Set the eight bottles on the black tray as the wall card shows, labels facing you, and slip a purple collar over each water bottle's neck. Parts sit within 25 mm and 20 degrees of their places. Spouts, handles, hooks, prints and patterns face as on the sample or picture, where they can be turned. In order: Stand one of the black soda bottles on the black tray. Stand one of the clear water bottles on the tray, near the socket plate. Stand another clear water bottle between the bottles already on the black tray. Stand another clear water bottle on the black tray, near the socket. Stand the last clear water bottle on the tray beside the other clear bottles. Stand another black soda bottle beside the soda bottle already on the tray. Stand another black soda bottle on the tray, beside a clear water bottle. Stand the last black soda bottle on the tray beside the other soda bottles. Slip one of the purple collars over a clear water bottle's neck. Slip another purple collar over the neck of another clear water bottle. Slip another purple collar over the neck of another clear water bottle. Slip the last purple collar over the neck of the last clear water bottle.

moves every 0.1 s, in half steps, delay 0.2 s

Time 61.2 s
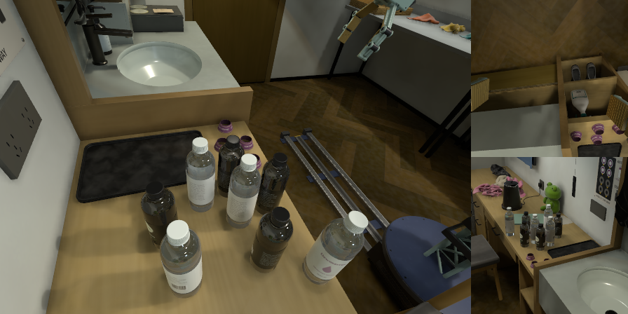C544 R607569470463593496504497400176e683391428

hold
B500497503
B500490512
B500480525
B500469539
B498459550
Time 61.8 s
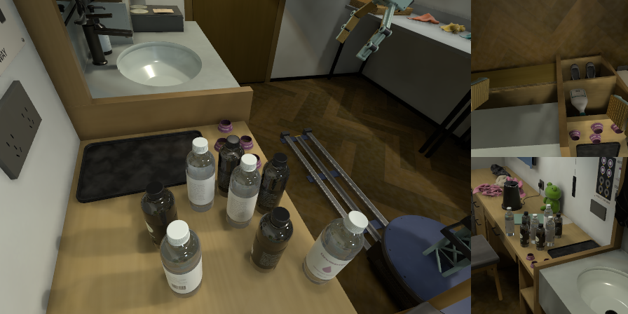C544 R604569469463593495506497400176e681391429

B496451560
B494444568
B491439574
B487435578
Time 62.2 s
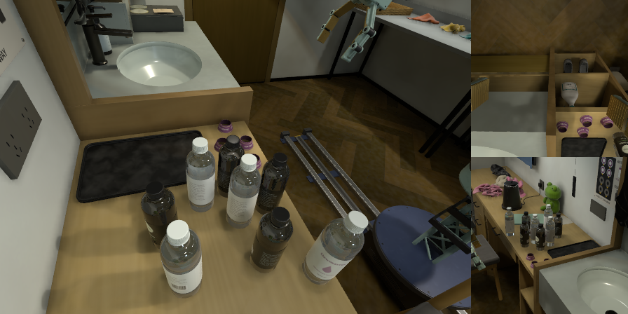C544 R584569462465593490520497402176e668391432

B483435580
B480436580
B477440578
B475445574
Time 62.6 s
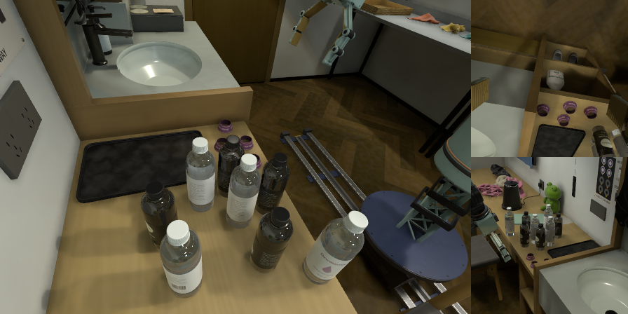C544 R561569448468593483542497409176e649391437

B474452566
B476460557
B479468547
B483477536
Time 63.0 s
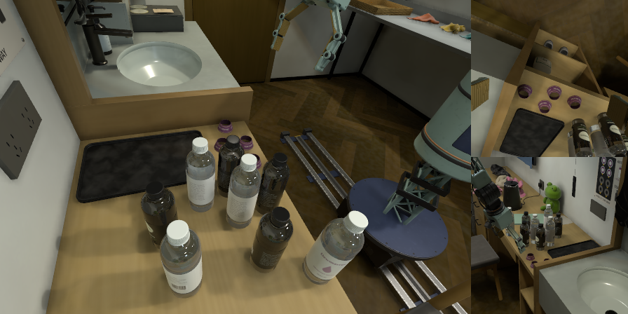C544 R548569432473593476561497421176e634391441

B489485524
B495493511
hold
hold
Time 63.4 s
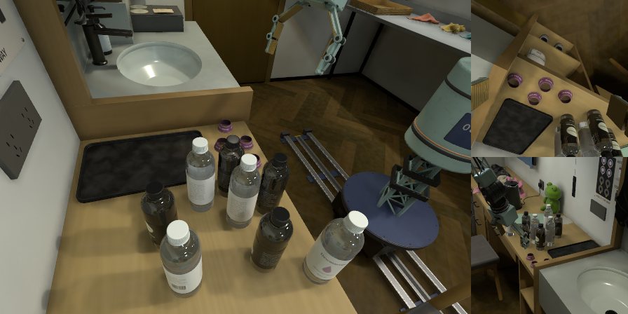C544 R545569425475593474567497426176e631391442

hold
hold
hold
hold
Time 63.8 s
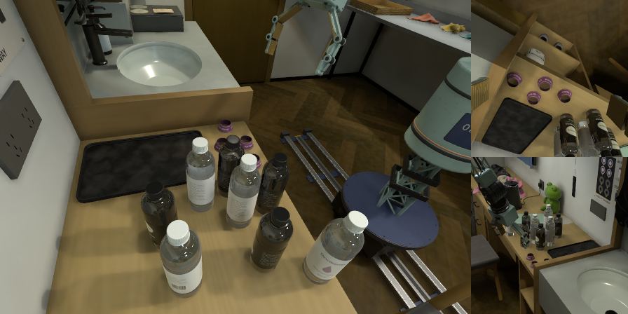C544 R545569425475593473567497426176e630391442

R504482491508480506460
R507462481518456512460
R508450475528438517460
R504454476533430520460
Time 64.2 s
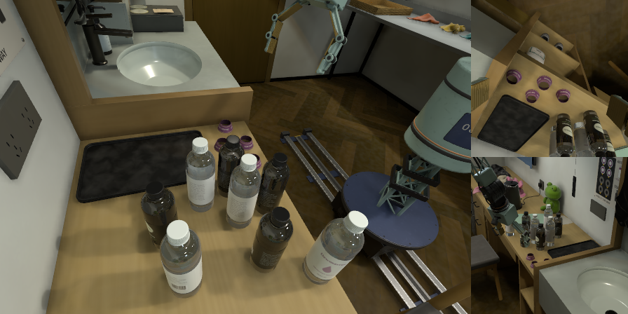C544 R546567424475593474574501433172e631390441

R498462478535426519460
R491468482536426519460
R479480483537428521460
R472488483538430523460
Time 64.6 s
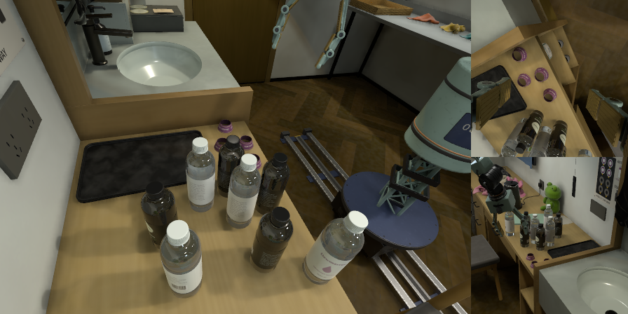C544 R546558420472594483595524480116e640384434

R465494479538432523470
R457498473538434523500
R450504462536434525500
R448512454534434526500
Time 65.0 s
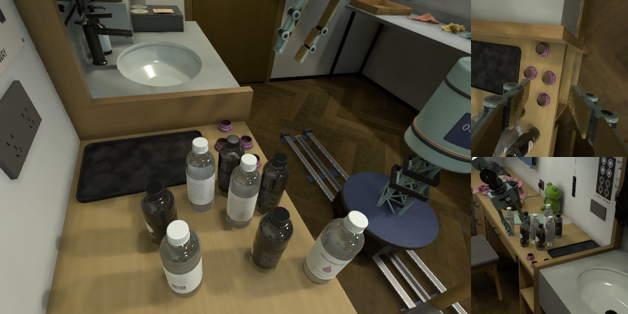C544 R540555416464593492585536537064e642383428

R446516447532436526500
R446520442530438527500
R446526434531440529500
R447532423531440531500
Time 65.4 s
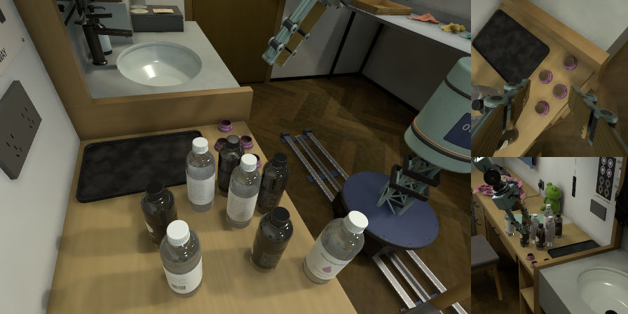C544 R529558406452587493550534580064e638386421

R452538412530440531500
R460542403523440531500
R471544398518442528500
R480548393514446527500
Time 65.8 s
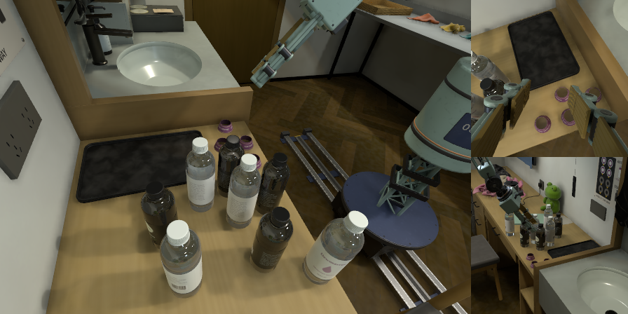C544 R518564390439579488505519598064e628394413

R490546399510452526500
R500544404507456523500
R504536424503464518500
R505526445499474513500
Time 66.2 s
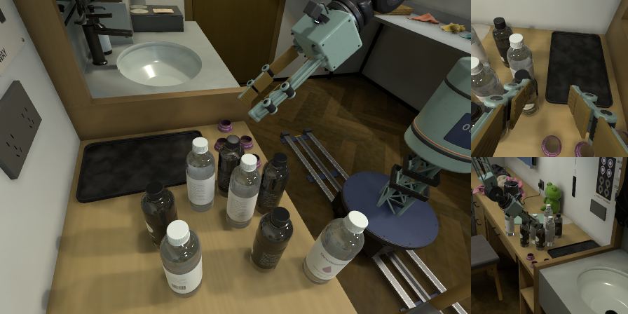C544 R515573368433569473466504594064e617405404

R506516471498486507500
hold
R501502502
hold
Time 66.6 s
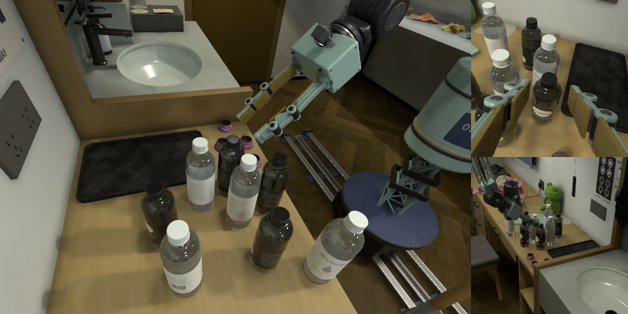C544 R516578358433565464452499588064e611412399

hold
hold
R485510490
R467518478
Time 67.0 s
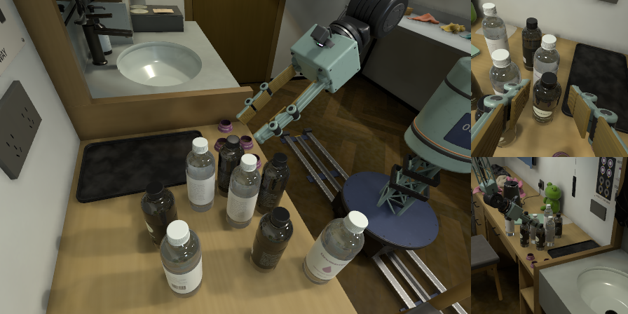C544 R516578358433564463452500588064e611413400

R457526473
R459522474500500500482
R468520482
R476516488
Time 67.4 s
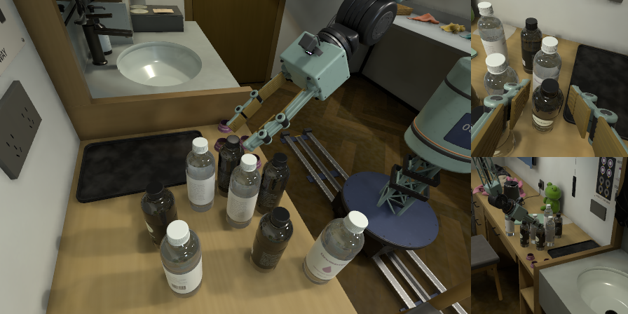C544 R509582354433565463452500587064e608417398

R490506494
hold
hold
R500498500501500502460
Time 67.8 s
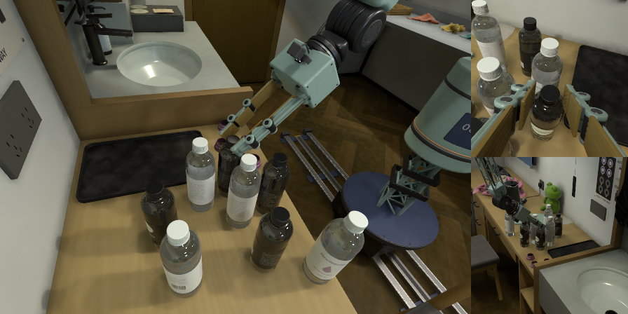C544 R505585351434565463452500587046e605421396

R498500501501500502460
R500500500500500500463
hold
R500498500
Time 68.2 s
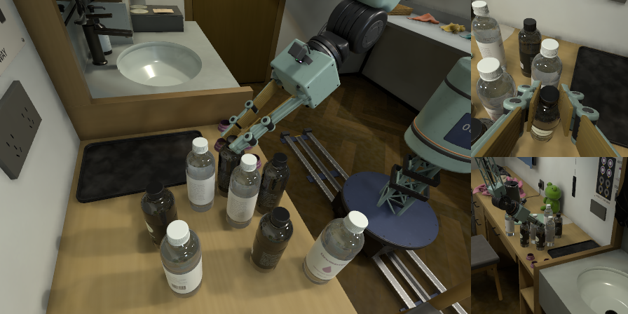C544 R505585351433564463452500588029e605421396

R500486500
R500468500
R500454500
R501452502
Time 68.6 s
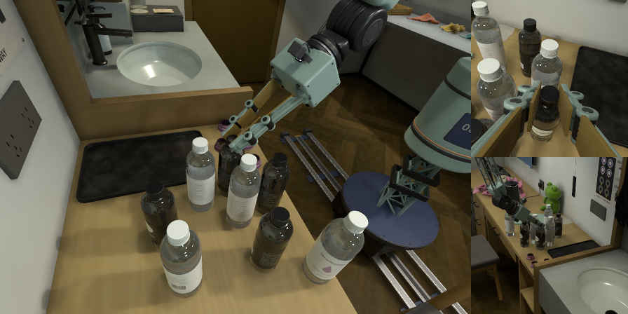C544 R505583351433565463452500587029e605421396

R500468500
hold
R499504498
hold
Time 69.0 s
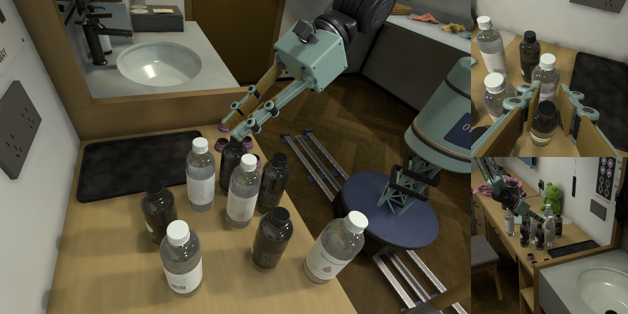C544 R505576351433565463452500588029e610414397

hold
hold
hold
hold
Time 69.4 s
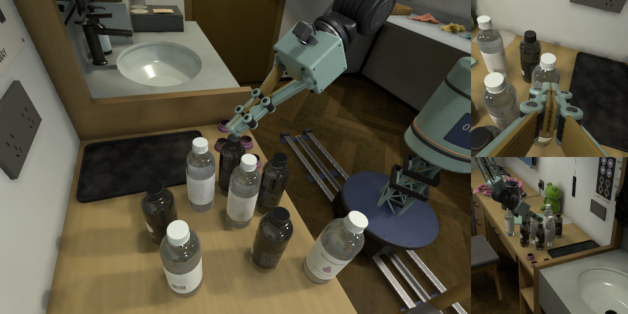C544 R505576351433565463452500587000e610415397

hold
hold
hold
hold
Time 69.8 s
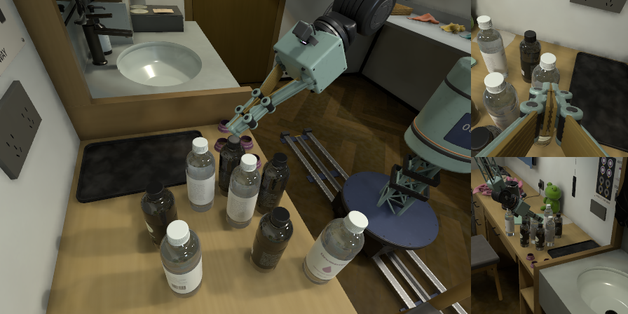C544 R505576351433565463452500587000e610415397

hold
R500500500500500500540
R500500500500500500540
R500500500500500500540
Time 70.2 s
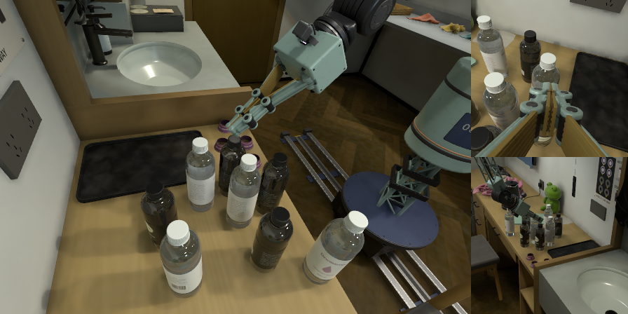C544 R505576351433565463452500587000e610415397

R500500500500500500540
R500500500500500500540
R500500500500500500528
hold
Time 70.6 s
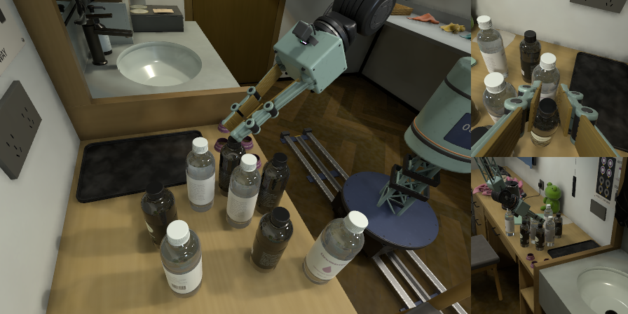C544 R505576351433565463452500587035e610415397

hold
R503506503
R510518506
R512530507
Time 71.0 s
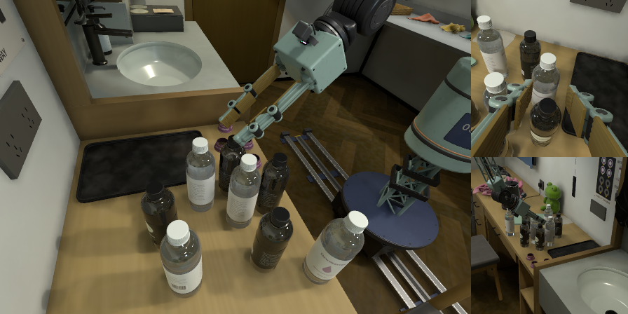C544 R505576351433564463452500587056e610415397

R508536506
R501534502500500500490
R495526497
R493512496
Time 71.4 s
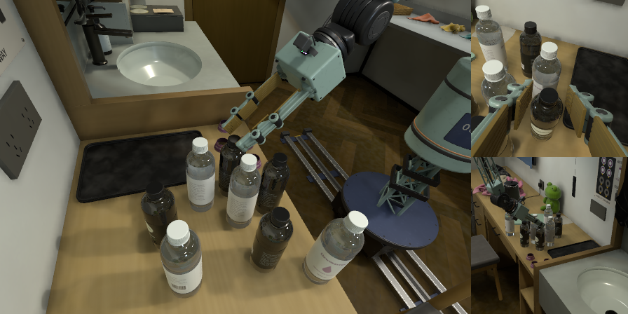C544 R507582353433565463452500587056e607418397

R495506497
hold
R502500499
R502498499500500500460
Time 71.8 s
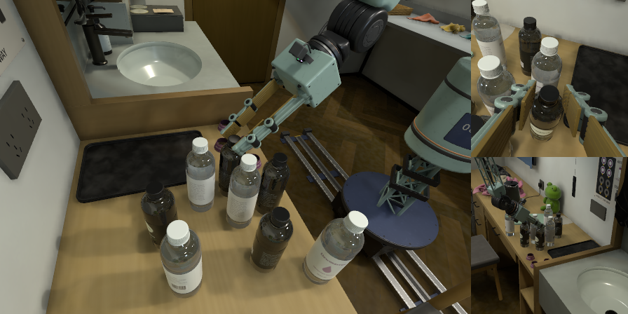C544 R506585352433565463452500587046e605421396

R500500500500500500460
R500500500500500500460
R500500500500500500467
hold
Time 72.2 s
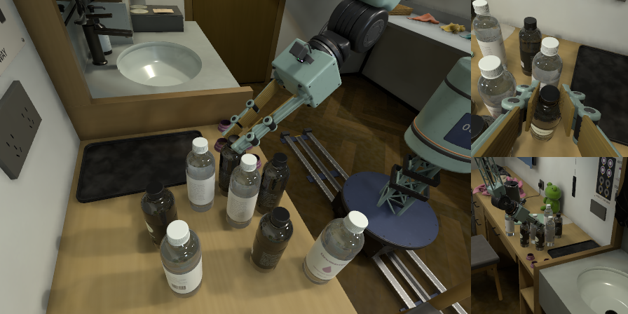C544 R506585352433564463452500587029e605421396

hold
hold
hold
R500484500
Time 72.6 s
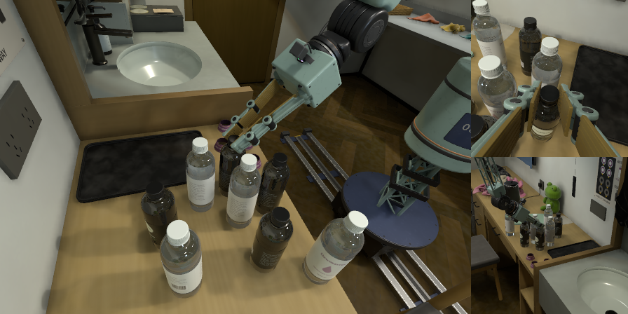C544 R506585352433564463452500587029e605421396

R500468500
R501454502
R501452502
R500468500
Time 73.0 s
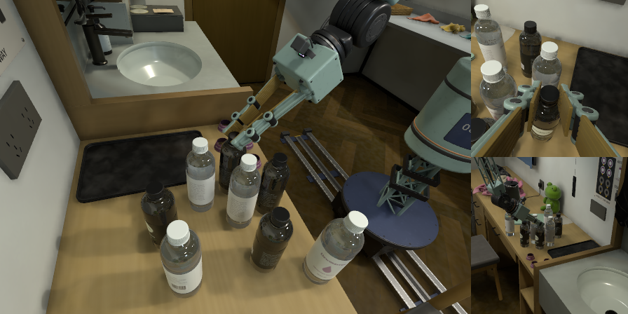C544 R506581352433565463452500587029e607419396

hold
hold
hold
hold
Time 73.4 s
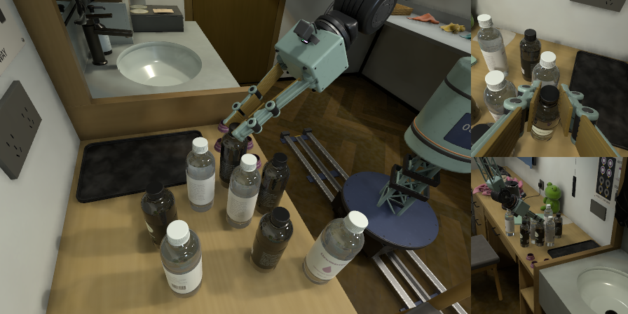C544 R506576352433565463452500587029e611414397

hold
hold
R492488515
R478478531
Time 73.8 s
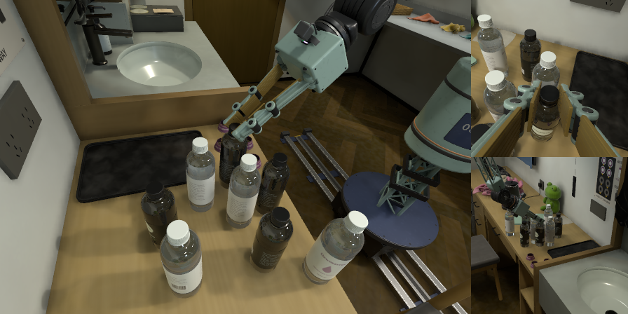C544 R506576352433565463452500587029e610414397

R456476552
R439482563
R423490565
R414490564499502504500
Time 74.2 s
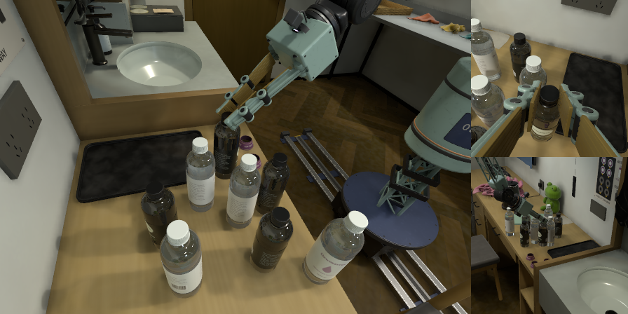C544 R500573359434565463451500587029e610413402

R409490559
R407492555
R406492551
R406496551499504502500
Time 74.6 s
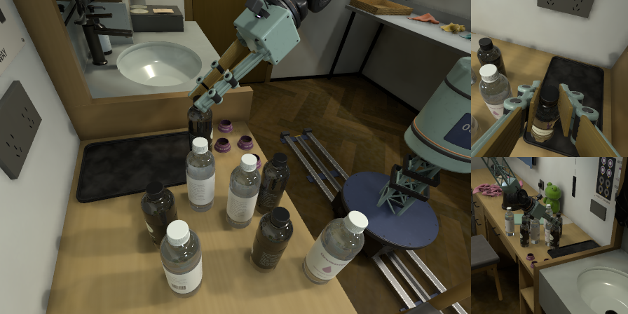C544 R482572372434565463451500587029e604418412

R412502548
R418508542
R433520534
R449532525
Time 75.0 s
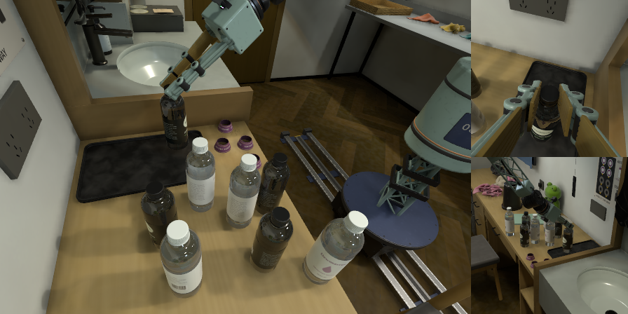C544 R461572384434566463452501588029e595428421

R468540513
R483544507
R494536502
R499528498501502502529
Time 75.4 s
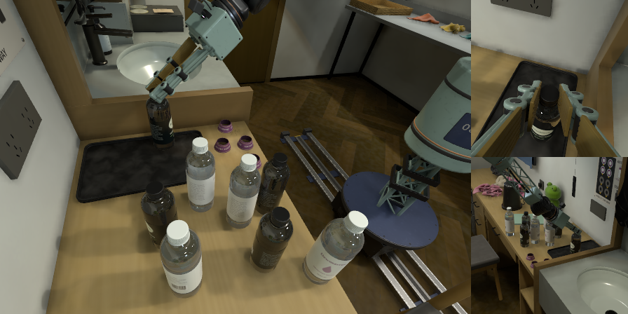C544 R453579387433565463452501588029e589436423

R501512498
R502502499
hold
hold
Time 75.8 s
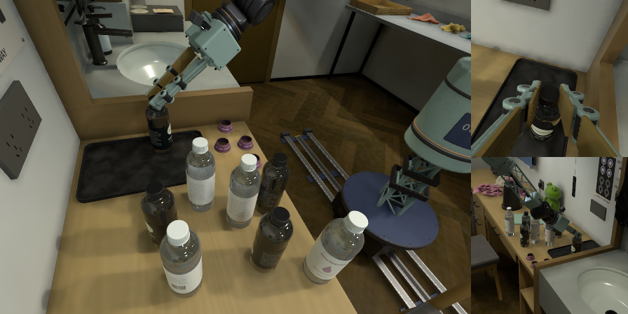C544 R452584387432564464453500588037e587440423

hold
hold
hold
hold
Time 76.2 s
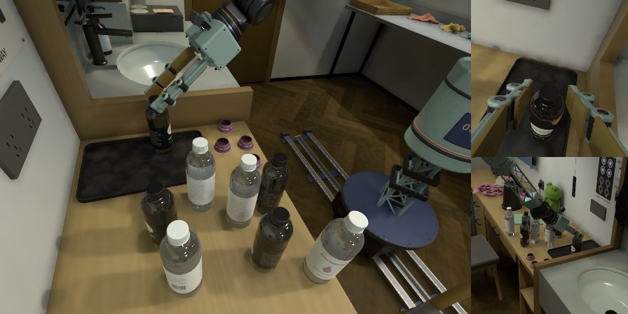C544 R452584388432564464453500588058e587440423

hold
R510476499500500500506
R522452498500504500500
R536438488500510500500
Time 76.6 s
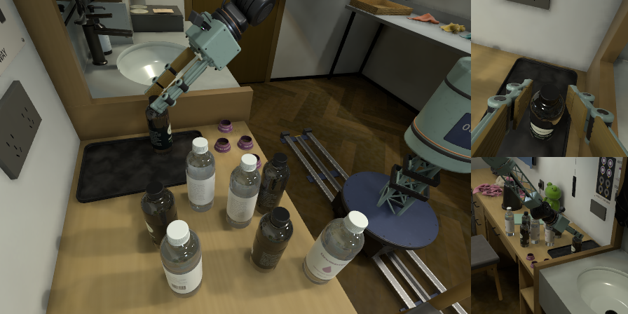C544 R453584388432564464453500588058e587440423

R542450474501514498500
R543464461501516498500
R544470458502516499500
R544482456502516499500
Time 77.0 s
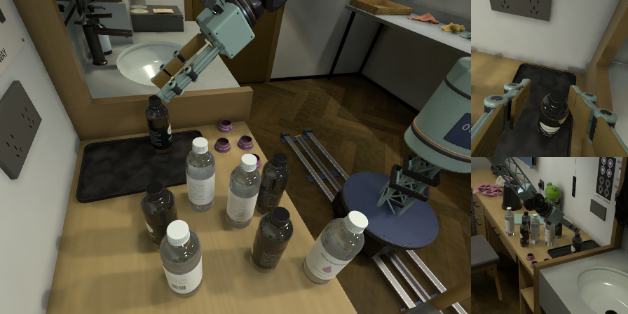C544 R460573384430564469460500592064e594430420

R542484457499516498500
R541486455499516498500
R541488453502516499500
R542490451502518499500
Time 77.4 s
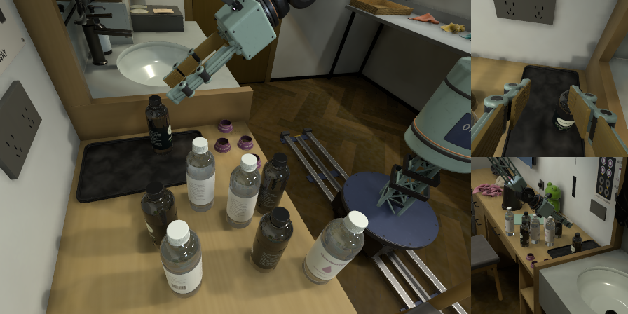C544 R470568375426564478472501596064e603420407

R544490450502518499500
R546490448500518500500
R549492445499520498500
R550496442501522498500
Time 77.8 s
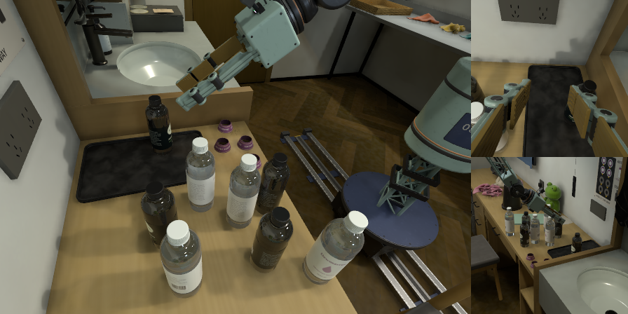C544 R478566366424564486482500598064e608417399

R553496437502522499500
R558500432502524499500
R559506429502526499500
R559512427502526499500
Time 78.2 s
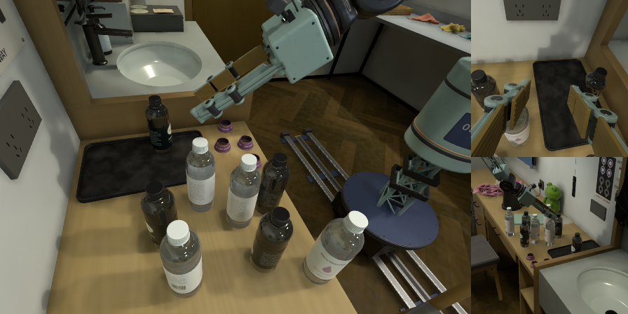C544 R489565353423564497497501600064e615414385

R551518432502526499500
R528524446502522499500
R507526467500514500500
R496518487500506500500
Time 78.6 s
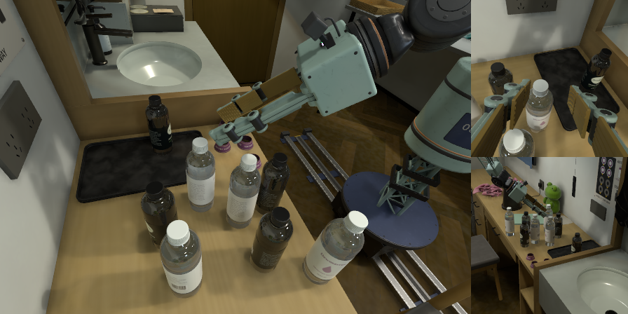C544 R500567339424564511515500599064e622416368

hold
R499498498
hold
hold
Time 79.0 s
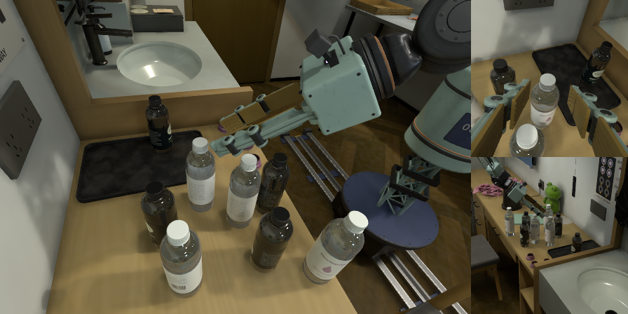C544 R501570336425564515519500598064e622420362

R496502501
R480512502
R461522503
R450528506
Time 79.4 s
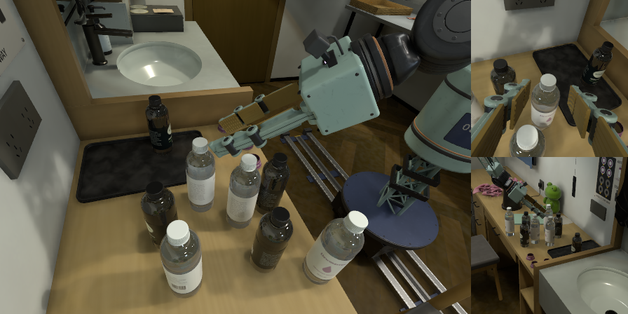C544 R500571336425564515519500598064e621420362

R450526508498500501482
R460524507
R472516504
R486506502
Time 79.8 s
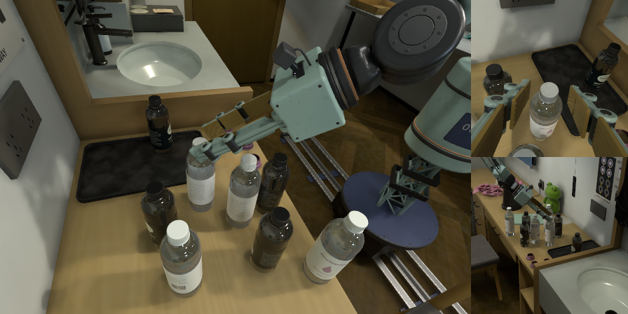C544 R490576337425565515520500598064e615427362

hold
hold
R500500500500500500460
R500500500500500500460
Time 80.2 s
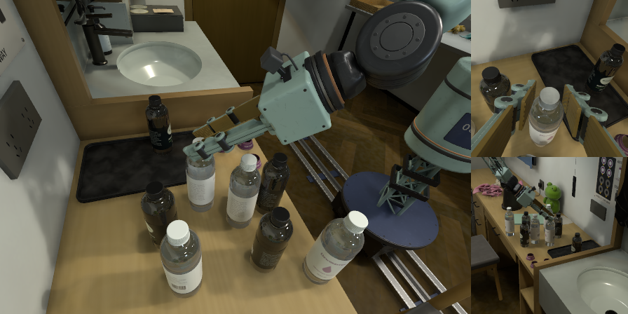C544 R487578338425564514519500598046e613430363

R500500500500500500463
hold
R500498500
R500484500
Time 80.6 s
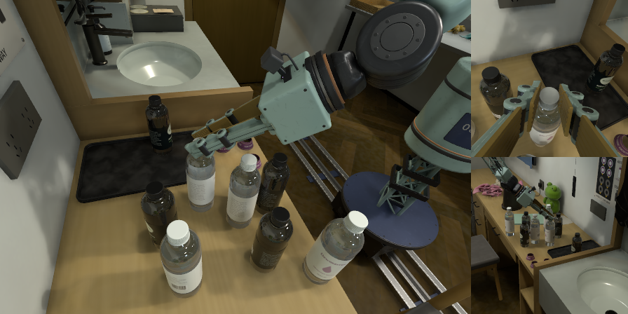C544 R487578338425564514519500598029e613430363

R500468500
R500454500
R502452499
R502468499
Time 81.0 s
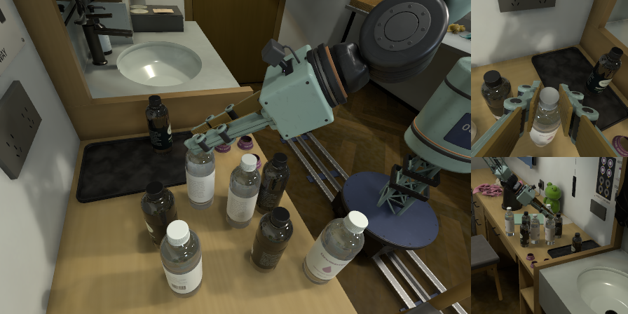C544 R487574338425564514519500598029e614428364

R502484499
hold
hold
hold
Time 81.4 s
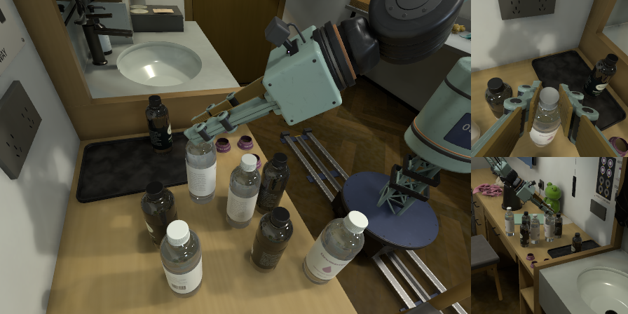C544 R487569338425565514519500598029e616424365

hold
R484488509
R464480519500502500500
R434480533
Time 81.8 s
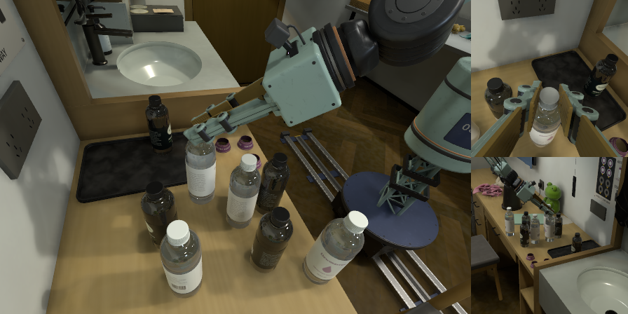C544 R487569338425565514519500598029e616424365

R414484541501502502500
R401488547
R397488548499502504500
R397488548
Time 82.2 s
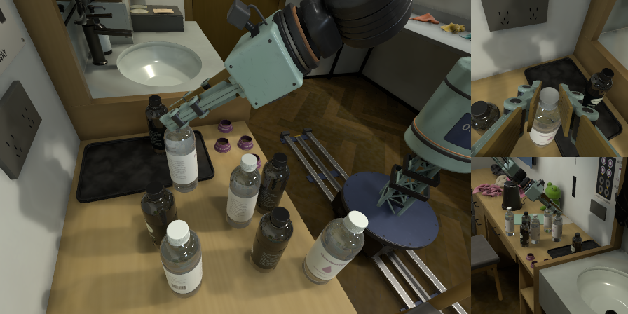C544 R470566346426566517521499598029e609429371

R397490548499502504500
R398490550
R395490548500502506500
R396492550
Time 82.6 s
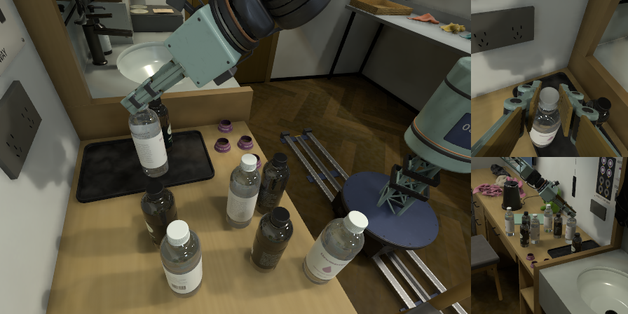C544 R452565355427566518523500597029e601436376

R397496548500502506500
R397500548
R399506547502502506500
R412516543
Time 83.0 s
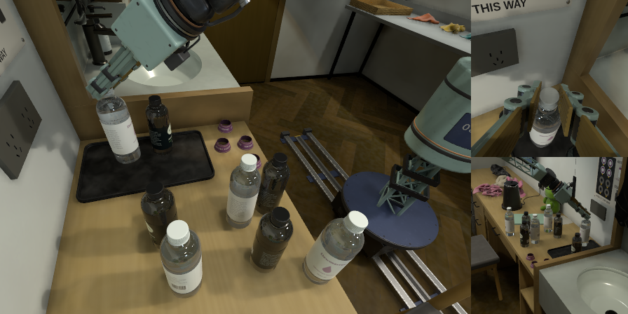C544 R430565364428566519525500597029e591450382

R430528532
R454538521500500508500
R474544511
R491536505
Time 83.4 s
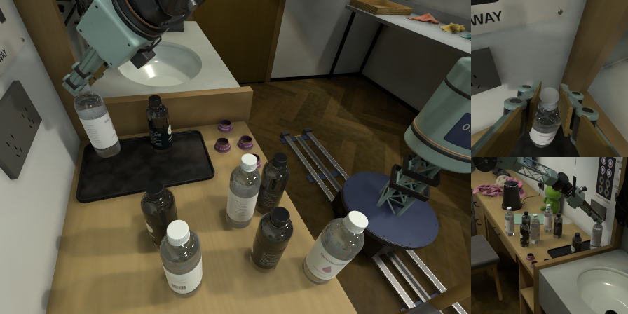C544 R414570372428566520526500596029e581468387

R496528501501500502529
R500516500
hold
hold
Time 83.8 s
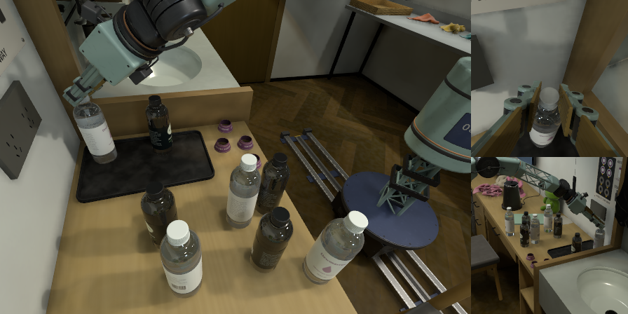C544 R411577373426564520526500596029e578476388

hold
hold
hold
hold
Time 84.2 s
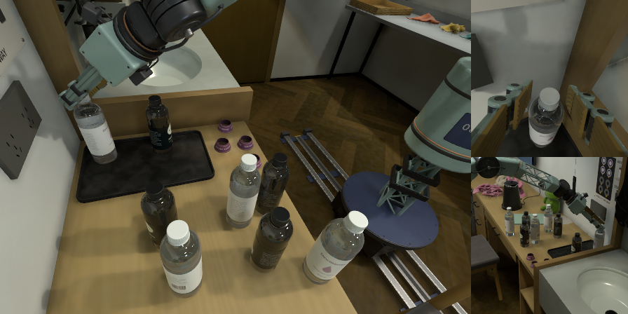C544 R412577373426564520527500596058e578476388

hold
R513478494500496500506
R529458486501492502500
R549446474501484504500
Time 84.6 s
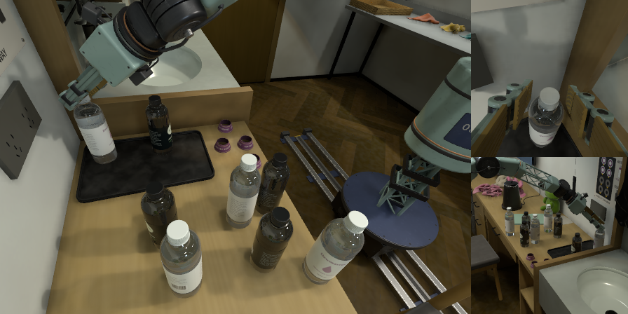C544 R412577373426564519526500597058e579474388

R560464462501476504500
R559482465501474502500
R551490469500476500500
R540498474500480500500
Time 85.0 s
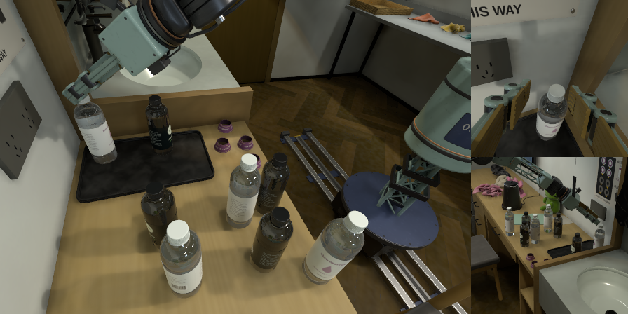C544 R422568367421561511513500599064e584459388

R537500477500482500500
R535500478499482498500
R529502479499484498500
R526500482500484500500
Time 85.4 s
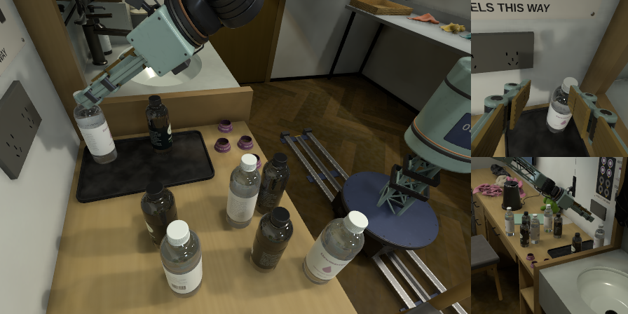C544 R430567362420559500499500600064e589448390

R526502482498486501500
R524502483498486501500
R522498481500486500500
R522500481499486498500
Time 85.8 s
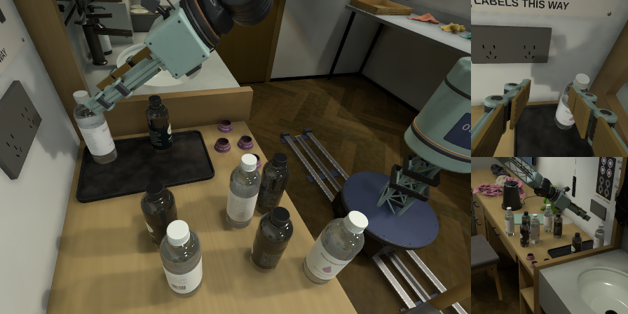C544 R435567358420559491489500599064e591443391

R522500481499486498500
R524500481498484501500
R523500479498484501500
R525500476498482501500
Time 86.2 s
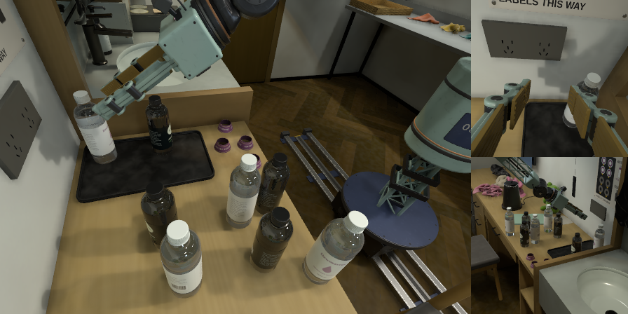C544 R440567354421559484480500598064e592440393

R528498473500480500500
R529500471500478500500
R534502467500476500500
R535502463498474499500
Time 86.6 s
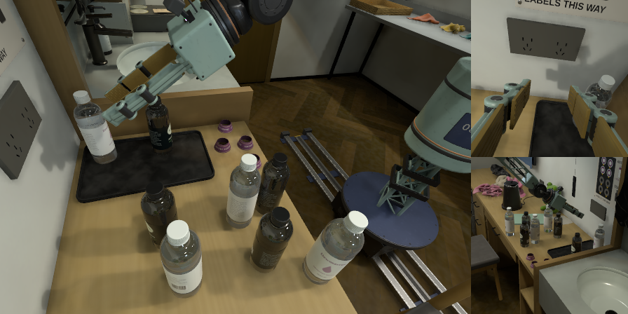C544 R446567349423558473466499594064e594437395

R541502459498472499500
R546502456498468499500
R550500450500464500500
R554500447499460498500
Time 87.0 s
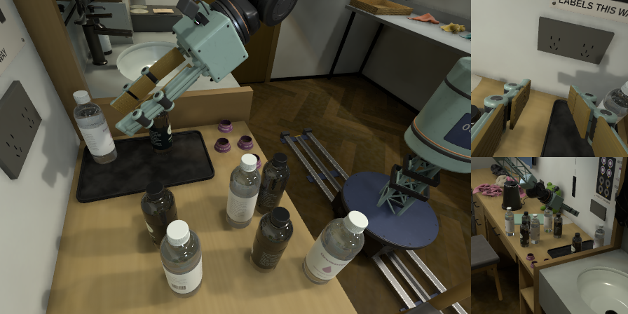C544 R453567342428558461452500588064e594435397

R557502444498458499500
R557504444498458499500
R557502443499456498500
R554500441499456498500
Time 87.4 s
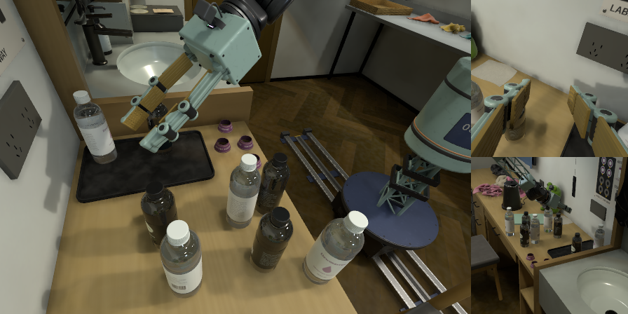C544 R464567331441558444431499572064e595434399

R555502443499456498500
R556504441498456499500
R553504437497456497500
R551506438499458498500
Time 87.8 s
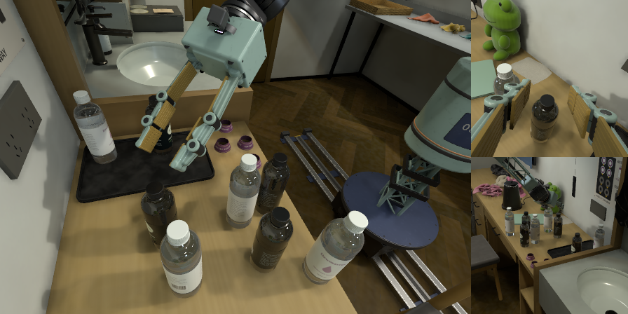C544 R476568319459559430413499550064e593436399

R545508439499462498500
R532510443498472499500
R517512456498482499500
R506508476
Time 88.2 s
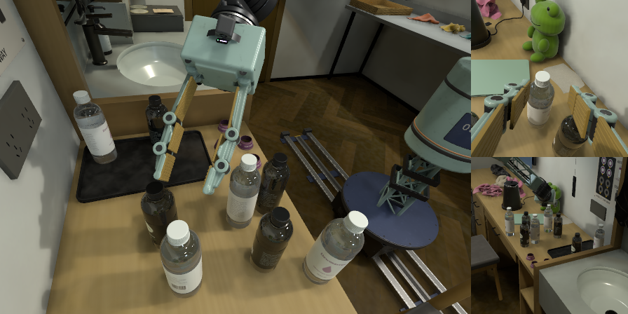C544 R486569307480560422403500525064e591441397

R502498491498496501500
R500500500
hold
R500500500
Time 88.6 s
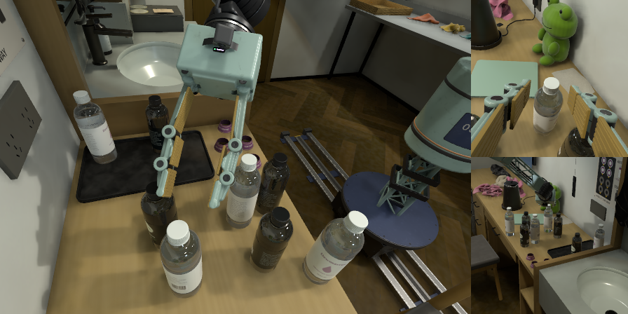C544 R487570303485559421402500519064e589446394

hold
R499498498
hold
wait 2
R495512483
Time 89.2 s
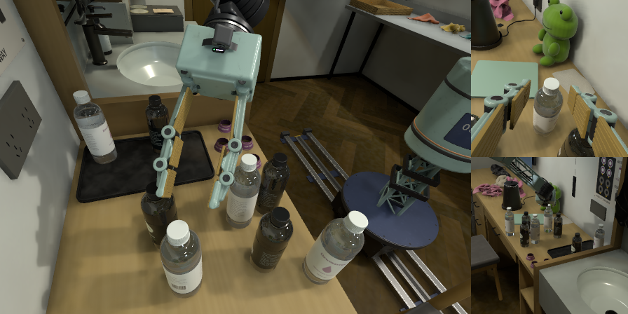C544 R487570303485559421402500519064e589446394

R490524463
R488534449
R489528453499502502482
R492520463499502502500
R492516473
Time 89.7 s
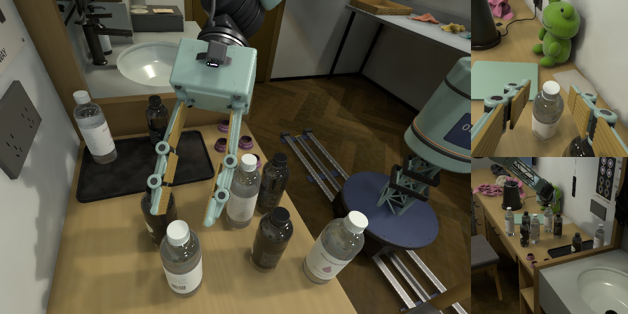C544 R486574296486559421402501518064e587451390

R496506487
hold
R501500502
R500500500500500500460
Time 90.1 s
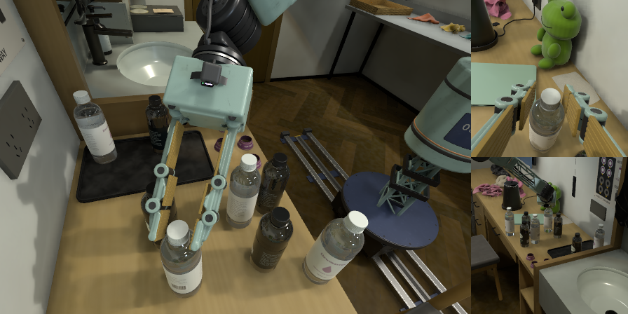C544 R485578290485559421402500519046e586456386

R500500500500500500460
R500500500500500500463
hold
R498498501
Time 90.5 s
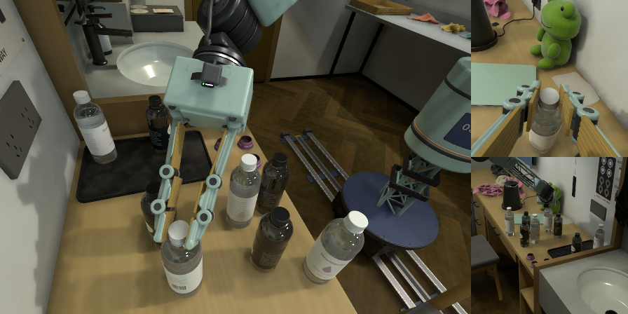C544 R485578290485559421402500519029e586456386

R500484500
R500468500
R501452502
R501452502
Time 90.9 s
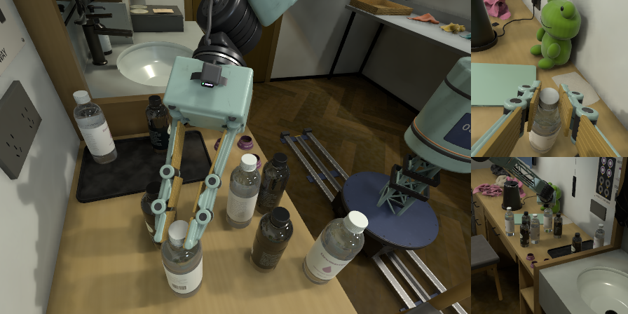C544 R484578290485559421402500519029e586455387

R500468500
R500486500
R498498501
hold
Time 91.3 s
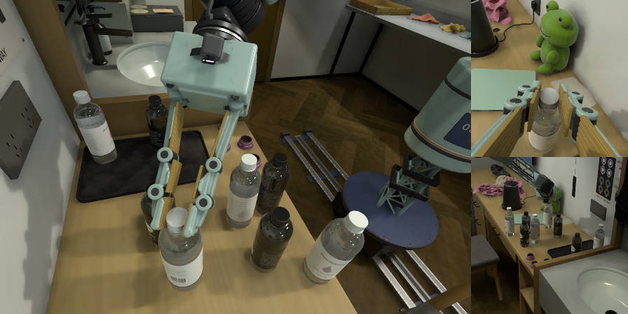C544 R485569290485559421402500519028e589450387

hold
hold
hold
R501498502
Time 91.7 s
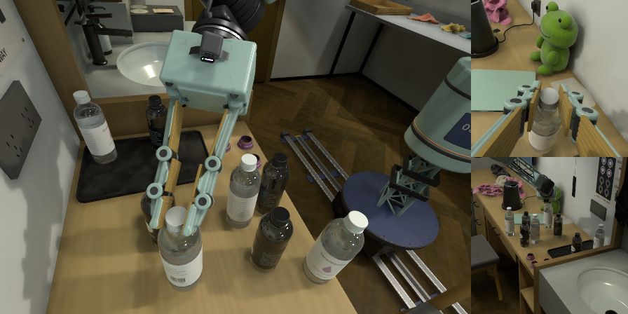C544 R484569291485559421402500519028e589450387

hold
hold
hold
R510490514498508501500
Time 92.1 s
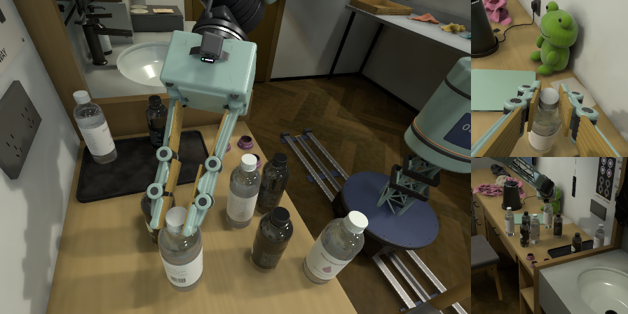C544 R484569291485559421402500519028e589450387

R519484530498516501500
R531480551500526500500
R533486566503532497500
R533490572503536497500
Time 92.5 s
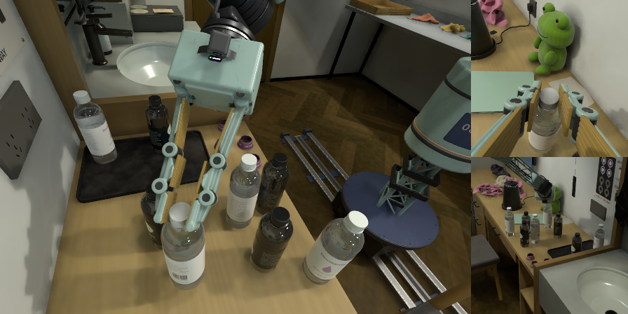C544 R486568293479557421403500525028e591445389

R524492576503538497500
R512494573503538497500
R502494572503538497500
R491496571503540497500
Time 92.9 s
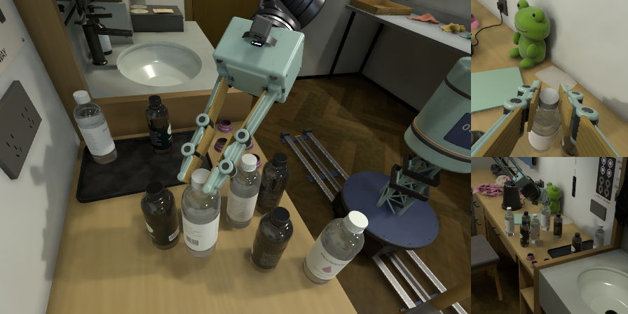C544 R492566308460557429413500549028e600429392

R480496570501540498500
R468494565502540499500
R459492561502540499500
R454494557502540499500
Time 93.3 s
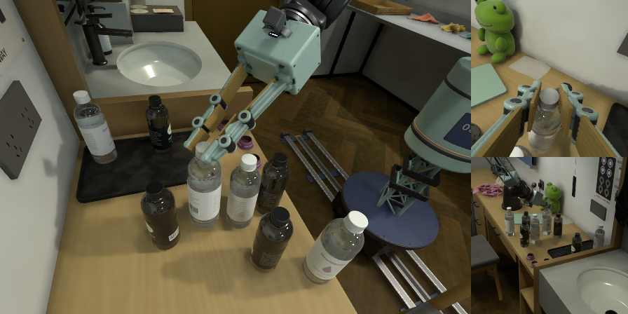C544 R490566323443558442430501571028e605421393

R450494551502540501500
R448494546502538501500
R449492541501536502500
R448494536501534502500
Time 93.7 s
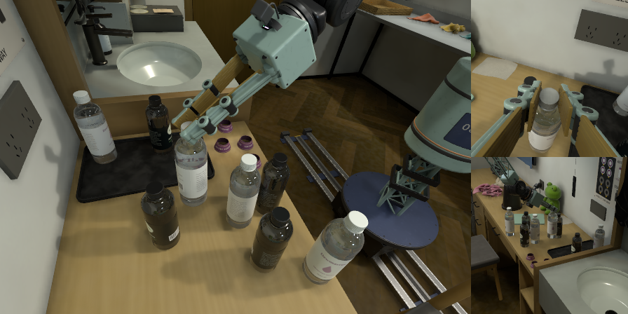C544 R481565336430559460451501587028e607420392

R449494531501532504500
R450494529501530504500
R452492528501530504500
R451494526501528502500
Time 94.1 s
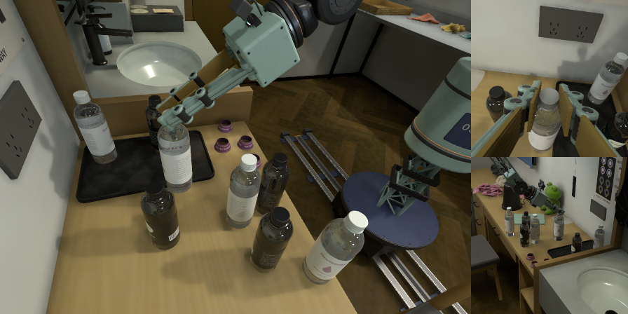C544 R471565344423560477472501596028e606423389

R451494524501528502500
R451492524501528504500
R451492524501528504500
R449494527501528504500
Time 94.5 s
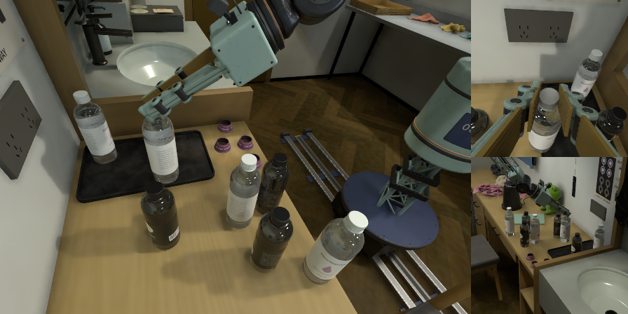C544 R462565350421560492491501600028e604427385

R445494528501530504500
R445494532501532504500
R441496535501534504500
R441496542502536506500
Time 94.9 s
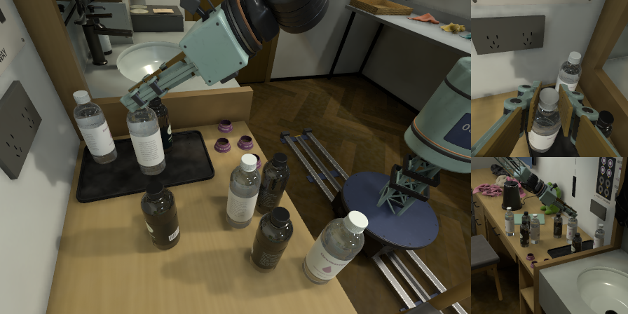C544 R450565357421560510514501599028e599437380

R442498545502538506500
R448502552504540505500
R453504555504540505500
R461512553502536506500
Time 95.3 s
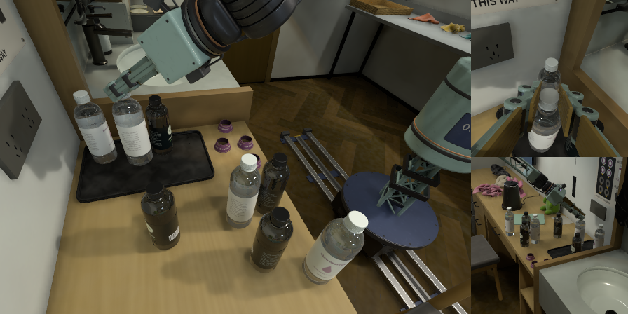C544 R441566364426561528535500594028e594447378

R468520549502532506500
R478532539504524505500
R485540529504516505500
R492536517504510505500
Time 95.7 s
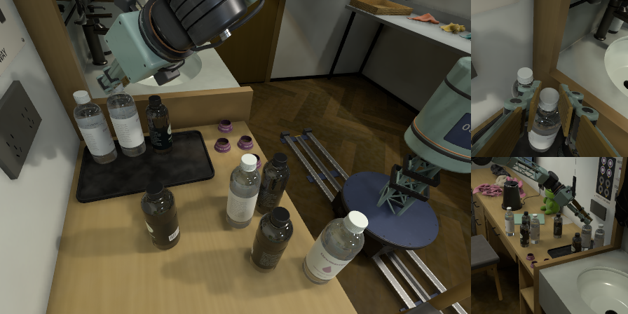C544 R433569375436561546558500581028e586466376

R493528506501504504529
R498516501
hold
hold
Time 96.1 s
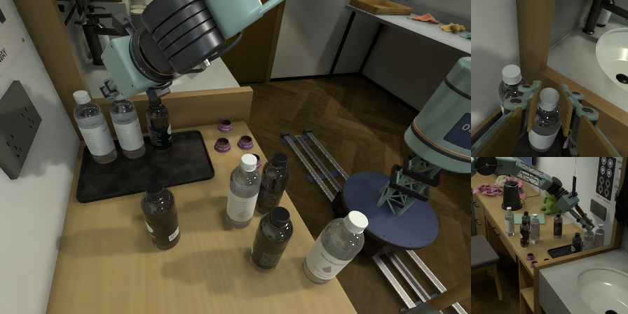C544 R431577379439559553565500576028e582478375

hold
hold
hold
hold
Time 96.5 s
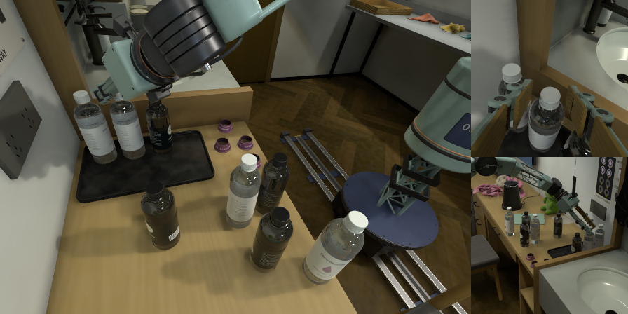C544 R431578379439559552565500576058e582478375

R512478490500500500506
R528458480500498500500
R552446464500494500500
R572458455499492498500
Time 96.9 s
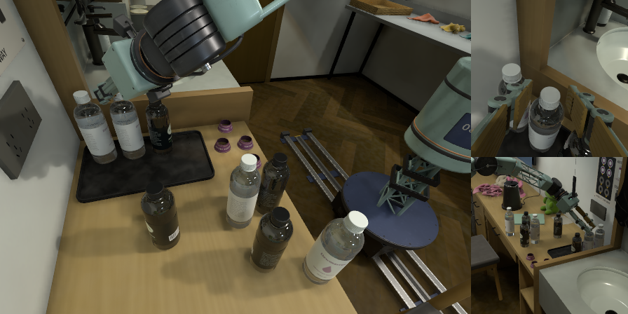C544 R431577379439559552565500576058e583476374

R589472446499492496500
R596478444498490494500
R596488444498490494500
R596490444498490494500
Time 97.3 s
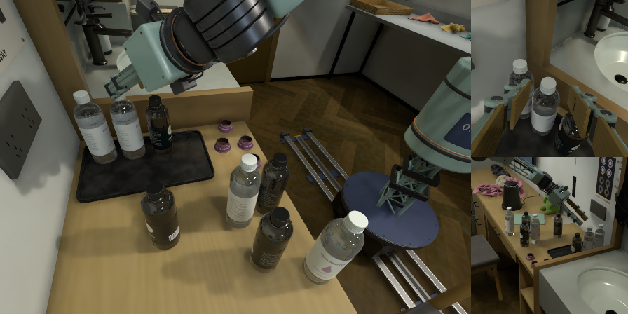C544 R445567370435558548560501580064e592457371

R596494444498492494500
R598494443498492494500
R598496443498490494500
R598496443498490494500
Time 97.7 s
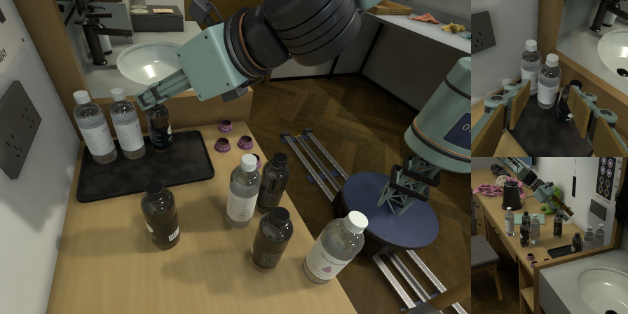C544 R465565358431559542552501585064e604440366

R596498444498490492500
R596502444500490492500
R598502443500490494500
R598504443498490494500
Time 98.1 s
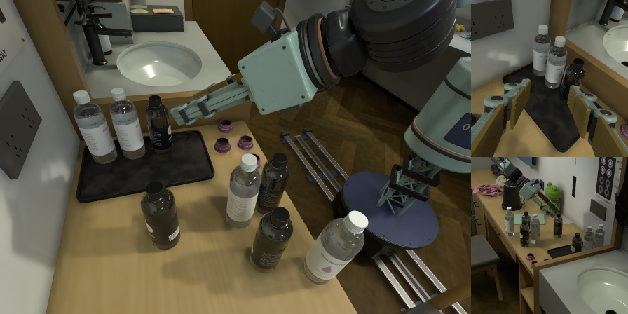C544 R485564347428561535544501590064e615428361

R596508444498490494500
R595510446498490494500
R593516447500490494500
R585520453501490496500
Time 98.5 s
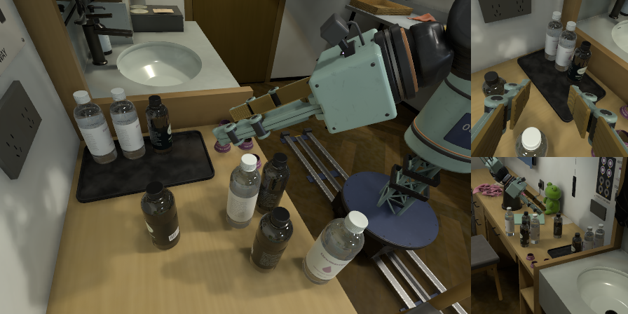C544 R506564335427562528536501593064e626420356

R559526465501492496500
R531530477499494496500
R509522489
hold
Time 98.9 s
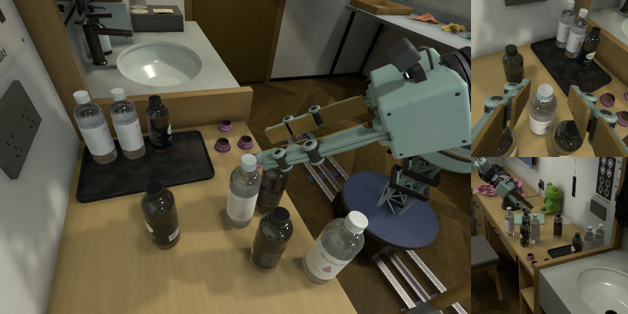C544 R523568326425563522529500596064e635416350

hold
hold
R481510505
R463522510499500498500
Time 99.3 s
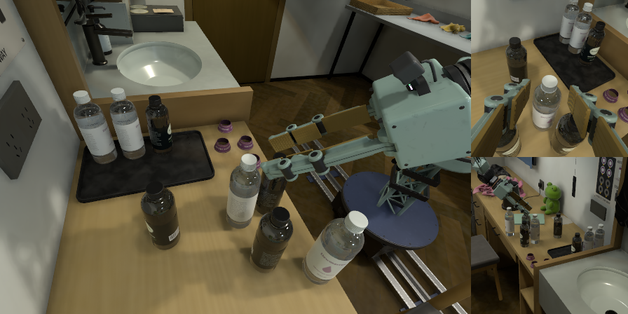C544 R524570324426564521528500596064e634417349

R450532516
R454528515500498500482
R463522510
R473516508
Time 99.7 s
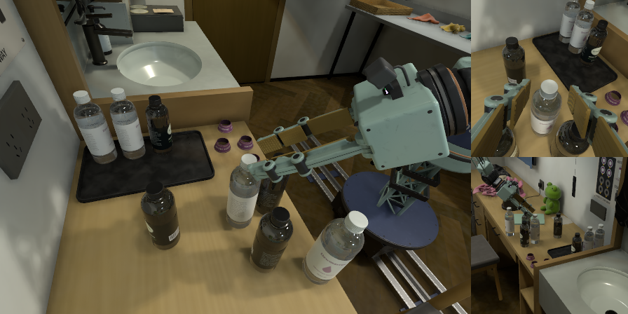C544 R518574326427565522528500596064e630421350

R488508503
hold
R500500500500500500500
R500498500500500500460
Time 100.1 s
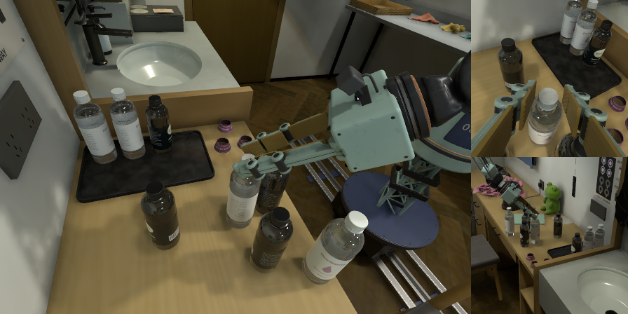C544 R512578328427565521528500596046e625425351

R500500500500500500460
R500500500500500500463
hold
R500498500
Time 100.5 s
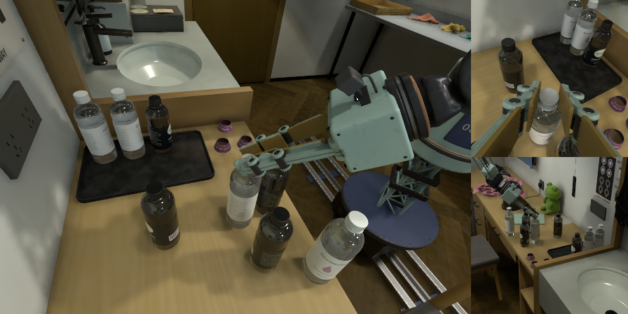C544 R512578328427565521528500596029e625425351

R500484500
R500468500
R500454500
R502452499
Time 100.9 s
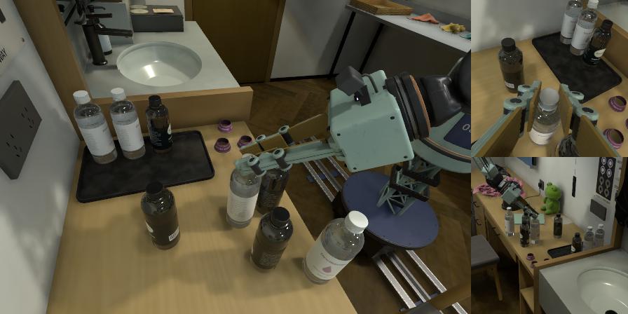C544 R512576328427564521528500596029e626423352

R500468500
R502486499
hold
hold
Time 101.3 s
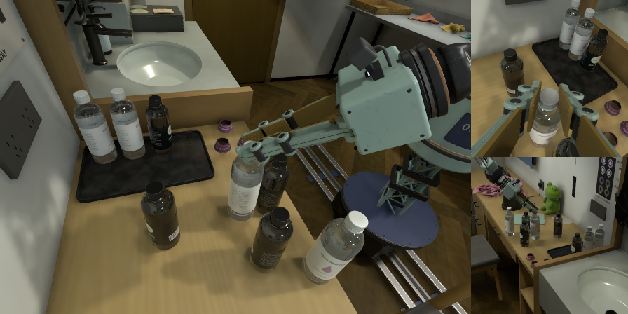C544 R512569328427565521528500596029e629419354

hold
hold
hold
hold
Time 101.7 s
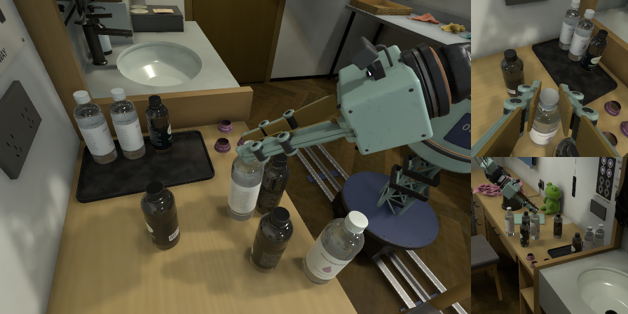C544 R512569328427565521528500596029e629419354

R483488505
R460480511
R429480520500498500500
R407486524
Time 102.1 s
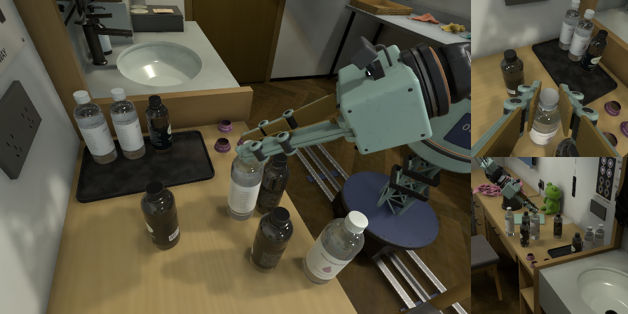C544 R511568328427564521528500596029e628419354

R396490527499496502500
R392490528
R392488528499496504500
R392492528499496504500
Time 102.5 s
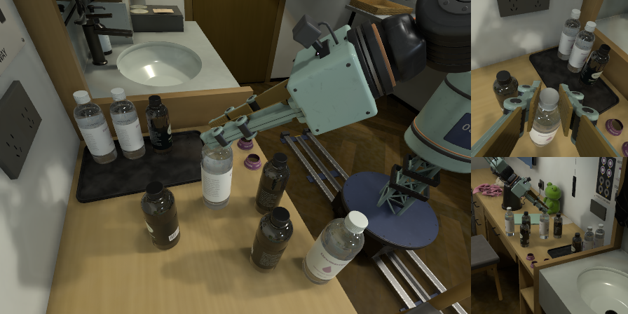C544 R493566333428566521528499596029e620423360

R390492529
R390492529499494504500
R389492527
R390494531
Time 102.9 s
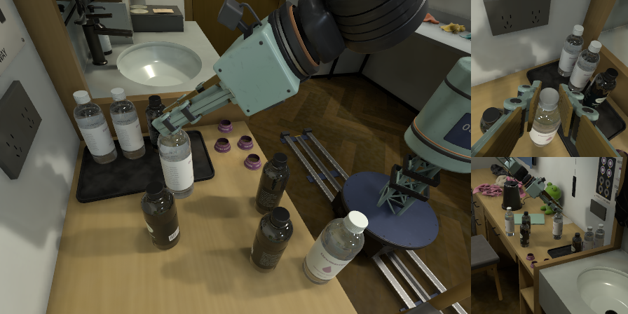C544 R471565339428566521527499596029e610432366

R388496530500496506500
R388498530
R390502529500494506500
R394508528
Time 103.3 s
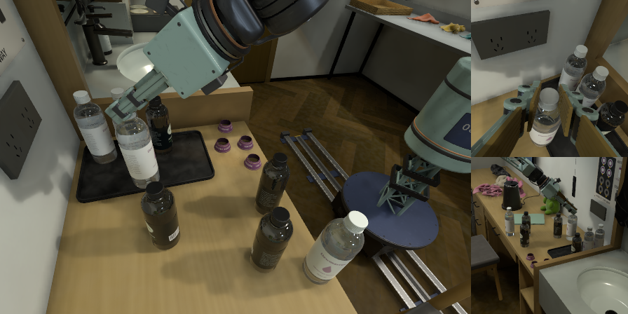C544 R448565344428567519525499597029e598444371

R405518525
R422528520
R447540513500498508500
R469544509
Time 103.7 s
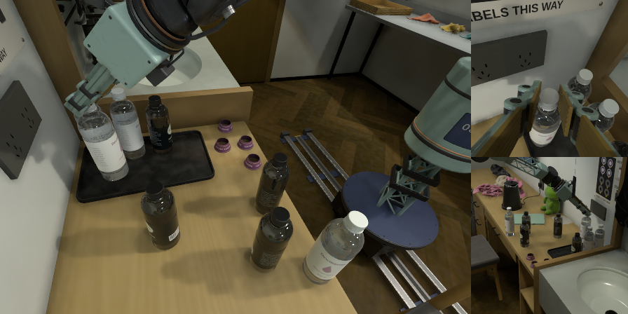C544 R427567350428567517523499597029e587462376

R486538502
R496528499501498502529
R501514498
R502504499
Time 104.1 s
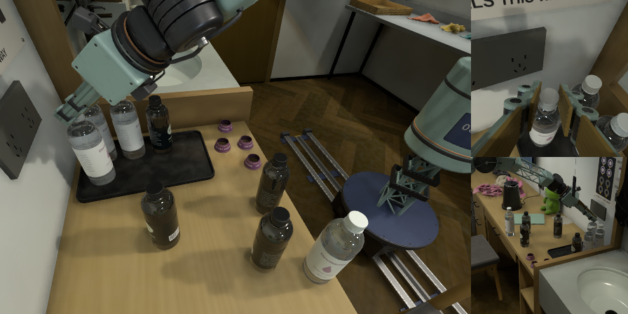C544 R419576352426565517522500598029e583474377

hold
hold
hold
hold
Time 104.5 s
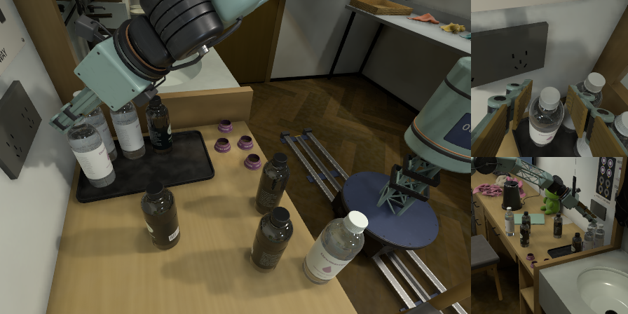C544 R419577352425565517521500598058e582475377

hold
R515480494500502500506
R535460486
R565448473500506500500
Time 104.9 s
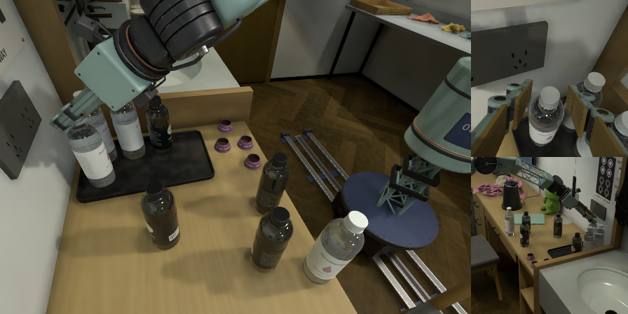C544 R419578352426565517521500598058e582475377

R584458466499510498500
R596472458501512498500
R604478456501512498500
R606486456501514498500
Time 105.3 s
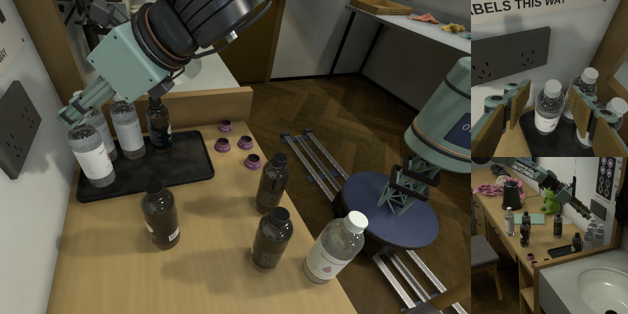C544 R430569347425564518524501597064e589460373

R604490456501516496500
R603490454501516496500
R603492454503514495500
R605492454503514497500
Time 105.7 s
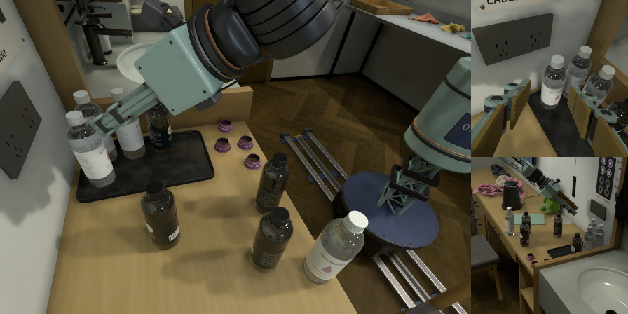C544 R451566338426564524532501595064e600447364

R605494454501516498500
R605496454501516496500
R603494454501516496500
R603494454503516495500
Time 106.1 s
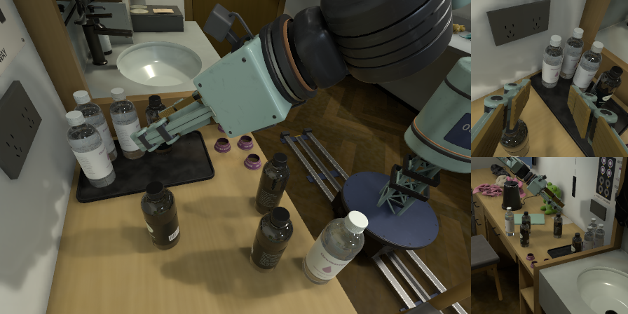C544 R473564328429563530540501592064e611438355

R603498454503516495500
R605498452501514498500
R605498452501514498500
R605498454501516498500
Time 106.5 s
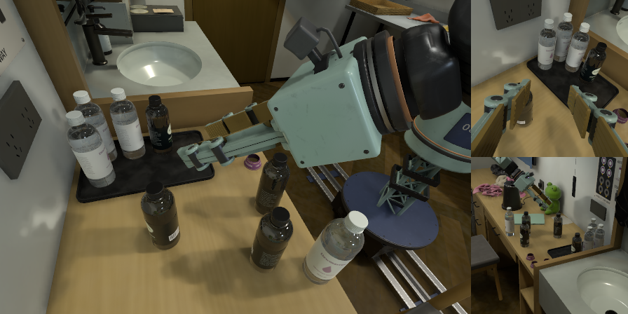C544 R494563319432564536548501588064e622433346

R605500452501516496500
R605500452501516498500
R603502452501516498500
R603506452501516498500
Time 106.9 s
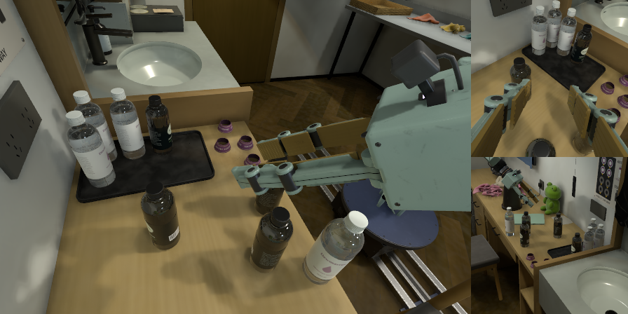C544 R516562309435564542555501584064e633430337

R605508452501514496500
R605512452501514498500
R603516454501516498500
R600520455501516498500
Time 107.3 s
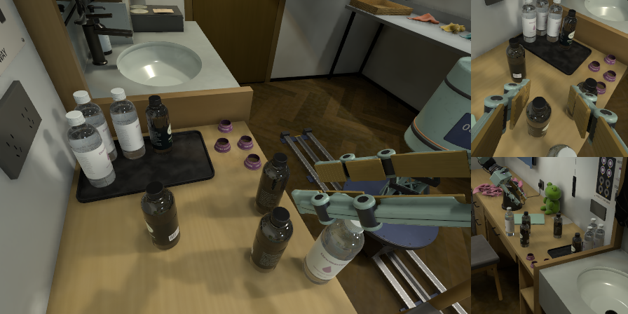C544 R540563298440564548563501578064e646430326

R591522460501514498500
R567526473501512498500
R544530488501510496500
R520520498
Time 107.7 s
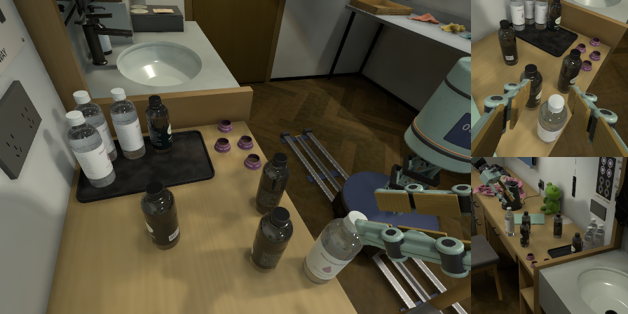C544 R557566290444564552569501572064e653432319

R506508500
hold
hold
hold
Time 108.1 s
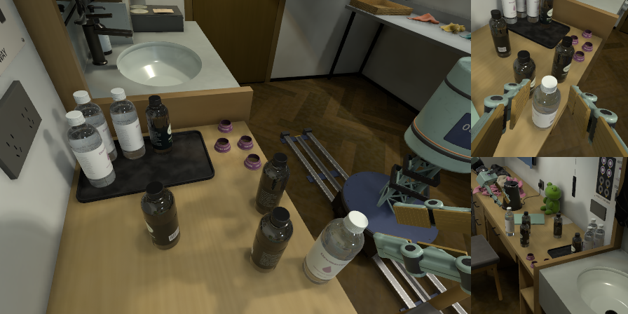C544 R563570289447564555572500570064e654435316

R487512514500500500500
R473524528
R465532537
R468528534500500500482
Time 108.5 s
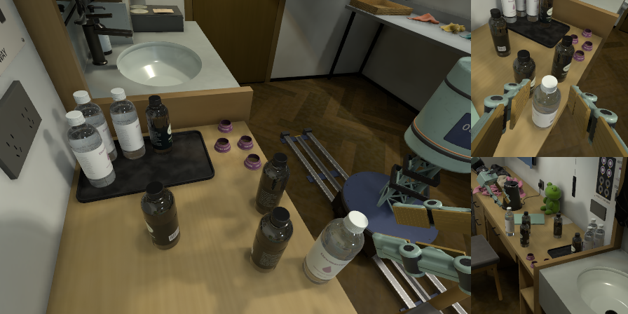C544 R563571289447565555572500569064e654436316

R475522528
R481518522
R491508511
hold
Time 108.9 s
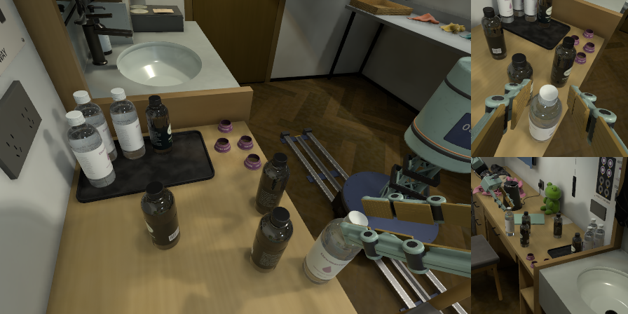C544 R556577296447565555572500569056e648438318

hold
R502500499500500500460
R500500500500500500460
R500500500500500500463
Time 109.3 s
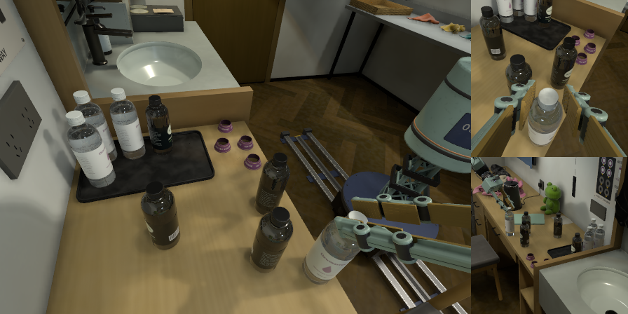C544 R554578298447565555572500569043e647438318

hold
R500498500500498500500
R500494500500492500500
R500490500500486500500
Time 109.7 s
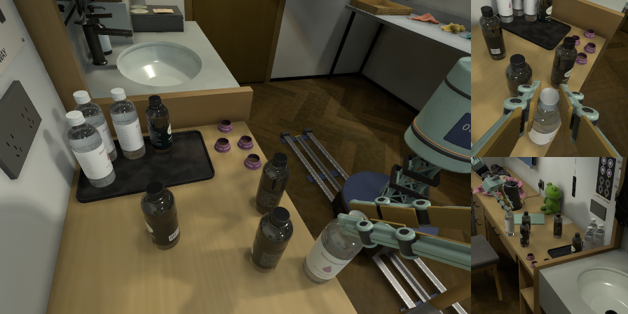C544 R554578298447565555572500569028e647438319

R502488499500476500500
R502490499500468500500
R502490501498464501500
R502492501498462501500
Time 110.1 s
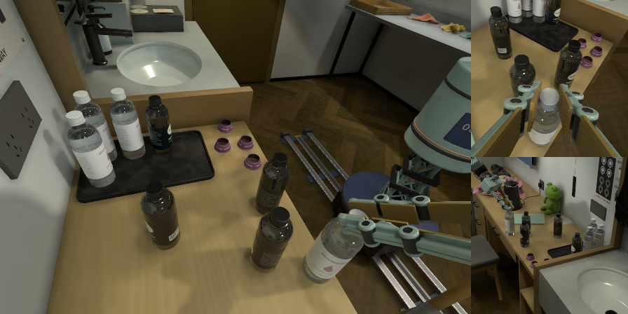C544 R554577298442564550565499576028e649434320

R500494500499462498500
R502496499501464498500
R501496502501464498500
R501496502499464498500
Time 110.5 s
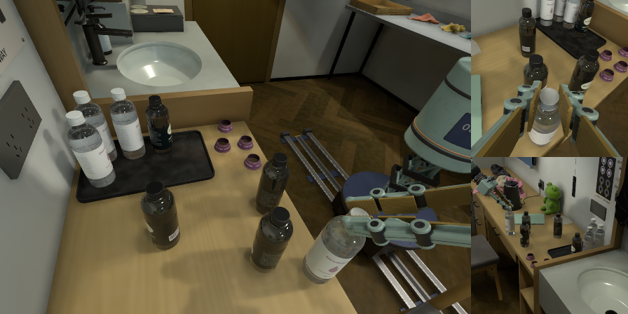C544 R554576298430564531541501591028e652424326

R501498502499464498500
R501500502499464498500
R501500502500462500500
R501502502500464500500
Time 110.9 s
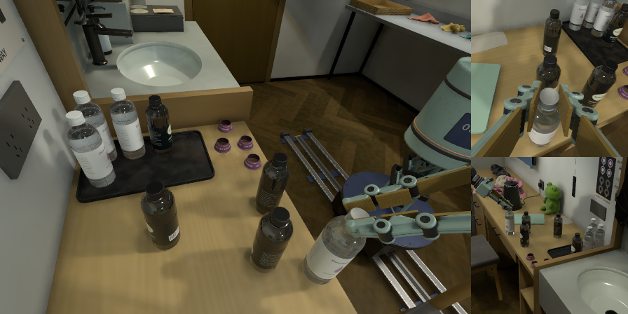C544 R554576298424564512516500599028e652417333

R500504500499468498500
R500502500499474498500
R501502502500480500500
R500504500500486500525
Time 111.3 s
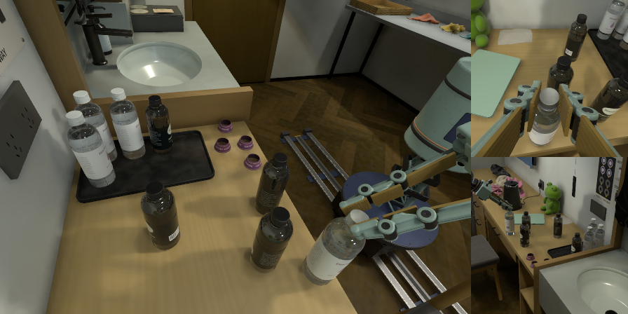C544 R555577298424564493491500600028e649414340

R500504500
hold
hold
hold
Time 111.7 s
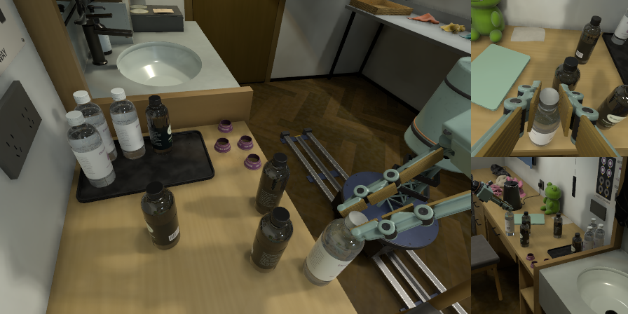C544 R554578298425564484480500598031e646413343

R500502500
hold
R500498500500510500500
R500496500500522500500
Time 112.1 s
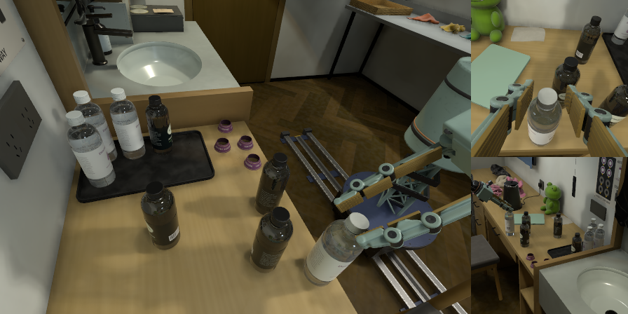C544 R555577298425564484480500598054e646413343

R499494498500532500500
R500496500502538499500
R500494500502540501500
R501496498502540501500
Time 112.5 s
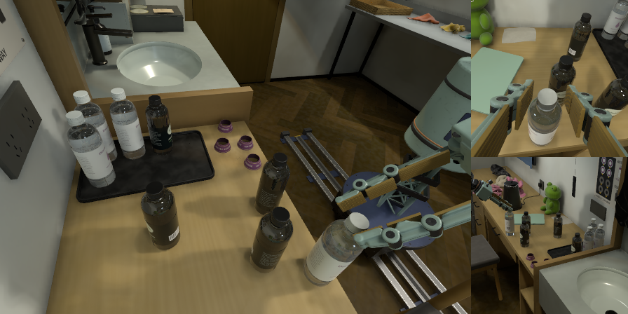C544 R554577298424565494493501600054e649414339

R501498498502540501500
R500498500502540499500
R500498500500540500500
R500500500501540502500
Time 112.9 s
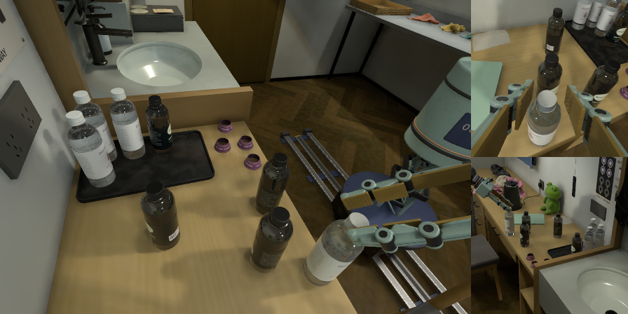C544 R554576298425565515520500598054e652419332

R500504500501540502500
R500504500502538501500
R498504501502538501500
R499504498501536502500
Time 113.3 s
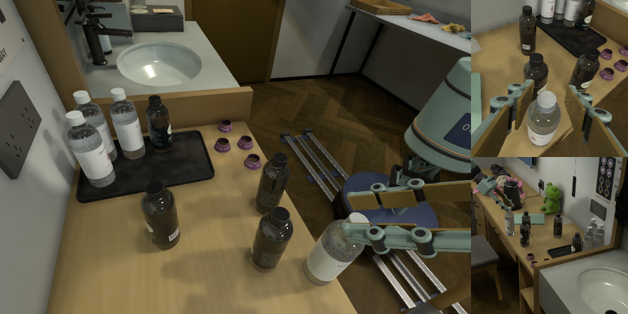C544 R555576298433565536547500588054e652426325

R499506498501530502500
R500504500501522502500
R500502500501512502500
hold
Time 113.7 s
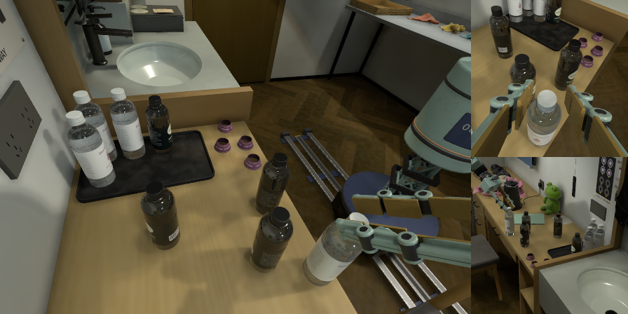C544 R555577298445565552568500573054e648436320

hold
hold
R499500498503500503500
R499502496508500506492
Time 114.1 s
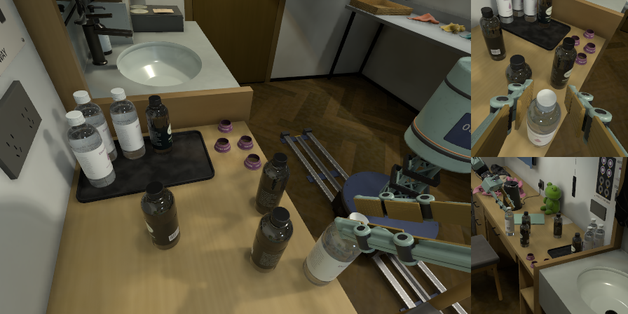C544 R555577298447564555572500569054e647438319

R500504494508500506500
R501502496506500507500
hold
hold
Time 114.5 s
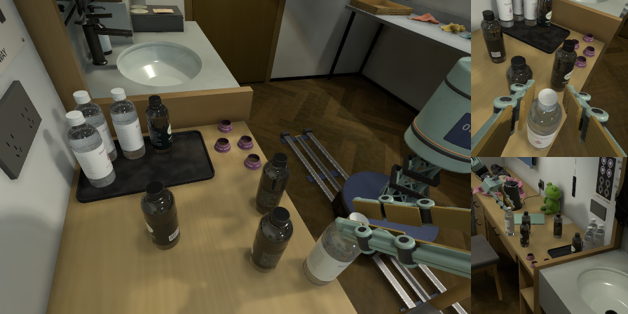C544 R555578297445561557572500569046e647441316

hold
R500500500500500500460
R500502500500500500460
R500500500500500500460
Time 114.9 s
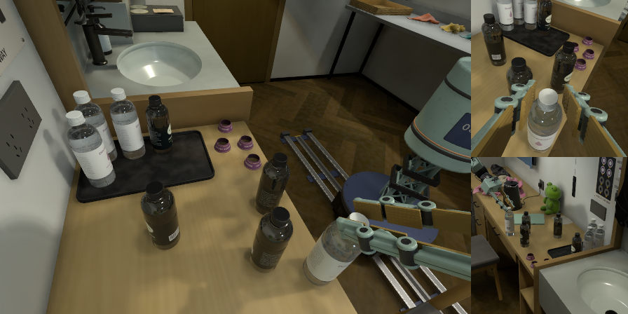C544 R555577297444559558572500569046e648442315

R500500500500500500460
R500500500500500500470
hold
R500496500
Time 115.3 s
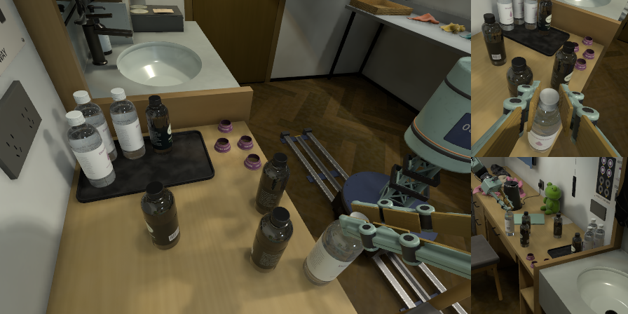C544 R555578297444559558572500569029e648442315

R500484500
R500468500
R500456500
R500452500
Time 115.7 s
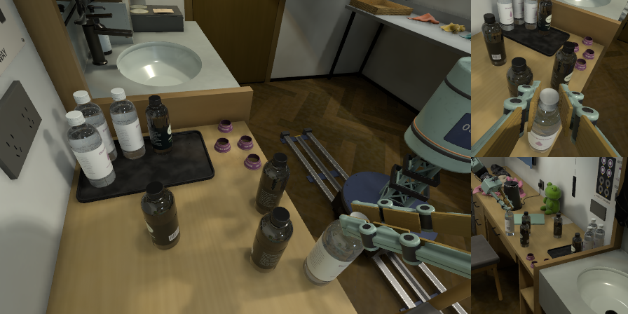C544 R555577297444559558572500569029e648442315

R500466500
hold
R500500500502500501500
hold
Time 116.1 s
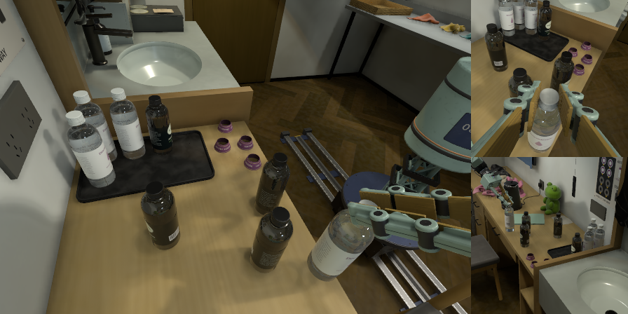C544 R555569297444560558572500569029e650436318

hold
R485490485500496500500
R468484467500490500500
R446484449500484500500
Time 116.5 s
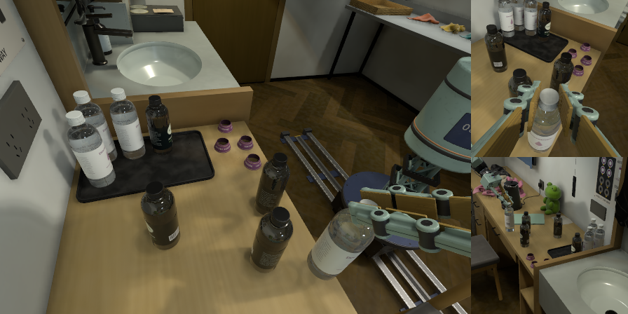C544 R555569297444559558572500569029e650437318

R426488438499478502500
R409490436499472502500
R401490445499468502500
R395492465497466503500
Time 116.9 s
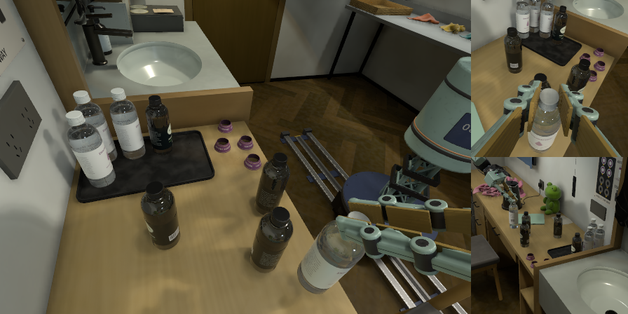C544 R544566288440559554566498575029e647440317

R390492487497464505500
R395490517497462503500
R405490546497460503500
R419490573498462501500
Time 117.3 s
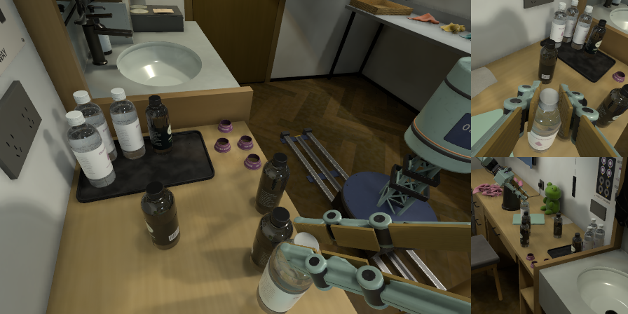C544 R523566280430559541549498587029e640444320

R433494587498466499500
R445494599499470498500
R450494603499472498500
R455496606501474498500
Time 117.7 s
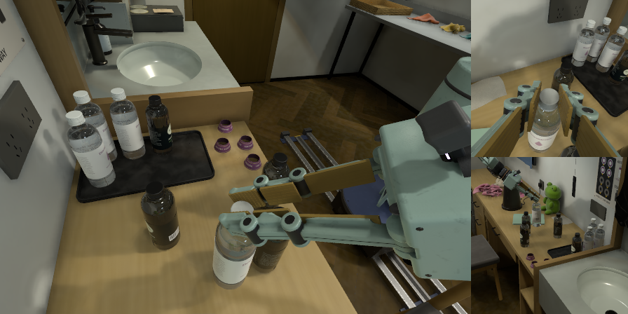C544 R505565293421558521526500597029e631433335

R455498604501476498500
R453496600499476498500
R450498597499478498500
R444498590500478500500
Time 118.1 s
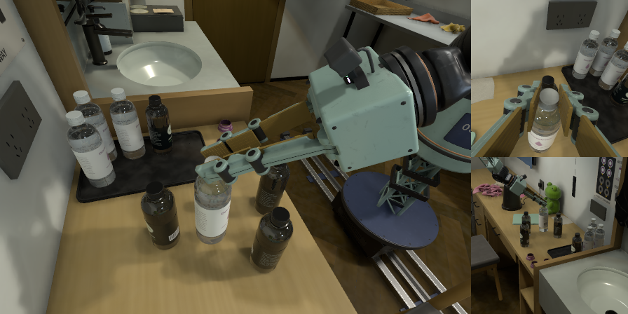C544 R495564314419558505506500600029e624424355

R438496582500478500500
R431498573500478500500
R427498566500478500500
R425500559498480501500
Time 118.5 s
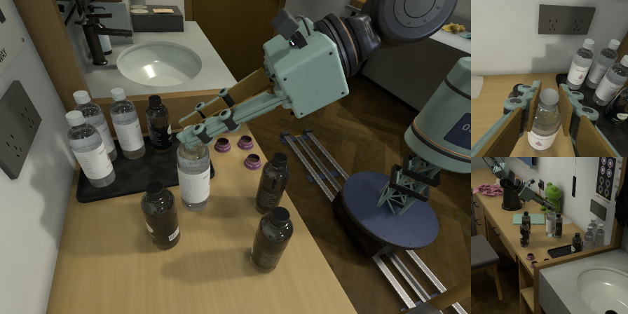C544 R483564332420559492490500599029e615421373

R425500550499482502500
R427500543499484502500
R432500538499484502500
R436502532499486502500
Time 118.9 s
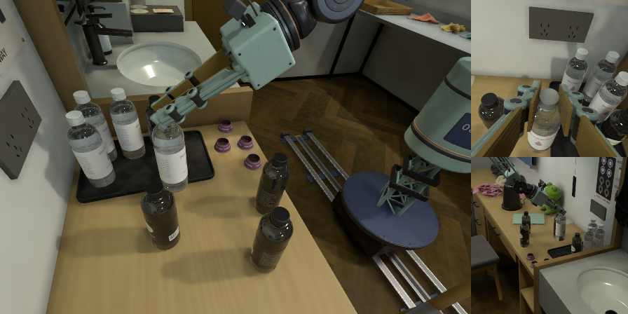C544 R468565345422560481476500597029e605424387

R440502529499486504500
R441506525499488504500
R442510523499488502500
R444516522499490502500
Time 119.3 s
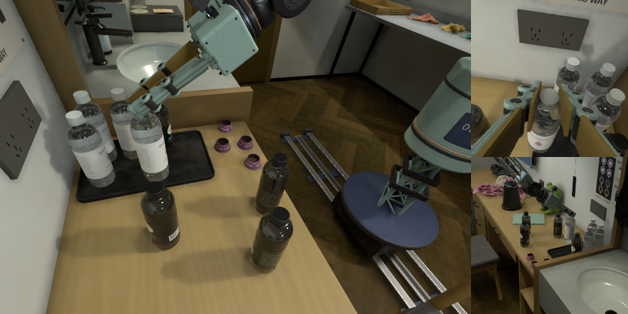C544 R454566352425560473466500594029e597431397

R447522519497490503500
R456530514497492503500
R469534509497494503500
R482530503499496502500
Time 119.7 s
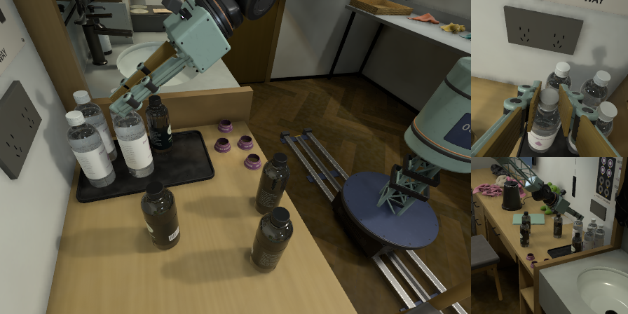C544 R443570358427560468459500591029e590440403

R491522498501498502529
R497510497
hold
hold
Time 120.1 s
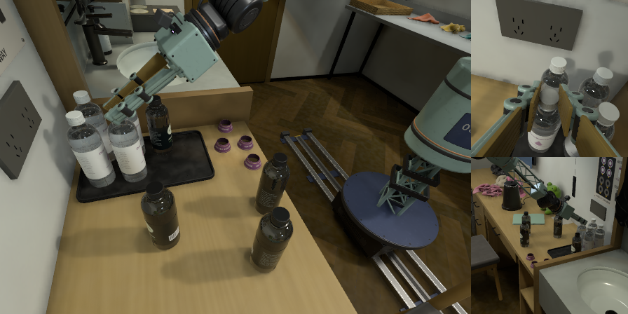C544 R438577359428559464456500590028e585448406

R500500500
hold
hold
hold
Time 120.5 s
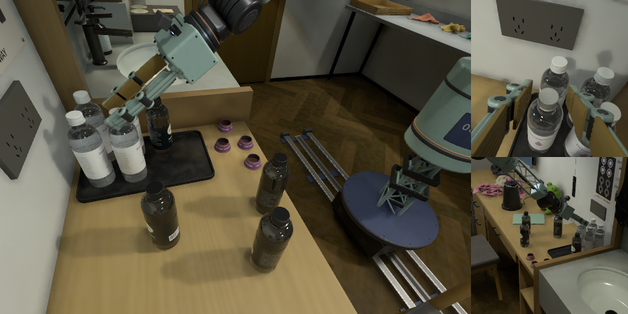C544 R438577359428559465456500590058e585448405

R508476500500498500506
R517454495500494500500
R524442483499488498500
R527458470501480496500
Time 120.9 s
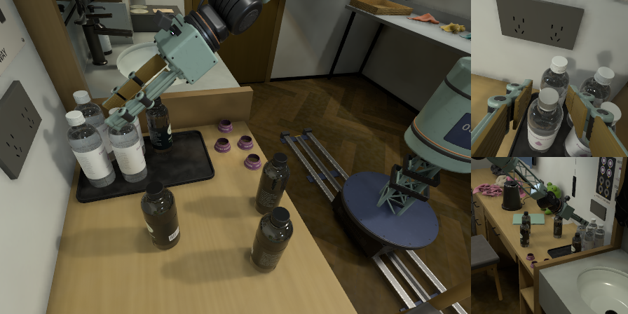C544 R438577359428559464456500590058e586447405

R529470455503474495500
R532476445503470495500
R533486433503466495500
R537494425503462495500
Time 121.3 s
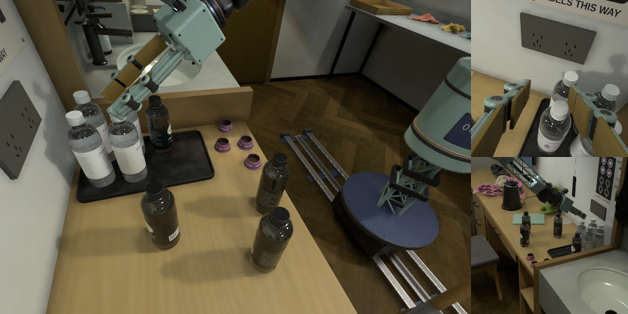C544 R444566353433560456445500584064e589440407

R540498420503458495500
R538502421503458495500
R535504426501456496500
R534506430499456496500
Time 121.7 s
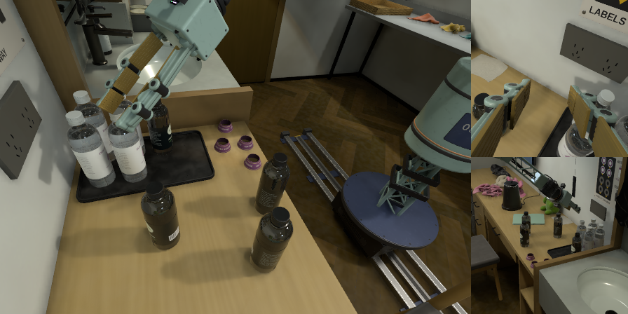C544 R451563338447563444426499568064e589441405

R532506437499456498500
R531506441499458498500
R529506448498458499500
R527508455496458499500
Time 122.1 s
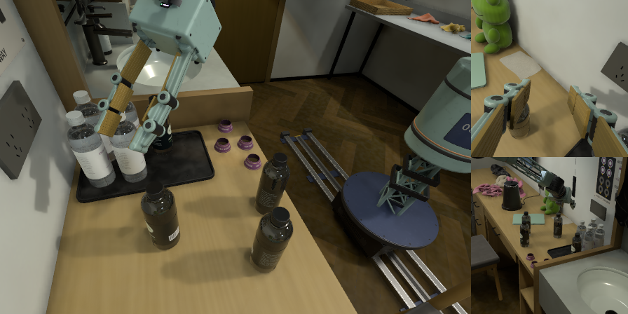C544 R458564324467566432410499543064e585449402

R525508464494458500500
R526506474492458500500
R525508485489460499500
R524512495487462499500
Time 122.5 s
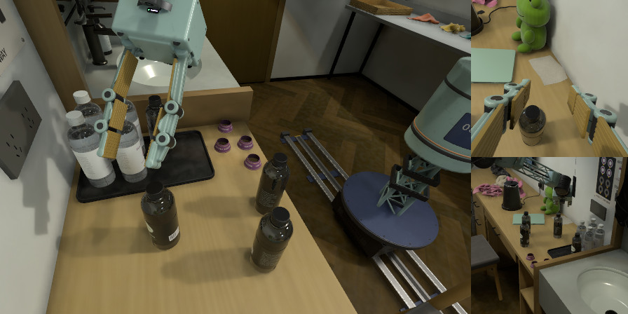C544 R463565315488566426401500516064e580462401

R519518503487468497500
R516528506487476497500
R509528504491486498500
hold
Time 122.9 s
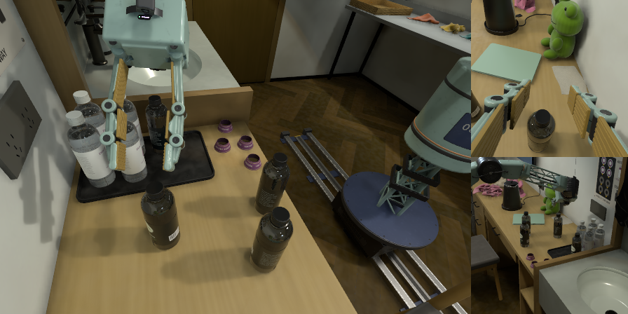C544 R468566313507562422400500491064e573481402

R502504499
hold
hold
R500516500
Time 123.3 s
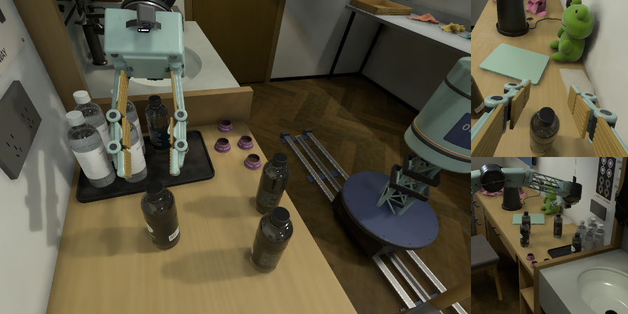C544 R469569314513559420401500485064e571490402

R500536500
R500556500
R500558500498500501482
R498552501
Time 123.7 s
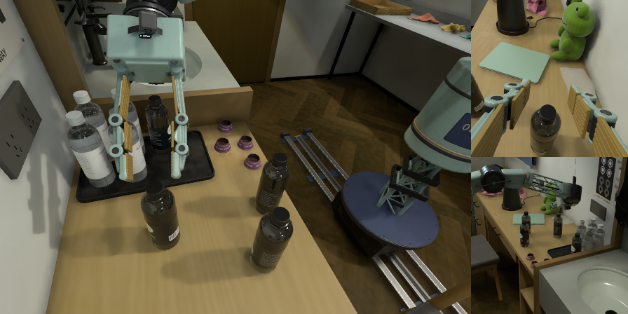C544 R469573314513559420401500485064e571492402

R498540501
R500522500
hold
R500502500
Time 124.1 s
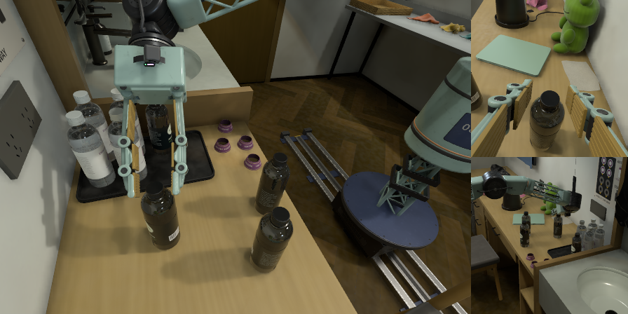C544 R469584314513558420401500484051e569499403

R500500500500500500460
R500502500500500500460
R500502500500500500463
hold
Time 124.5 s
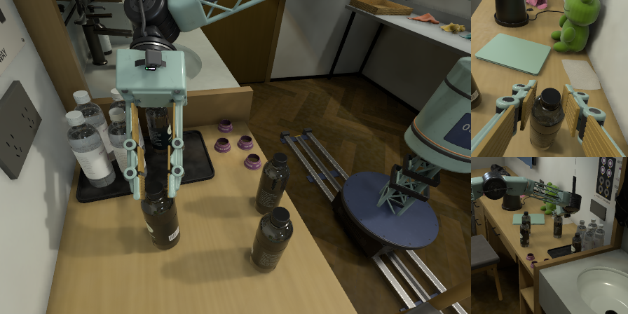C544 R469585314513558420401500484037e569500403

hold
R500490500
R500476500
R500458500
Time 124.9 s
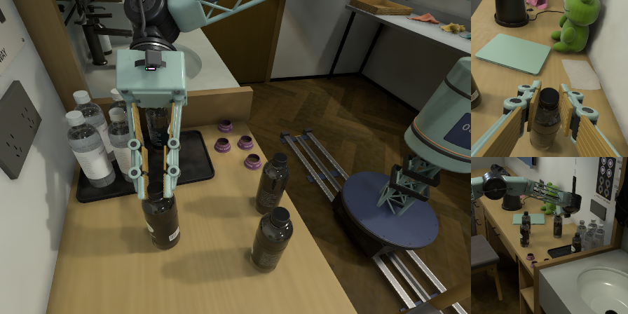C544 R469585314513558420401500484029e569500403

R500450500
R498460501
R501478502
hold
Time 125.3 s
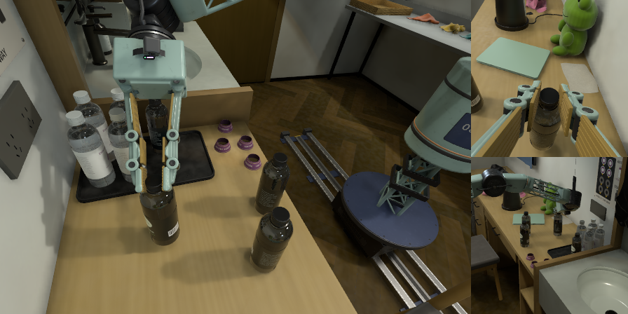C544 R469577314512558420401500485029e570494403

hold
R498498501
hold
hold
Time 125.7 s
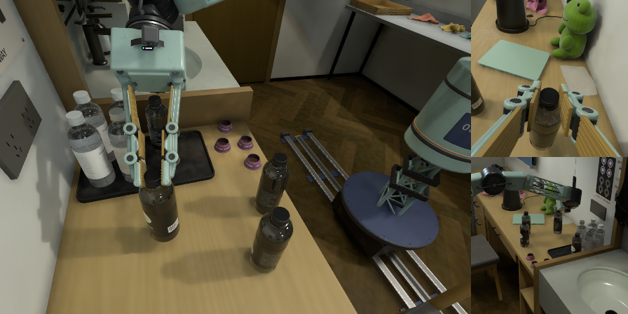C544 R469576314513558420401500485029e570494403

hold
hold
R501492504500508500500
R503488503500516500500
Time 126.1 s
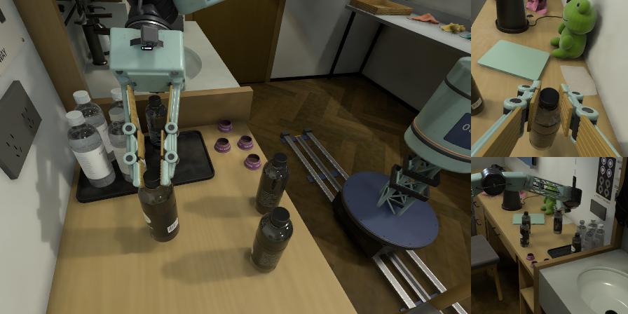C544 R469576314513558420401500484029e570494403

R508486506502526499500
R508492508504530499500
R511494511504534499500
R510496514506536498500
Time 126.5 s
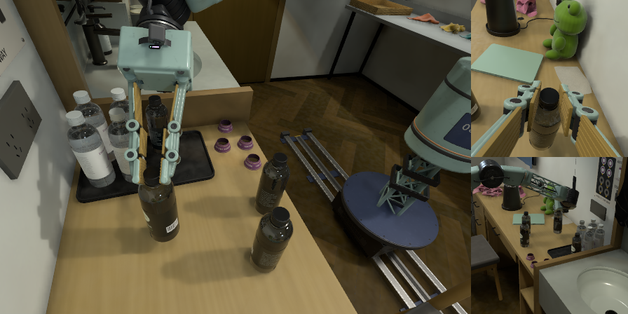C544 R469575314504557418400500495029e573480404

R511496516506538498500
R509498516506538498500
R510498520503538497500
R510498522503538497500
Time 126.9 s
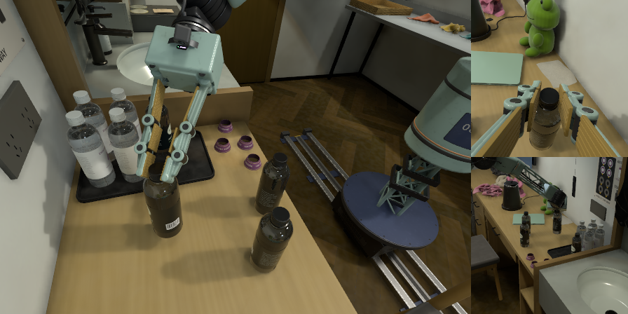C544 R471575317482557420402500522029e581458403

R509496524503538497500
R508496527504540499500
R508498529502540499500
R508498529501538498500
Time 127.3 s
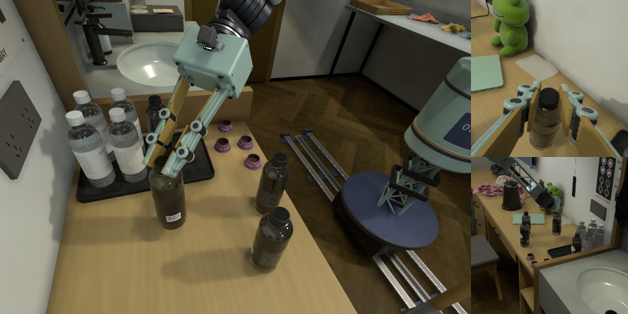C544 R473575321461558428412501548029e588443401

R504496528501536498500
R504496528501534498500
R504494528502534499500
R503494526502532499500
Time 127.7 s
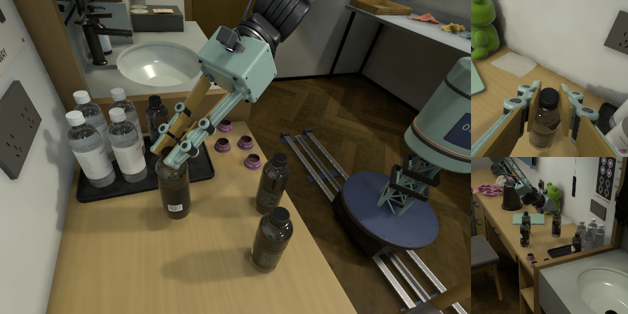C544 R474575328443558442429501570029e595434397

R501494527502532499500
R500492529501532502500
R499494527501532502500
R498494530501534502500
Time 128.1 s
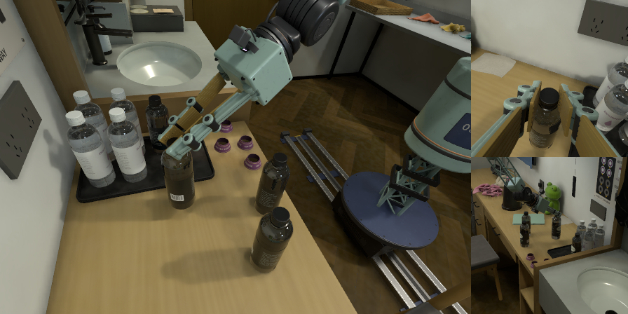C544 R476575334432559456447501585029e600429392

R498494530502534499500
R498492530502534499500
R499492532502534501500
R499492532501536502500
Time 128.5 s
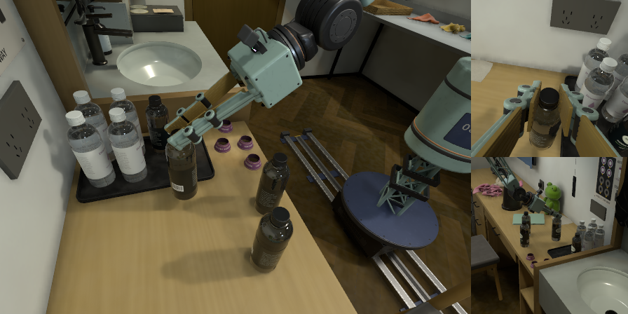C544 R476574341424559473467501594029e603427387

R497490534501538502500
R496492537502538501500
R496490538503540503500
R497492540503542503500
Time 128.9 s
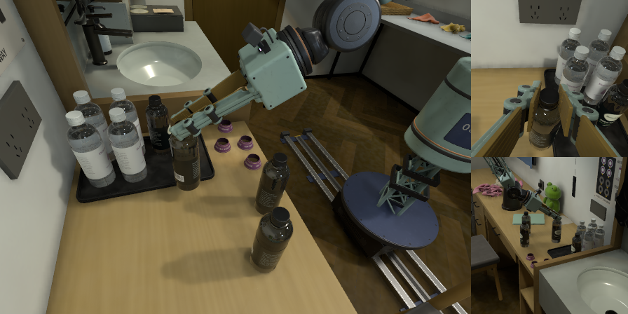C544 R477574348420560491490502600029e606426381

R495492543502544501500
R495492543502544501500
R495492543502542501500
R495494543503542503500
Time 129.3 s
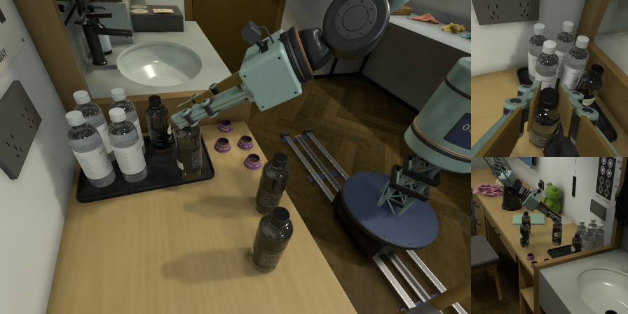C544 R477573356421560514518501598029e608428375

R494494543503542503500
R494494543503544503500
R492494546503542503500
R492494544503542503500
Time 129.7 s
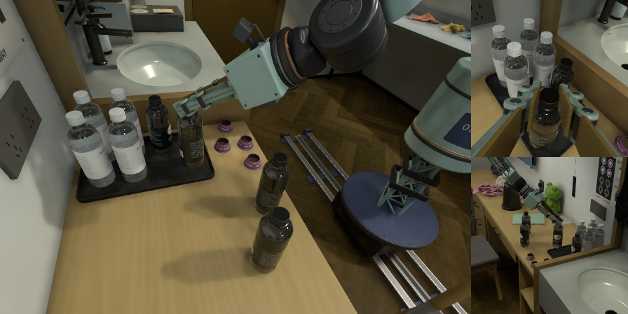C544 R477573365429560536546500589029e606433370

R490494544501542504500
R488496545501542504500
R488498545503540503500
R486500546503540503500
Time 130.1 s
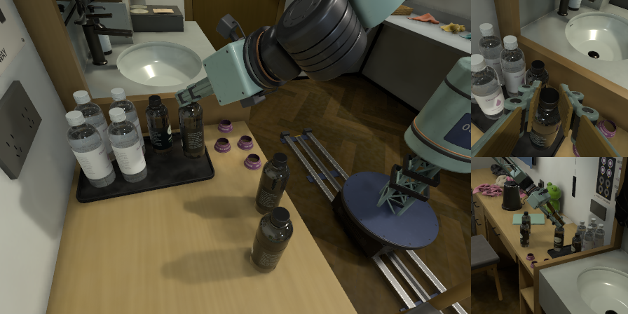C544 R476573374443560556570500572029e602442367

R487504543503540503500
R485506542502540501500
R486514537504536501500
R487520535505530503500
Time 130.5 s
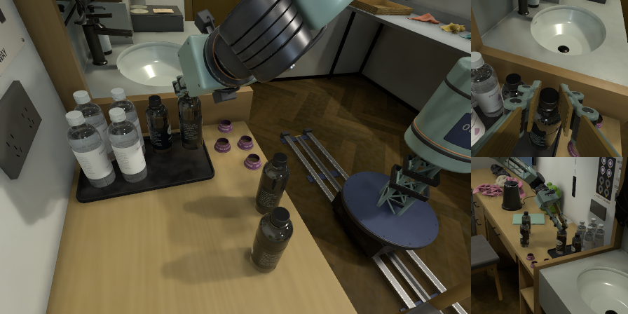C544 R474573383462561570588500548029e594456367

R490530530505524505500
R492538523503518503500
R496540514502512501500
R498530507502506501529
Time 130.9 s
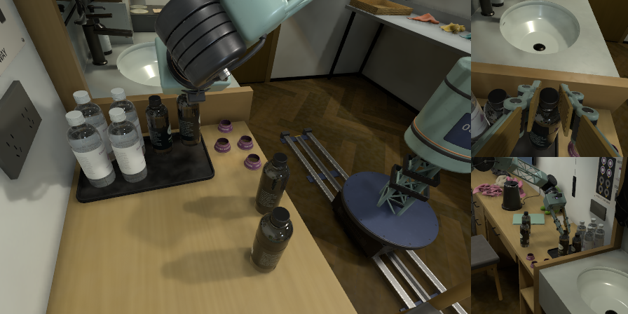C544 R471577391480560577597499525029e585476369

R499518502
R500506500
R500504500
hold
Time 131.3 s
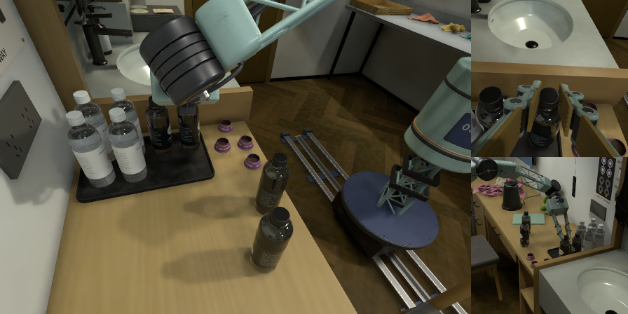C544 R470584392485559579598499519030e582486369

hold
hold
hold
hold
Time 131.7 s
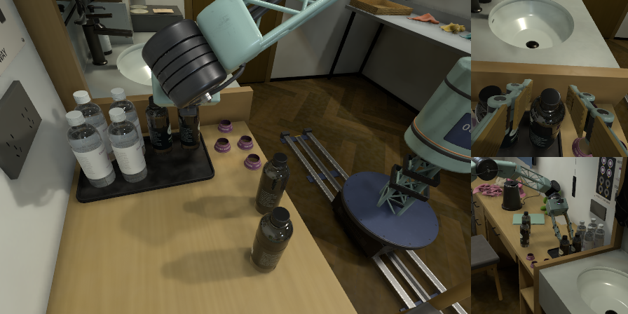C544 R470584392484559579598500520058e582486369

R506478490500498500506
R514458477500494500500
R535448461498486501500
R550460455498478499500
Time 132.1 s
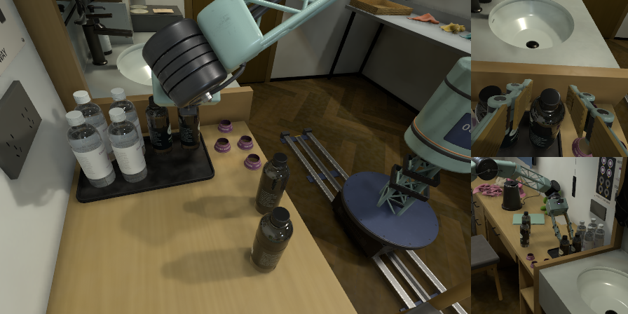C544 R471584392484559579598499520058e583485369

R564468449498472499500
R570476445498468499500
R577484443495466497500
R580486444495466495500
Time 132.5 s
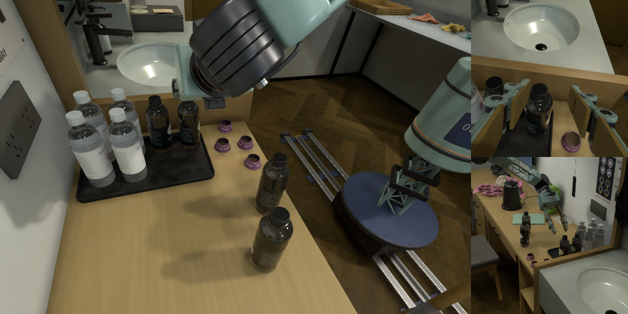C544 R480575383472559576594500535064e593461364

R580490444495466495500
R580492444496466495500
R580494444496466495500
R578494445496466493500
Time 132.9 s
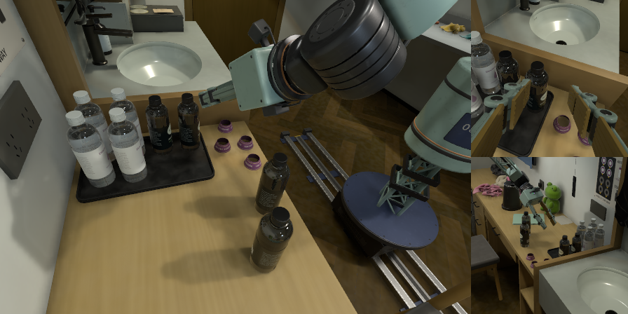C544 R496572372452559565581501559064e608438360

R578496447496464493500
R577498447498464494500
R577500447498466494500
R574502444498466494500
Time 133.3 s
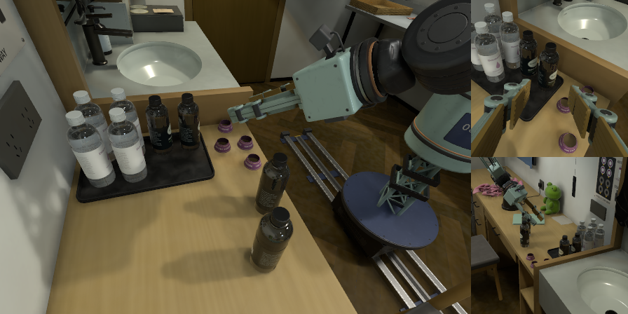C544 R513570360438561549562501579064e622423358

R572504446498464494500
R572510446498464494500
R566516448499464496500
R561520452499466496500
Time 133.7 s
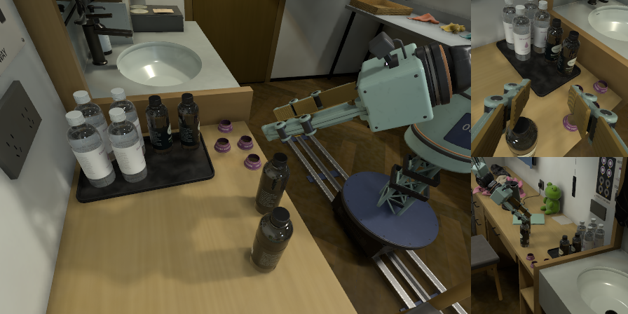C544 R531571347427563528536500593064e635412357

R539524462499472496500
R515524473497480497500
R497522482497488497500
hold
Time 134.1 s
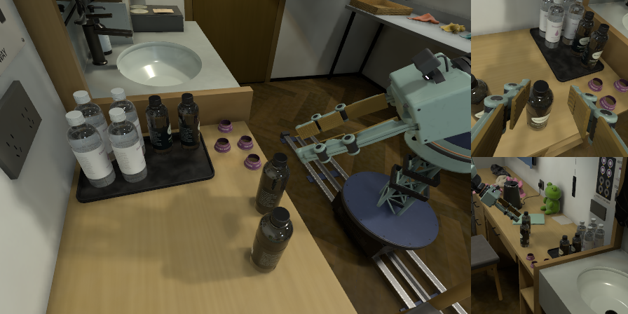C544 R543575339424564511514500599064e637410355

hold
hold
hold
hold
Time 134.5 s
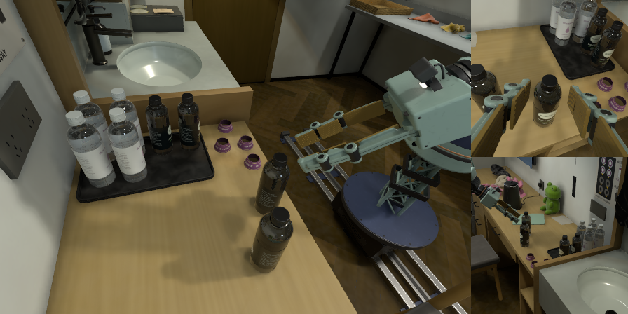C544 R543577337424564508511500599064e636411355

hold
R498500501
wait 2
R496500501
R480510503
R464522504
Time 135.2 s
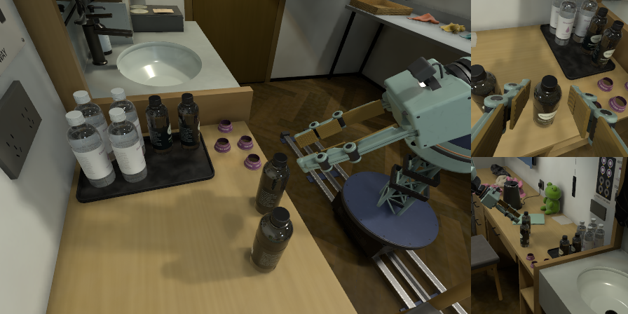C544 R542577337424565508511501599064e636411356

R452530505
R454528505501500502482
R464522504
R474518503500498500500
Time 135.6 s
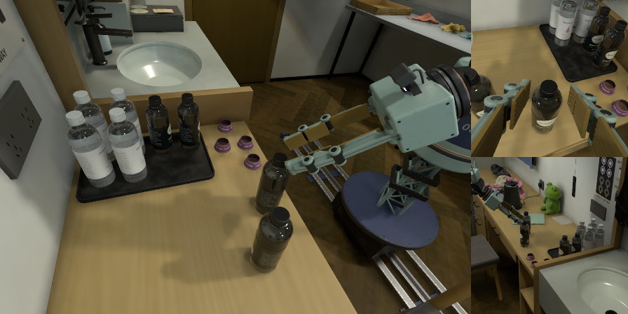C544 R536581338424565508511500599064e631415356

R486508502
hold
hold
R500498500500500500460
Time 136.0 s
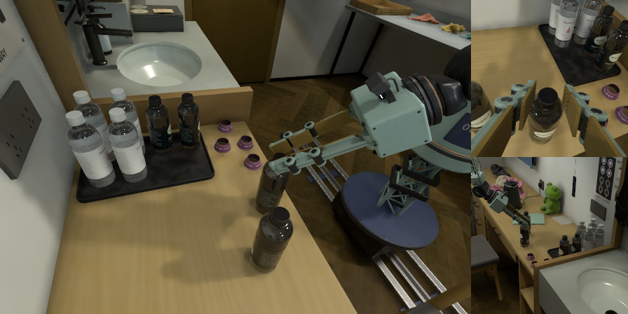C544 R530585339424565508511500599046e627419356

R500500500500500500460
R500500500500500500463
hold
R500498500
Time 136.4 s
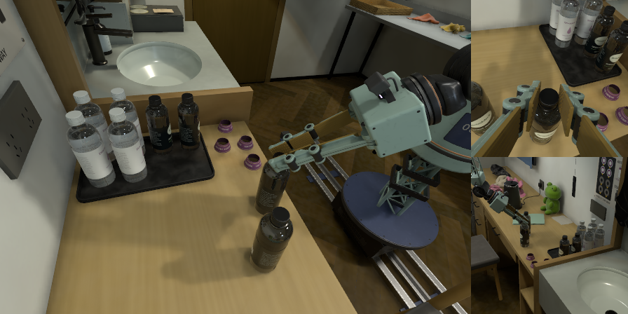C544 R530584339424565508510500599029e627419357

R500484500
R500468500
R500454500
R500454500
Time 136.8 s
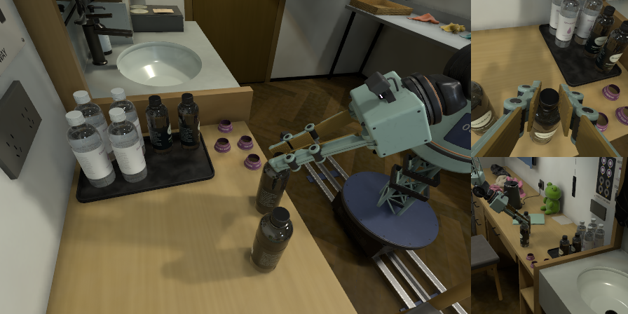C544 R530584339424565508510500599029e627418357

R500470500
hold
hold
hold
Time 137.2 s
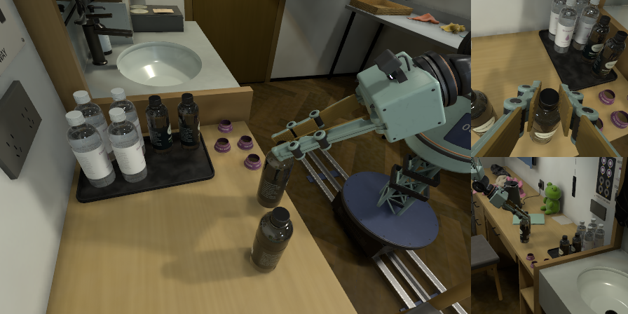C544 R530576339425565508510500599029e631412360

R502496499
hold
hold
R502498499
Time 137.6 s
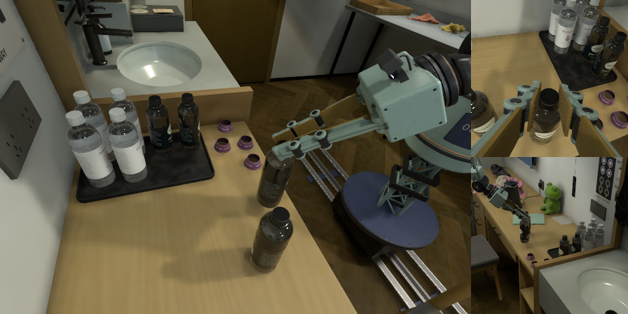C544 R530576339424565508510500599029e631412360

hold
hold
hold
R485488506
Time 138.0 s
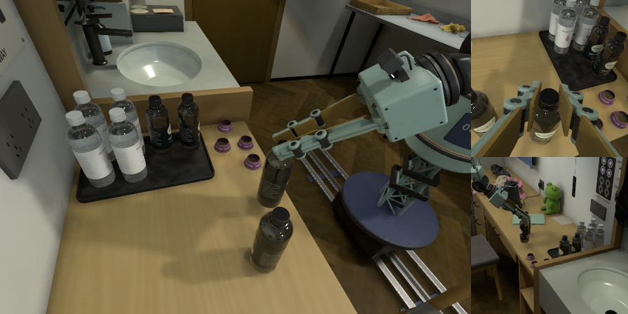C544 R530576338424565508510500599029e631412360

R466480514
R438480524500496500500
R418484533
R405488537499494502500
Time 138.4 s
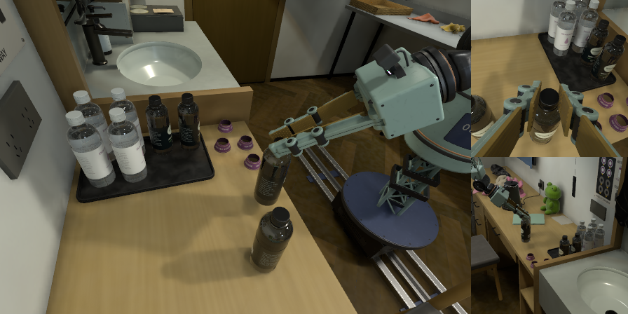C544 R527574339424565508511500599029e631412362

R403488538499494502500
R401490540499494502500
R401492540499494502500
R401492540499494504500
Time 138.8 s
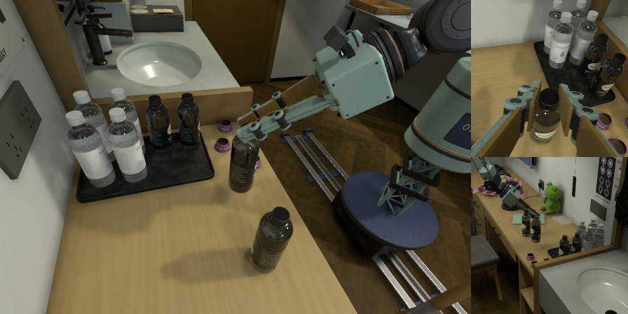C544 R508572346424565506507500600029e622414371

R401494540499494504500
R401496538499494502500
R401496540499494502500
R405502539499494504500
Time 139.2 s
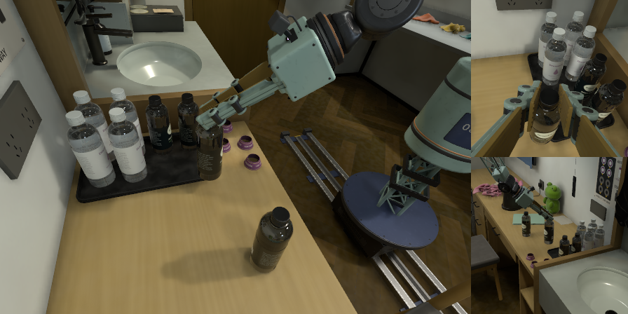C544 R488571354424565503504500600029e613419380

R410510536499494504500
R425522529
R444532522501496504500
R466542514
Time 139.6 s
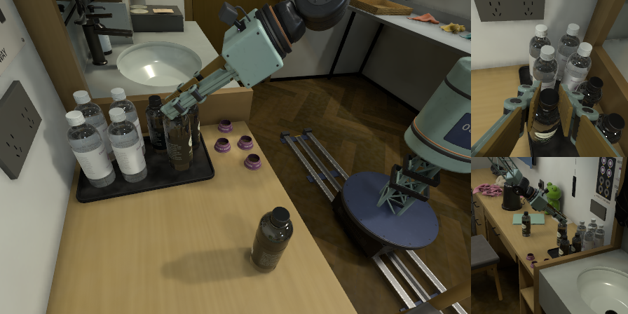C544 R468572362424566500500500600029e603426388

R481544507
R494536502
R498526501500500500529
hold
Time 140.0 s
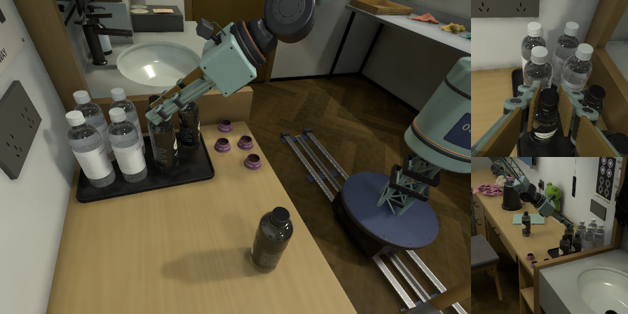C544 R459581365424565499498500600029e596436390

hold
hold
hold
R500502500
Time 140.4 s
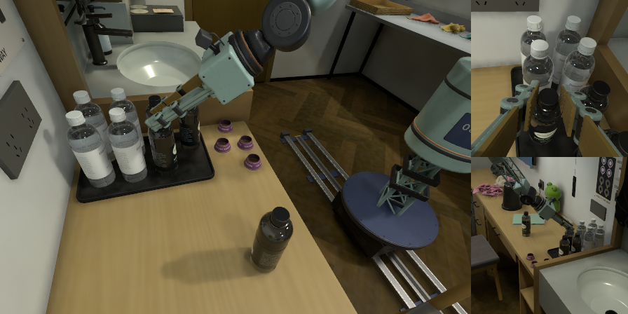C544 R459584365424565499498500600042e595438389

hold
hold
hold
R513478496500500500506
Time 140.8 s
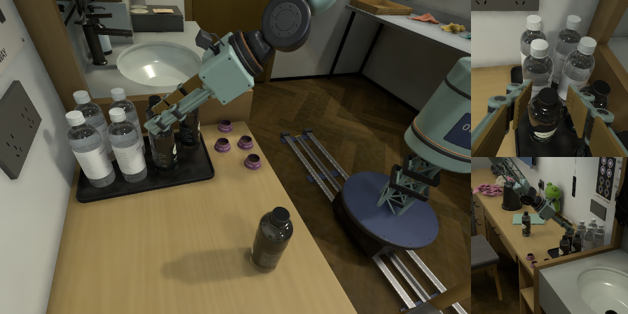C544 R459584365424565499498500600058e595438389

R530456489500498500500
R557444474500496500500
R574458459500494500500
R586474445500492500500
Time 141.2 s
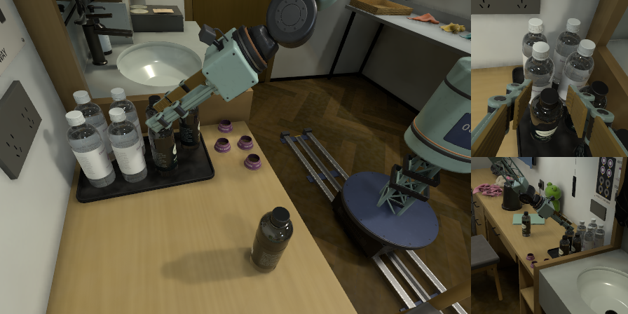C544 R462580364423564498498500600058e597434389

R593482439499490498500
R594490434499490498500
R596492434501490498500
R595496432501488498500
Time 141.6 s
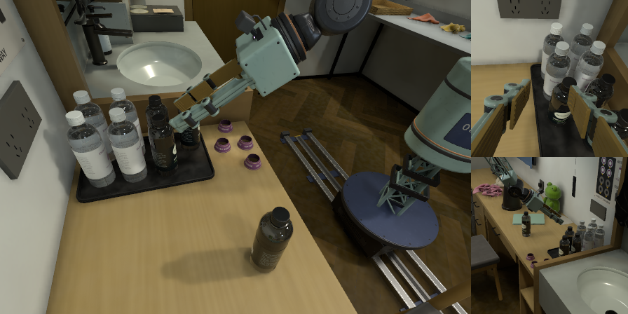C544 R478573354423564494492500600064e607423385

R595498432501488498500
R595500432499488498500
R594502430499490496500
R593504430499490496500
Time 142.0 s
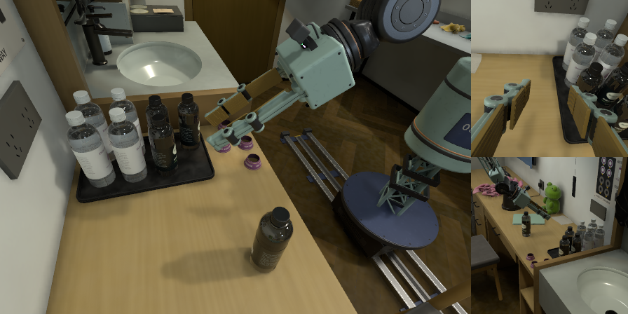C544 R498571341424563488484500599064e617416378

R594506430501488498500
R594508430499488498500
R590510429499488498500
R582514429499488498500
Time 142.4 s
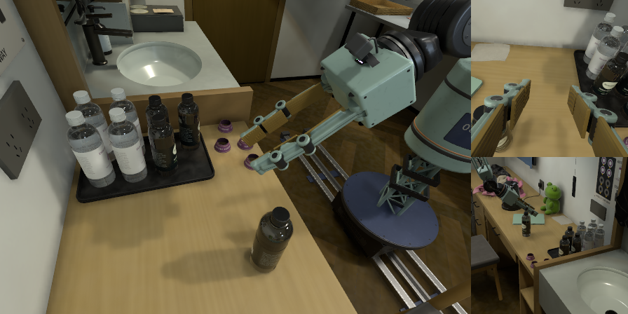C544 R518571327425564483477500597064e626412369

R573518434499490498500
R547522445499492498500
R522522459499494498500
R502516477499496498500
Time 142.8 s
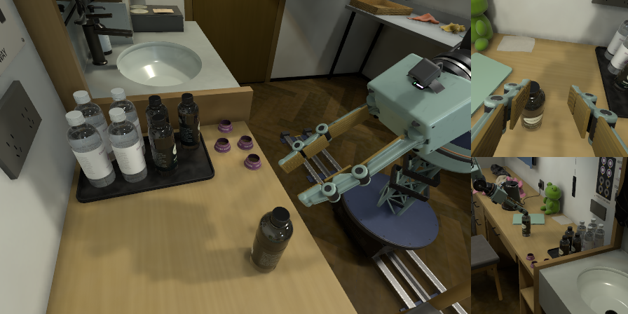C544 R535574313426564477470500595064e633411360

hold
hold
hold
hold
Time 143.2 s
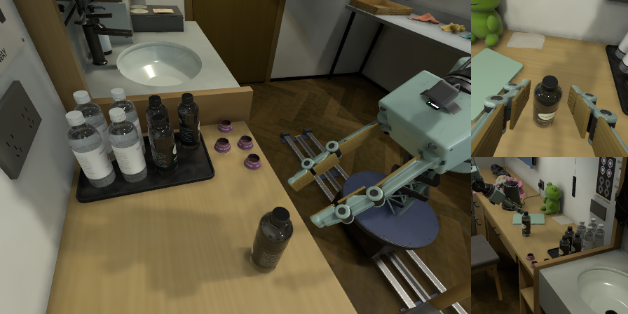C544 R537577307427564476468500595064e634413356

hold
hold
R500502500
hold
hold
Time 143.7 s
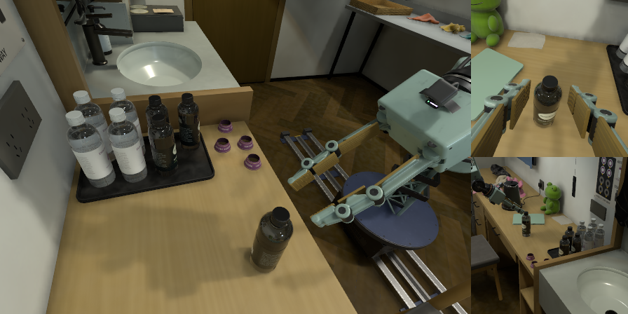C544 R537577307428564475468500595064e633413356

hold
R482510495
R463522487
R452532484
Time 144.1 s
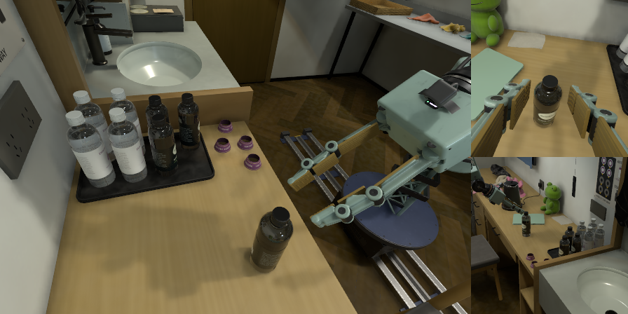C544 R537577307428564475468500595064e633413356

R456528485500500500482
R464520489
R473514491
R486508496
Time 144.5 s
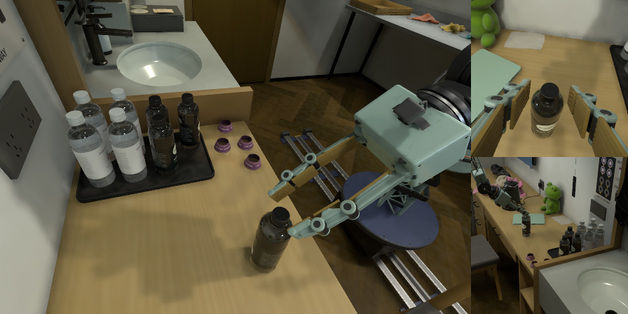C544 R528583304428565475468500595064e628420354

hold
hold
R502498501500500500460
R500500500500500500460
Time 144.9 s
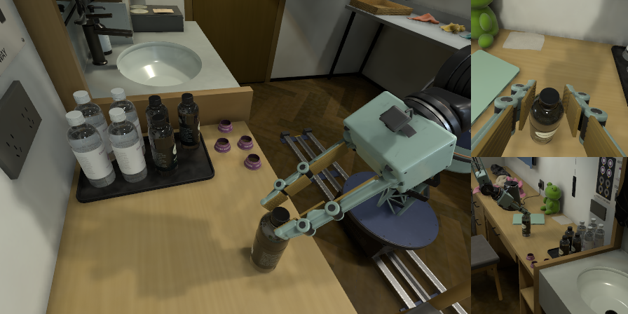C544 R525584303428565475468500595046e625422354

R500498500500500500463
hold
R500496500
R500484500
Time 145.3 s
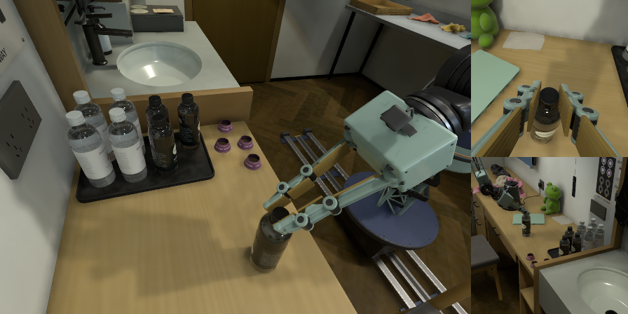C544 R526584303428565475468500595029e626422354

R500468500
R500454500
R500452500
R500468500
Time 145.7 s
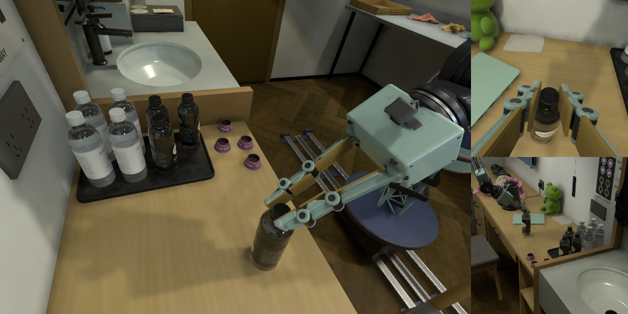C544 R526580303428565475468500595029e627420355

hold
hold
hold
hold
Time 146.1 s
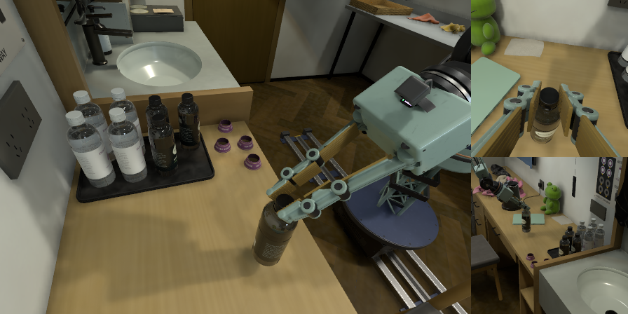C544 R525575303428565475468500595029e630416357

hold
R490488515
R477480536500504500500
R459478561500508500500
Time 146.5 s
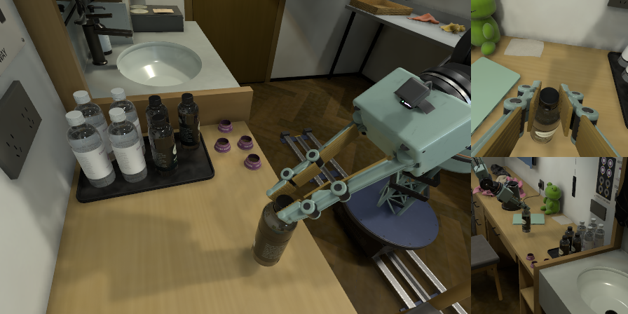C544 R525575303428565475468500595029e630416357

R448484579500510500500
R439488592501512502500
R437490595499512502500
R437492595501514502500
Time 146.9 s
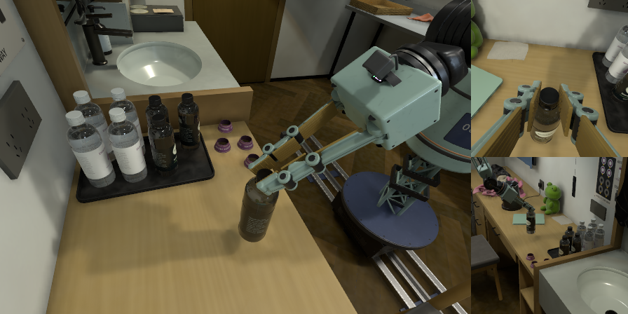C544 R516572317427565479473500596029e627414364

R437494595501514502500
R437494593501514502500
R435494593501514502500
R435496595501514502500
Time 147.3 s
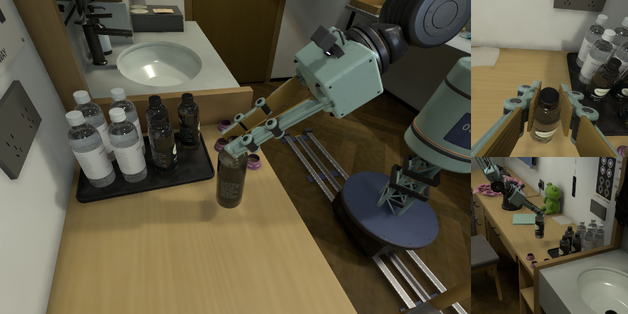C544 R503571336425565485481501598029e620414375

R437498593501514502500
R441502592501512502500
R441508587502512501500
R449520577502512501500
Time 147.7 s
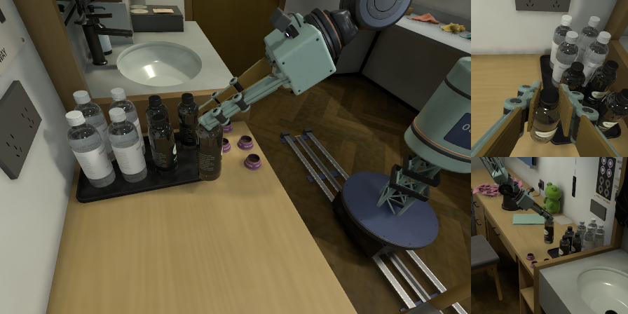C544 R489571355424565492490501599029e613416385

R459532559501510502500
R475542538
R487546520501504504500
R496540507
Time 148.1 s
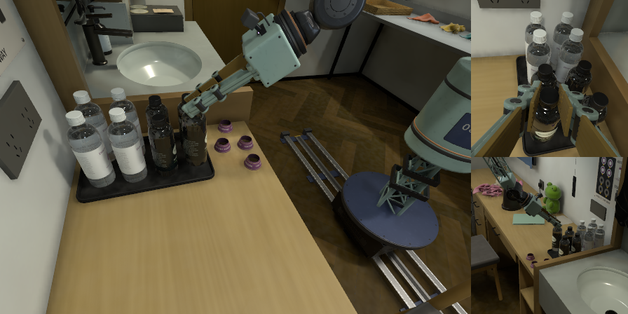C544 R479576370424565497497500600029e606421392

R501530502500502500529
R502514499499500498500
hold
hold
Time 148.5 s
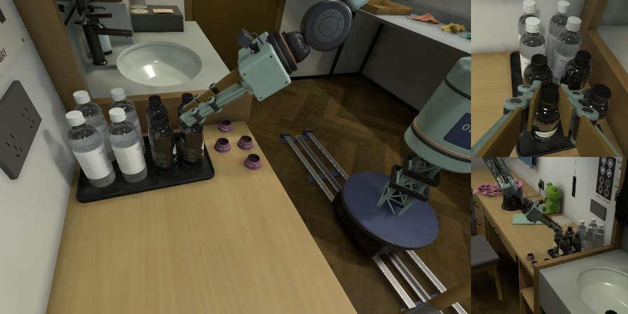C544 R478584372423564498498500600031e601428392

hold
hold
hold
hold
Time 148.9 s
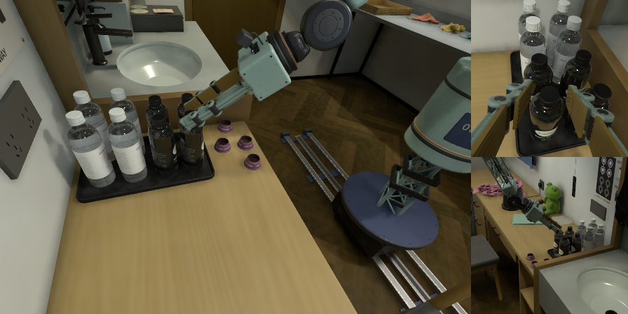C544 R478584372424564498498500600058e601428392

R513482501500500500506
R528464503
R549468503
R562494505
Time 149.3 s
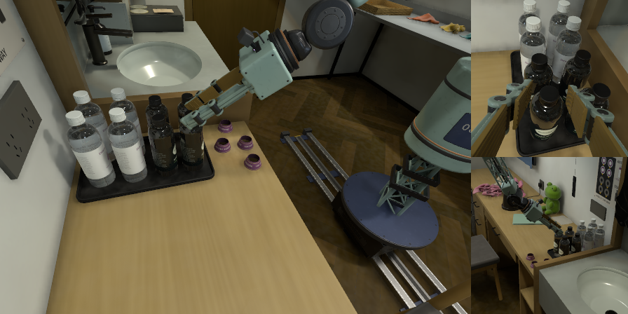C544 R479582372424564498498500600059e601427392

R579524507500502500500
R594540509
R600556507502502499500
R598564508501504498500
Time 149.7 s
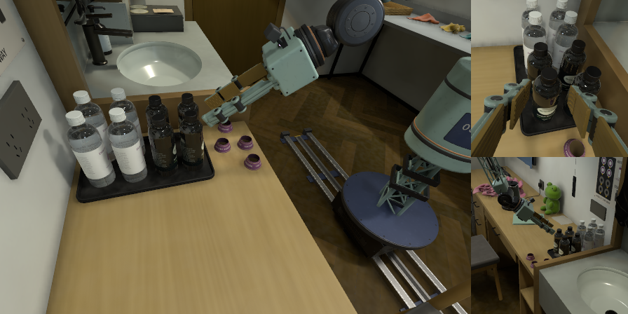C544 R494581373423564498498501600064e607421392

R598564508
R598566510
R596566508502502499500
R594568509
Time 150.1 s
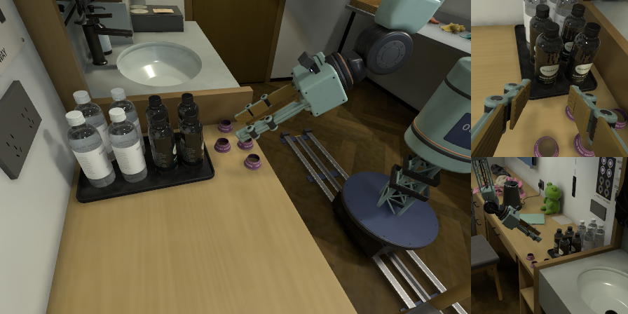C544 R514593375423564499499501600064e606424386

R586566509501504498500
R575564508
R545556506
R518546505
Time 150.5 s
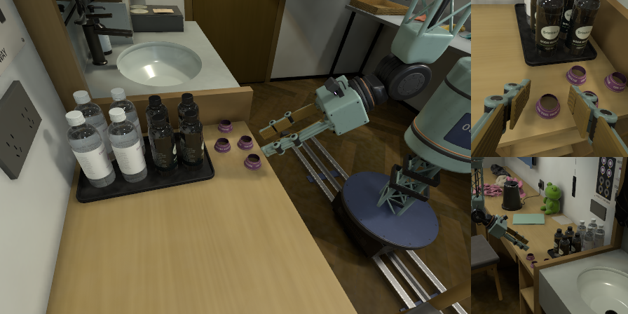C544 R534608377423564501501500600064e601436377

R501526504
hold
R500500500
hold
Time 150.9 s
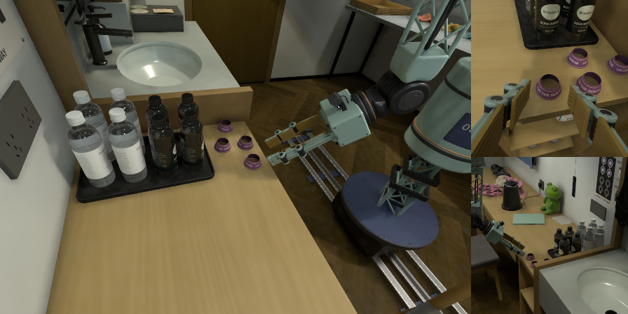C544 R537614378423564501501500600064e598442375

hold
hold
R480512502
R461522501
R451532501
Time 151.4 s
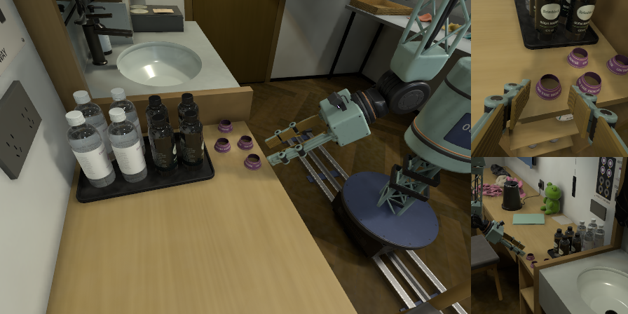C544 R537614378424565501501500600064e598442375

R452526501500500500493
R461522501
R473516499
R487506499499500502500
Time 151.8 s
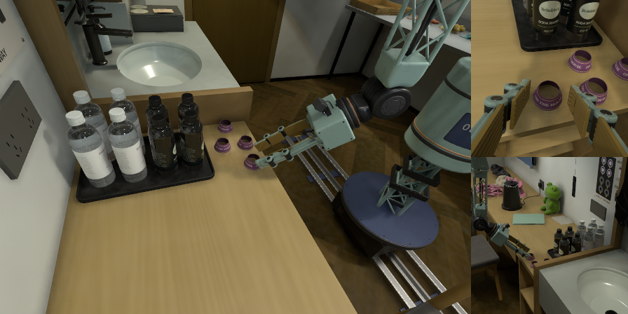C544 R528620378424565502502500600064e594447377

hold
hold
R501500502500500500493
hold
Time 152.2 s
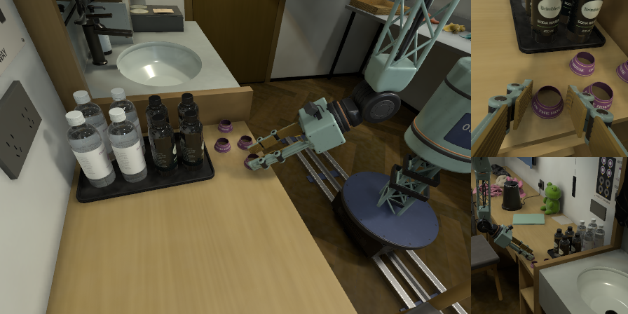C544 R524622378423564502502500600057e592450378

hold
R500502500
R500506500
R500506500
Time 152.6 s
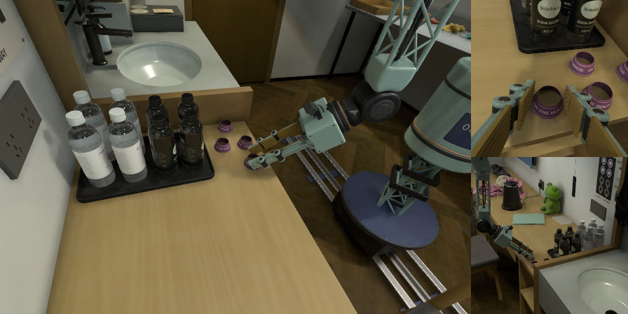C544 R524622378423564501502500600050e592450378

hold
R500490500
R500474500
R500458500
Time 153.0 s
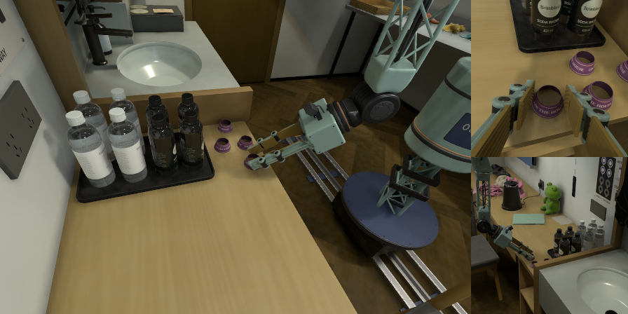C544 R524622378423564501502500600050e592450378

R500458500
R500474500
hold
hold
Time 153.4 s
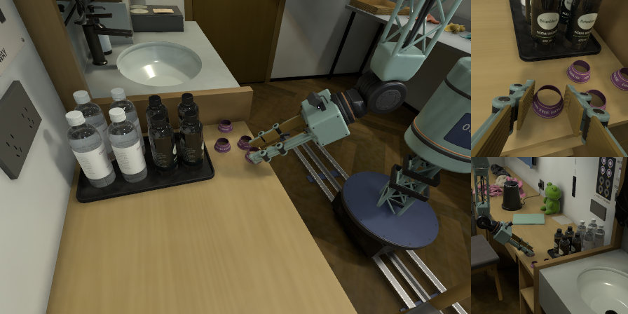C544 R524615378423564501502500600050e595443379

R500500500
R499494498
R492474492
R481450485
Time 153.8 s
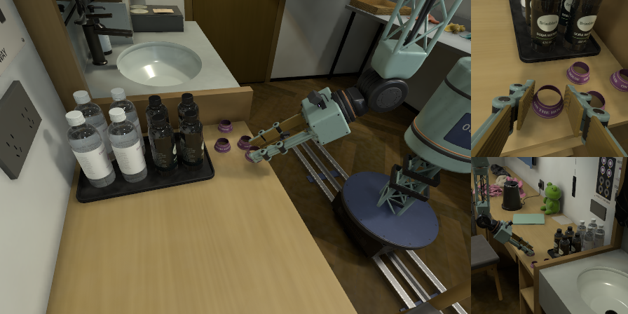C544 R524614378424564502502500600050e596442379

R462430469
R446422455500502500500
R435422446
R432424444500502500500
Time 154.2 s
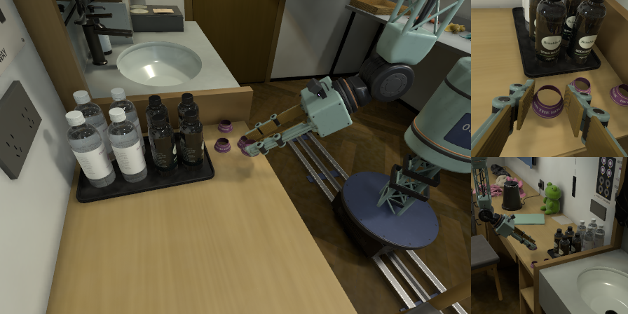C544 R518604373423564501502500600050e601435380

R426426450500504500500
R422428451
R419432454
R414436460498502501500
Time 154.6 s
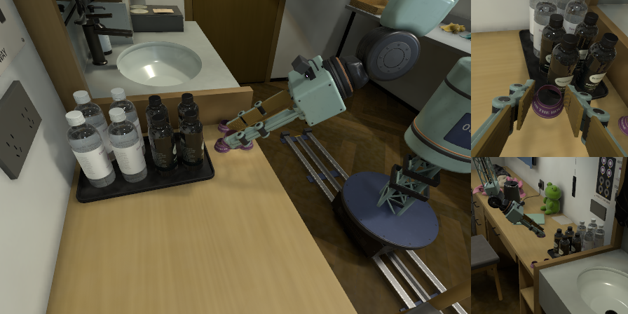C544 R504588362424565504505500600050e608425378

R407440466
R403442471
R398448479501500504500
R394452486501502504500
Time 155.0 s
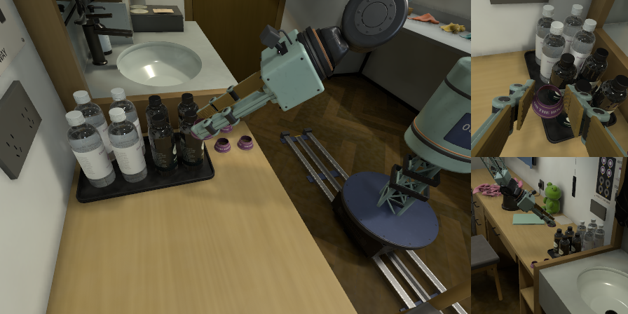C544 R486575354425566505506500600050e611422378

R392460491
R389464498499502504500
R386472501
R383478506499502504500
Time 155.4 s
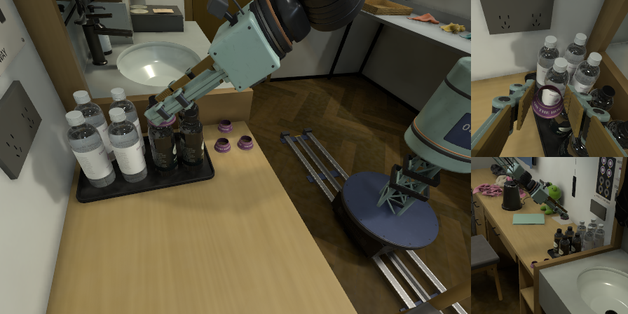C544 R464565350425566506508499600050e606427379

R382484508
R382492508
R385502512499502504500
R392512514
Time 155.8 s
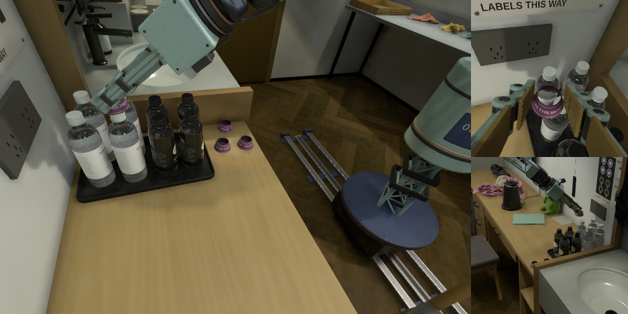C544 R441561350425566507509500600050e597439380

R418526511
R445536511
R472536510502500508500
R488538508
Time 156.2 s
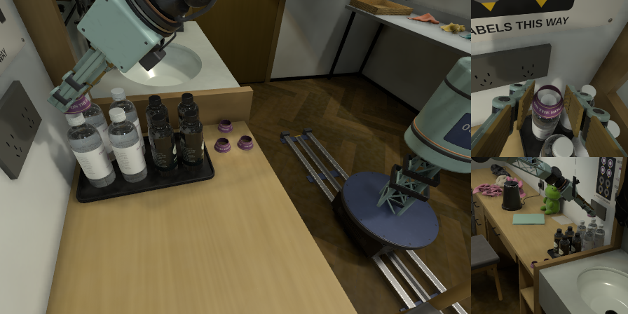C544 R422564351426567507510500599050e587458381

R499540504
R501544502
R501544502
R499536502
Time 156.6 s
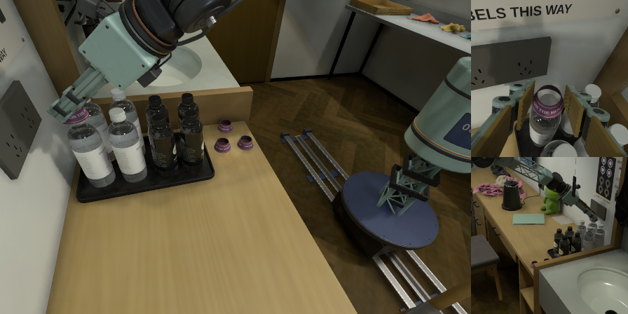C544 R420571352424565508510500599050e584465381

R501526502
R500520500500500500510
R500512500
hold
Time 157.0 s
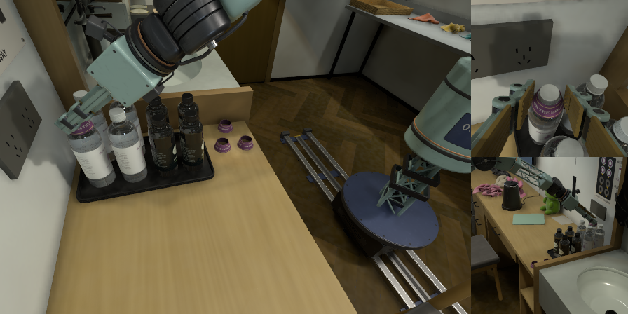C544 R420578352424564508510500599050e583469381

hold
hold
hold
R513476503500500500504
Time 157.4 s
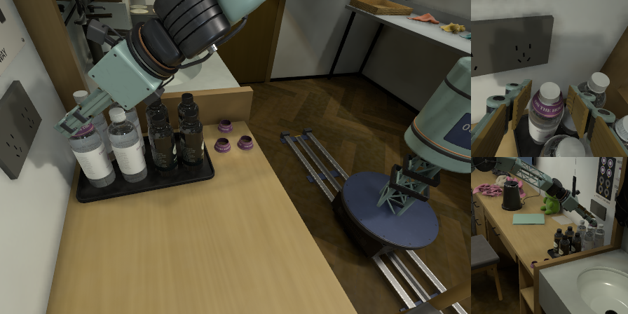C544 R420579352424564508510500599060e582470381

R531452508
R561434518
R582444527500498500500
R595460534
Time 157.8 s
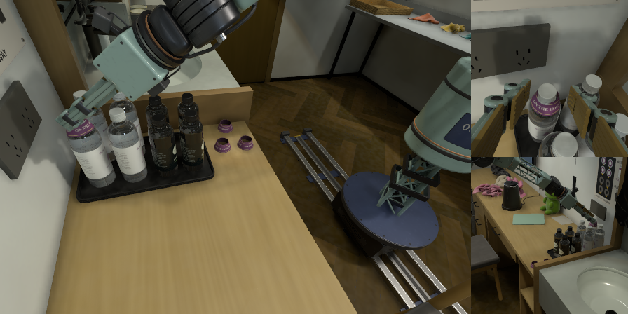C544 R424573353423563508510500599064e584464381

R597472535499498498500
R597492535501500498500
R599502534
R602512531501502498500
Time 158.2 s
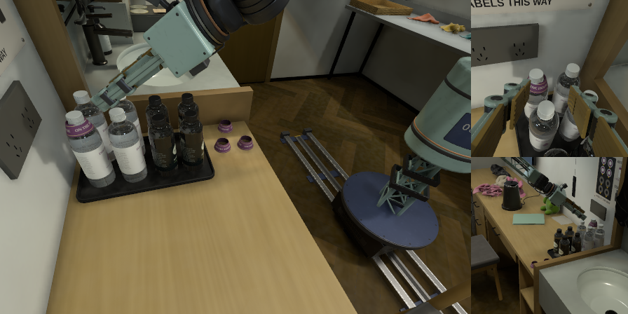C544 R442565359422562505508501600064e594441385

R605520533501502498500
R609528534
R609534534501502498500
R608540536
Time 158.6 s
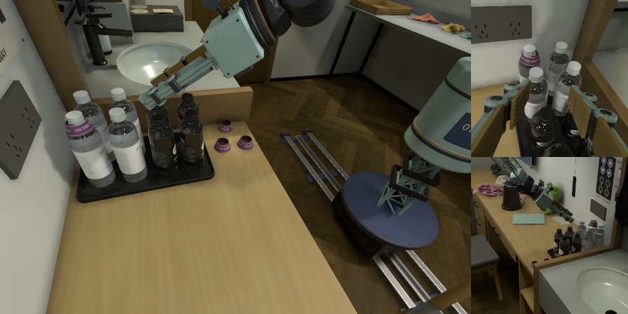C544 R463567365421561505507501600064e603428387

R604546537
R600550538503502497500
R597554541504502499500
R593560542502504499500
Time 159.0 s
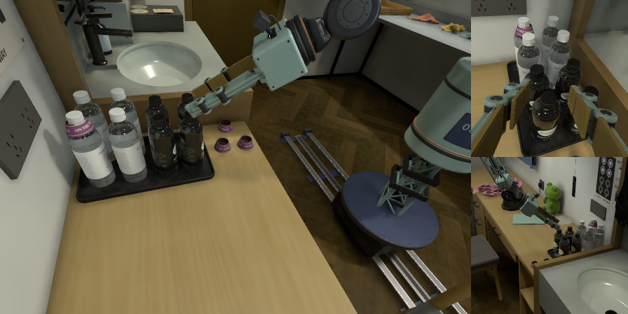C544 R485575372421561505507501600064e607421388

R592564545
R590564545502504499500
R586566548
R582570548502504499500
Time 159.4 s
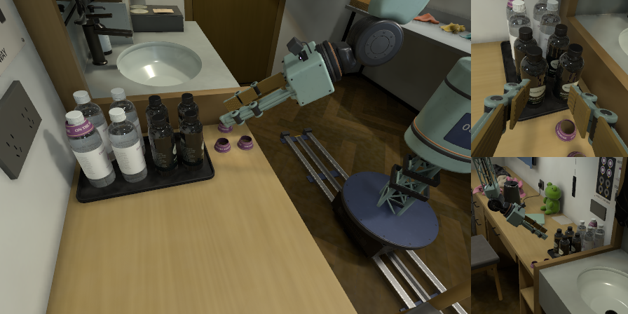C544 R505586380420560506508501600064e606423388

R581572550
R578572549502504499500
R571572546
R556568543502504499500
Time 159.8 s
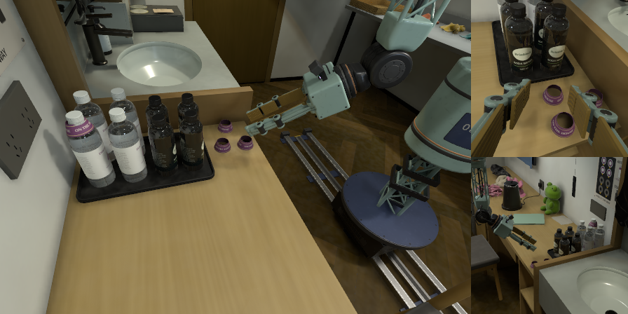C544 R522600390420559507509501600064e600431388

R530558533
R510542522
R503520512500502500500
hold
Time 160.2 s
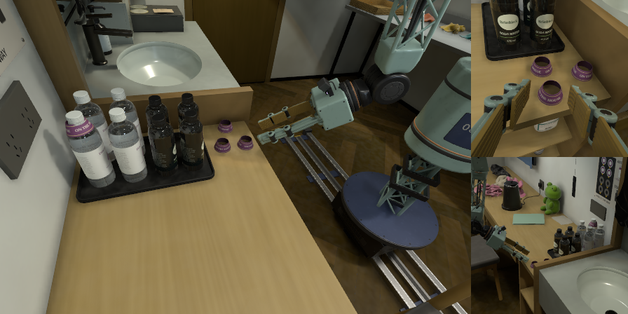C544 R531613398420559508510500599064e592444388

R500500500
hold
R490506501
R472516504
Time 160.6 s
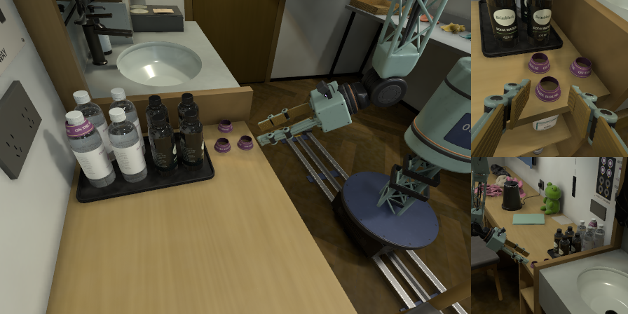C544 R532614399420559508511500599064e590447388

R458526506
R452528505
R455524504500500500493
R466520503
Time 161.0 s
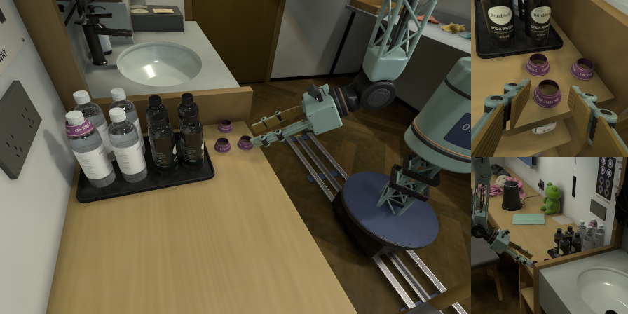C544 R524619399420559509511500599064e587451390

R478512502
hold
R498502501500498500500
hold
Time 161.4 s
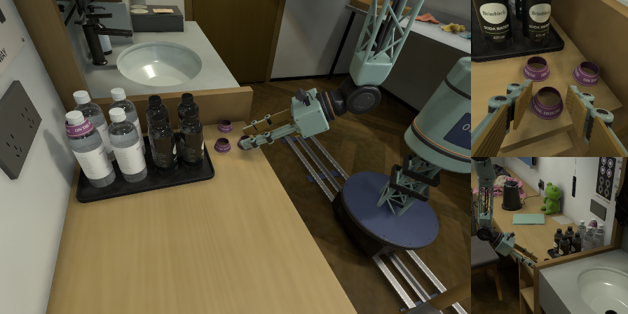C544 R519622400420559509511500599057e586454392

R500500500500500500493
hold
R502500499
hold
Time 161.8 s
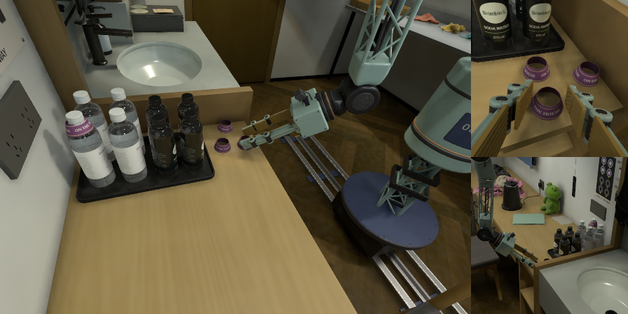C544 R519622400420559509511500599050e585454392

R500502500
R500506500
R500508500
hold
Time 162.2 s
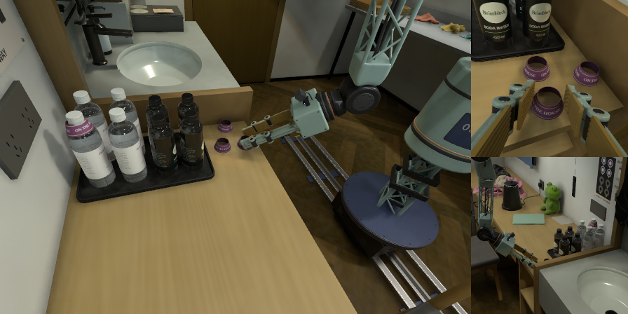C544 R519622400420559509511500599050e585454392

R500498500
R500482500
R500466500
R500456500
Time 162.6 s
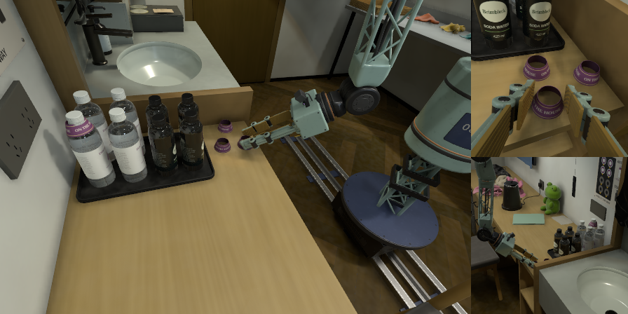C544 R519622400420559509511500599050e585455392

R498464501
R498480501
hold
hold
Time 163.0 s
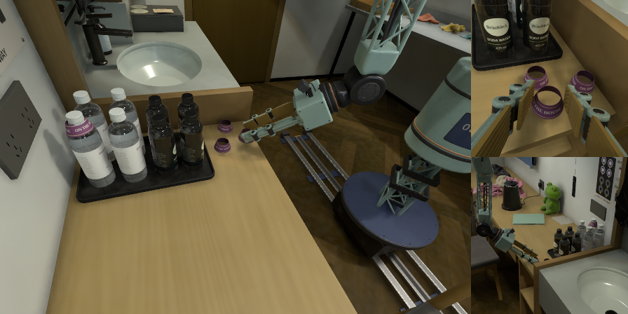C544 R519614400420559509511500599050e588447393

R495476495
R487450491
R473422485
R459412478
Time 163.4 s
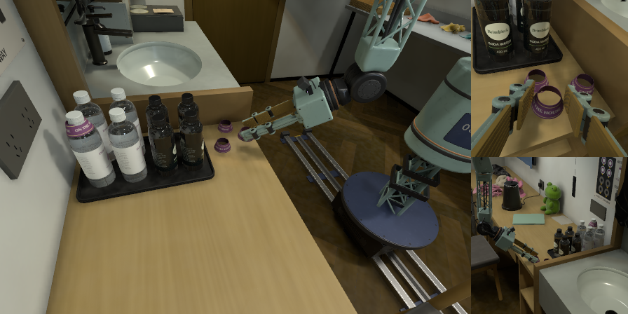C544 R518611399420559509511500599050e590445393

R449408473
R446410472
R437414470
R436416470
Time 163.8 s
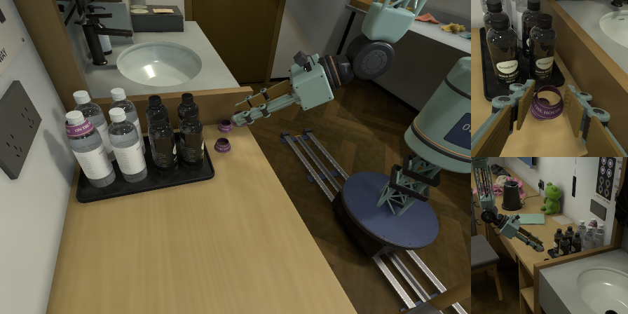C544 R510594395420559509511500599050e599430394

R429422470
R423428472
R417436471
R411442473
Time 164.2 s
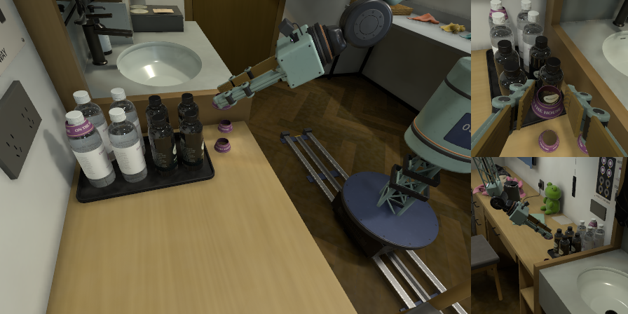C544 R495577388420559509511500599050e607419395

R406452477
R401462480
R395472482
R393476482
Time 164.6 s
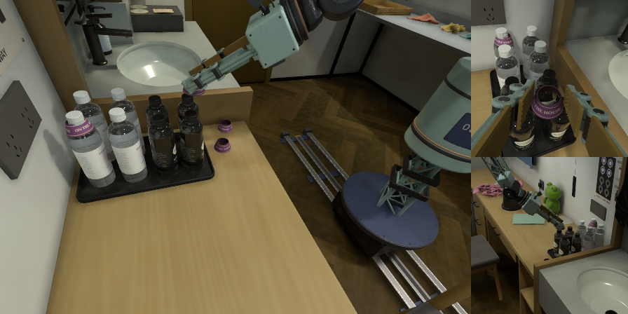C544 R477566383421560509511500599050e608417395

R392484485
R392488485
R390494487
R391498489
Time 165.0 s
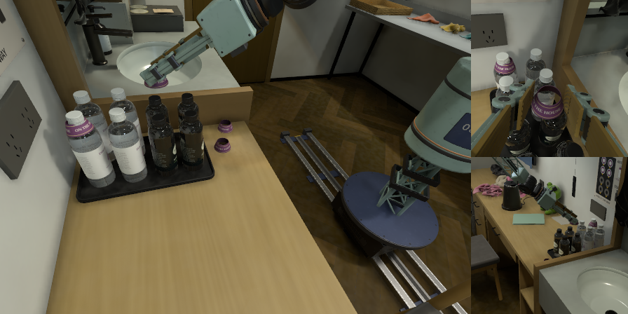C544 R455561379421560509511500599050e602425395

R393502491
R393504489
R395510490
R400516493
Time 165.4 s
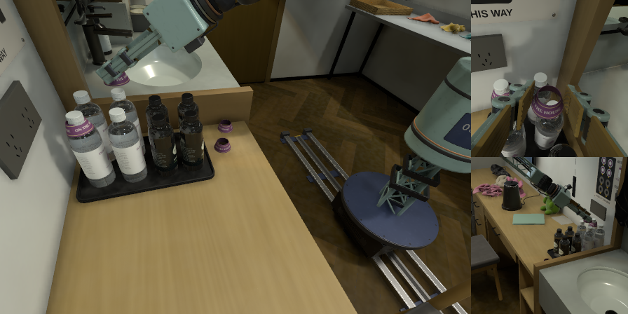C544 R433560376421561509511500599050e593438394

R422526495
R445534497
R471536500
R488538503
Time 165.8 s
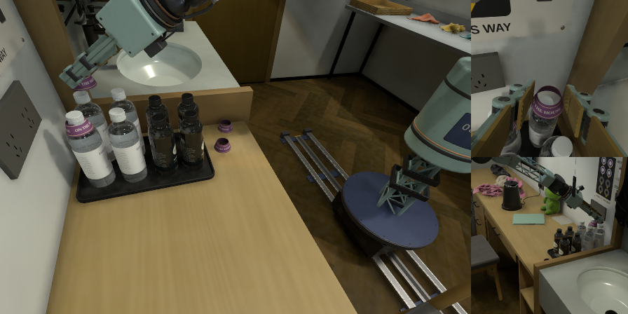C544 R415565373421561509511500599050e583459393

R497540503
R499542502
R499540502
R499536502
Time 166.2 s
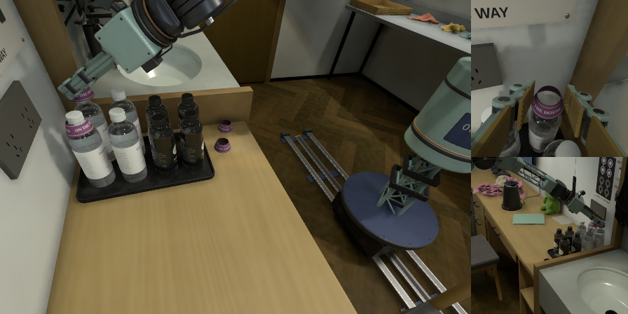C544 R413571373420559509511500599050e581463393

R498530501
R500522500500500500510
hold
hold
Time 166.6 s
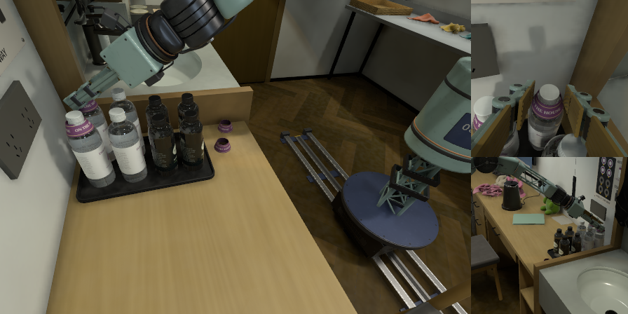C544 R413579373420559509511500599050e579468393

R500502500
hold
hold
hold
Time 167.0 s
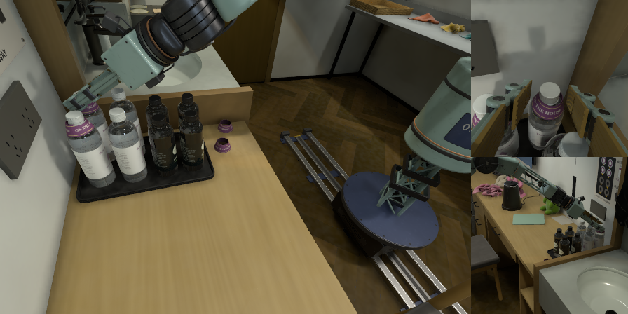C544 R413579373420559509511500599060e579469392

R515476502500500500504
R531454506
R559438517
R580448527
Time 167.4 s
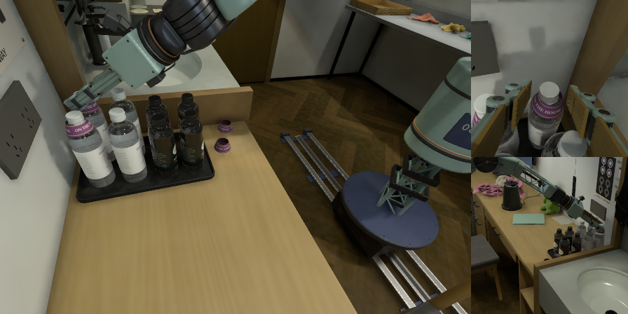C544 R415577374419559509511500599064e580467393

R598462537501500496500
R607472541
R609492542500500494500
R611500541
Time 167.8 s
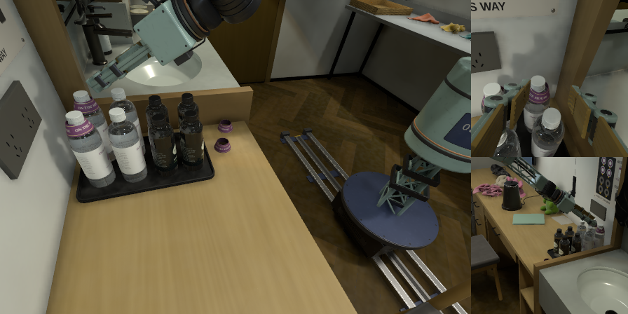C544 R431566379419558508510500600064e588447395

R611512541500502494500
R610520538
R609530534502502493500
R608538530
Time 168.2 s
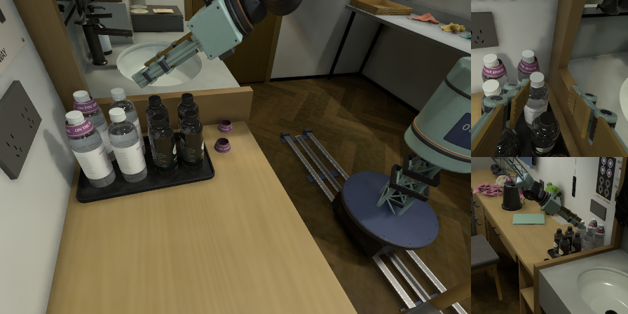C544 R454566386419559507509501600064e597430400

R605544526502504493500
R602554523
R596562517500502494500
R593568513500502494500
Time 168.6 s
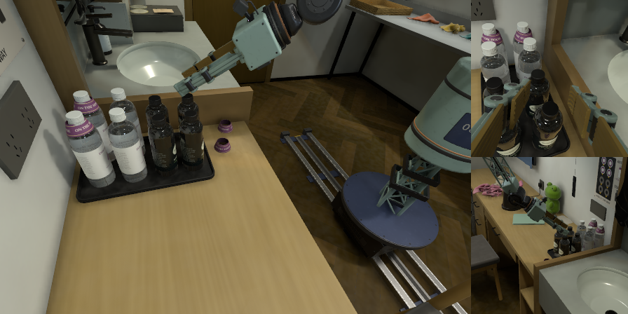C544 R475573392420560507509500600064e603422401

R588576509
R582580504501502496500
R578588503500502494500
R575590500
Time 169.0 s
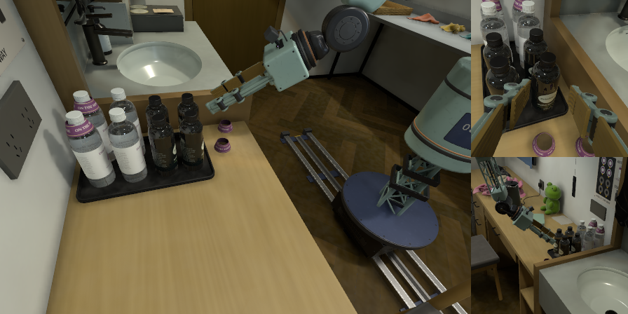C544 R496589394422562507509501600064e601426398

R568590498501502496500
R555586495
R533572499
R513554501
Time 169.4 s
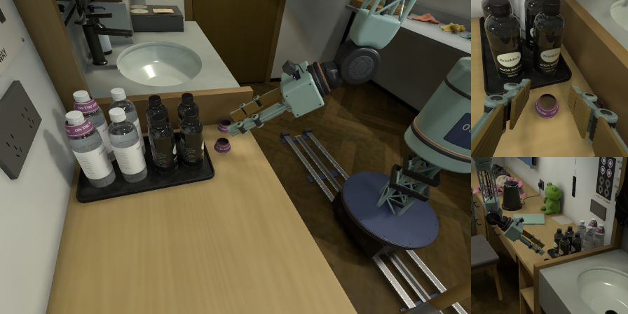C544 R509605393423563507510500600064e596434394

R501528502
R500510500
hold
R500500500
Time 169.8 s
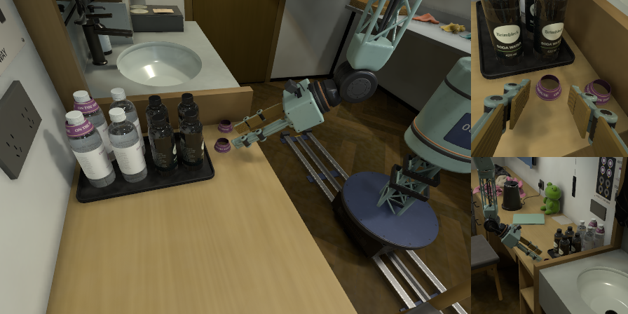C544 R512615393423563508510500599064e591444391

R496502501
R480512503
R464522504501500498500
R452530505
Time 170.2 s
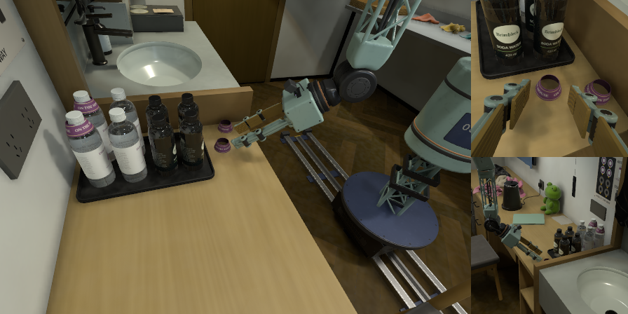C544 R510615393424564508510500599064e590444391

R454528507500500500493
R462524506
R474516503
R487506499
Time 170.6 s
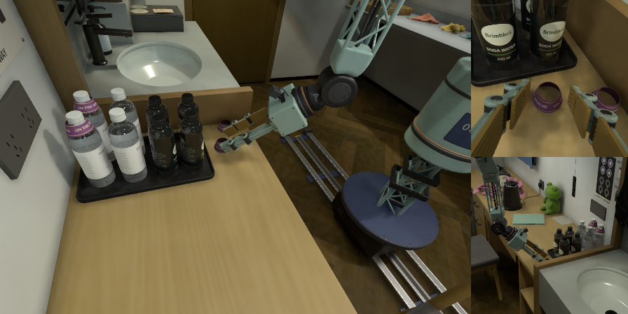C544 R502621395424565509511499599063e587449393

hold
R500500500
R500500500500500500493
hold
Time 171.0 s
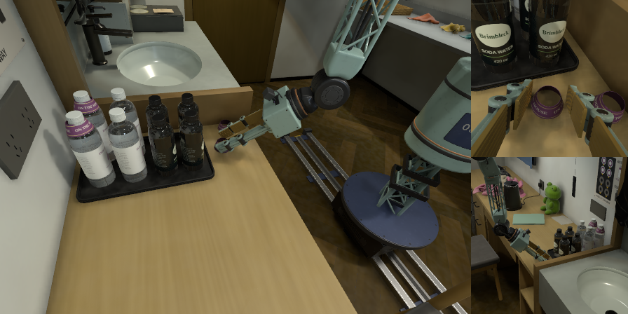C544 R499622395424564508511500599057e586452394

hold
hold
R500502500
R500504500
R500506500
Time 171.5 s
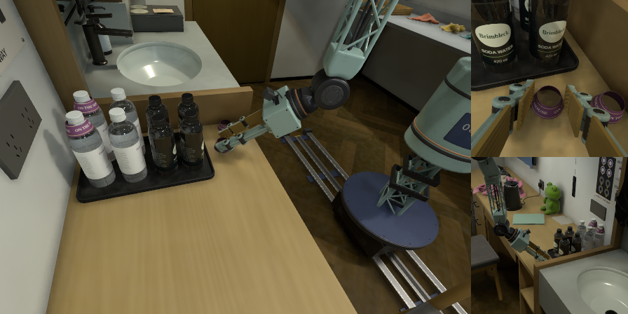C544 R499622395424564508511500599050e586452394

R500508500
R500498500
R500482500
R500466500
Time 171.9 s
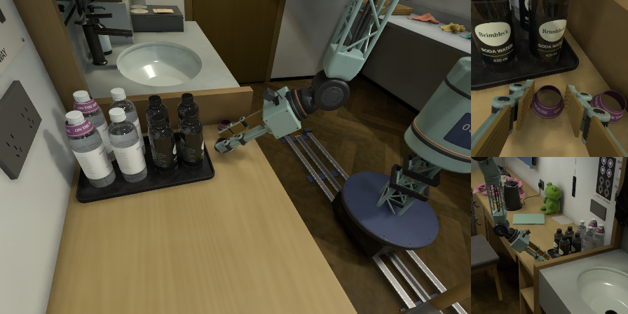C544 R499623395424564508511500599051e585453394

R500456500
R500466500
R500482500
R500498500
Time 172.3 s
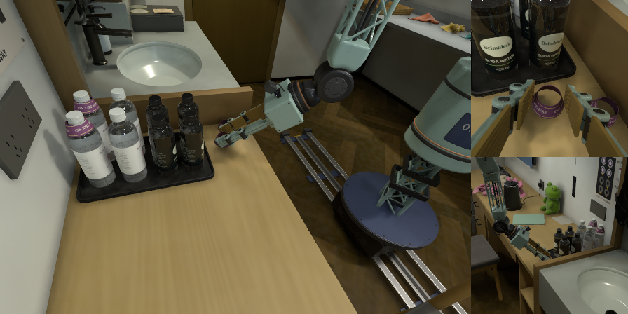C544 R499616395424564508511500599050e588447394

hold
hold
hold
hold
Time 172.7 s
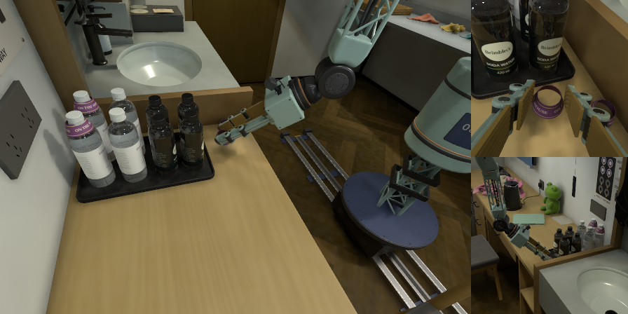C544 R499615395424564508511500599050e589445395

hold
R498472499
R496442495
R493410490
R489398484
R482390482
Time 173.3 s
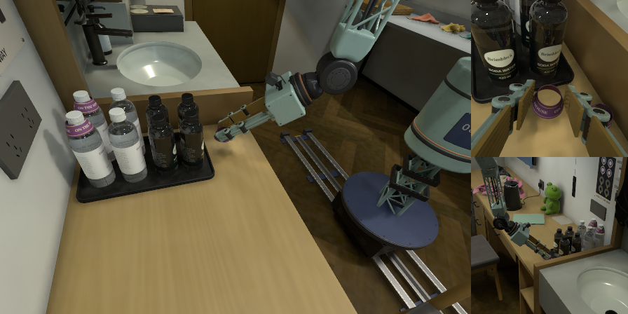C544 R499609394424564508511500599050e592441395

R478388479
R466394474
R456398469
R440412463
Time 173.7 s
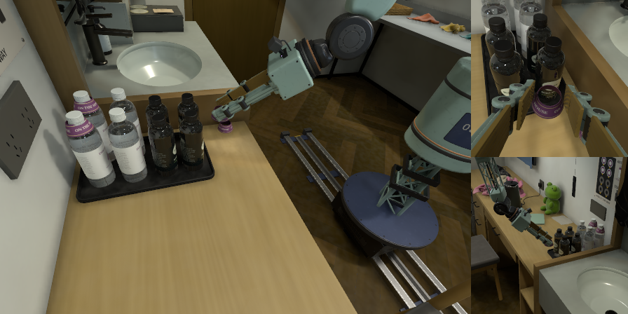C544 R496587391424564508510500599050e603424396

R426428459
R414446454
R409458449
R404472446
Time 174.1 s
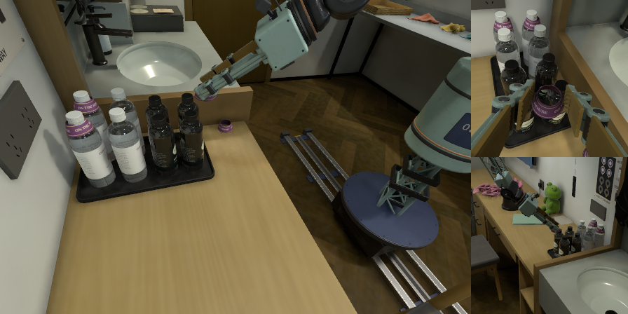C544 R484569383425565509511499599050e610415396

R400484447
R397490446
R397498446
R402504447
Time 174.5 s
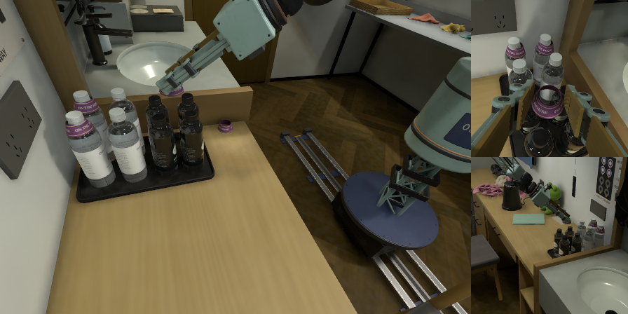C544 R465562372425566509511499599050e606422391

R410512453
R431524468
R455532481
R477534494
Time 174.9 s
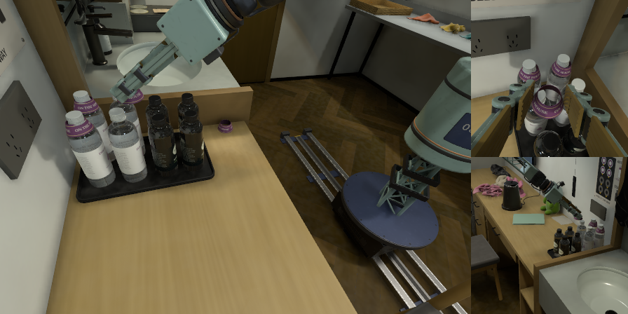C544 R445563361426566509511499599050e597436385

R492536500
R497538503
R499542502
R501542502
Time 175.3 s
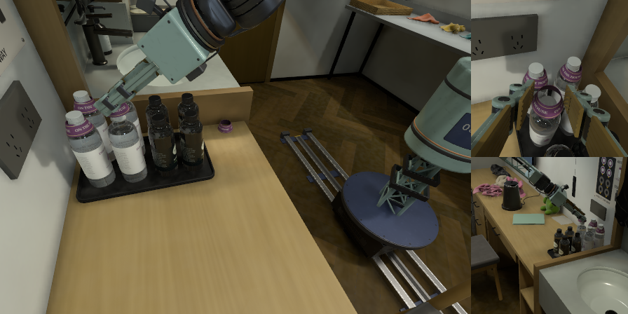C544 R439569358425565509511499599050e593445383

R501536502
R500526500
R500520500500500500510
R500510500
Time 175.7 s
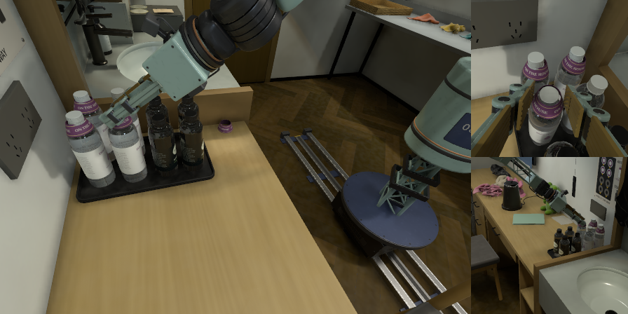C544 R439577358424564508511500599050e591449383

R501504502
hold
hold
hold
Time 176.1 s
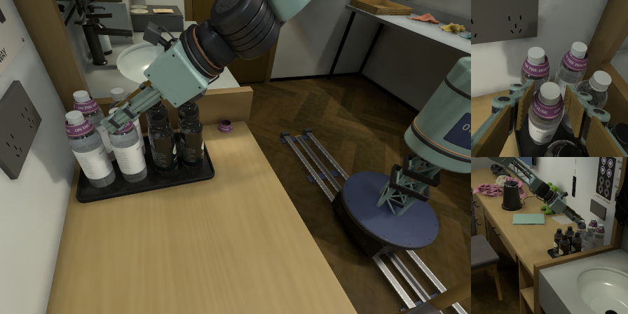C544 R439580358424564508511500599051e590451382

hold
hold
R513478501500502500504
R530456504500506500500
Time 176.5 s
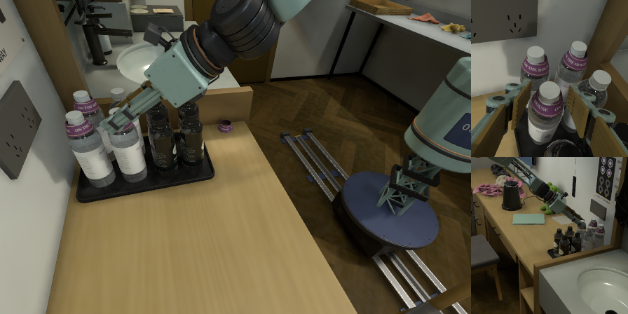C544 R439580358424564508511500599061e590451383

R556444513500514500500
R574452525499522498500
R587466538501528498500
R595474548502534499500
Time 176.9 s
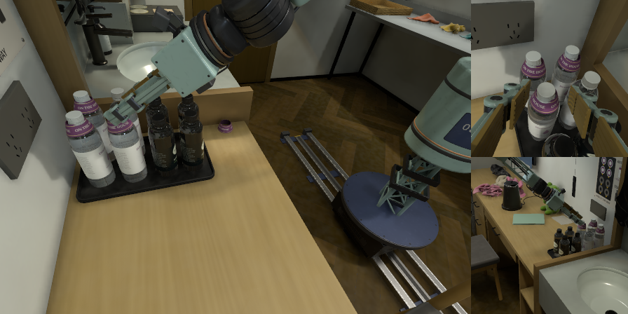C544 R445573359424564511515500599065e594443382

R593490559501538498500
R589500566503540497500
R588508569503540497500
R585518567503542497500
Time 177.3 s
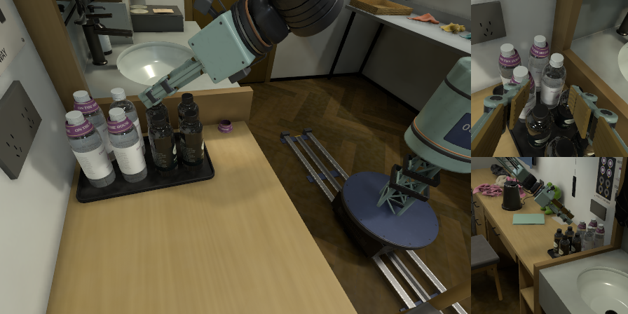C544 R463567369427564526535502594065e603431380

R584530568503544497500
R578544563503544497500
R573560559503542497500
R567570554503542497500
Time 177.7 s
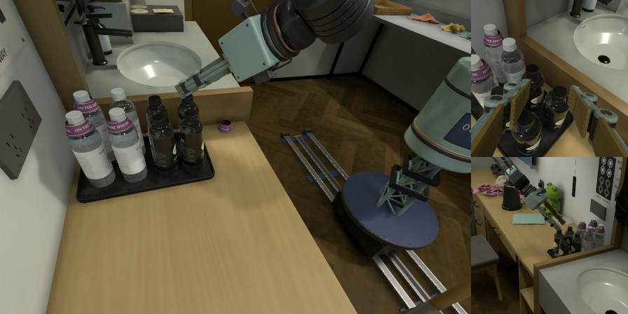C544 R481570383437564544558502581065e606428378

R557582548503540497500
R551590542503540495500
R542596538501538498500
R537600537501534498500
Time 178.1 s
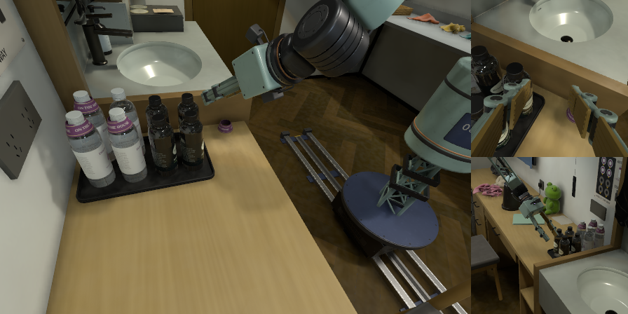C544 R494584394451564559578501563065e602436374

R529598537501532498500
R520590536501528498500
R511572532500520500500
R504550530500510500500
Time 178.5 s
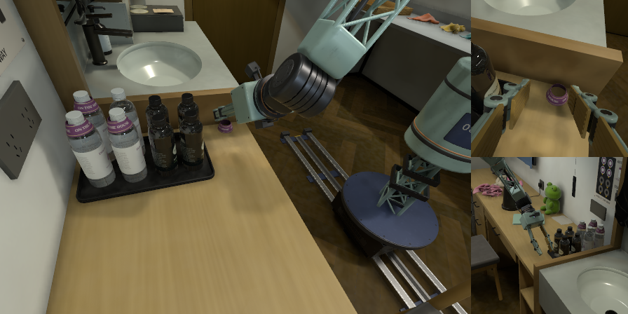C544 R502603402468564570591500542065e593454372

R502524520498504501500
hold
hold
R499500498
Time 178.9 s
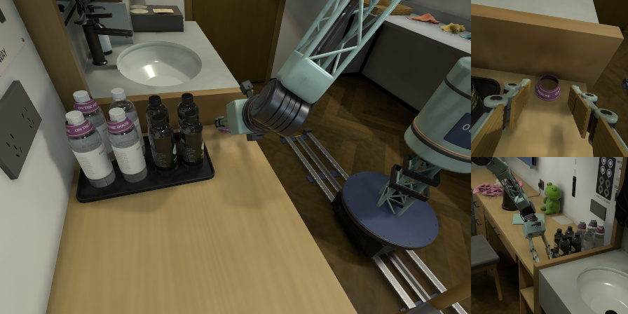C544 R503615408476564573595499532065e587465373

hold
hold
R495512518
R487522537
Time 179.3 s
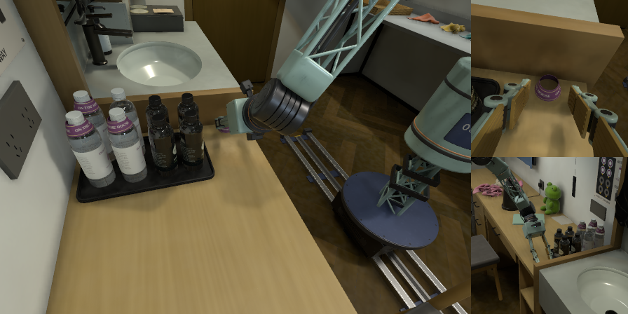C544 R503615408475564572595500532065e587464373

R484532548
R485528544500500500493
R487520535
R491516526
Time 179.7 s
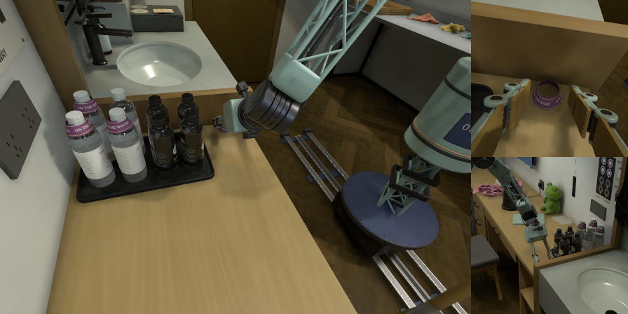C544 R501620415476564573595499532065e585467377

R496508514
hold
hold
R500500500500500500493
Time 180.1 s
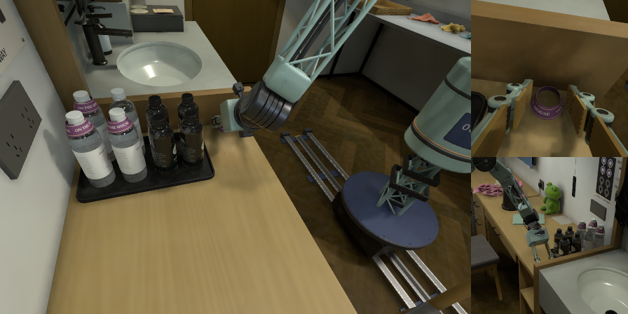C544 R499622420476564573595499532058e582470381

hold
hold
R500504500
R500506500
R500506500
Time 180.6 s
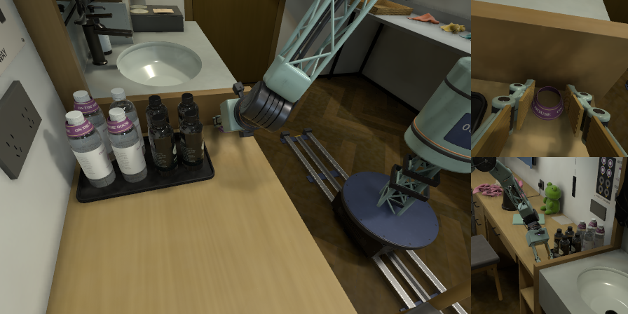C544 R499622420476564573595500532051e582470381

hold
R500490500
R500474500
R500458500
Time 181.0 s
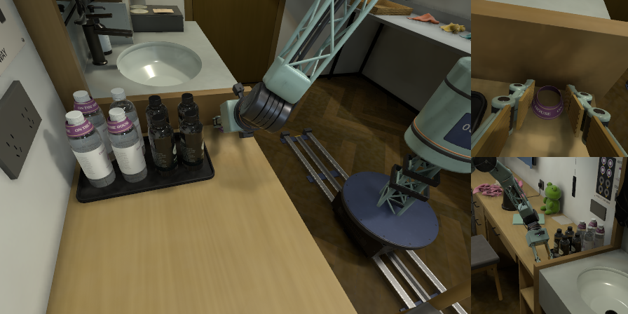C544 R499623420476564573595500532051e582471380

R500458500
R500472500
hold
hold
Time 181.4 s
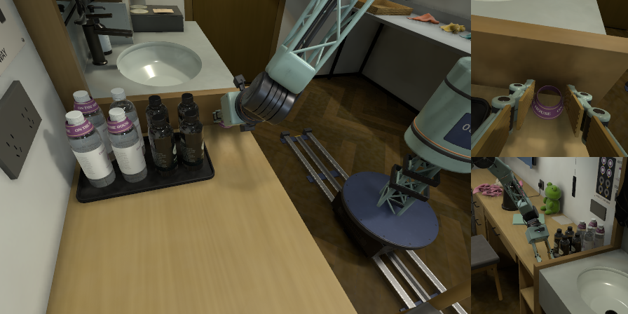C544 R499616420475564572595500533051e584465381

hold
hold
hold
R497472497500498500500
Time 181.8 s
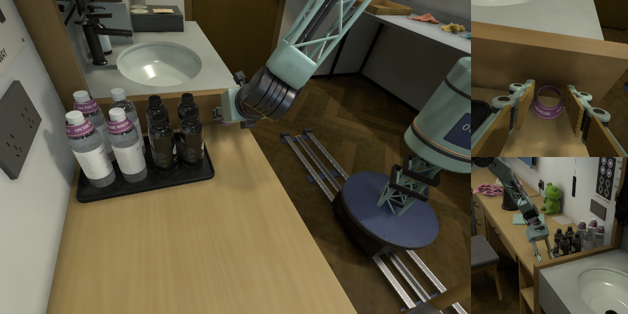C544 R499615420476565572595500532051e584464381

R490442494500496500500
R480410487500492500500
R470400481500488500500
R459394478500486500500
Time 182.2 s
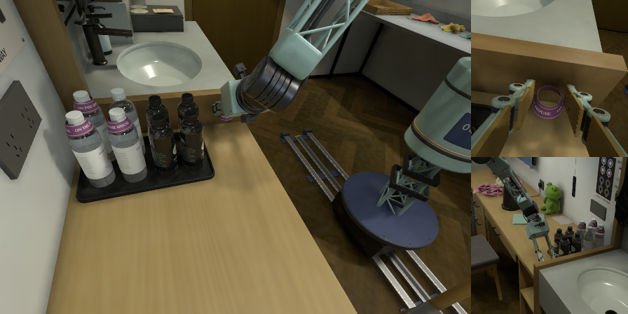C544 R497604418473564572594500535051e588456382

R448394479500484500500
R438404478500484500500
R431410478500482500500
R422420472502480501500
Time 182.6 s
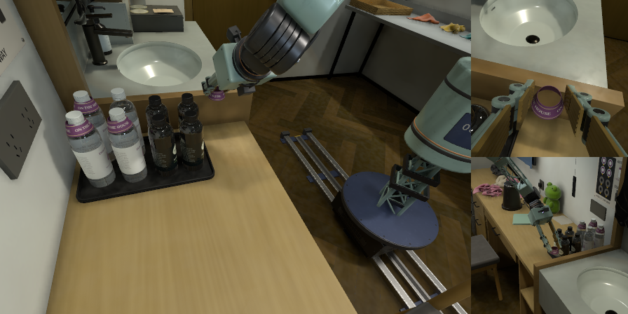C544 R489585414467565568590500544051e592446383

R416430466502480501500
R408444455501480502500
R404456448501480502500
R403470442501480504500
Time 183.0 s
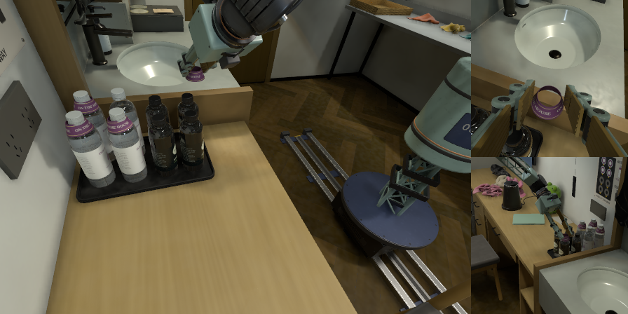C544 R472569408459565564583498555051e595441385

R402480434501480504500
R404486433502480506500
R404494432500480506500
R406504433500480506500
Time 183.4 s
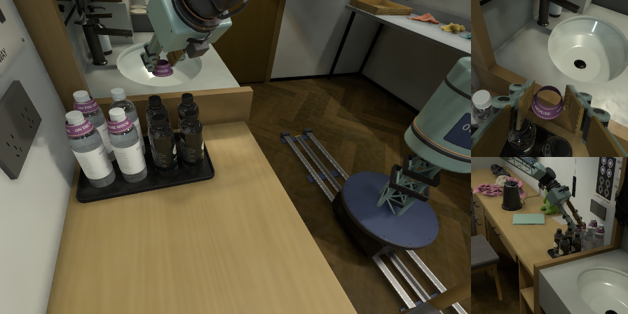C544 R453563395453566558576498565051e591449382

R414510437500480506500
R436524451502484506500
R458534470502488506500
R479538485
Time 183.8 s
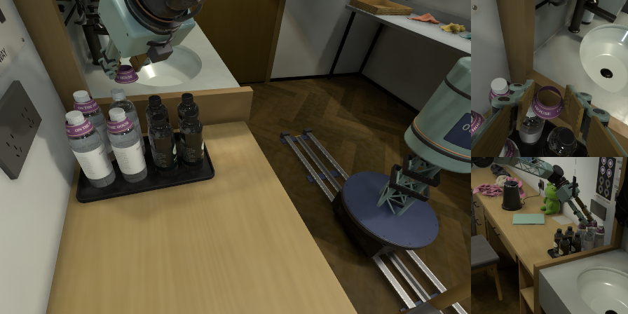C544 R434564381446566552568498573051e584469377

R493538496
R499540498
R499542498499498502500
R500540500
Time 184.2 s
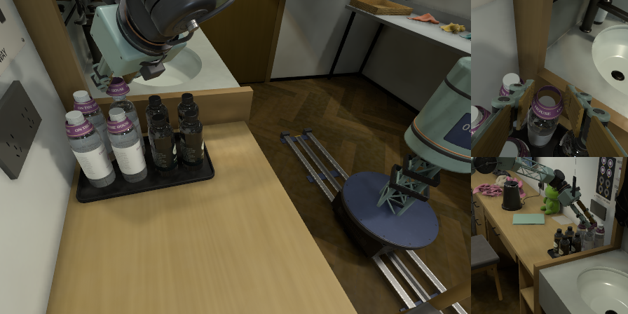C544 R431570379443565551566499575051e583474376

R501532502
R500528500
R500522500500500500509
hold
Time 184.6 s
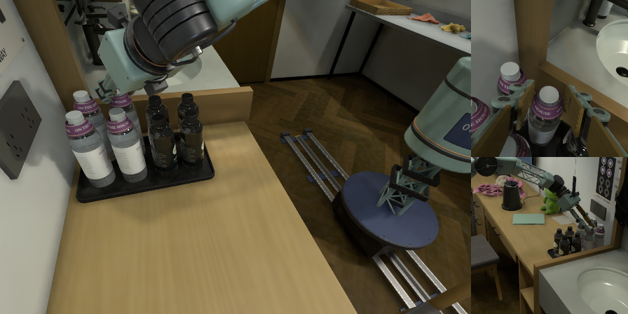C544 R431578379443564551566499575051e582478376

hold
hold
hold
hold
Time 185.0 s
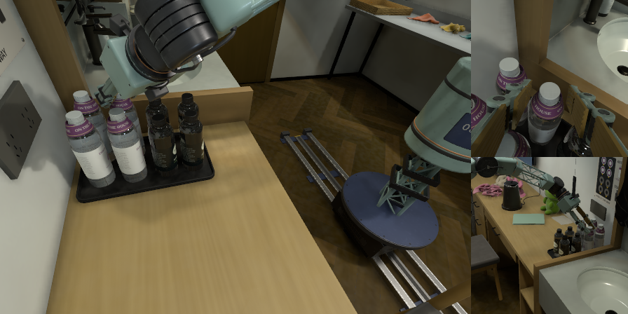C544 R431580379443564551566499575060e581479376

hold
R505478495
R511454489
R523436479
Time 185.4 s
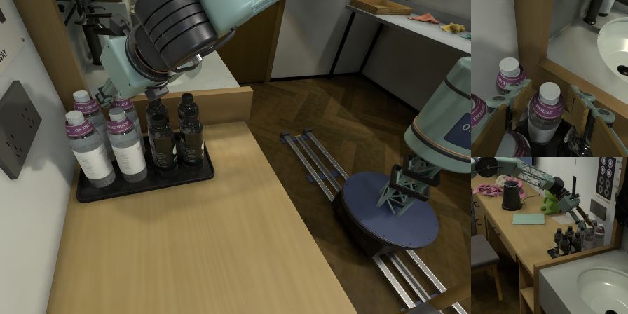C544 R431580379443564551566499575060e581479376

R535440469
R552450456
R565456442499502498530
R571464434
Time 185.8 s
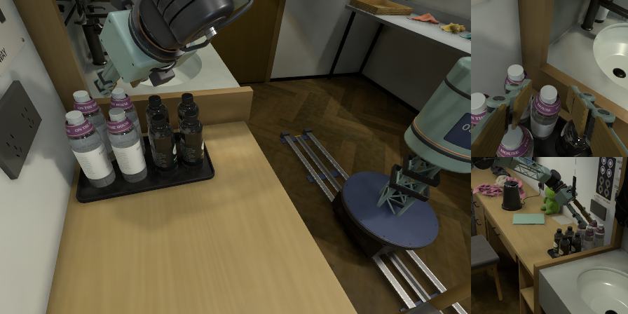C544 R437568374442564550565500576060e585469374

R570470439499502498540
R560480448501502498540
R545488462501502498540
R523498479499502498529
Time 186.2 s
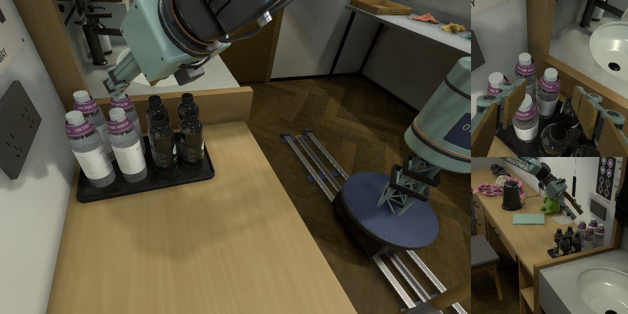C544 R451561362441564550565501576084e594455367

R509498493499502498500
hold
hold
hold
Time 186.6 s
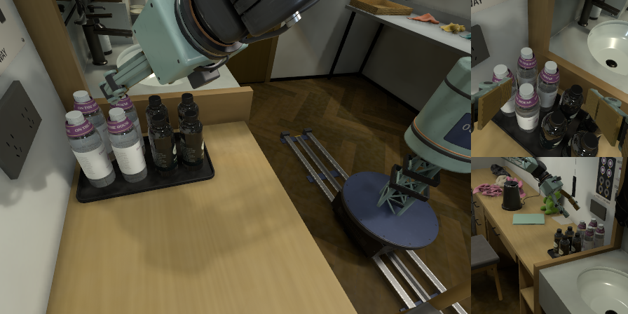C544 R456560358442564550565500576120e598451364

hold
hold
hold
hold
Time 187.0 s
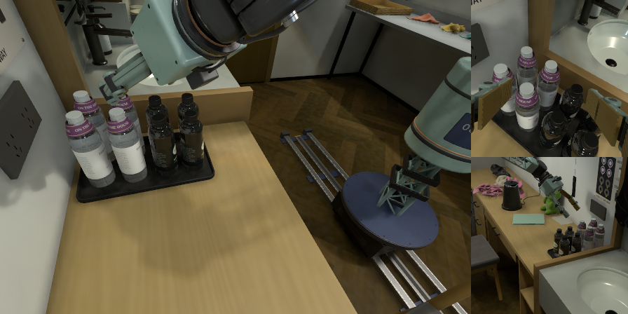C544 R456560358442564550566500575120e598452364

hold
hold
hold
hold
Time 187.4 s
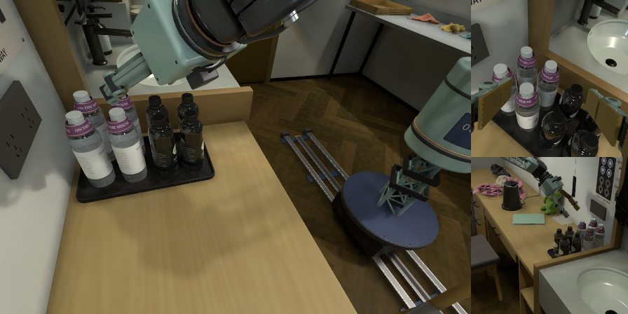C544 R456560358442564550566500575120e598452364

hold
hold
hold
hold
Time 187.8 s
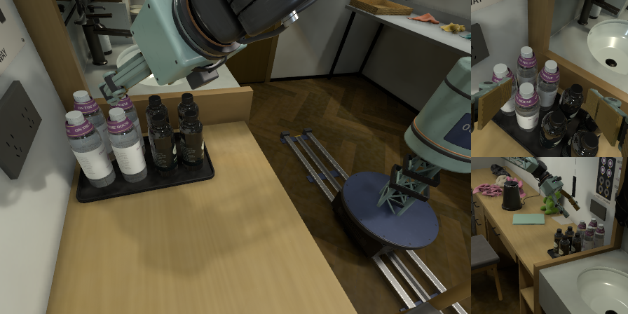C544 R456560358442564550566500575120e598452364

done
